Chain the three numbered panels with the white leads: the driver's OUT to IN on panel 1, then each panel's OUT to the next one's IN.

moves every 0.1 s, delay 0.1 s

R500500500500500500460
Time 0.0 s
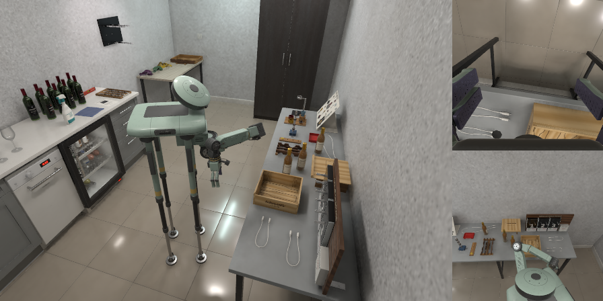C533 R487751550511599489519508598120e550700614

R508498503500503499500
R519494507501509498500
R533489511501515496500
R544486514501520494500
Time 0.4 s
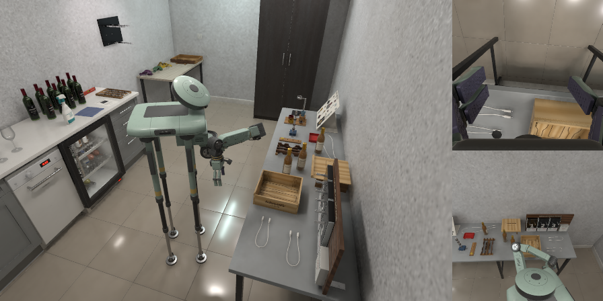C533 R495748552513599489531507595097e552704620

R552484517502523493500e502511550
R555482519503525493500e493500559
R557481519503525492500e487496558
R557481519504526491500e484495553
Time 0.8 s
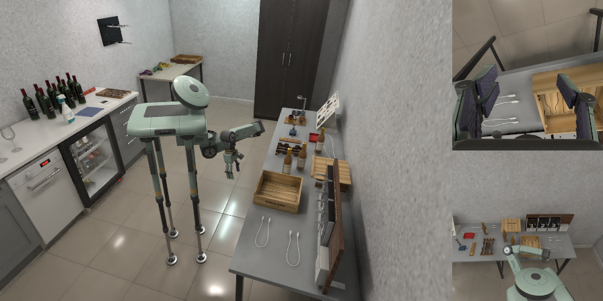C533 R518741560518597486562500578080e551708643

R557482520504526491500e481494548
R556481521505526491460e483498541
R554481525506525491460e483499536
R551481529507525491460e481497533
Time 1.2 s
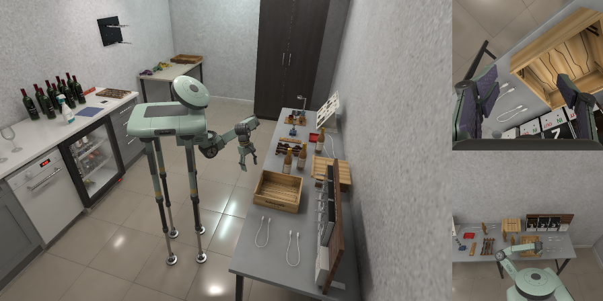C533 R541733569523596485586487550077e543707661

R548480536508525492460e476493535
R542480542510524493460e475494533
R537481546511523493500e472491531
R534482548512523493500e475495527
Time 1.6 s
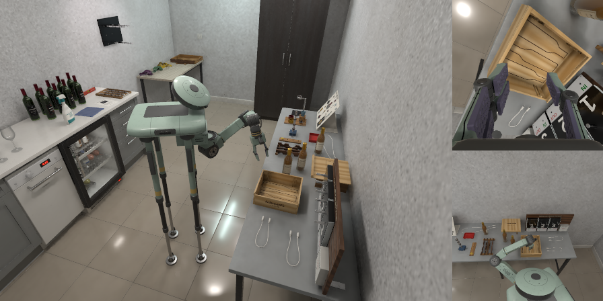C533 R559725586528595488595474515044e533705675

R533481550512523494500e473492525
R533482551513522495500e476494521
R533481551513522495500e475490517
R533482550513522496500e481494513
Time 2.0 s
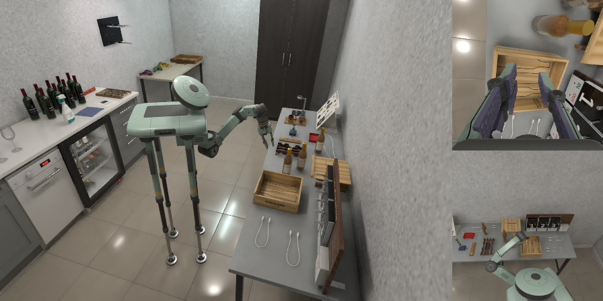C533 R573717607532594495592467479030e523702684

R533481550514522496500e488498509
R533482550514522496500e485492507
R532482548513522497500e485490505
R530482546513520497500
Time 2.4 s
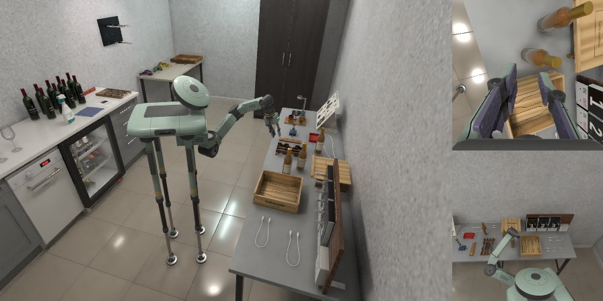C533 R587709629536593501578471445030e516700687

R525486538511517498500
R520489529509513498500
R512494517506508499500
R505497507
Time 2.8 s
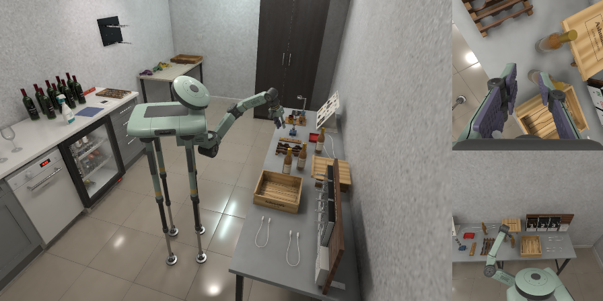C533 R595704642538592505566477428030e516699687

hold
hold
hold
hold
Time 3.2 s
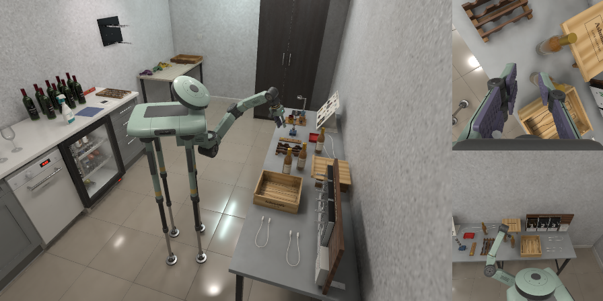C533 R595704642538592506565478428030e516699687

B501501500
B502503499
B504506499
B506509498
B509513498
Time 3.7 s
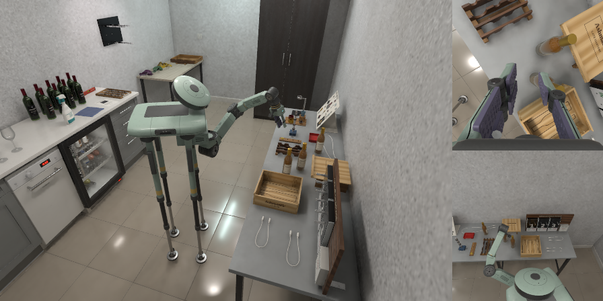C533 R596704643538592506565478427030e517699689

B511516497
B513519497
B515521496
B517524496
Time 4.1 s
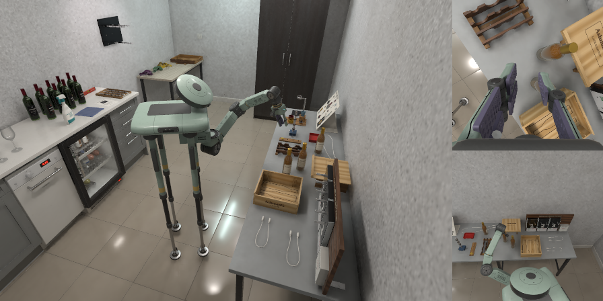C533 R600704649538592506564478427030e522699696

B518527495
B520530495
B522532495
B524533494
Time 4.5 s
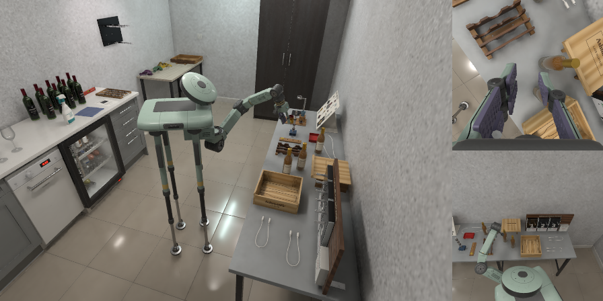C533 R608704659539592505563478426030e531699708

B525535493
B526538493
B527540493
B528541493
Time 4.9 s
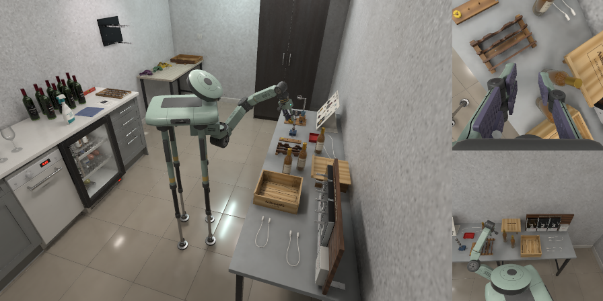C533 R617704671539592504562478425030e542699722

B530543492
B531544492
B532545492
B532546492
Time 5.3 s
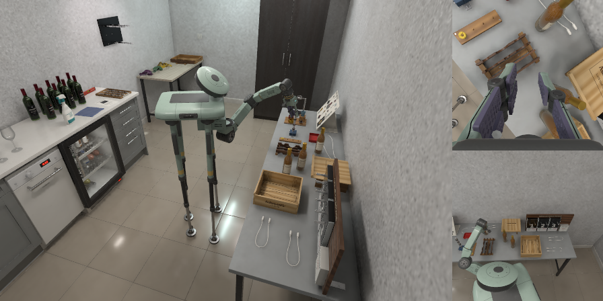C533 R629704686539592504560478423030e555699739

B532546492
B531546492
B532546492
B532546492
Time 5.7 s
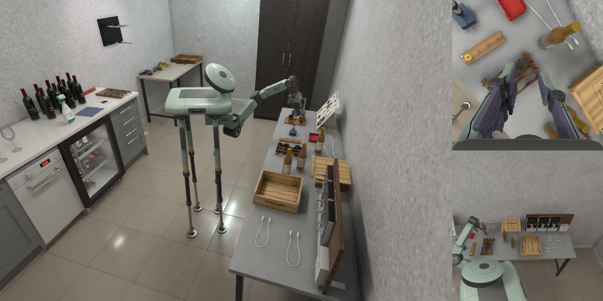C533 R642704702539592503558478422030e569699757

B533547491
B532546491
B532545492
B531545493
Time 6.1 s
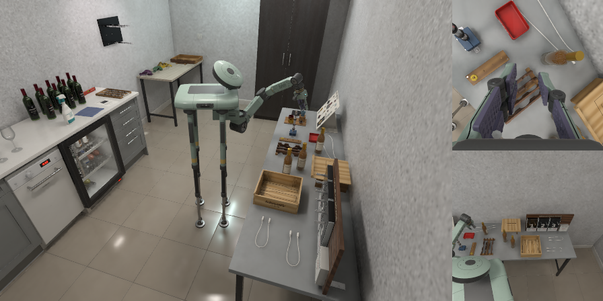C533 R656704717539592502556478420030e584699774

B529543493
B529542492
B528539493
B526537493
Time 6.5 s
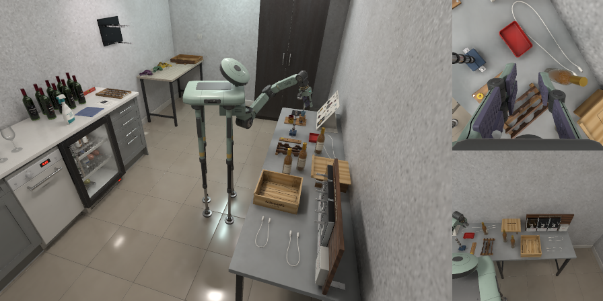C533 R669704731539592501555478419030e598699789

B525537493
B524535494
B523533495
B521530495
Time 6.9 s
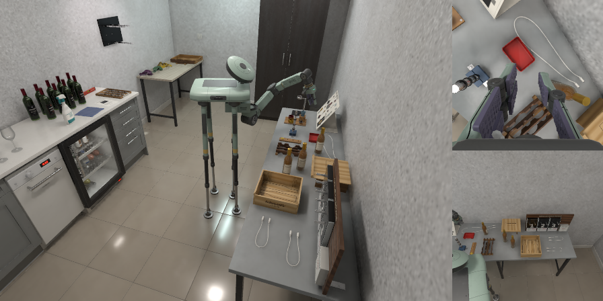C533 R679704743539592500553478418030e609699801

B518527495
B517524495
B515521496
B513519497
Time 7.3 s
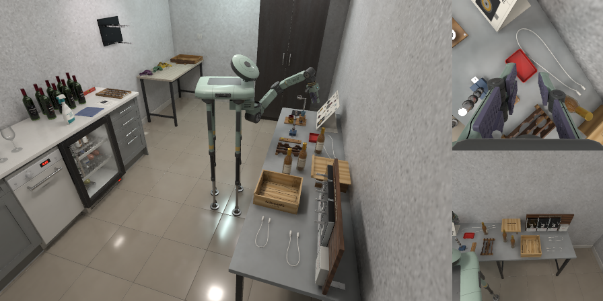C533 R687704750539592499552478418030e618699810

B511516497
B509513498
R500500499 B507510498
B504507499
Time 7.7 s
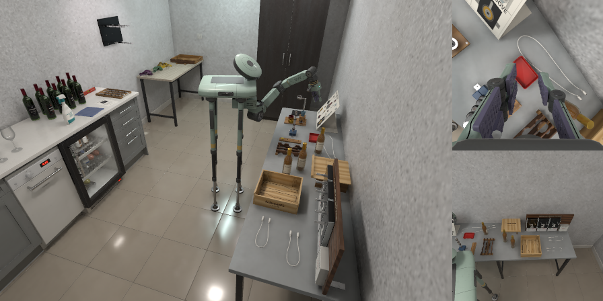C533 R692704755539592499551478417030e623699814

hold
hold
hold
hold
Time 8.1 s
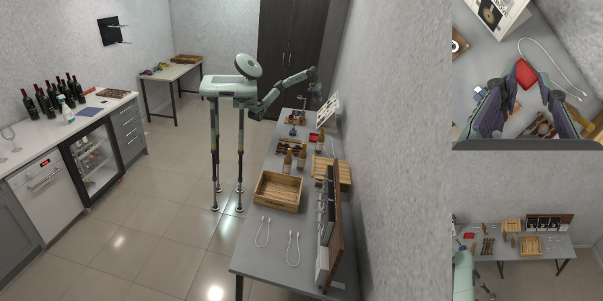C533 R693704756539592499551478417030e623699815

hold
hold
R501502500
R508511501500500503500
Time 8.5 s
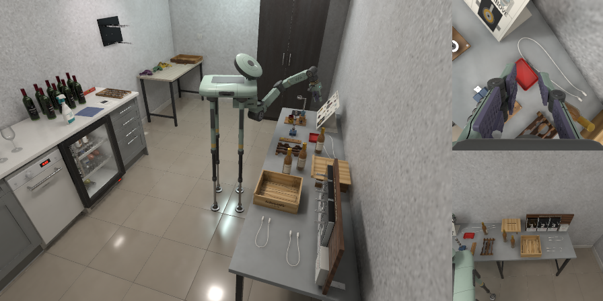C533 R693704756539592499551478417030e623699815

R515522502500500506500
R522533502500501509500
R527539502501501511500
R529542503501501512500
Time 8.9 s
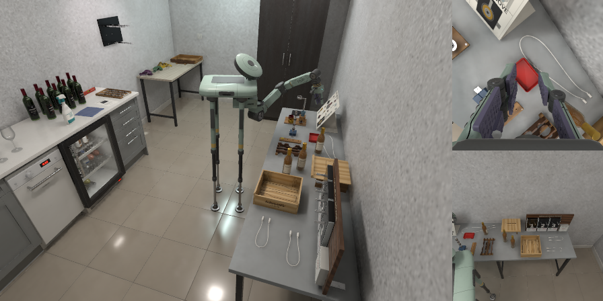C533 R700715757529596499552483417030e629704811

R529544503501501512500
R529544503500501511500e518510481
R529544503500501511500e517509479
R525545503501501509500
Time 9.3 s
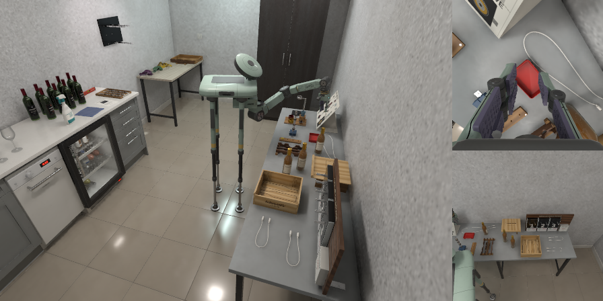C533 R713734758511599499553494416030e638709803

R521548503501500507500
R515550503500500505500
R509551503500500503500
R504550502
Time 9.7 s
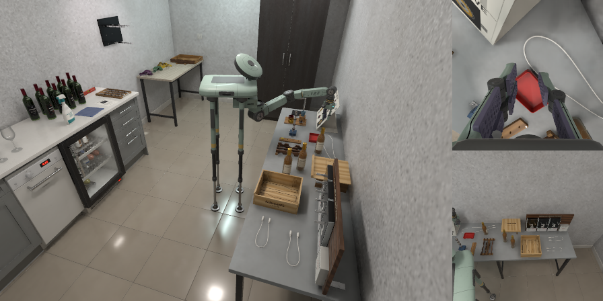C533 R720754759500600500553500415030e643719799

R502550502
R501540502
R500530502
R500516500
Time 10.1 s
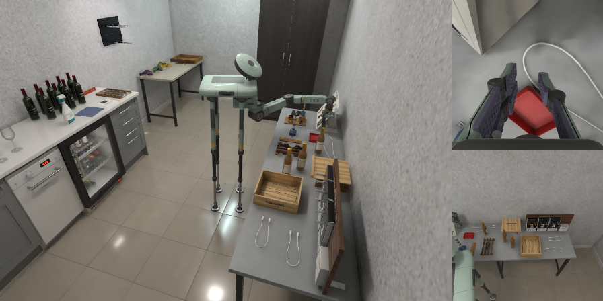C533 R721773760500600500553500415030e643728803

hold
hold
hold
R500500500
R500502501500501500488
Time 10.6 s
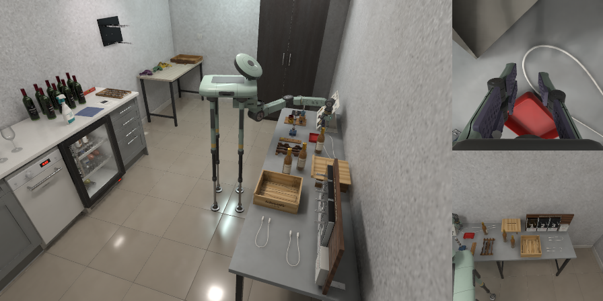C533 R721776760500600500553500415030e643728803

R500512503500503500500
R500523505500505501500
R500526505499505501500
R500523505499503500500
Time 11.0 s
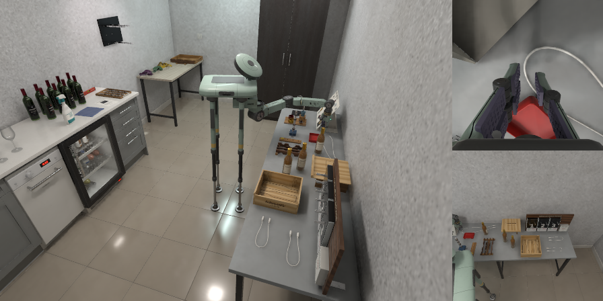C533 R721782761499600500549500413018e643732804

R499517503500502500500
R499514501
R500509499
hold
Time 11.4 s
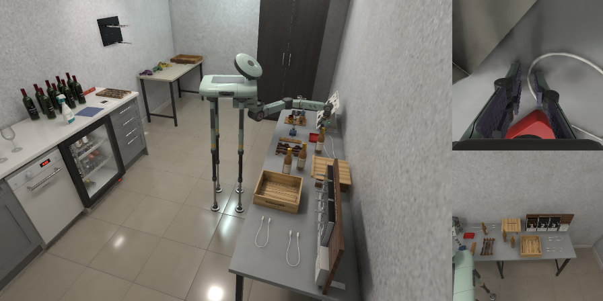C533 R721789762499600500547500411018e642735805

R500502499500500500491
R500502499500500500491
R500502500500500500491
R500502500500500500487
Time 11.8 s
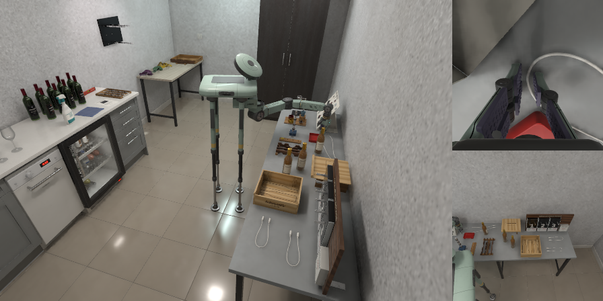C533 R721789762500600500546500411009e642735805

hold
R500501500
hold
hold
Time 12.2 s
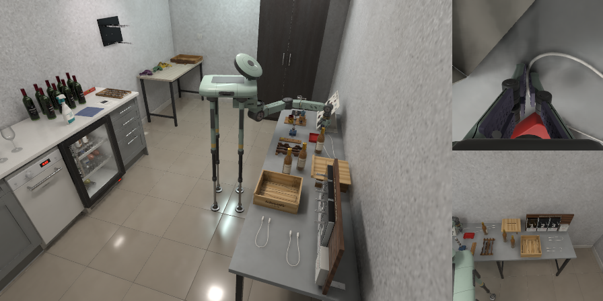C533 R721789762500600500546500411004e642735805

hold
hold
R499487496
R497472490
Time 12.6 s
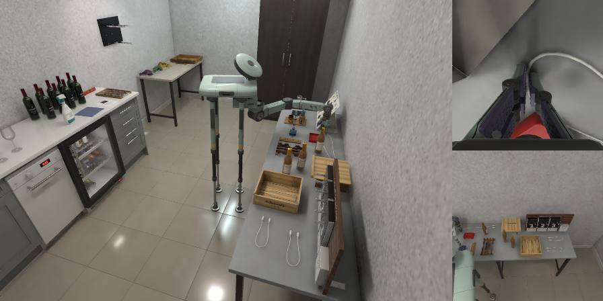C533 R721789762500600500547500411003e642734805

R496457482500500499500
R497451477500500497500
R498449472499502496500
R499449467499503495500
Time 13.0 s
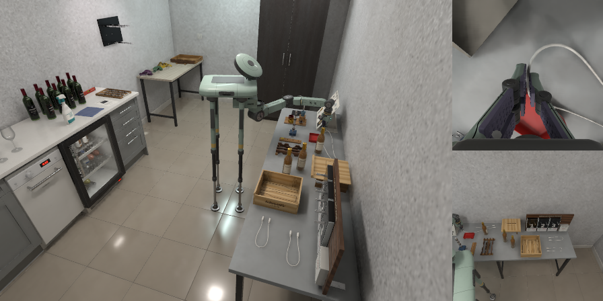C533 R720771754503600500546499411003e643724801

R499450465499503495500
R500449463499503495500
R499449464499504495500
R499450465499504494500
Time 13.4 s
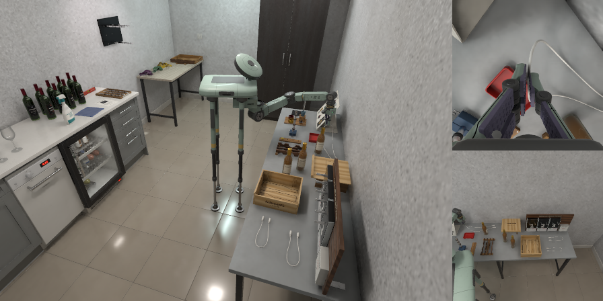C533 R719749739510600498542494409003e645713792

R498451465499504494500
R497451465498505494500
R497451464498506494500
R496451463498507493500
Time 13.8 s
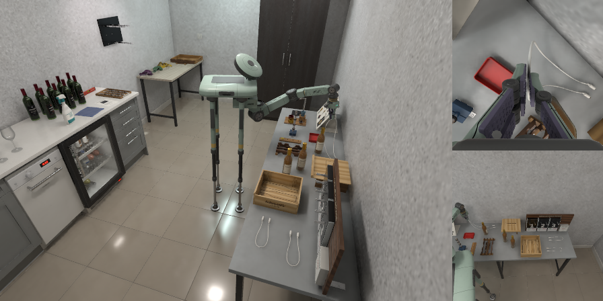C533 R718728724518598495534489407003e645703780

R495452463498508493500
R495452464498508493500
R494451463497508491500
R494452462496508489500
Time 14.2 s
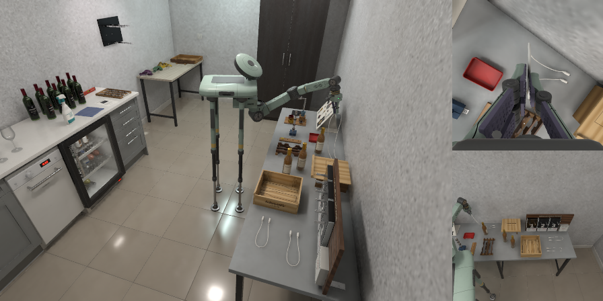C533 R716707709526596490522484404003e642693766

R495451462496508487500
R495452463496508486500e490485478
R494451462495508484500e493490481
R494451463494508483500e495495483
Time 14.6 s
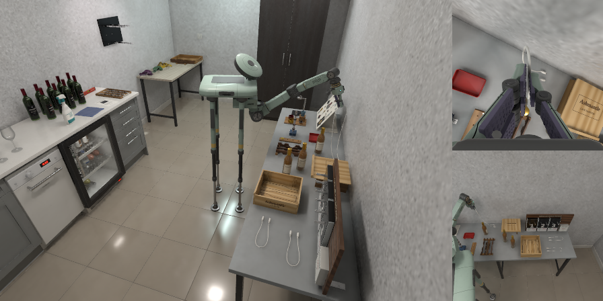C533 R714687693542589480507475403003e638686756

R493451464493508481500e497498489
R491451464492509479500e499499495
R489451464492509478500e500501497
R487449463492510477500e503506491
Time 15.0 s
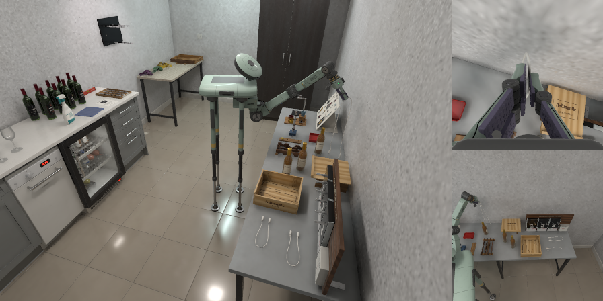C533 R710666677561572466487466407003e637685752

R485450463491510477500e508513484
R485450464490509477500e509517478
R484452464491509479500e504514474
R480453463491509481500e499505477
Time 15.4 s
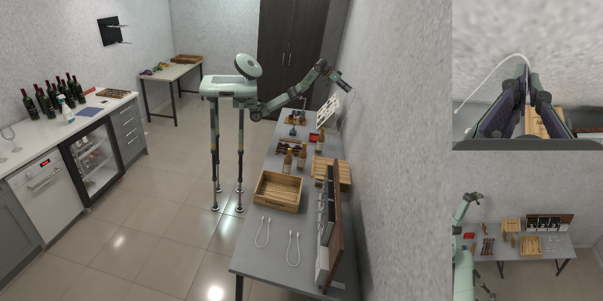C533 R704645662574544449463463415003e639690743

R473459462492509484500e495499483
R467463461492509486500e493497484
R461470460492510490500e493497483
R458476461493510494500e492497483
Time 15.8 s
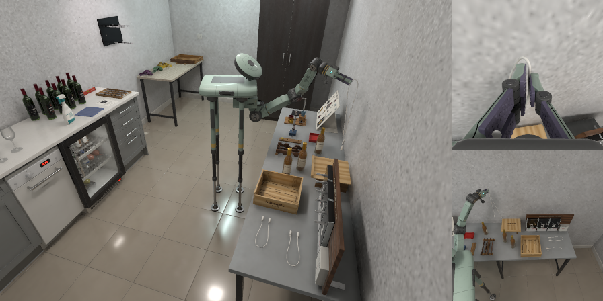C533 R692628646573522436445464425003e635689735

R455481461493510496500e491497481
R454485461494510498500e489497480
R453490460494510500500e489499478
R452494459494510501500
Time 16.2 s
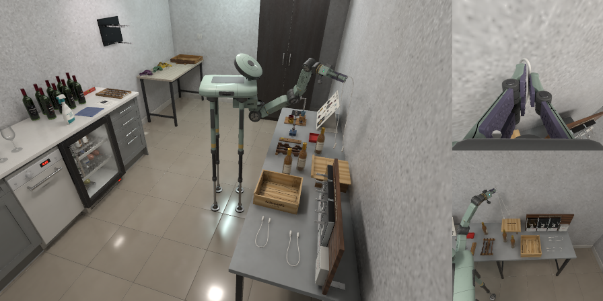C533 R673621630564512424433461437003e631687726

R453498459495510503500e487505471
R453501459496511504500e485507466
R456503461496510505500e484506471
R459503464496509505500e484503476
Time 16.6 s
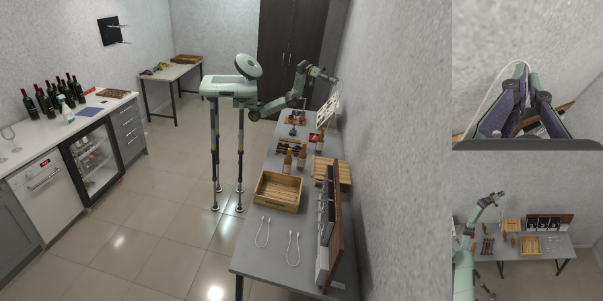C533 R653620612552510415427453450003e625689714

R465502470497507504500
R474502478498505502500
R486501488499503501500
hold
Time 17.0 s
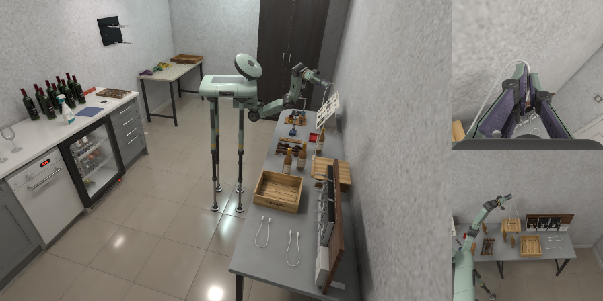C533 R640621601543509410425448459003e620689708

hold
hold
hold
hold
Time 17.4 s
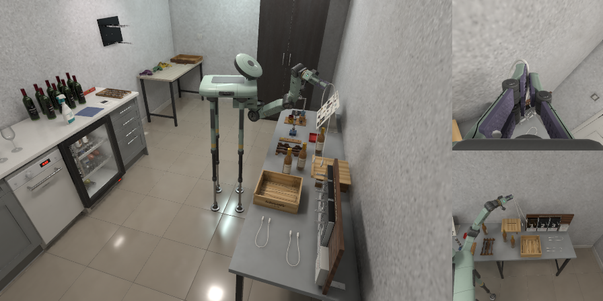C533 R639621600543509410425448459003e620689708

B500499500
B499497500
B498495500
B498492500
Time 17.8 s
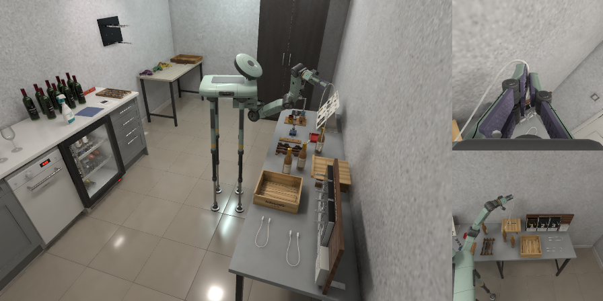C533 R639621600543509410425448459003e619689707

B498490500
B497488500
B496486500
B496483499
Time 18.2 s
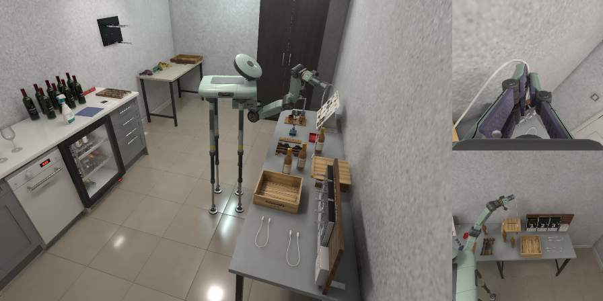C533 R638621595543509410425448459003e618689702

B495481499
B495479500
B494477500
B493475500
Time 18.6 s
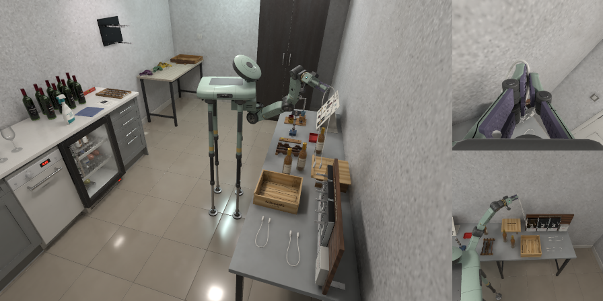C533 R635621587543509410425448459003e615689693

B493473499
B493471499
B492469499
B491467500
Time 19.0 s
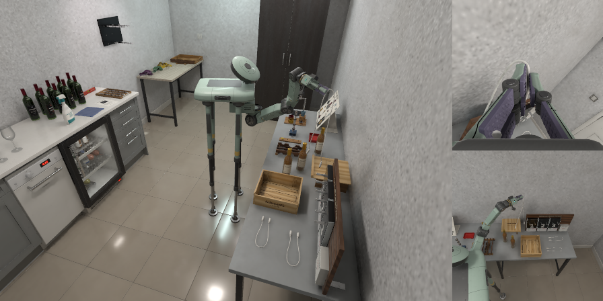C533 R631621575542509410425448460003e611689681

B491466500
B491463499
B491462499
B490460499
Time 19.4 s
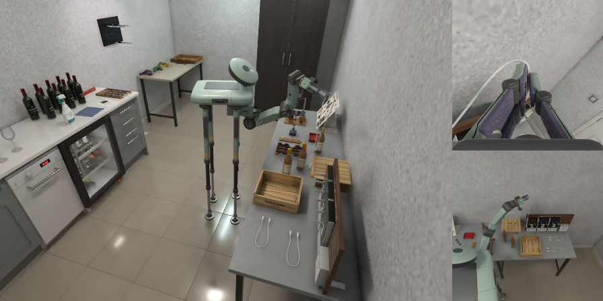C533 R626621561542509410425448460003e606689666

B490461499
B489458499
B489457500
B489457500
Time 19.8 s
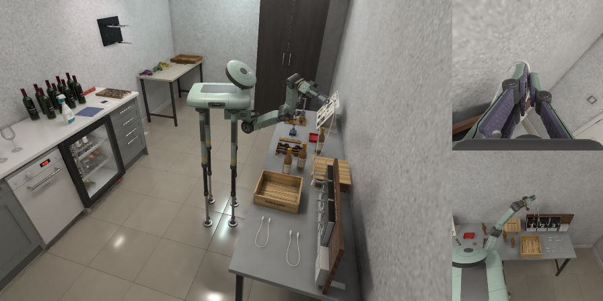C533 R620621543542509410425448460003e600689649

B488455499
B488455499
B488455499
B488453499
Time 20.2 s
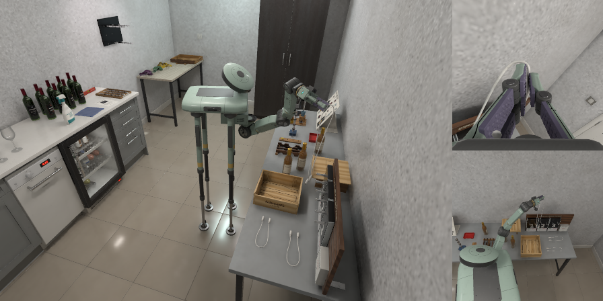C533 R613621525542509410425448460003e593689630

B488453499
B488452499
B488452499
B488453499
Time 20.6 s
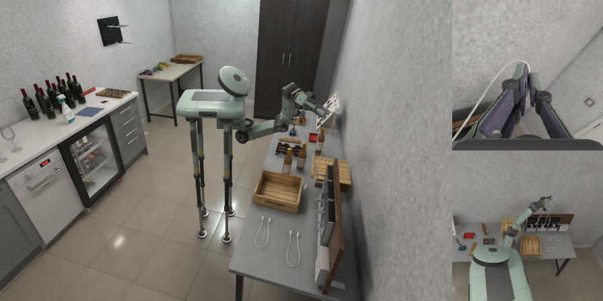C533 R606621505542509409425448460003e586689610

B488453499
B487452500
B487452499
B488453499
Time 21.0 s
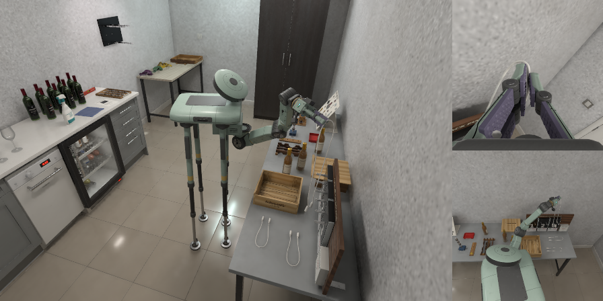C533 R599621485541509409424448460003e579689590

B489454499
B489455500
B488454499
B488456499
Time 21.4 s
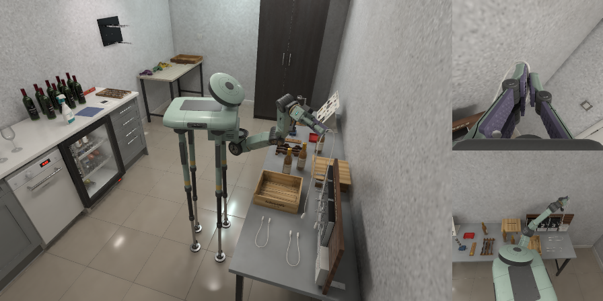C533 R592621465541509409424448461003e573689571

B488456499
B489458499
B490458499
B490460499
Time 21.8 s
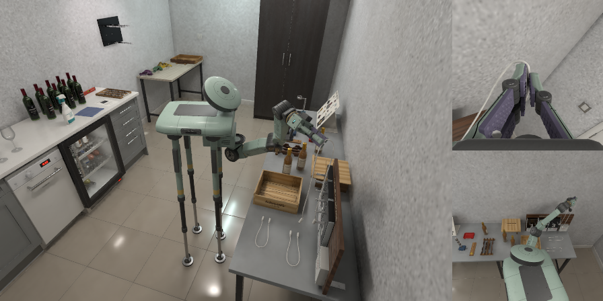C533 R585621447541509409424448461003e566689553

B490462500
B491464500
B491465499
B491466499
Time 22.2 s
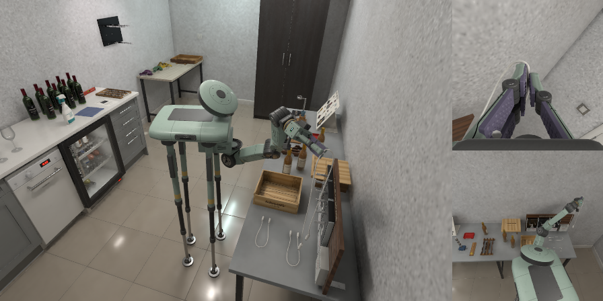C533 R579621431541509409424448461003e561689537

B491467499
B492470500
B493472500
B494474500
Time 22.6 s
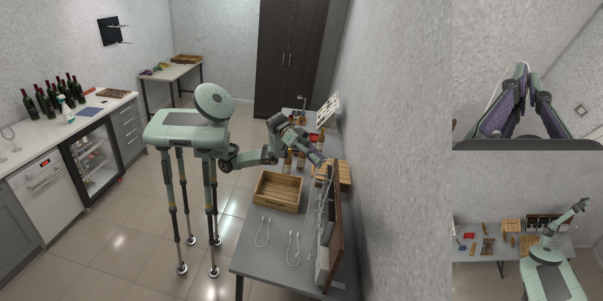C533 R574621418541509409424448461003e556689525

B494475499
B494477499
B495480500
B495482500
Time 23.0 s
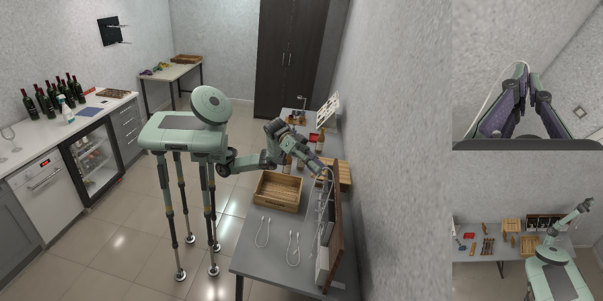C533 R570621408541509409424448461003e553689515

B496484500
B496486499
B497489500
B498491500
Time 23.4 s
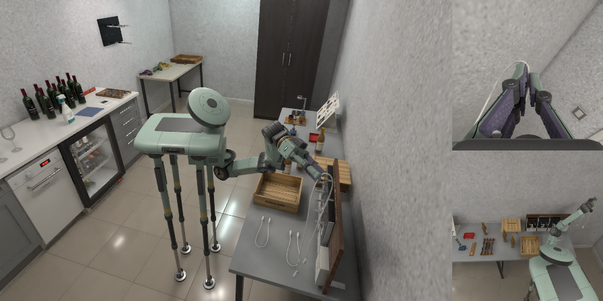C533 R568621401540509409424448461003e551689509

B499493500
B499495500
hold
hold
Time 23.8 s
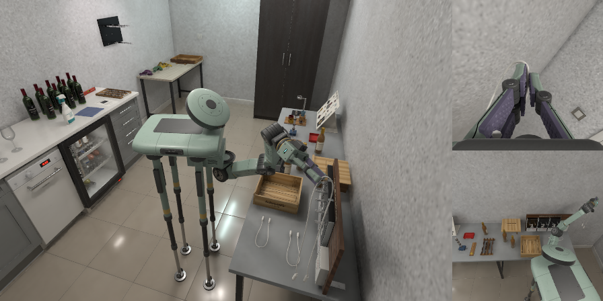C533 R567621399540509409424448461003e550689507

hold
hold
hold
hold
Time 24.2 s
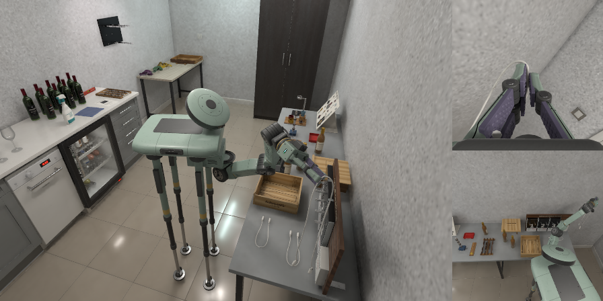C533 R567621399540509409424448461003e550689507

R500501502501500500500
R499507511504500502500
R499513522508499505500
R499520535512499507500
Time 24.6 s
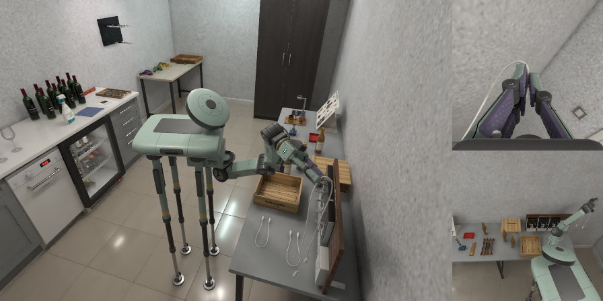C533 R567623402541513409425448459003e552689509

R498525543514498509500e513499517
R497529546516497509500e512499516
R497529546517497509500e510498516
R497529548515497507500e514501518
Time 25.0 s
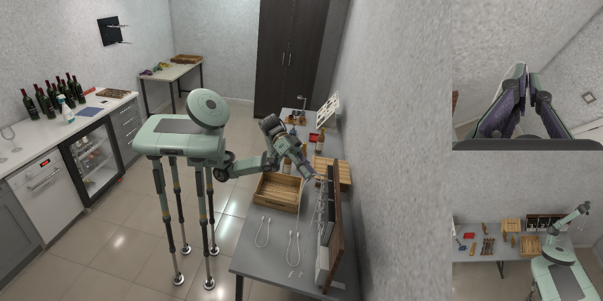C533 R566634419541535415433449447003e558689517

R498530548511496505500e518508519
R498535544510495505500e519513517
R497539539510495507500e518514516
R496545532508494509500e519513523
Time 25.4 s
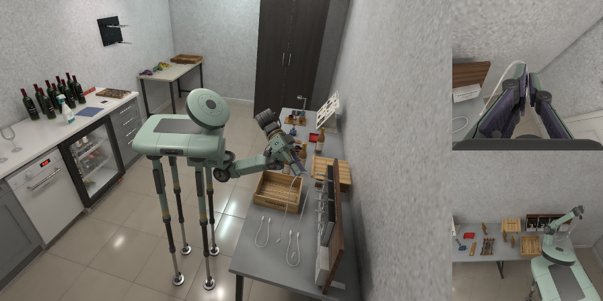C533 R565647439542550424440453435003e567694524

R495549525506494510500e520511533
R495552522506494511500e518507538
R495553522507494512500e515503542
R494551523508494512500e510500540
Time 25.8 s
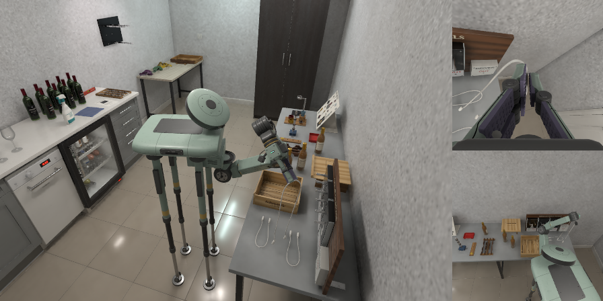C533 R563668450541562433453451427003e574698540

R494550525510494512500e506499537
R493550527511494512500e505502532
R493548529512494512500e504502530
R495546530512494511500e503503528
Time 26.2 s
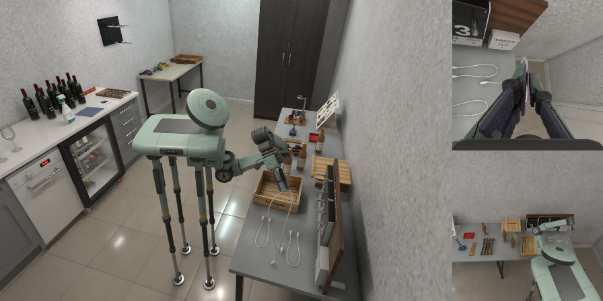C533 R560688461536576445467455417003e577699555

R497547533513494511500e504507526
R500545534513494511500e501504530
R503544535513493510500e501505530
R507541535511493508500e499506534
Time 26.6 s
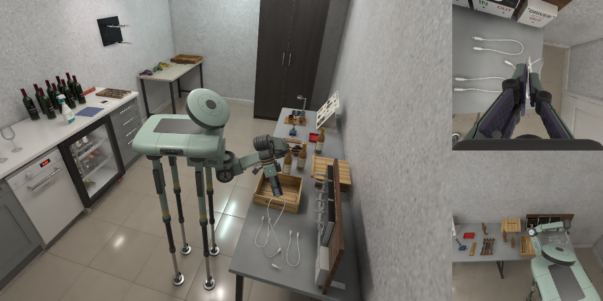C533 R559708475527589463482467407003e578701567

R511540536508494505500e497507539
R515538537506494503500e498514541
R516537538504494501500e494514545
R517536538503494500500e488511548
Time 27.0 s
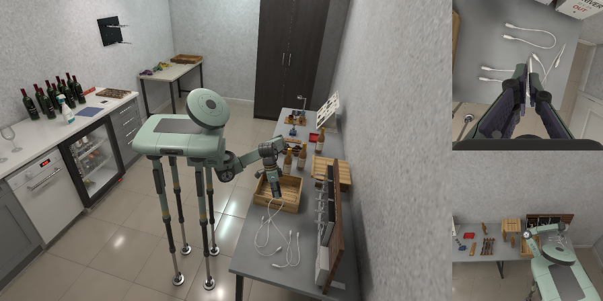C533 R564725490524594475492476403003e577706585

R518535539502494499500e487515548
R519534540503495498500e484514547
R520532541504497498500e479511546
R520529541504498498500e479515542
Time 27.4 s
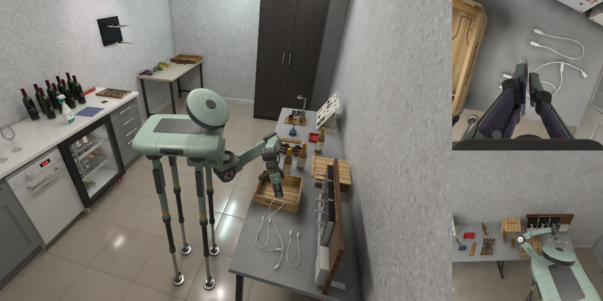C533 R572740507528594481499480402003e569712605

R521527543504498498500
R523527544505498498500
R522526543505499498500
R521528541505499498500
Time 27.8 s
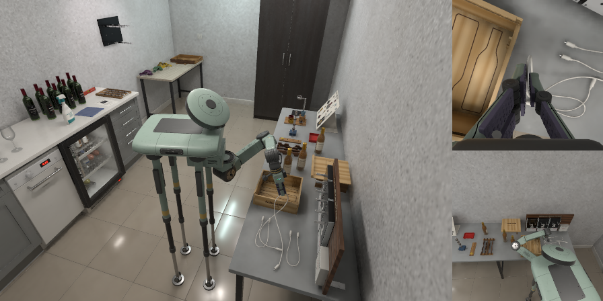C533 R581752525531594487501486401003e560722621

R519528537505499499500
R515526529504499500500
R510522521503500501500
R504513510502500501500
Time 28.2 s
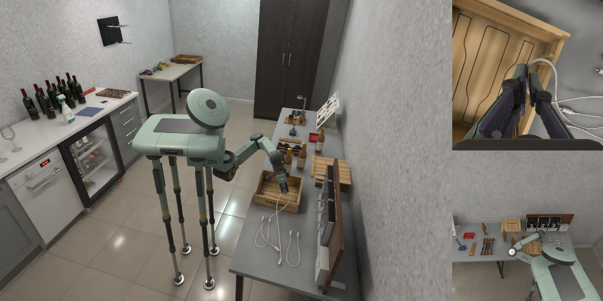C533 R588763539531595492502491400003e553731630

R501504503
R500500500
hold
R500500500500500500518
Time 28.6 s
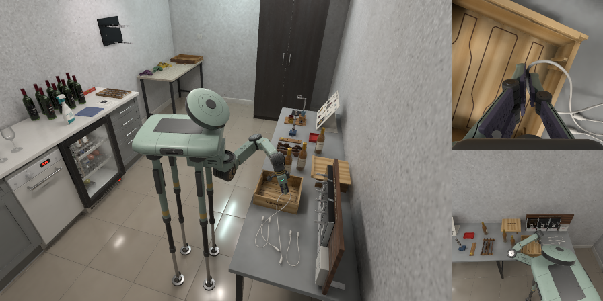C533 R589765541531595494502493400003e552731630

hold
hold
hold
hold
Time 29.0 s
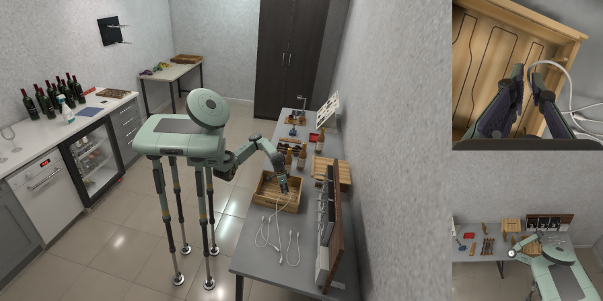C533 R589765541531595494502493400019e552731630

hold
R500497500
R499486499500501500500e495478500
R498472496501503499500e495466498
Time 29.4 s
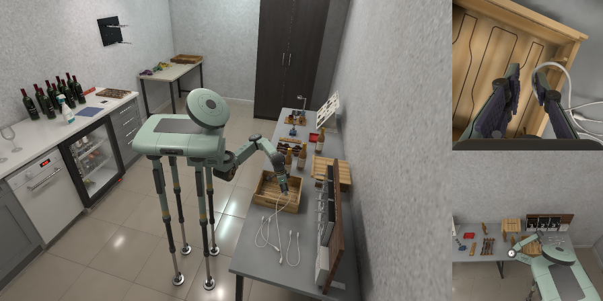C533 R589764541530595493502493400022e552728630

R497457493501505498500
R495449487501507498500
R492453474502513499500
R488465459503519500500
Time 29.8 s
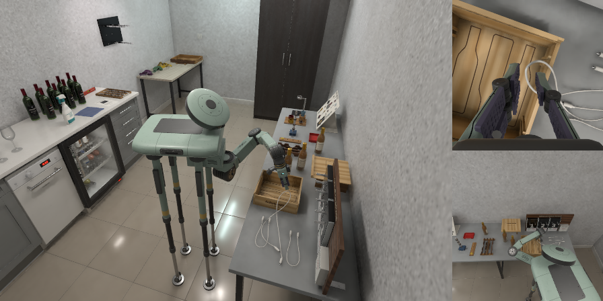C533 R587746537532594492493494400022e554714624

R486480447504524501500
R485491440505526502500
R484497439504526502500
R484498440503526501500
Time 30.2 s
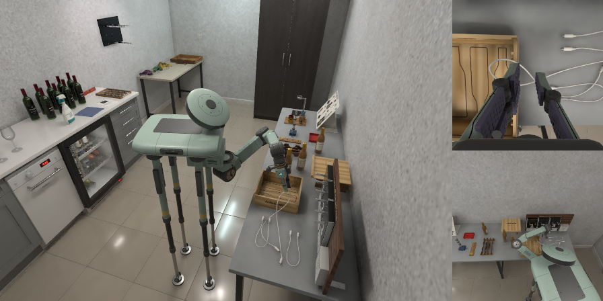C533 R581738514527596488460500408022e568707605

R484499440503527501500
R485502439503527501504
R486510439504528501500
R488518443505528501500
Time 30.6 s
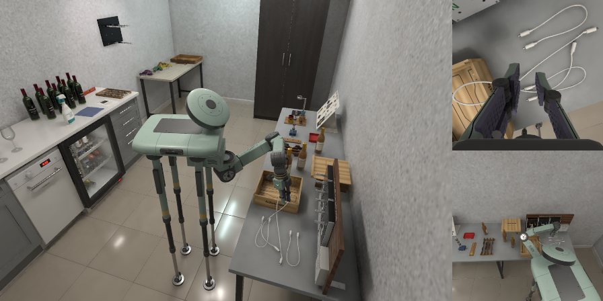C533 R575738489520597484428503431023e577705581

R490528446507528502500
R492536450508527502500
R494541453508527503500
R494542457508526504500
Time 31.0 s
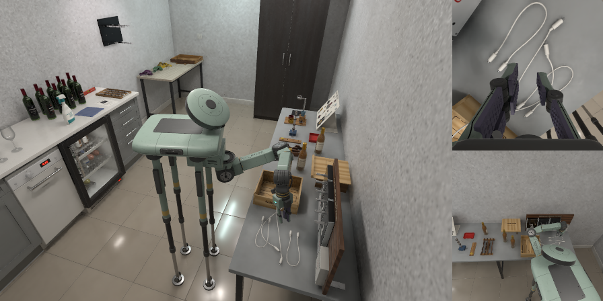C533 R570751466511599490406507465026e582711556

R495543458507525504500
R495541461506524504500
R497532469504519503500
R498524478503514502500
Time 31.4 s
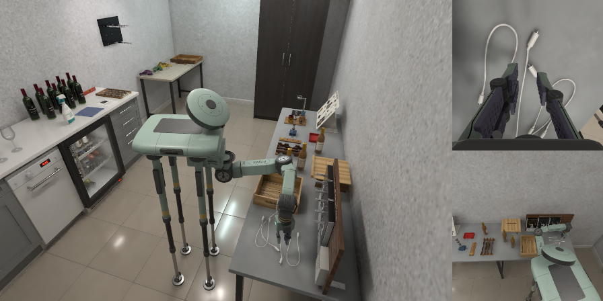C533 R568768449502600498400502501026e582720537

R499514488502508501500
hold
hold
hold
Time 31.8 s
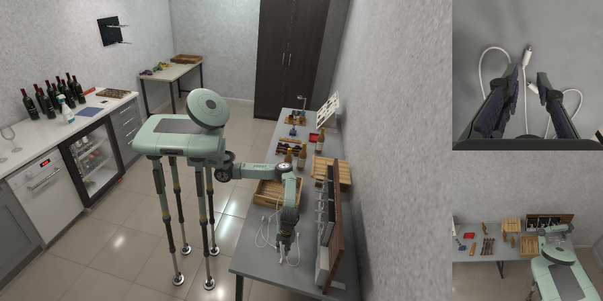C533 R567772445500600501401500511026e581722533

R501514500
R502527500499500501500
R502532500
R502529500
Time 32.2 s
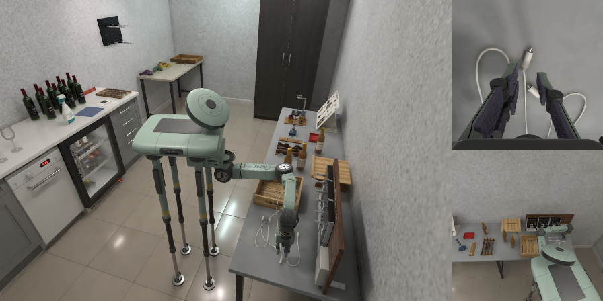C533 R568779445500600500401500511026e582727534

R500524500
R500517500
R500509500
hold
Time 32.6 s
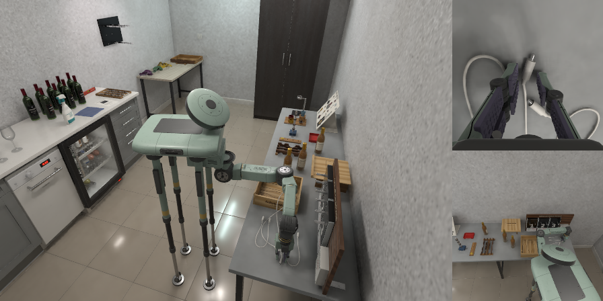C533 R568789445499600500401500511026e583731534

R500501500500500500475
hold
hold
hold
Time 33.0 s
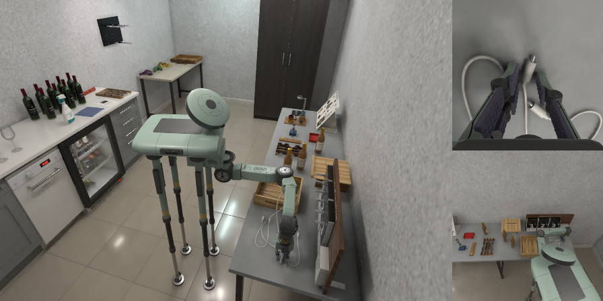C533 R568789445500600500401500511018e583731534

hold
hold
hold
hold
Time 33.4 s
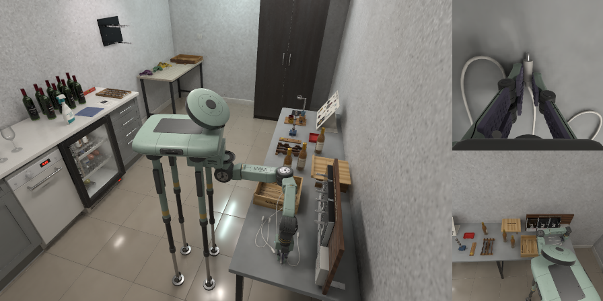C533 R568789445500600500401500511011e583731534

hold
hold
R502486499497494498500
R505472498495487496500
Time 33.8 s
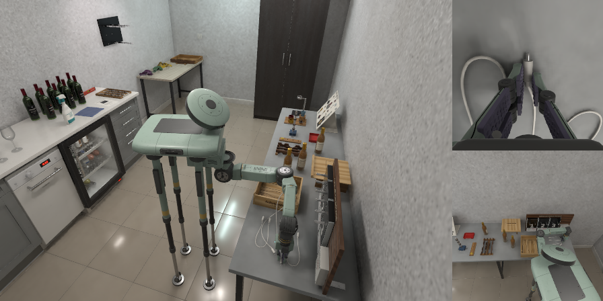C533 R568787444501600498400501508011e583730535

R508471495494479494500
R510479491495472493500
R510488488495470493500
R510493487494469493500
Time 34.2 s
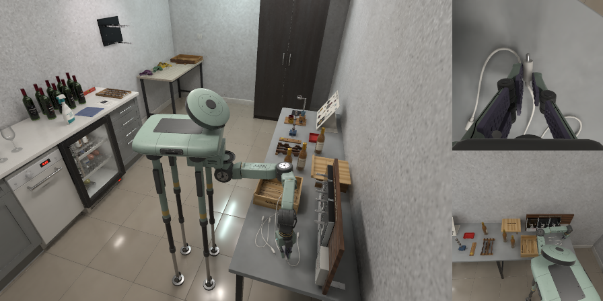C533 R572777441512599493405509471012e582722534

R511496487492469492500
R511497488491469492500
R510496488490469493500
R512497487489469494500
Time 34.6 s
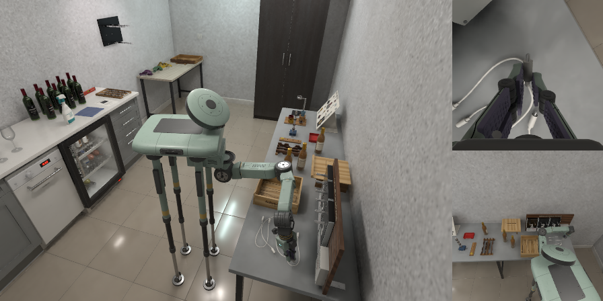C533 R577776436527596490429512430011e579718531

R518501486489471494500
R525506485489472495500e498507490
R528509486490477497500
R526510488492484499500
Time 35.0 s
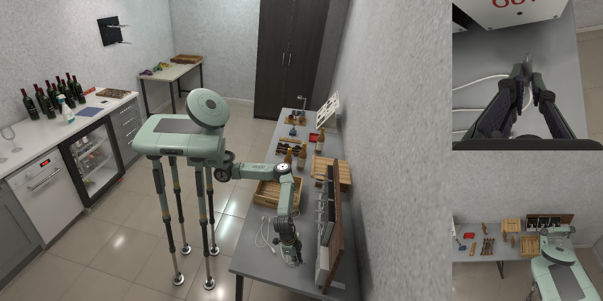C533 R586778430537592488462504407011e578720526

R516507493495492499500
hold
hold
hold
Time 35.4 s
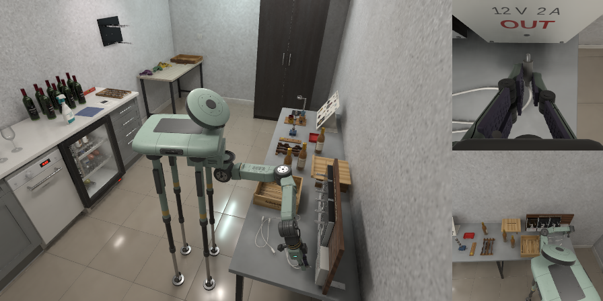C533 R590779428539591487469500405011e578722525

R506500499
R512500498501500501500
R513500498
R511500497
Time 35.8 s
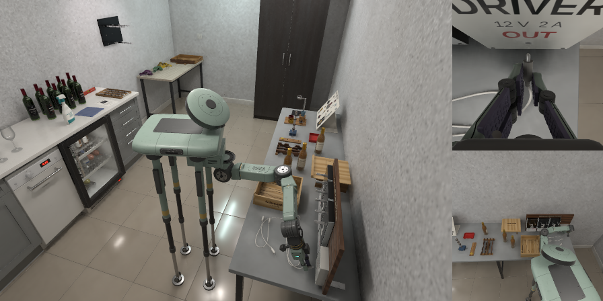C533 R594779427538592488469500405011e578722525

R508500497
R505500498
R502498499
R500496500
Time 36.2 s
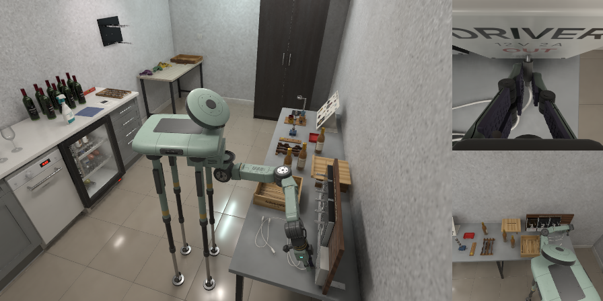C533 R596779427538592488469500405011e578723524

R500493500
R500490500499500499500
R501489500
R502490499
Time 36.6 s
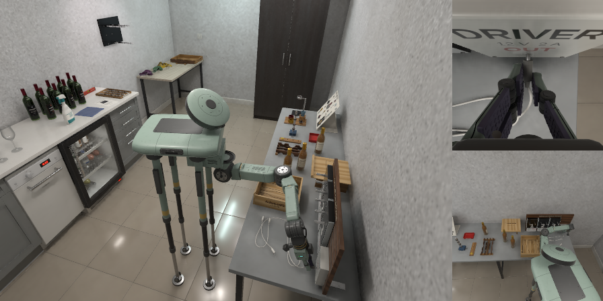C533 R595777427537592488469500405011e578722524

hold
hold
R504499499
R505500499
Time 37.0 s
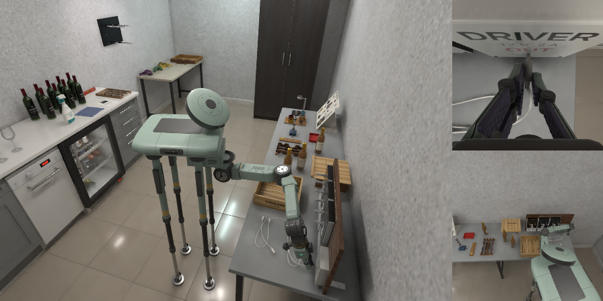C533 R595776427538592488469500405011e578721524

R506501498
R508501497
R510501497
R511501497
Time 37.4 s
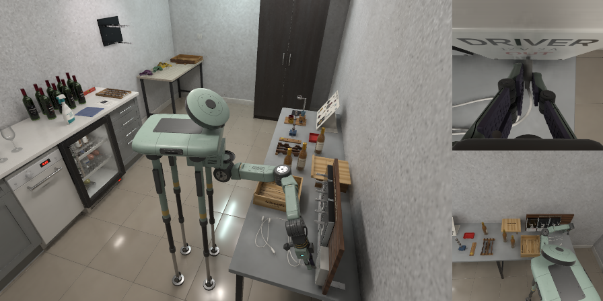C533 R596776426537592488469500405011e577721524

R512501496
R511501497
hold
hold
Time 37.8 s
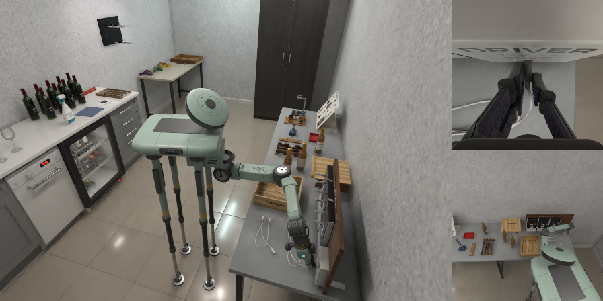C533 R597776426537592488469500405011e577721523

hold
R504500499
R500500501
R499500501
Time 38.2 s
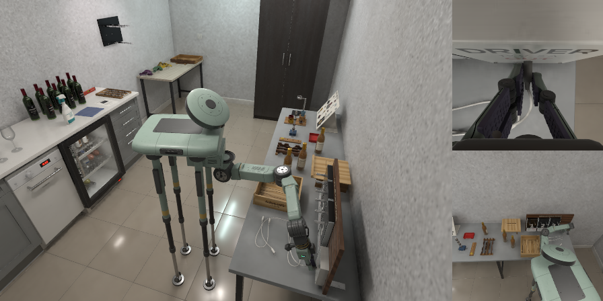C533 R597776426538592488469500405011e578721524

R499500501
hold
hold
R499500501500500500511
hold
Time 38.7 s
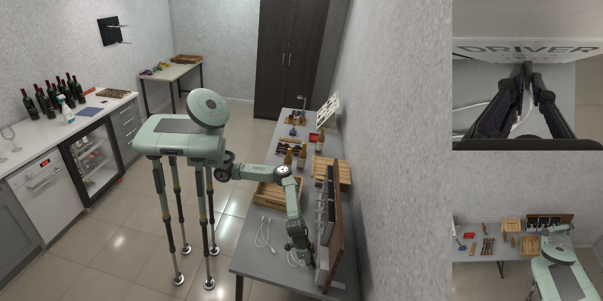C533 R597776426539591487469500405011e578721524

hold
hold
hold
hold
R494495502501500500508
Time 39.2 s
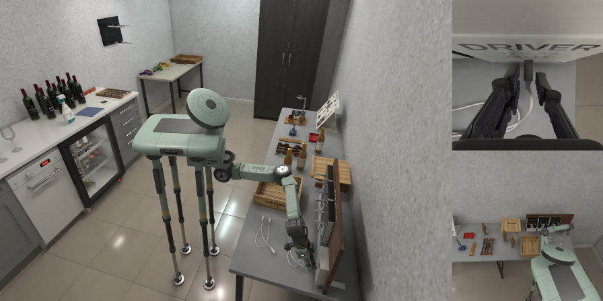C533 R597776426538591487469500405022e578721525

R485486505
R474479511501505503500
R466476520503514507500
R462479528505522511493
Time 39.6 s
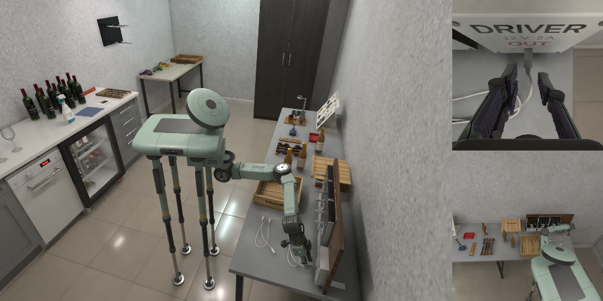C533 R589770430535593487464500407030e578717529

R461484532506527513500e510502530
R462493534507529513500
R464504536509530511500
R466514536510530509500
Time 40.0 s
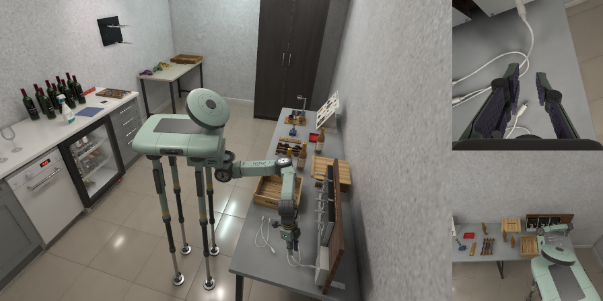C533 R573765443514598485431499427023e582718541

R469522535511528507500
R474525531511525506500
R480521524509519505500
R487513516506512503500
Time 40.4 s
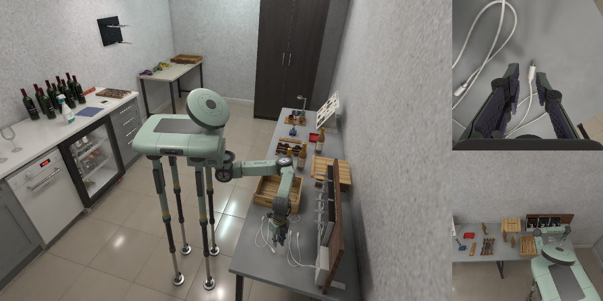C533 R561773457502600497409500458023e584724545

R494506508
hold
hold
hold
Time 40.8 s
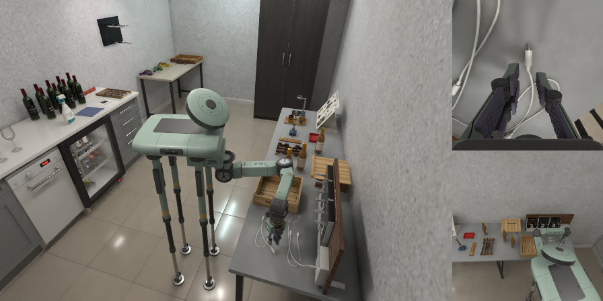C533 R559776460500600500407500464023e585725546

R499512499500501500500
R499523498500502500500
R500526498
R500522499500501500500
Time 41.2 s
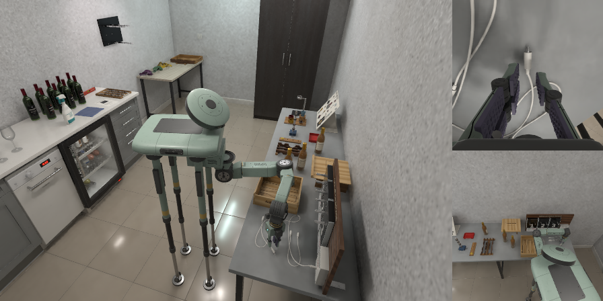C533 R559782459500600500406500466023e585728545

R500518500
R500514500
R500507500
hold
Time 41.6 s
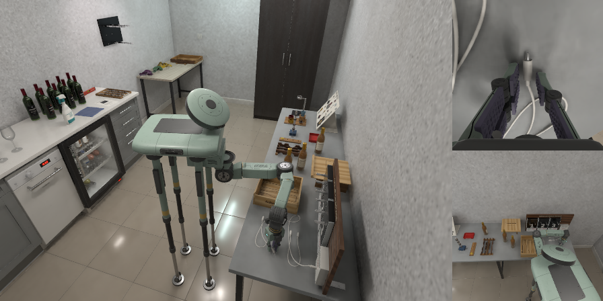C533 R559789459500600500406500467023e585731545

R500501500
R500501500500500500490
R500501500500500500490
R500501500500500500490
R500501500500500500481
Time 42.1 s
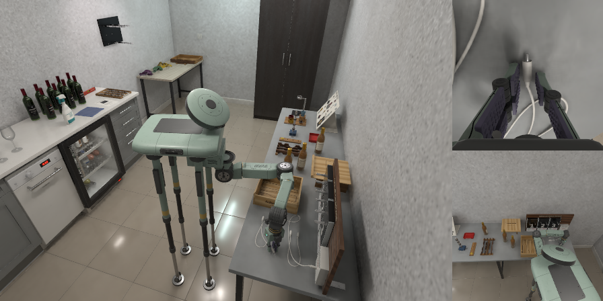C533 R559789459500600500406500467015e585731545

hold
hold
hold
hold
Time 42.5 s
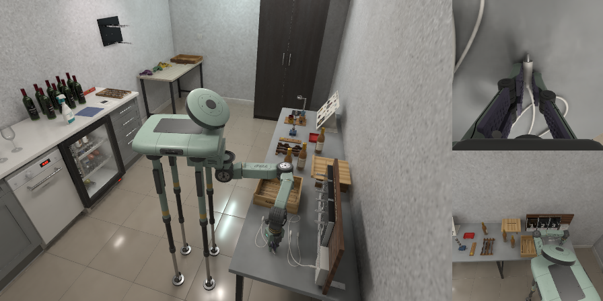C533 R559789459500600500406500467011e585731545

hold
hold
R500486500498500500500
R501471502497499498500
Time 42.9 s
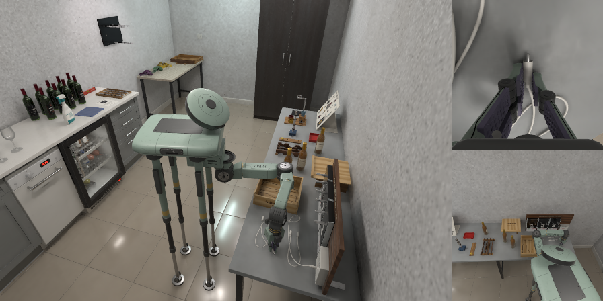C533 R559788459500600500406500467011e585730546

R502460510495494497500
R503458519494490496500
R504462529493486496500
R504467534493483496500e498486542
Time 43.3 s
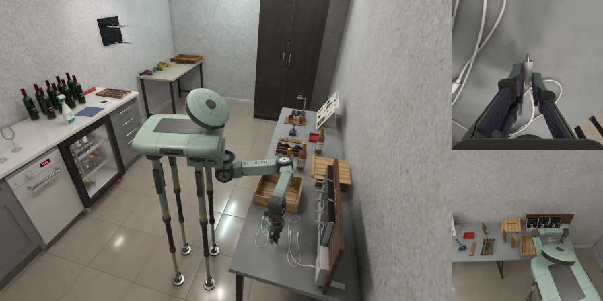C533 R560772464505600492410501457011e585721557

R505470536493482496500
R505470538493482497500
R506469543494483497500
R508469549495482497500
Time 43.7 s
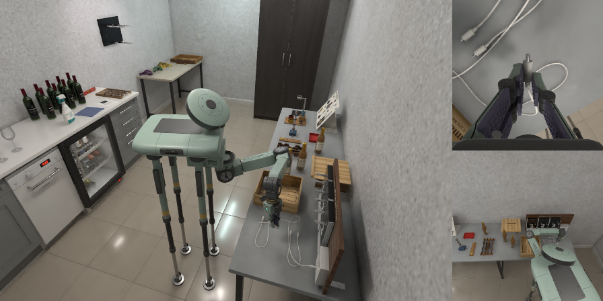C533 R562759480514598483424500435011e582716577

R510472552497484498500
R512474555499485498500
R513475557501486498500e470486555
R513477557502487499500e464483553
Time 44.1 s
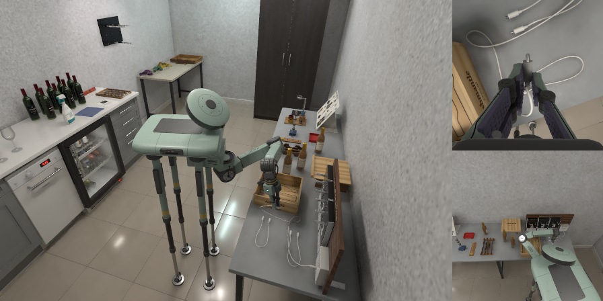C533 R566747503522596483441499419011e573712600

R513476559502487499500e463490551
R513477558502487498500e456488549
R514479558502488497500e454492545
R516480558501488497500e450495543
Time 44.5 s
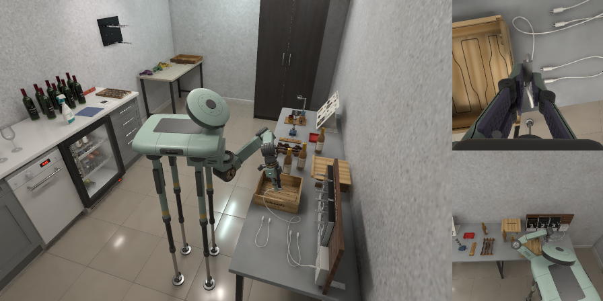C533 R571737527528595489457502410011e554708621

R523490554499490497500e452503539
R533501551498492496500e450506536
R541516542497496495500e465519527
R546526531497499495500e483529519
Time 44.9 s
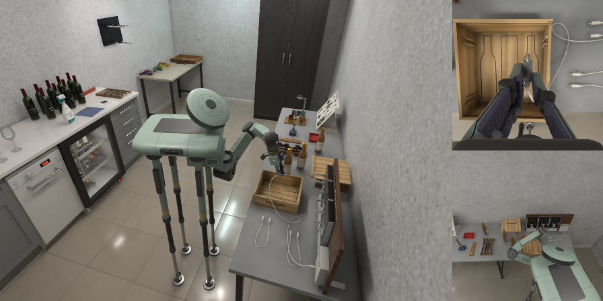C533 R582735549534594491469502405011e536712636

R549532516497500496500
R551534504498500497500
R551535492
R551535485
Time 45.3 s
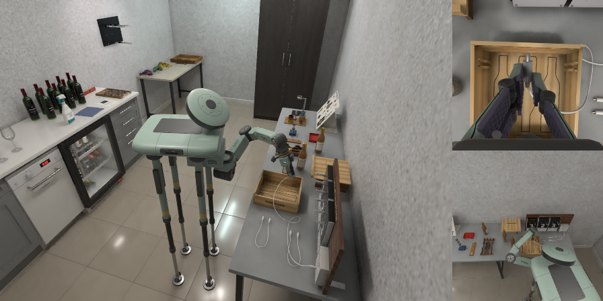C533 R603748555537592488469499405011e540723637

R550537482
R548539483
R540544485
R530547488
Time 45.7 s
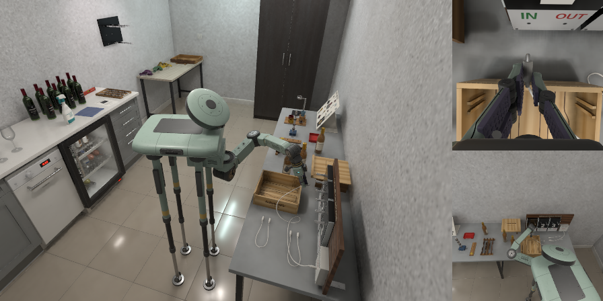C533 R623764549537592488469500405011e553729629

R518542491
R510532494
R505518496
R502507498
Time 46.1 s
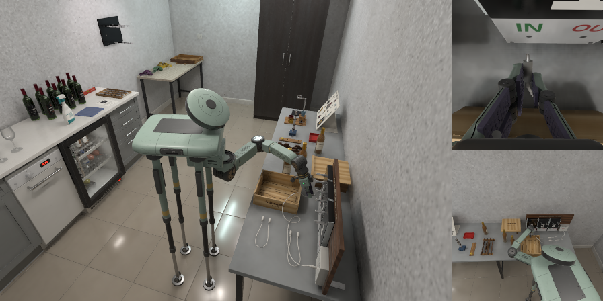C533 R630779547538592488469500405011e556735627

hold
hold
R505499498500500499500
R510499496e506503495
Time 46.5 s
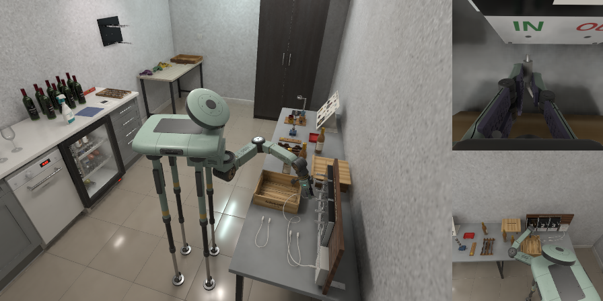C533 R631780546538592488469500405011e556735627

R511499496
R510500496
R508499497
R505499498
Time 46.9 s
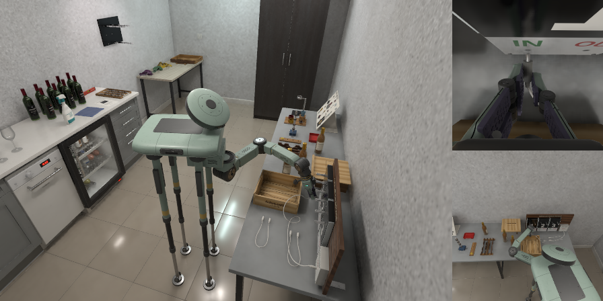C533 R635779545539591488469500405011e559736625

R502498499
R502496499
R501493499
R501491499
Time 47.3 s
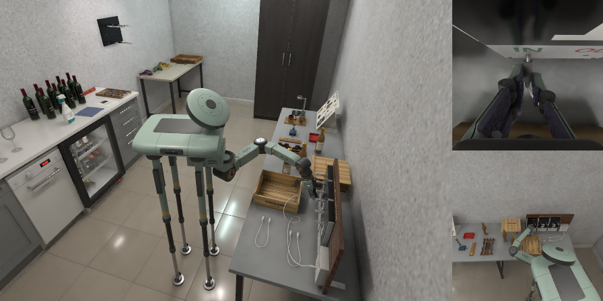C533 R636779545538592488469500405011e559735624

R501490499499501498500
R501490499
R501491498
R501495498
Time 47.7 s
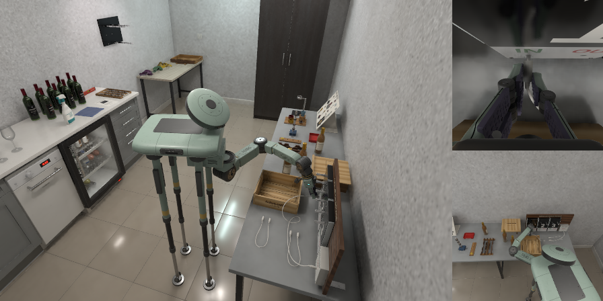C533 R635777545538592488469500405011e559734624

R502499498
R503500498
R506501497
R508501496
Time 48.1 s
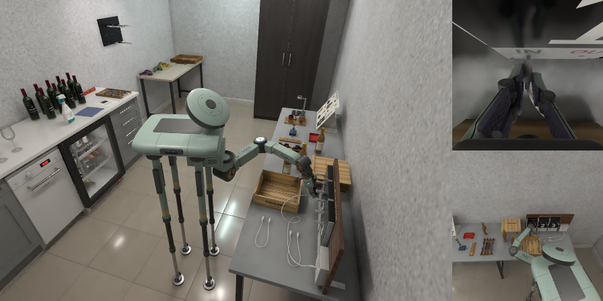C533 R636776545538592488469500405011e559734624

R509501496
R511500495
R510500496
R510500496
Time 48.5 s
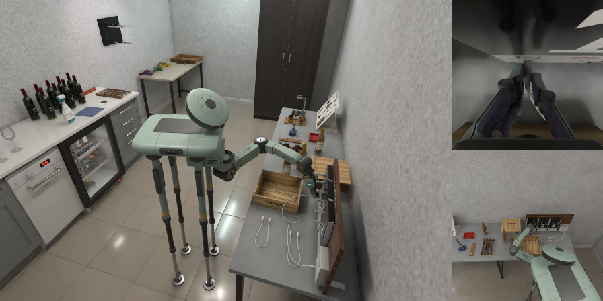C533 R637776544537592488469500405011e561734623

hold
hold
hold
R503500498
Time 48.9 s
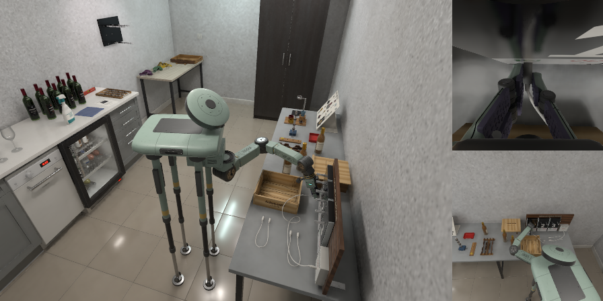C533 R638776544537592488469500405011e561734622

R499500500
R498500500
hold
hold
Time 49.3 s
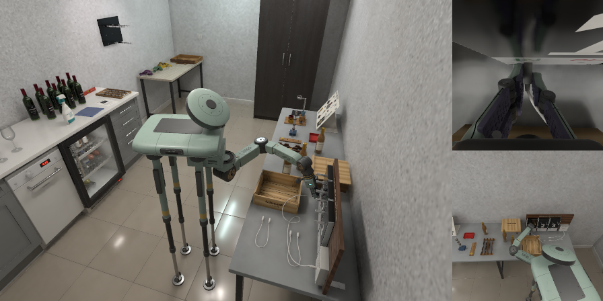C533 R638777544539591487469500405011e560734623

R500500500500500500500
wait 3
R499500500500500500511
hold
hold
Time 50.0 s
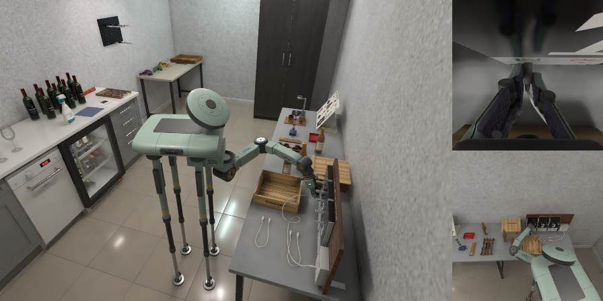C533 R637777544539591487469500405014e560734624

hold
R497496501500500500508
R487488504
R476478506499499500500
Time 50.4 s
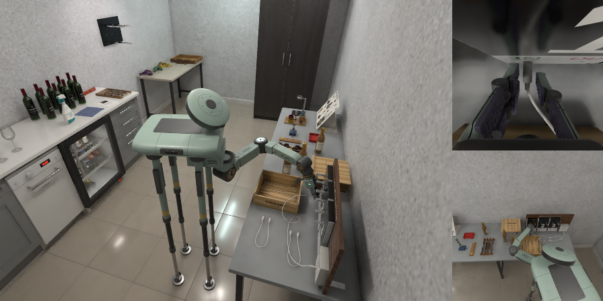C533 R636775544539591487469500405029e559733625

R468469504498496501493
R463462501497493502500
R459458496496489503500
R455462490494484505500
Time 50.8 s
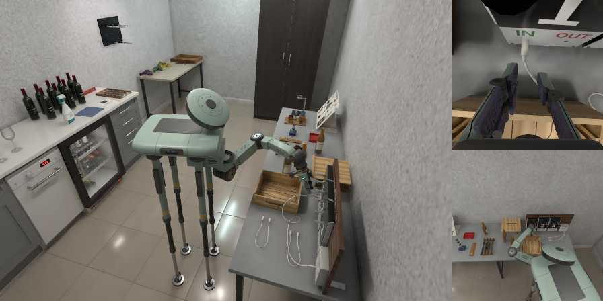C533 R623762546539591487476497403023e552725629

R450472481492478507500
R449485473490474510500
R449496467490470512500
R448503463490467513500
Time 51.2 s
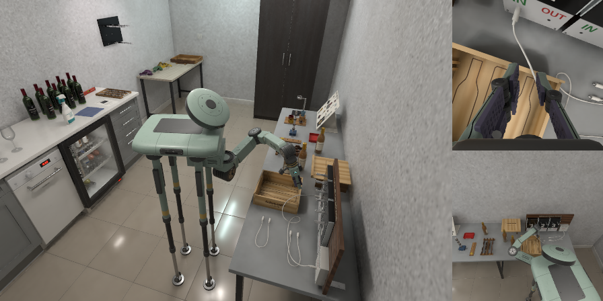C533 R602751537534593488510484402023e553715626

R448505462491467513500
R449506463492467513500
R449509464494467513500e523488470
R450516466496468513500e527496467
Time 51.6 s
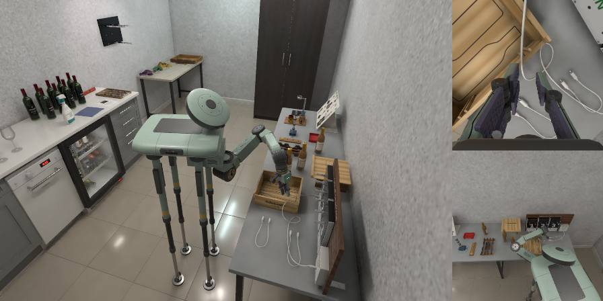C533 R581754522522597490557479421023e560707615

R452526471498471513500e529506466
R456534478500474512500e526510468
R461538484502479511500e521508471
R468536488503483509500e516503475
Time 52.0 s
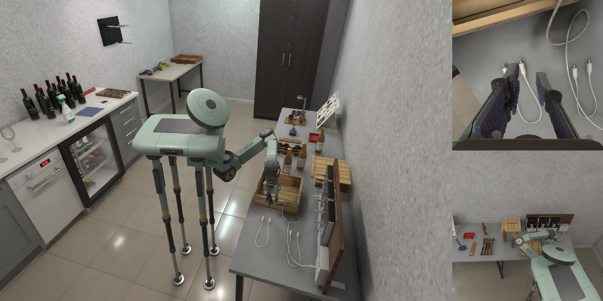C533 R561765511509600495586490451023e570709601

R475530491503487507500
R483521494502491504500
R491510497500496502500
hold
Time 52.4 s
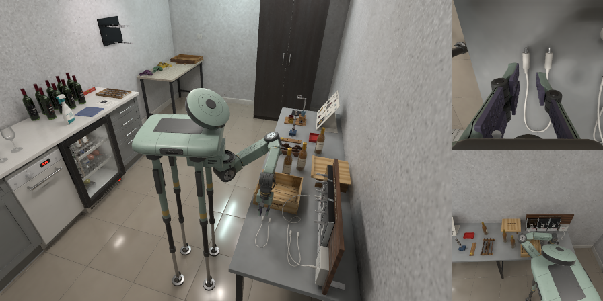C533 R552777507501600500594499466023e574709595

R500500500
hold
R501504500
R501513500500501500500
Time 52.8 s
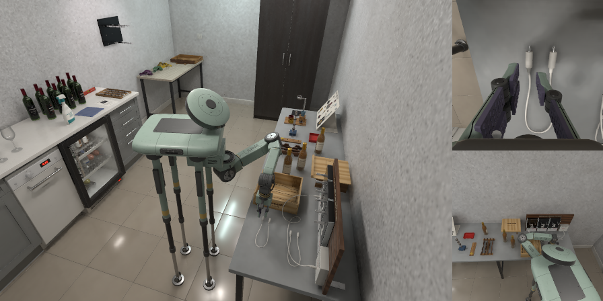C533 R552777507500600500594499466023e574709595

R501521500
R502522500500501501500
R502519500
R501515500500501500500
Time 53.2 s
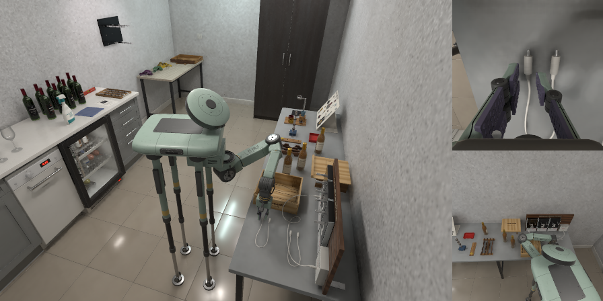C533 R552785507499600500594501465023e576713594

R499511500
R500506500
hold
hold
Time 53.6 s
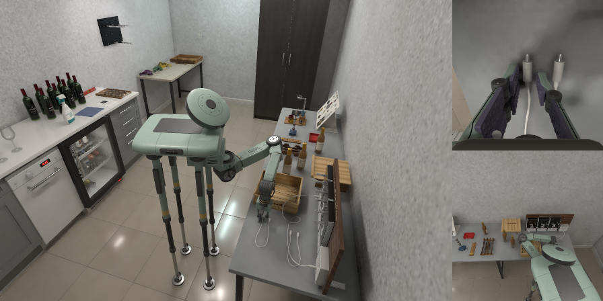C533 R552789507500600500593500464023e576714594

R500501500500500500490
R500501500500500500490
R500501500500500500490
R500501500500500500481
hold
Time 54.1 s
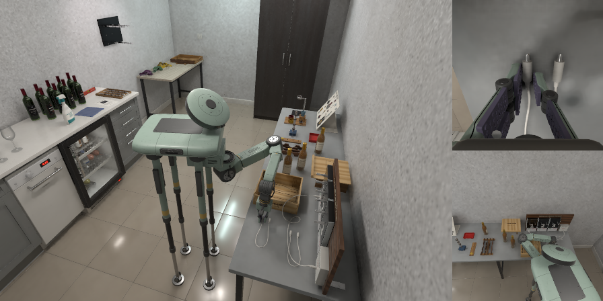C533 R552789507500600500593500464012e576714593

hold
hold
hold
hold
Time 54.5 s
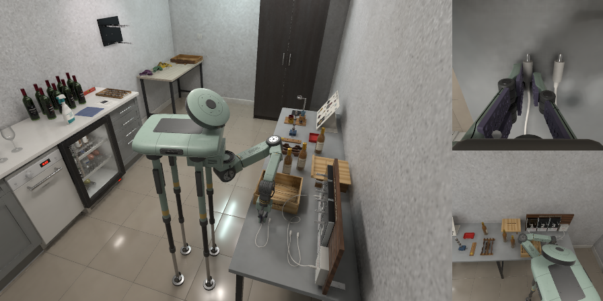C533 R552789507500600500593500464011e576714593

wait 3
R500501500
hold
hold
R501486500499500500500
R502471501498501498500
R510458506498509495500
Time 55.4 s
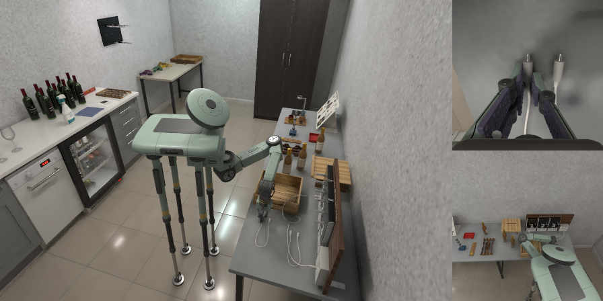C533 R553785507500600499593499464011e575712595

R519452513497519492500
R529452520498529490500
R535456524499535488500
R540462526502538486500
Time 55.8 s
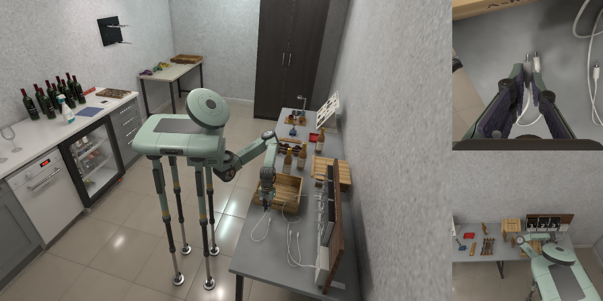C533 R561766513511599493577487437011e567711609

R542469527504538485500
R543478527507538485500
R546485528509538486500
R549491529511537486500
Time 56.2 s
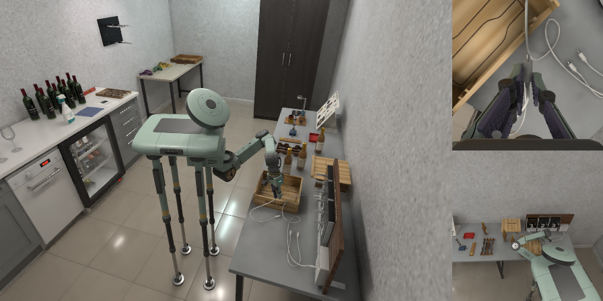C533 R579754525526596488529481406011e561720620

R551496527511535486500
R555505518510530488500
R558515508509523491500
R557525499507515494500
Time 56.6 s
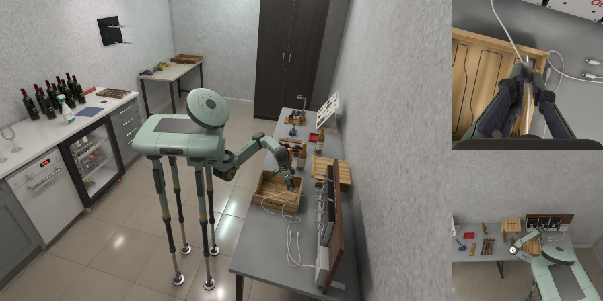C533 R601754534536592487481494402011e559728624

R554533492504508497500
R544541490501504498500e515523486
R533547491e511527490
R520542494e506523495
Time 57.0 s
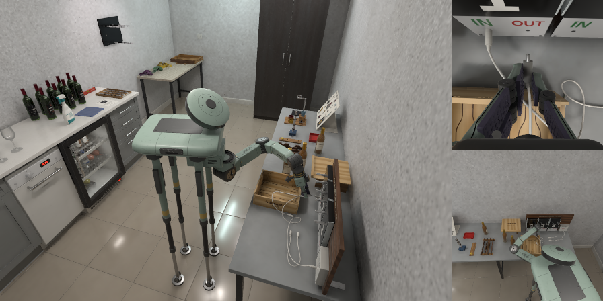C533 R621768531537592487469499405011e564737619

R511533497500500499500
R504520498
hold
hold
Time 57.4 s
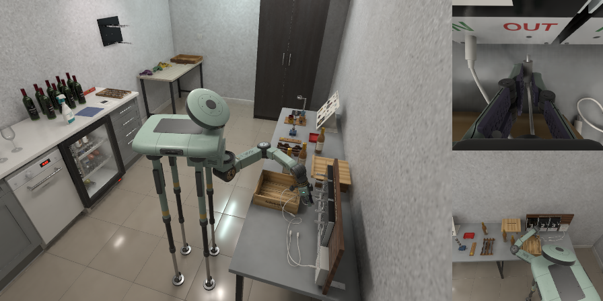C533 R625780530538591487469500405011e565741618

R500500500
R501500500
R506500498
R510499497
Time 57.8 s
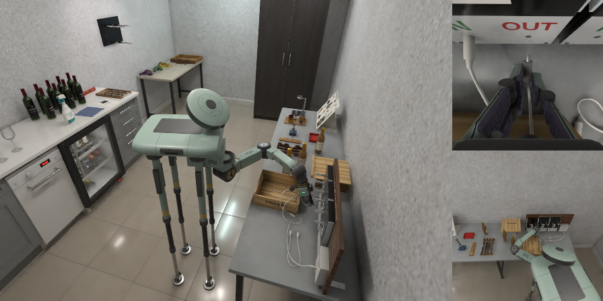C533 R625780530538591487469500405011e565741618

R512499496
R510499497
R508500498
R505500498
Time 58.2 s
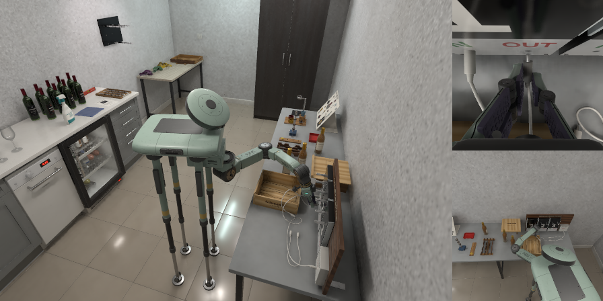C533 R630779528538592487469500405011e567740616

R503498499
R502496499
R502493499500500499500
R502491499
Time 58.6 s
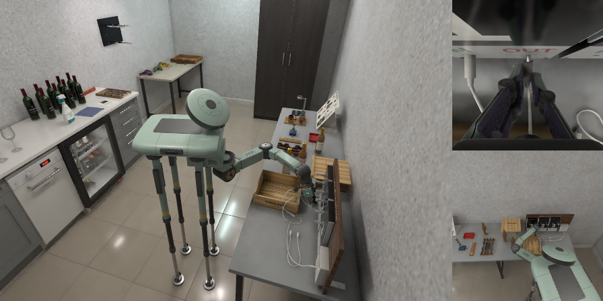C533 R630779528537592488469500405011e568740615

R502489500
R502490499
R502492499
R502496499
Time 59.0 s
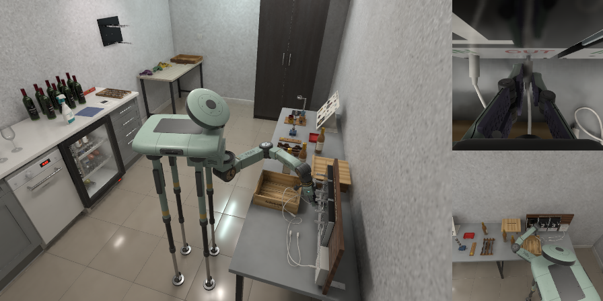C533 R630776528537592488469500405011e568738615

R502499499
R503501499
R506501498
R508501497
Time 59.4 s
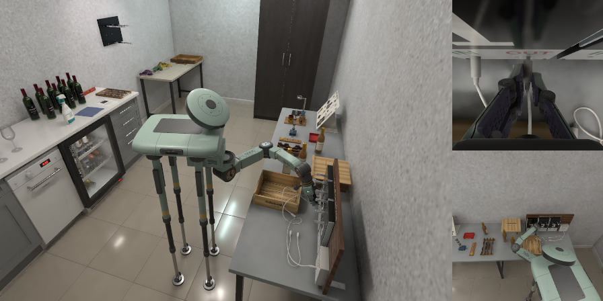C533 R630776528538592488469500405011e568738615

R510501497
R511502496
R512501496e504505495
R511501496
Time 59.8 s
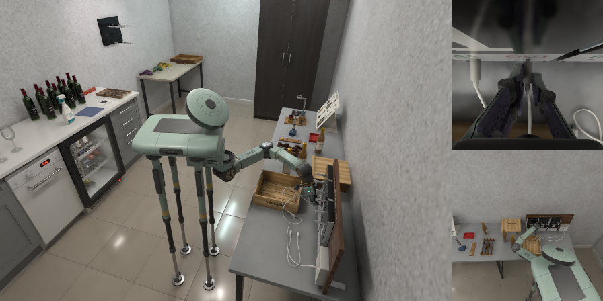C533 R632776528537592488469500405011e569738613

hold
hold
hold
R504500499
R500500500
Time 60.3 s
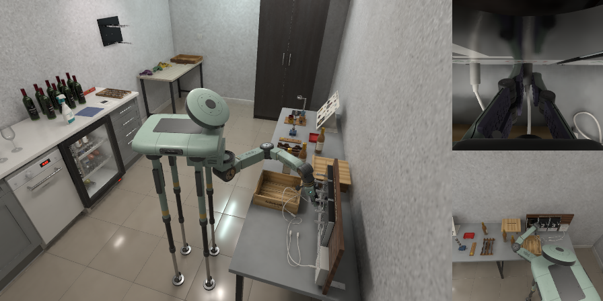C533 R633776527537592488469500405011e569739613

R499500500
R499499500500500499500
hold
hold
R499499500500500500511
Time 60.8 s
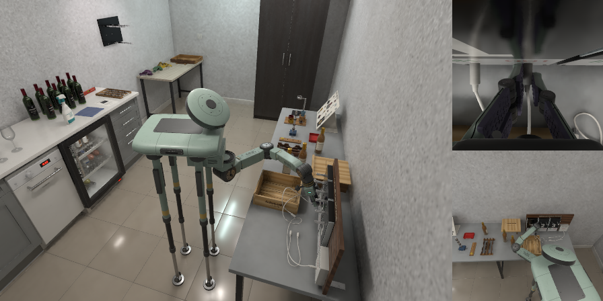C533 R632777527538592488469500405011e569739614

hold
hold
hold
hold
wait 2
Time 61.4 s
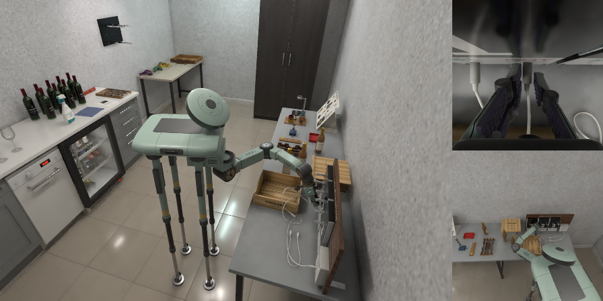C533 R632776527538591488469500405022e569739614

hold
R495495502500500500508
R485486505
R476474508500499500515
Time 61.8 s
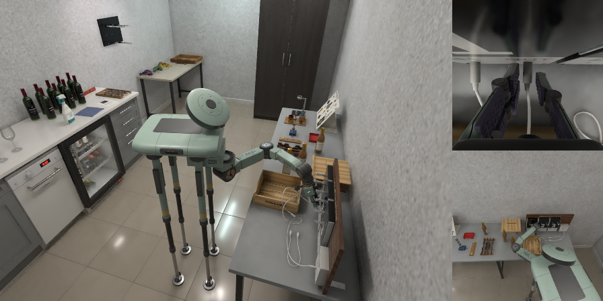C533 R631775528538592488469500405028e568738615

R471464509499498500500
R468457508498495501500
R467454508497493502500
R466458504496486506505
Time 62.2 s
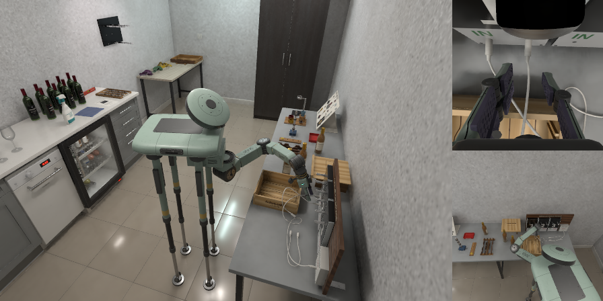C533 R618759531539591488474498403040e563729620

R464466499494477511500e497469496
R465476494493469514500e496462493
R468486492493465515500e498467490
R471492490494464515500e502475487
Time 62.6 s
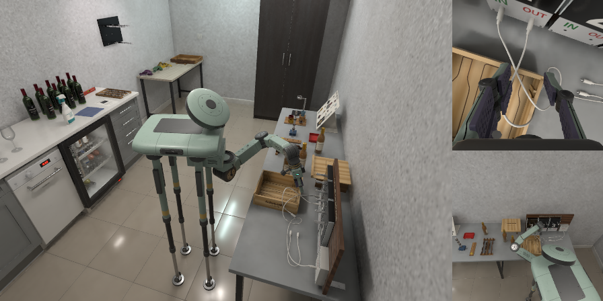C533 R603746531529595492511488401045e561715618

R472494489495463515500
R472494490497463515500
R474494490499465514500
R477495492501469512500e503485487
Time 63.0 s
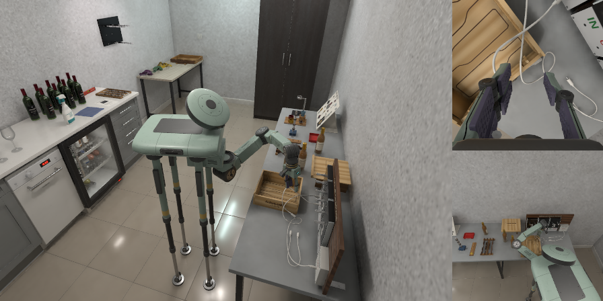C533 R591744527511599497562491422045e562706612

R482495493501475509500e503491490
R488497496501483506500e502494494
R494499498
R498500499500498501500
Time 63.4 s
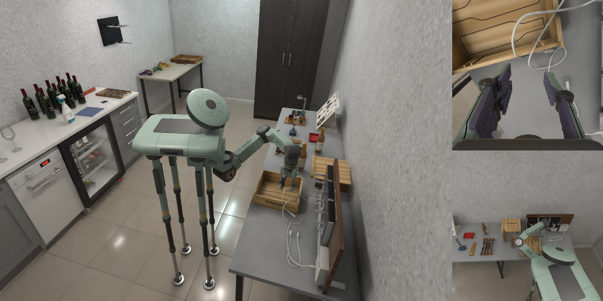C533 R585742524500600500584500445045e563703609

hold
hold
R495505497500510499478
R489511494499521498500
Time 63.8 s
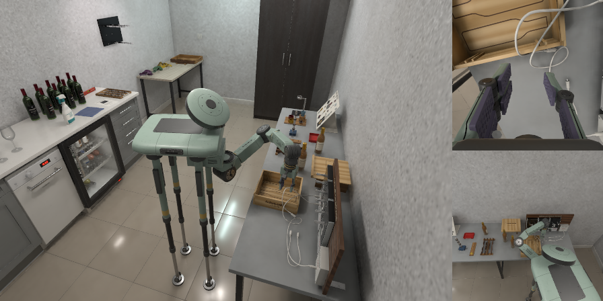C533 R584743524500600500581500442044e563704609

R482517491499530496500
R479519489500534495500
R477520487501538495500
R479521488501538495500e510517495
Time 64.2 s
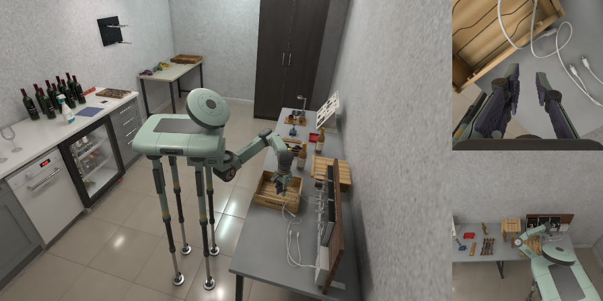C533 R576750519507600498545496411023e568711608

R482527492501539495500e502508501
R487533498502539496500e500511505
R493535503503535497500
R498535507503530497500
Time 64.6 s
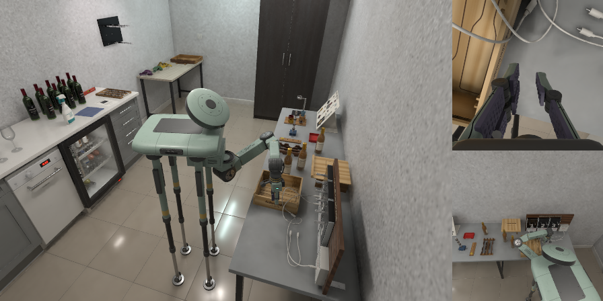C533 R570763518511599496491497400023e569717609

R501527510502522497500
R502516512501513498500
R503507514
R505502515
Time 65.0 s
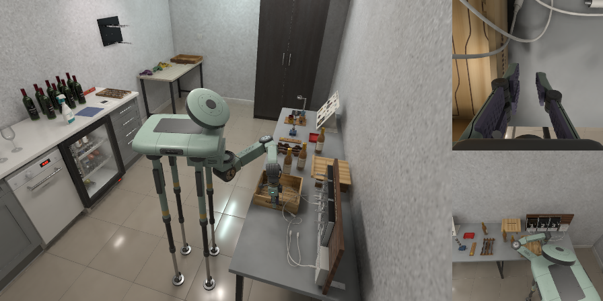C533 R571771523514599495469500405023e567725614

R505500516500500500500
R505500515
R505500516
R505500515
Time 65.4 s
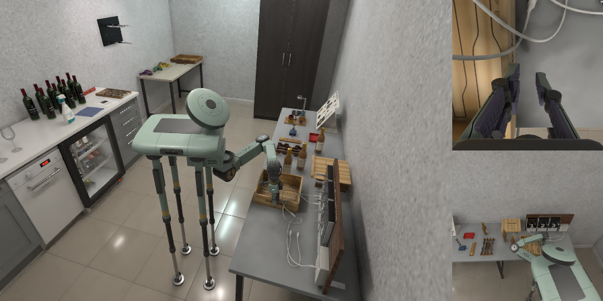C533 R573772529514599495469499405022e562728621

R504500510
hold
hold
hold
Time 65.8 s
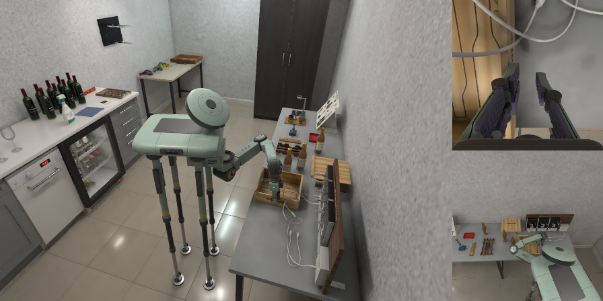C533 R574772531514599495469500405023e560728623

R498497488501502502500
R497492477502504503500
R502488472503509504500
R512486474503513504500e519482470
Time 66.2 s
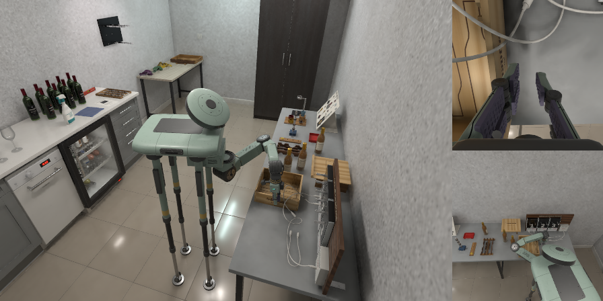C533 R574769524510600497463501407023e567725614

R523489481503516504500e511480478
R532493487502517504500e509490483
R539502495501515504500e509505487
R542510500501513503500
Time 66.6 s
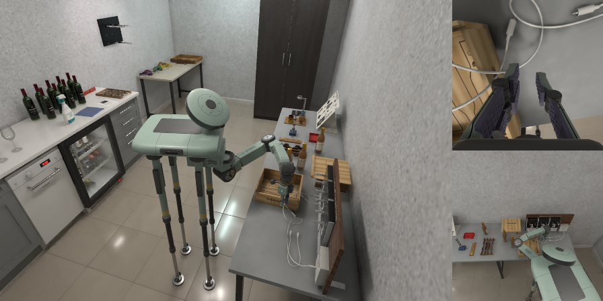C533 R586766518502600499442501418023e572721606

R537513502501510502500
R528510502501508501500
R515505501
R505502501500501500500
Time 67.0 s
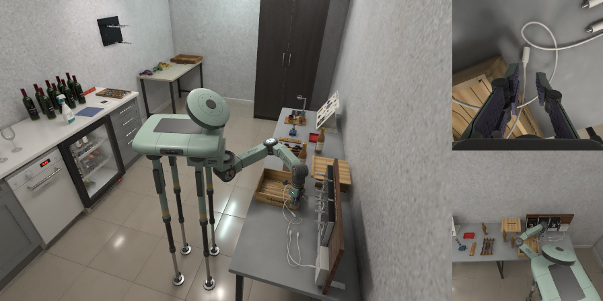C533 R598770518499600501433500425023e574725604

hold
hold
R499511499502500497500
R498522498504499495500
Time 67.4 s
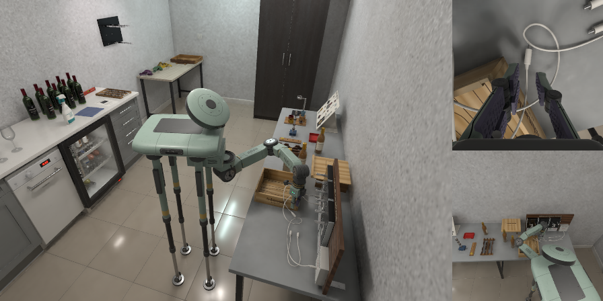C533 R598772518501600501433502425023e574725604

R498526498504499496500
R499523499503499497500
R500520500
R500516500501500499500
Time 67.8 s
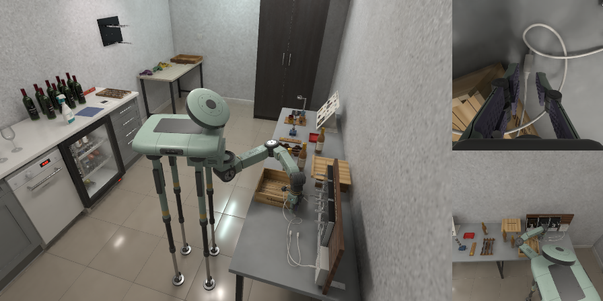C533 R598782518505600506434508425023e575727602

R500513501500500499500
R500512501
R501508501
hold
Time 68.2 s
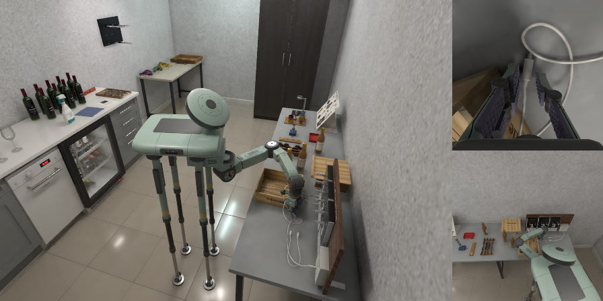C533 R598786518506600506434509425023e575729603

R500500500
R499500500500500500477
hold
hold
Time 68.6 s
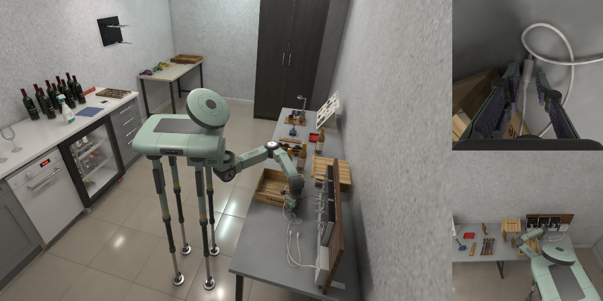C533 R598787518506600506435509425020e575730603

hold
hold
hold
hold
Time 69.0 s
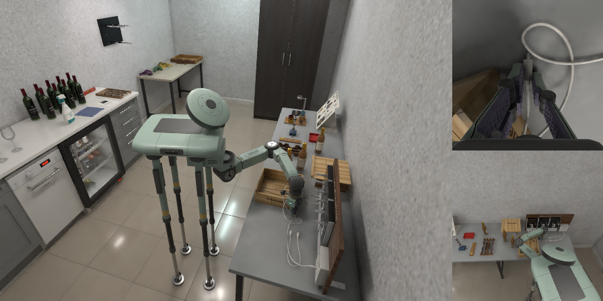C533 R598787518506600506435509425011e575730603

hold
hold
hold
R503490498499496497500
R507482495497493494500
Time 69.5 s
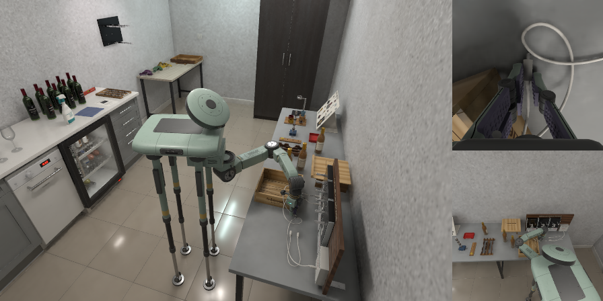C533 R598786518507600506435509425011e575729603

R513480493494490491500
R519485492492489490500
R524490491491488489500
R526493491491488489500
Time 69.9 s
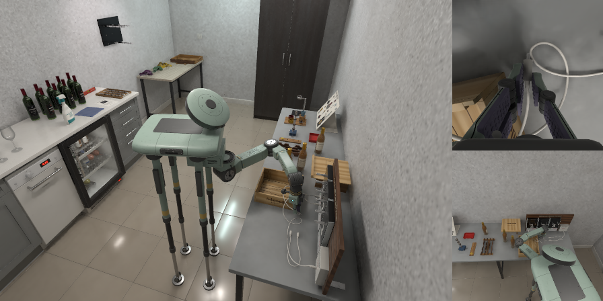C533 R604779515519598499448509415011e574726604

R527495491490488489500
R526495491490488490500
R521496493491491492500
R516497495493493494500
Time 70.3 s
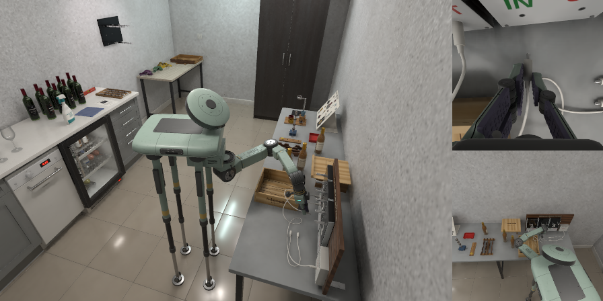C533 R615777511534594491465504406011e574728605

R509499498496496496500
hold
R500500500
hold
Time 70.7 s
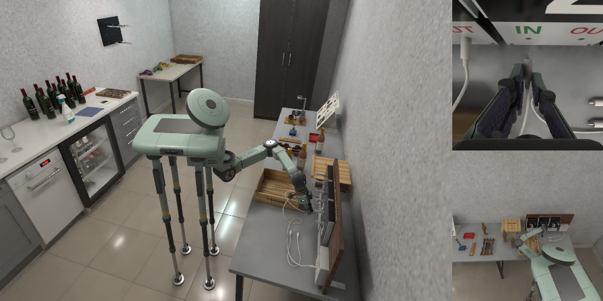C533 R618776510539591488470500405011e574728605

R501500499
R505500498
R509500497500501500500
R511499497
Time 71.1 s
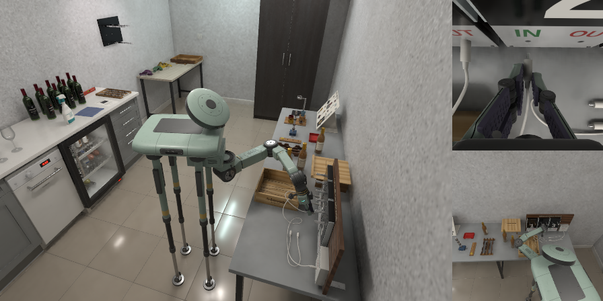C533 R620776510539591488469500405011e574728604

R510499497
R507500497
R505500498e502506498
R505500498e502506498
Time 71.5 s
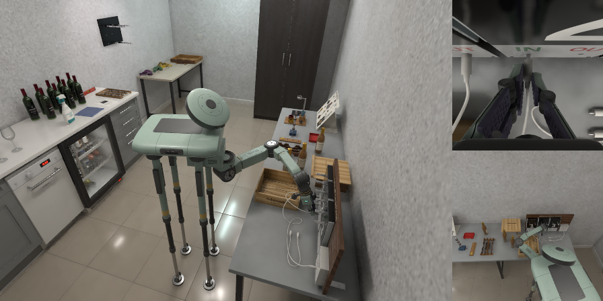C533 R623776509539591488469500405011e575729603

R506500498e502503497
R506500498e501499498
R508500497
R508500497
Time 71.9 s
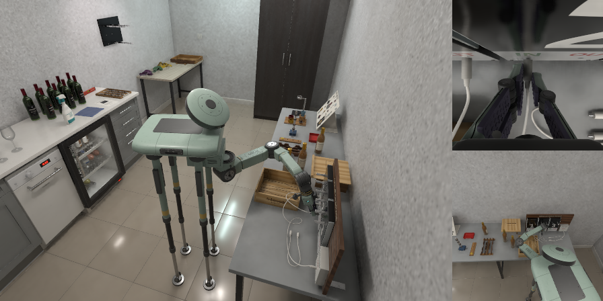C533 R625776508538592488469500405011e576729602

R508500497
R509500497499500499500
R510500497
hold
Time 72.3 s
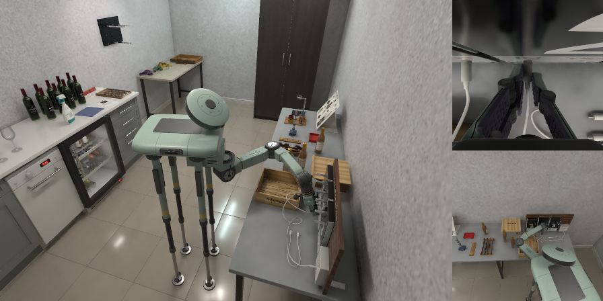C533 R626776508537592488469500405011e576729601

hold
hold
R503500499
R500500500
R499499500
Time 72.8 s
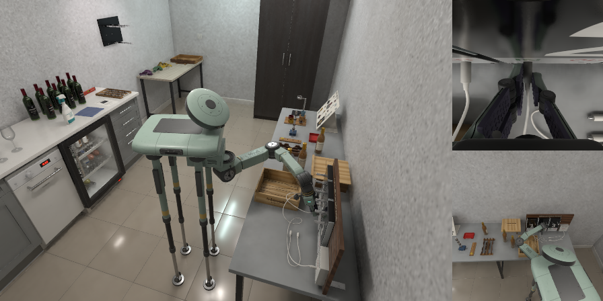C533 R626776508537592488469500405011e576729601

R499499500
hold
hold
R499499500500500500511
hold
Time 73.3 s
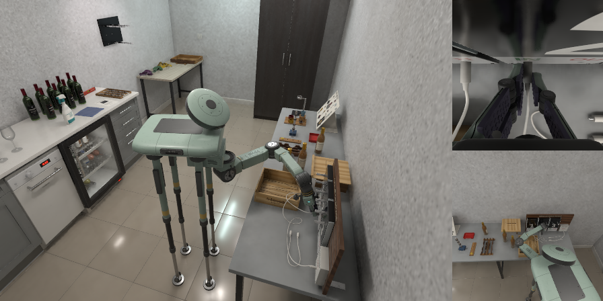C533 R626776508538592488469500405012e576729602

hold
hold
hold
hold
R495496502500500500508
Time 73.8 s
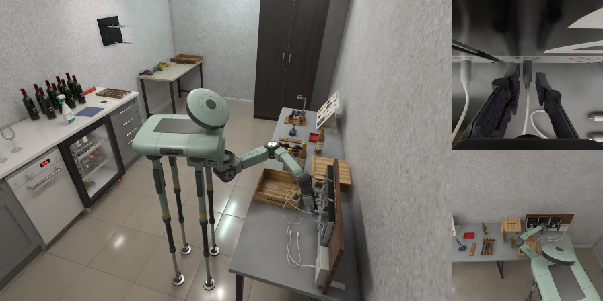C533 R625776508538592488469500405022e576729602

R487488504
R475480502498495502500
R465476495495486505495
R461477486493478508500
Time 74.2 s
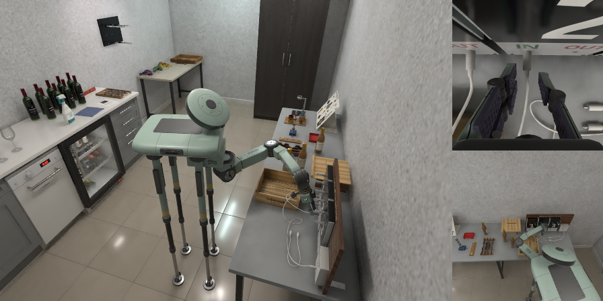C533 R618770509537592488474497403030e574725603

R460480478493471511500
R465487474493467513500
R473495473493466513500
R480501473494466513500
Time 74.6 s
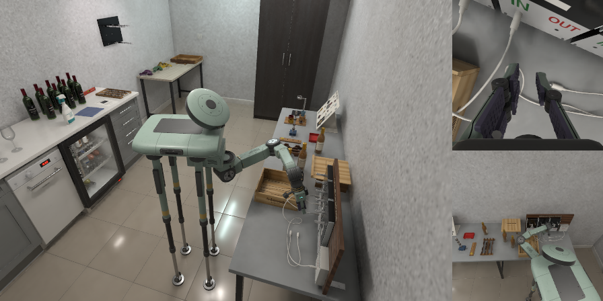C533 R603763500527596491517486402023e578720592

R484505473495466513500e512502466
R486507472497465513500
R486508473498465512500
R490512475499466510500
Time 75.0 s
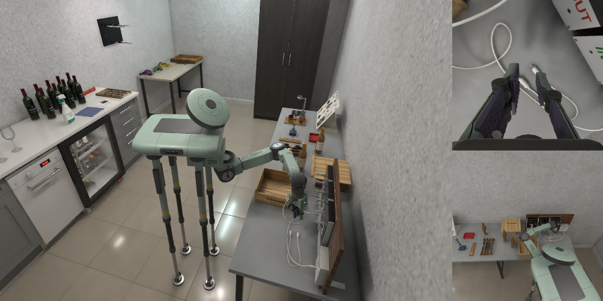C533 R596765488512599496564489424023e583720578

R496518478500468509500
R502523483501473507500
R506524487501479505500
R506518492500486502500
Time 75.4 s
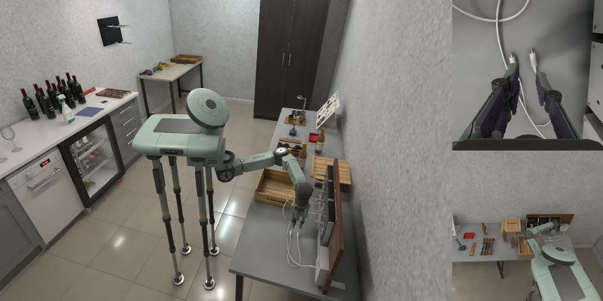C533 R595773480501600500591499459023e585723568

hold
R500502500
hold
hold
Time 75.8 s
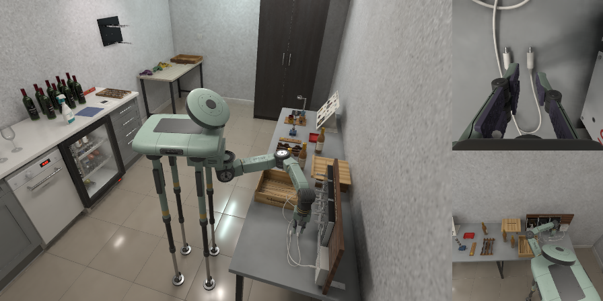C533 R596776478500600500594500467023e585724568

R502510499499499499500
R502520499499498497500
R502524499499498497500
R502520499499499497500
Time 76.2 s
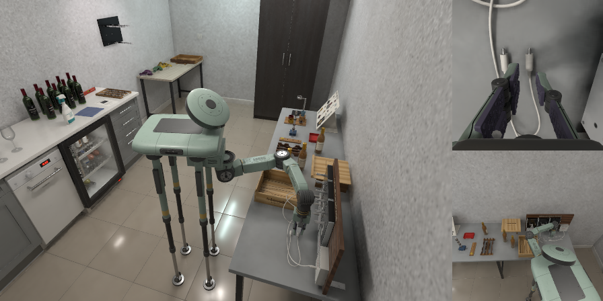C533 R596782478503600499595497468023e586727568

R501516499
R500513499
R500508500
hold
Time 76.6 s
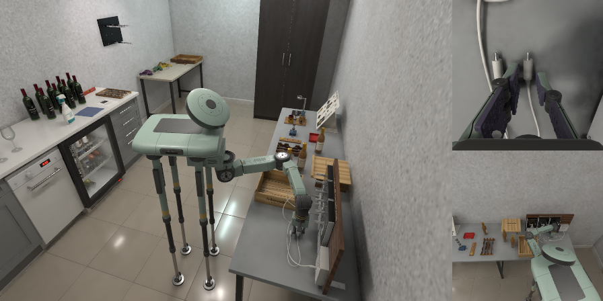C533 R597788478505600499595495469023e586729569

R501501500500500500477
hold
hold
hold
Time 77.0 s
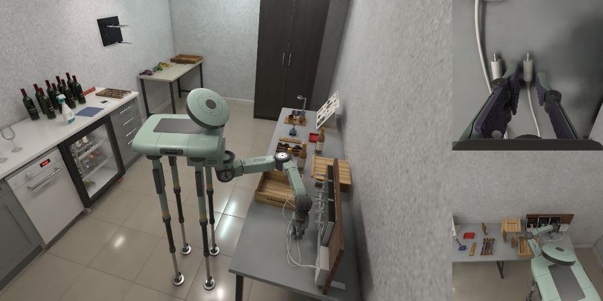C533 R597788478504600499595495469017e586729569

hold
hold
hold
hold
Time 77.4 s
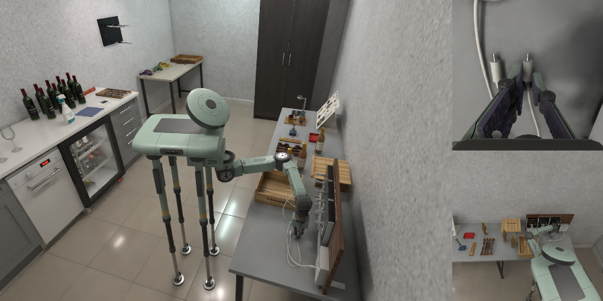C533 R597789478504600499595495469011e586729569

hold
hold
R500490500499508496500
R500481500499517491500
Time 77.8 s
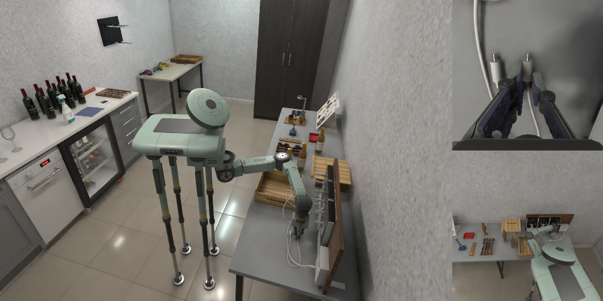C533 R597788478506600498594493465011e586729569

R501478500500525489500
R502483499501531489500
R505489498503534489500
R506493498505535488500
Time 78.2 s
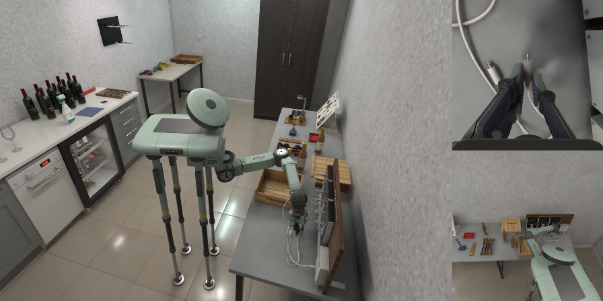C533 R598780477521598493569480430011e584723572

R506495498506534489500
R506495498507534489500
R508497498508534489500e499497503
R509498497509534489500
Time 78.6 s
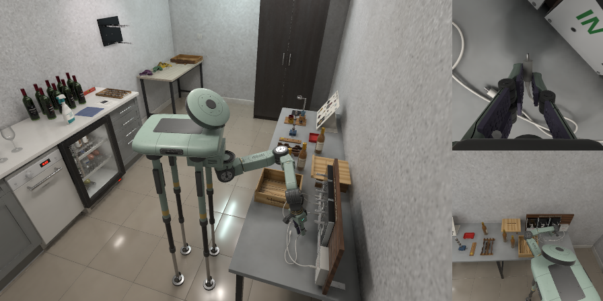C533 R601778476532594489523481405011e584720573

R510501496510533491500
R511502496511531492500
R510503496510526494500
R508503497507519495500
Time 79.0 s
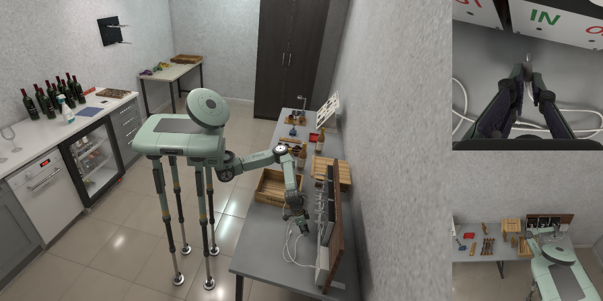C533 R605779475538592488478496402011e583718573

R505501498504510497500
hold
R500500500500501500500
hold
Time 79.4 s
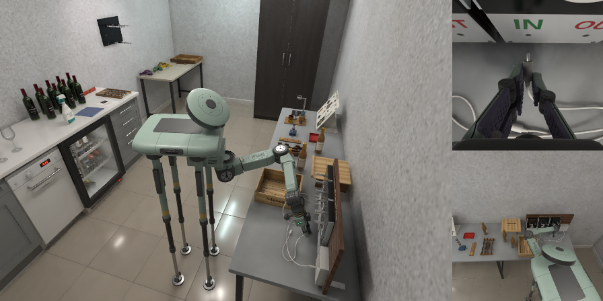C533 R606779474539591487469500405011e583718572

hold
R506499498
R512499497501499501500
R513500496
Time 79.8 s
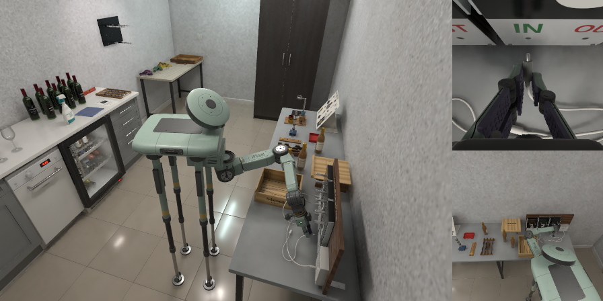C533 R609779474538592488469500405011e584718572

R511501496
R507500497
R505499499
R503498500499500499500
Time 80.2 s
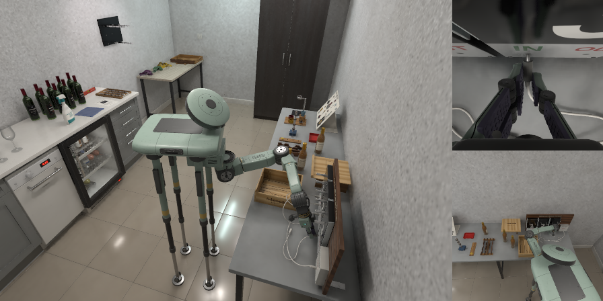C533 R612779472538592488469500405011e584719570

R502496500
R501493500
R501490500
R501489500
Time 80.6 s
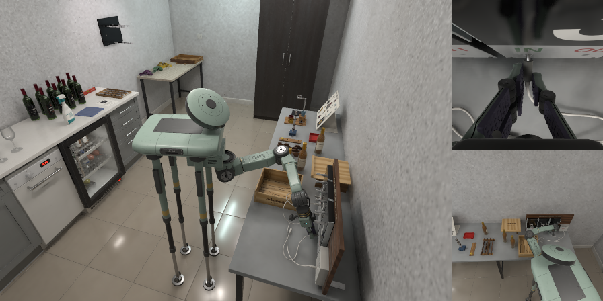C533 R612778473538592488469500405011e584718570

R501490499
R502493499
hold
R502498499
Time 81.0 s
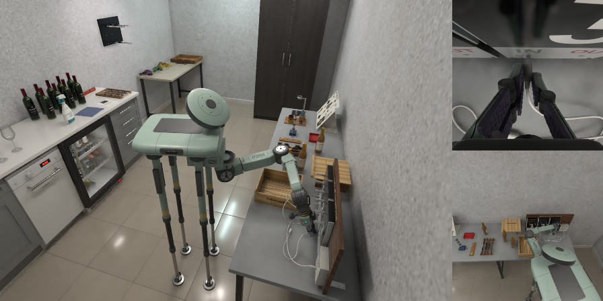C533 R612776473538592488469500405011e583717570

R503500499
R506500498
R508500497
R509500497
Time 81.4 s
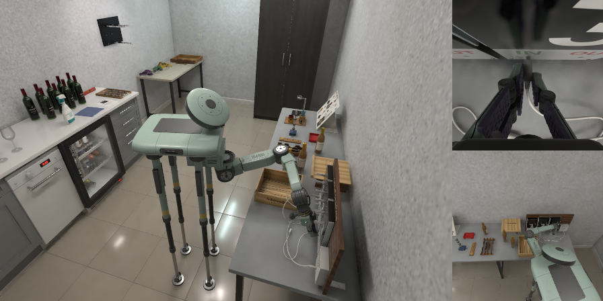C533 R613776472538592488470500405011e584717570

R511500497
R511500497
R510500497
R510500497
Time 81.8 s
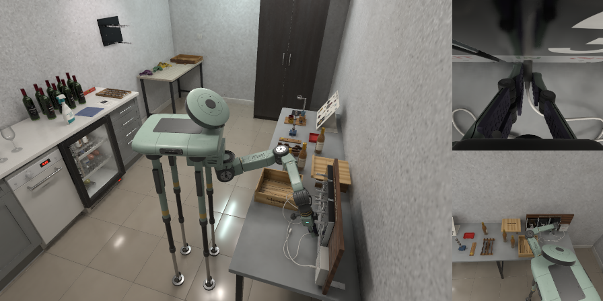C533 R614776472537592488469500405011e584718569

hold
hold
R504500499
R500500501
R499499501
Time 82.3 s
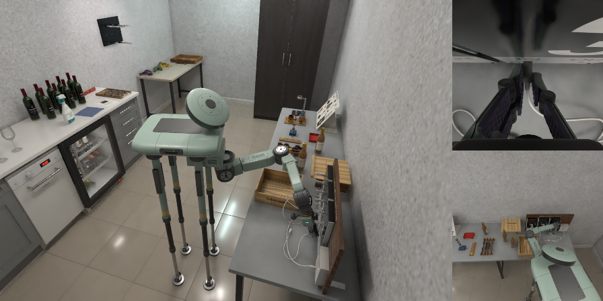C533 R614776472538592488470500405011e584717570

R499499501
hold
hold
R499499501500500500511
hold
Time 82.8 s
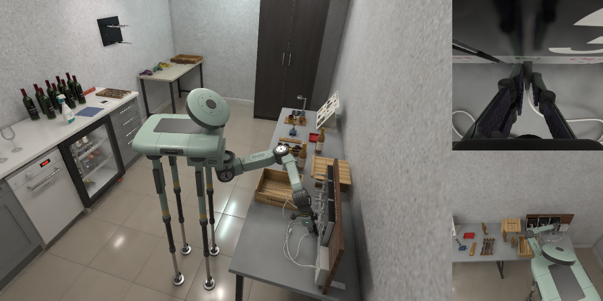C533 R614776472538591487469500405011e584718570

hold
hold
hold
hold
R495495501500500500508
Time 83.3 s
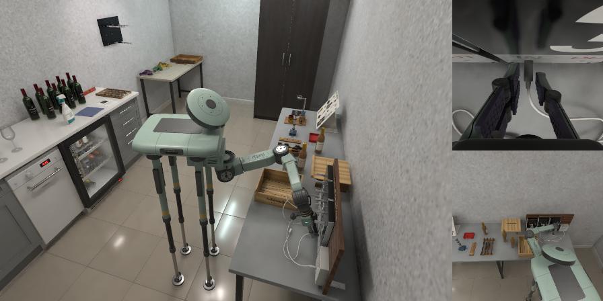C533 R614776472539591487469500405022e584717570

R486487504
R477481508499494503500
R471480511497484508492
R471483512495476513500
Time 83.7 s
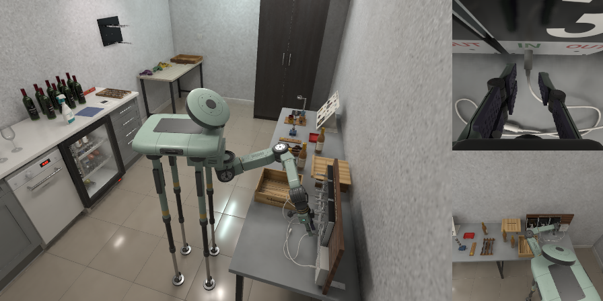C533 R607770474537592488475498403030e582713572

R473487513494470515500e499500504
R476493513495466516500
R479500511496465515500
R481507510497464514500
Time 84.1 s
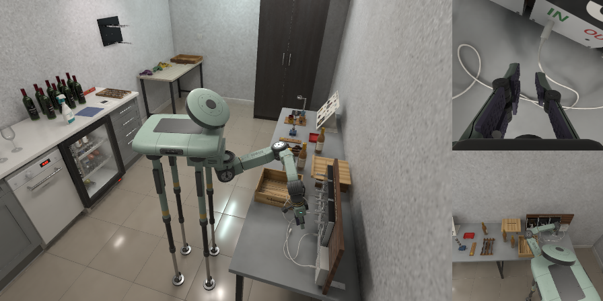C533 R596766480521598493520489403021e582713574

R484514510498465512500
R487519509499466511500
R490521508500467509500
R492519506501471507500
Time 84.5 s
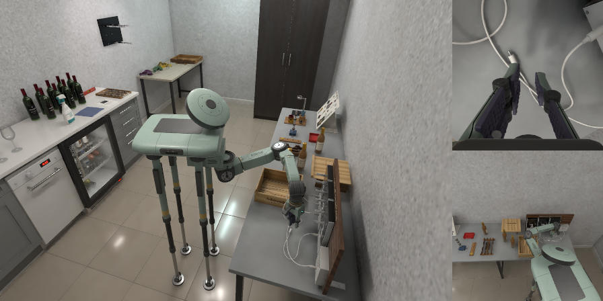C533 R589772484506600498567494426021e582716576

R494514505501478505500
R495509503501486504500
R498504502501494502500
R500501500
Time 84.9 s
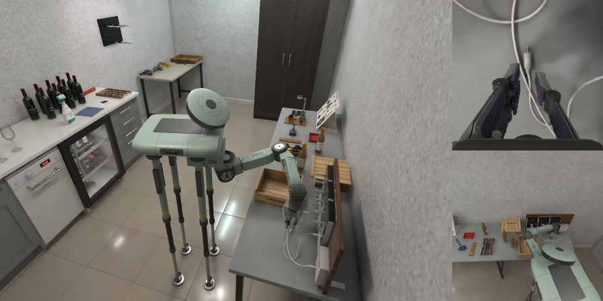C533 R587777486500600500585500447021e583717576

hold
hold
R501509499
R502518498499501500500
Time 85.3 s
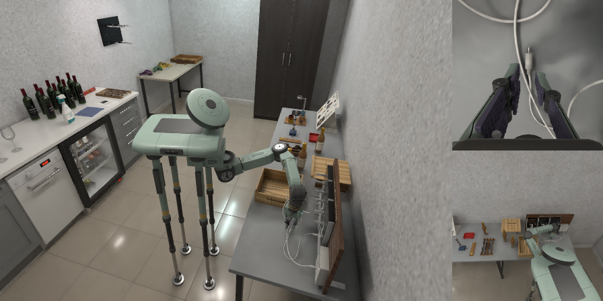C533 R587779485500600501585500447021e583718575

R502521498
R502517499
R501514499
R500511500
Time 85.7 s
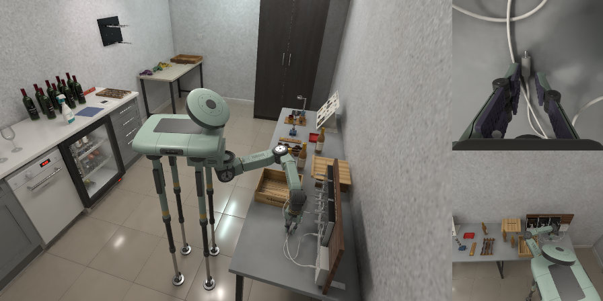C533 R588786485500600500585500447021e584722575

R500507500
hold
R500501500500500500479
hold
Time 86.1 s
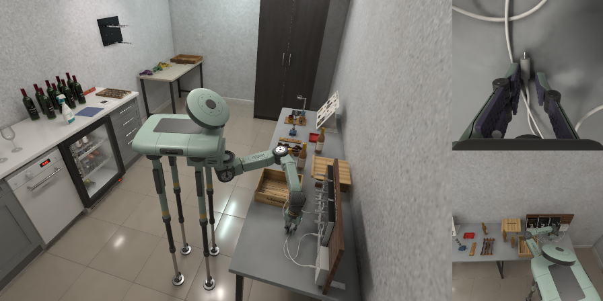C533 R588788485500600500585500447021e584722575

hold
hold
R500501500
hold
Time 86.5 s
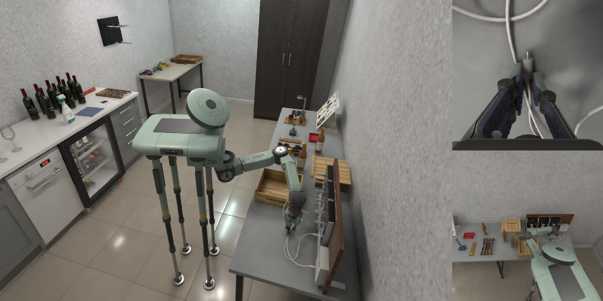C533 R588788485500600500585500447012e584722575

hold
hold
R504489502499508495500
R509478504498516491500
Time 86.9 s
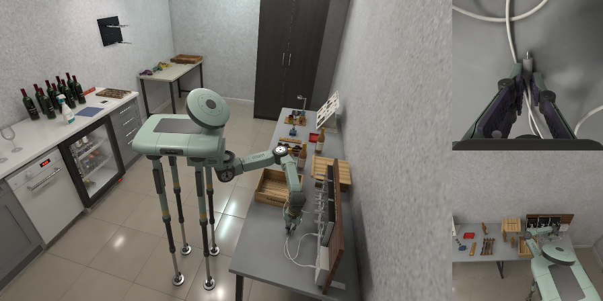C533 R588787485502600499582498443011e583721576

R514476508499525488500
R518485510500531488500
R521491512502534487500
R521494512503535487500
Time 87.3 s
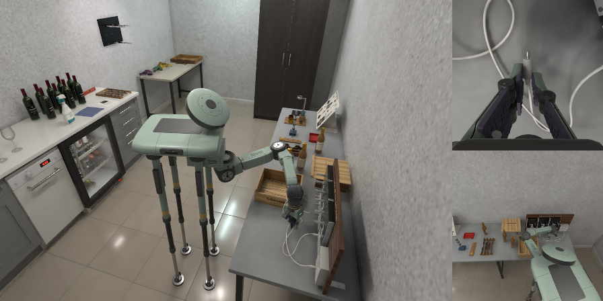C533 R596779489518598494550485415011e581717583

R520494512505535486500
R522495512506535486500
R523498509508533487500
R524502505509532489500
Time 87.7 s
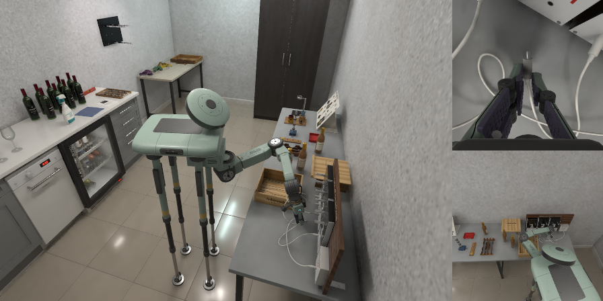C533 R605777494533594489500488401011e578716590

R522504502509527491500
R518504500507520493500
R510502499504511496500
R503501500
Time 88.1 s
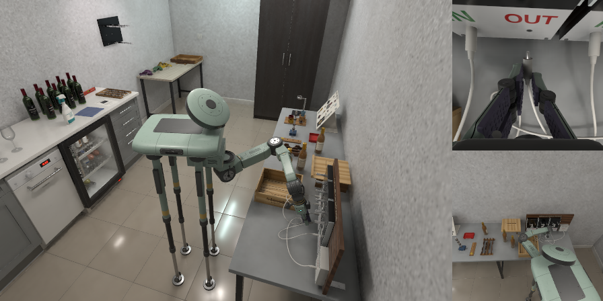C533 R612779494539591488469500405011e578716591

hold
hold
R507500498
R513500496
R514500495
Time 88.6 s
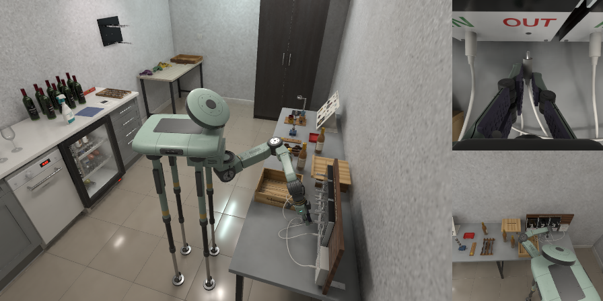C533 R614779494539591488469500405011e578716590

R511500496499500500500
R507500497
R505500498
R503498499
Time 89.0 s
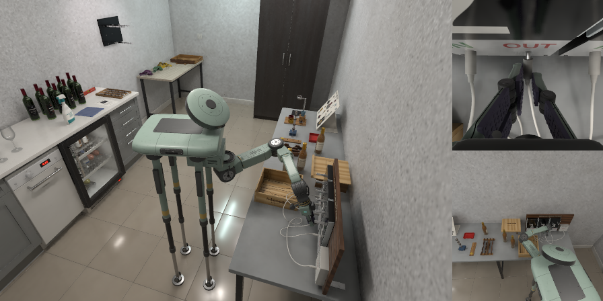C533 R618779492538591487469500405011e579717589

R503496499
R502493500
R502491500
R502489499
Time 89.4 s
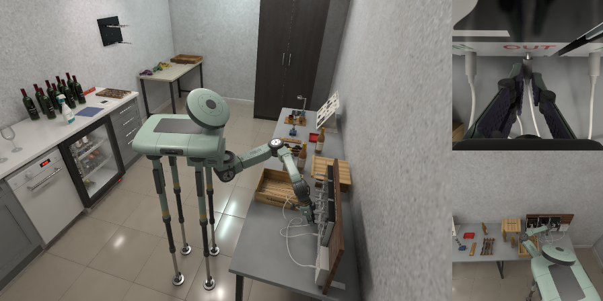C533 R618778492537592488469500405011e579716589

R503490499
hold
hold
R503500499
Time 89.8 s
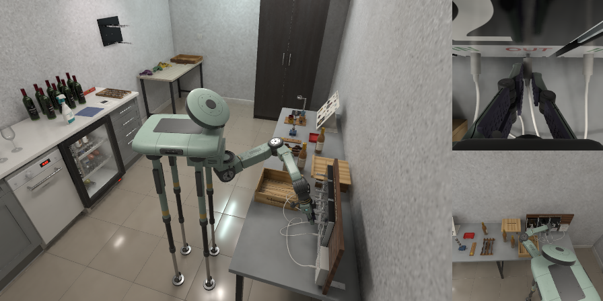C533 R618775492538592487469499405011e578715589

R504501499
R507501498
R509502498
R511501497
R512501497
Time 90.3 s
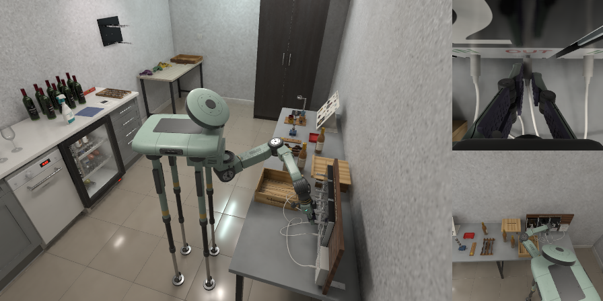C533 R618776492537592488469500405011e579715588

R513501497
R511501497
hold
hold
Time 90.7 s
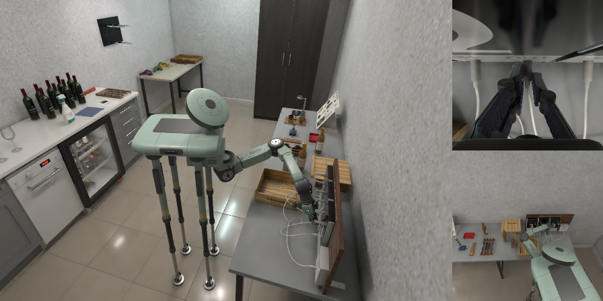C533 R620775491537592488469500405011e579716587

R509502498
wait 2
R504502500
R499502501
hold
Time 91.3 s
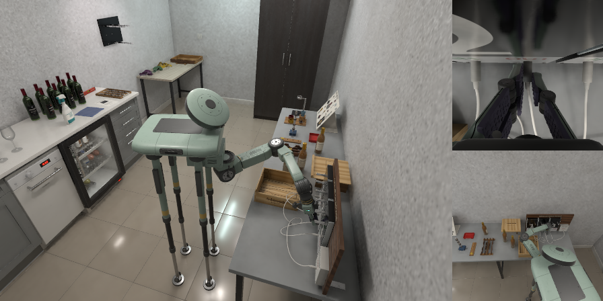C533 R620775491538592487469499405011e579715588

R499501501
R499501501
hold
R499501501501500500511
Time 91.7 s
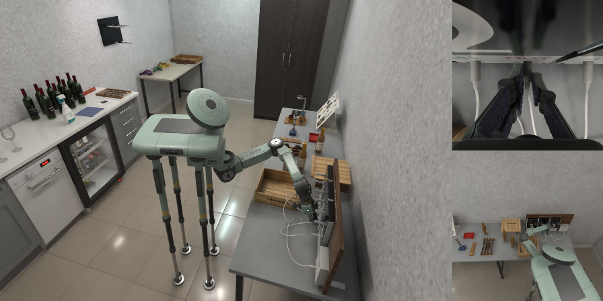C533 R620776491539591487469499405011e579715588

hold
hold
hold
R498499500500500500508
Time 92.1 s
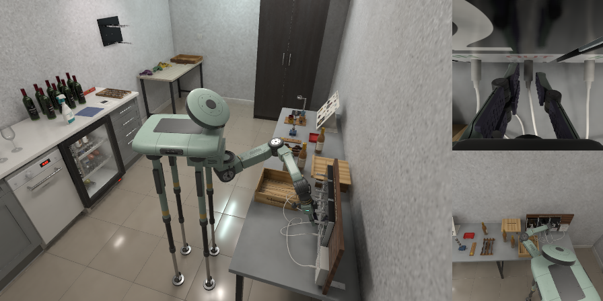C533 R620776492539591488469500405022e579715588

R490492503e498500506
R481482506500500500535e494492510
R471472509e490484513
R464465510
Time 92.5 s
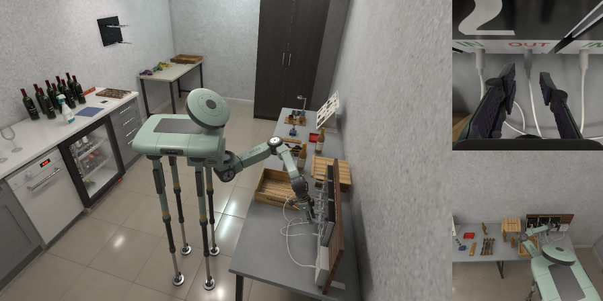C533 R612769494539591487469500405041e576712591

R459461511500500501500e491491513
R458459509499500502521e494497510
R458458506498501503500e493491507
R458456502498501504500e492484503
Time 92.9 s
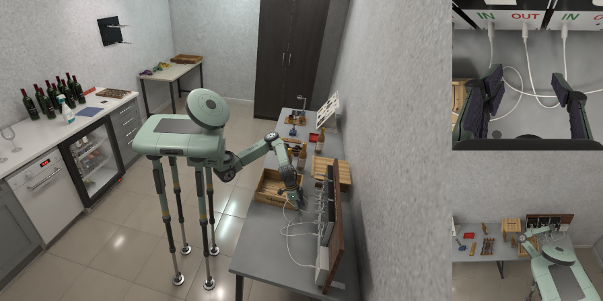C533 R595752498538591485469498405070e573708596

R457455498497501505500
R459456496497501506500
R461457496496501507500
R464460495496501506500
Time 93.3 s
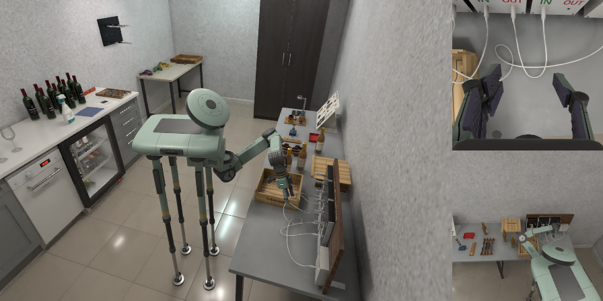C533 R578733497531593480468491406070e569700595

R470468496497501505500
R478477496498501504500
R488487498
hold
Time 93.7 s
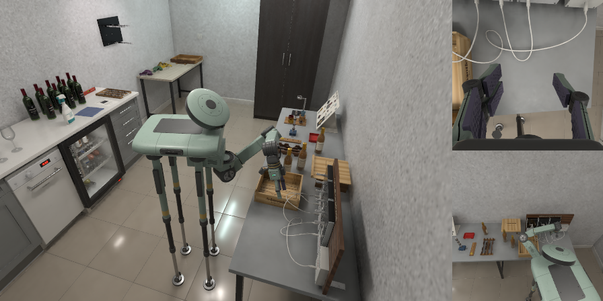C533 R568723496526594477467486407070e568696593

hold
hold
hold
hold
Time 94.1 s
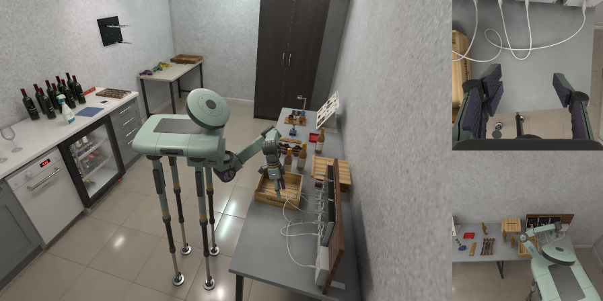C533 R568723496526594477467486407070e568696593

hold
hold
hold
hold
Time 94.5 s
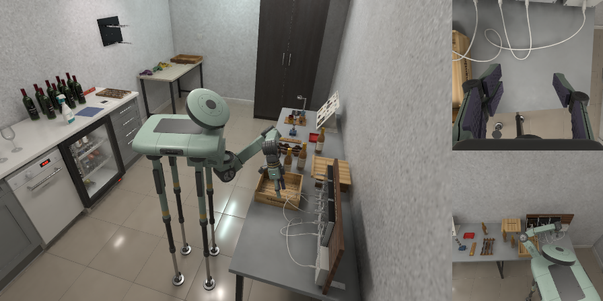C533 R568723496526594477467486407070e568696593

hold
hold
hold
hold
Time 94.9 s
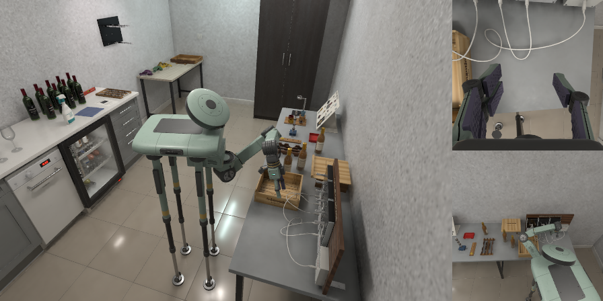C533 R568723496526594477467486407070e568696593

done
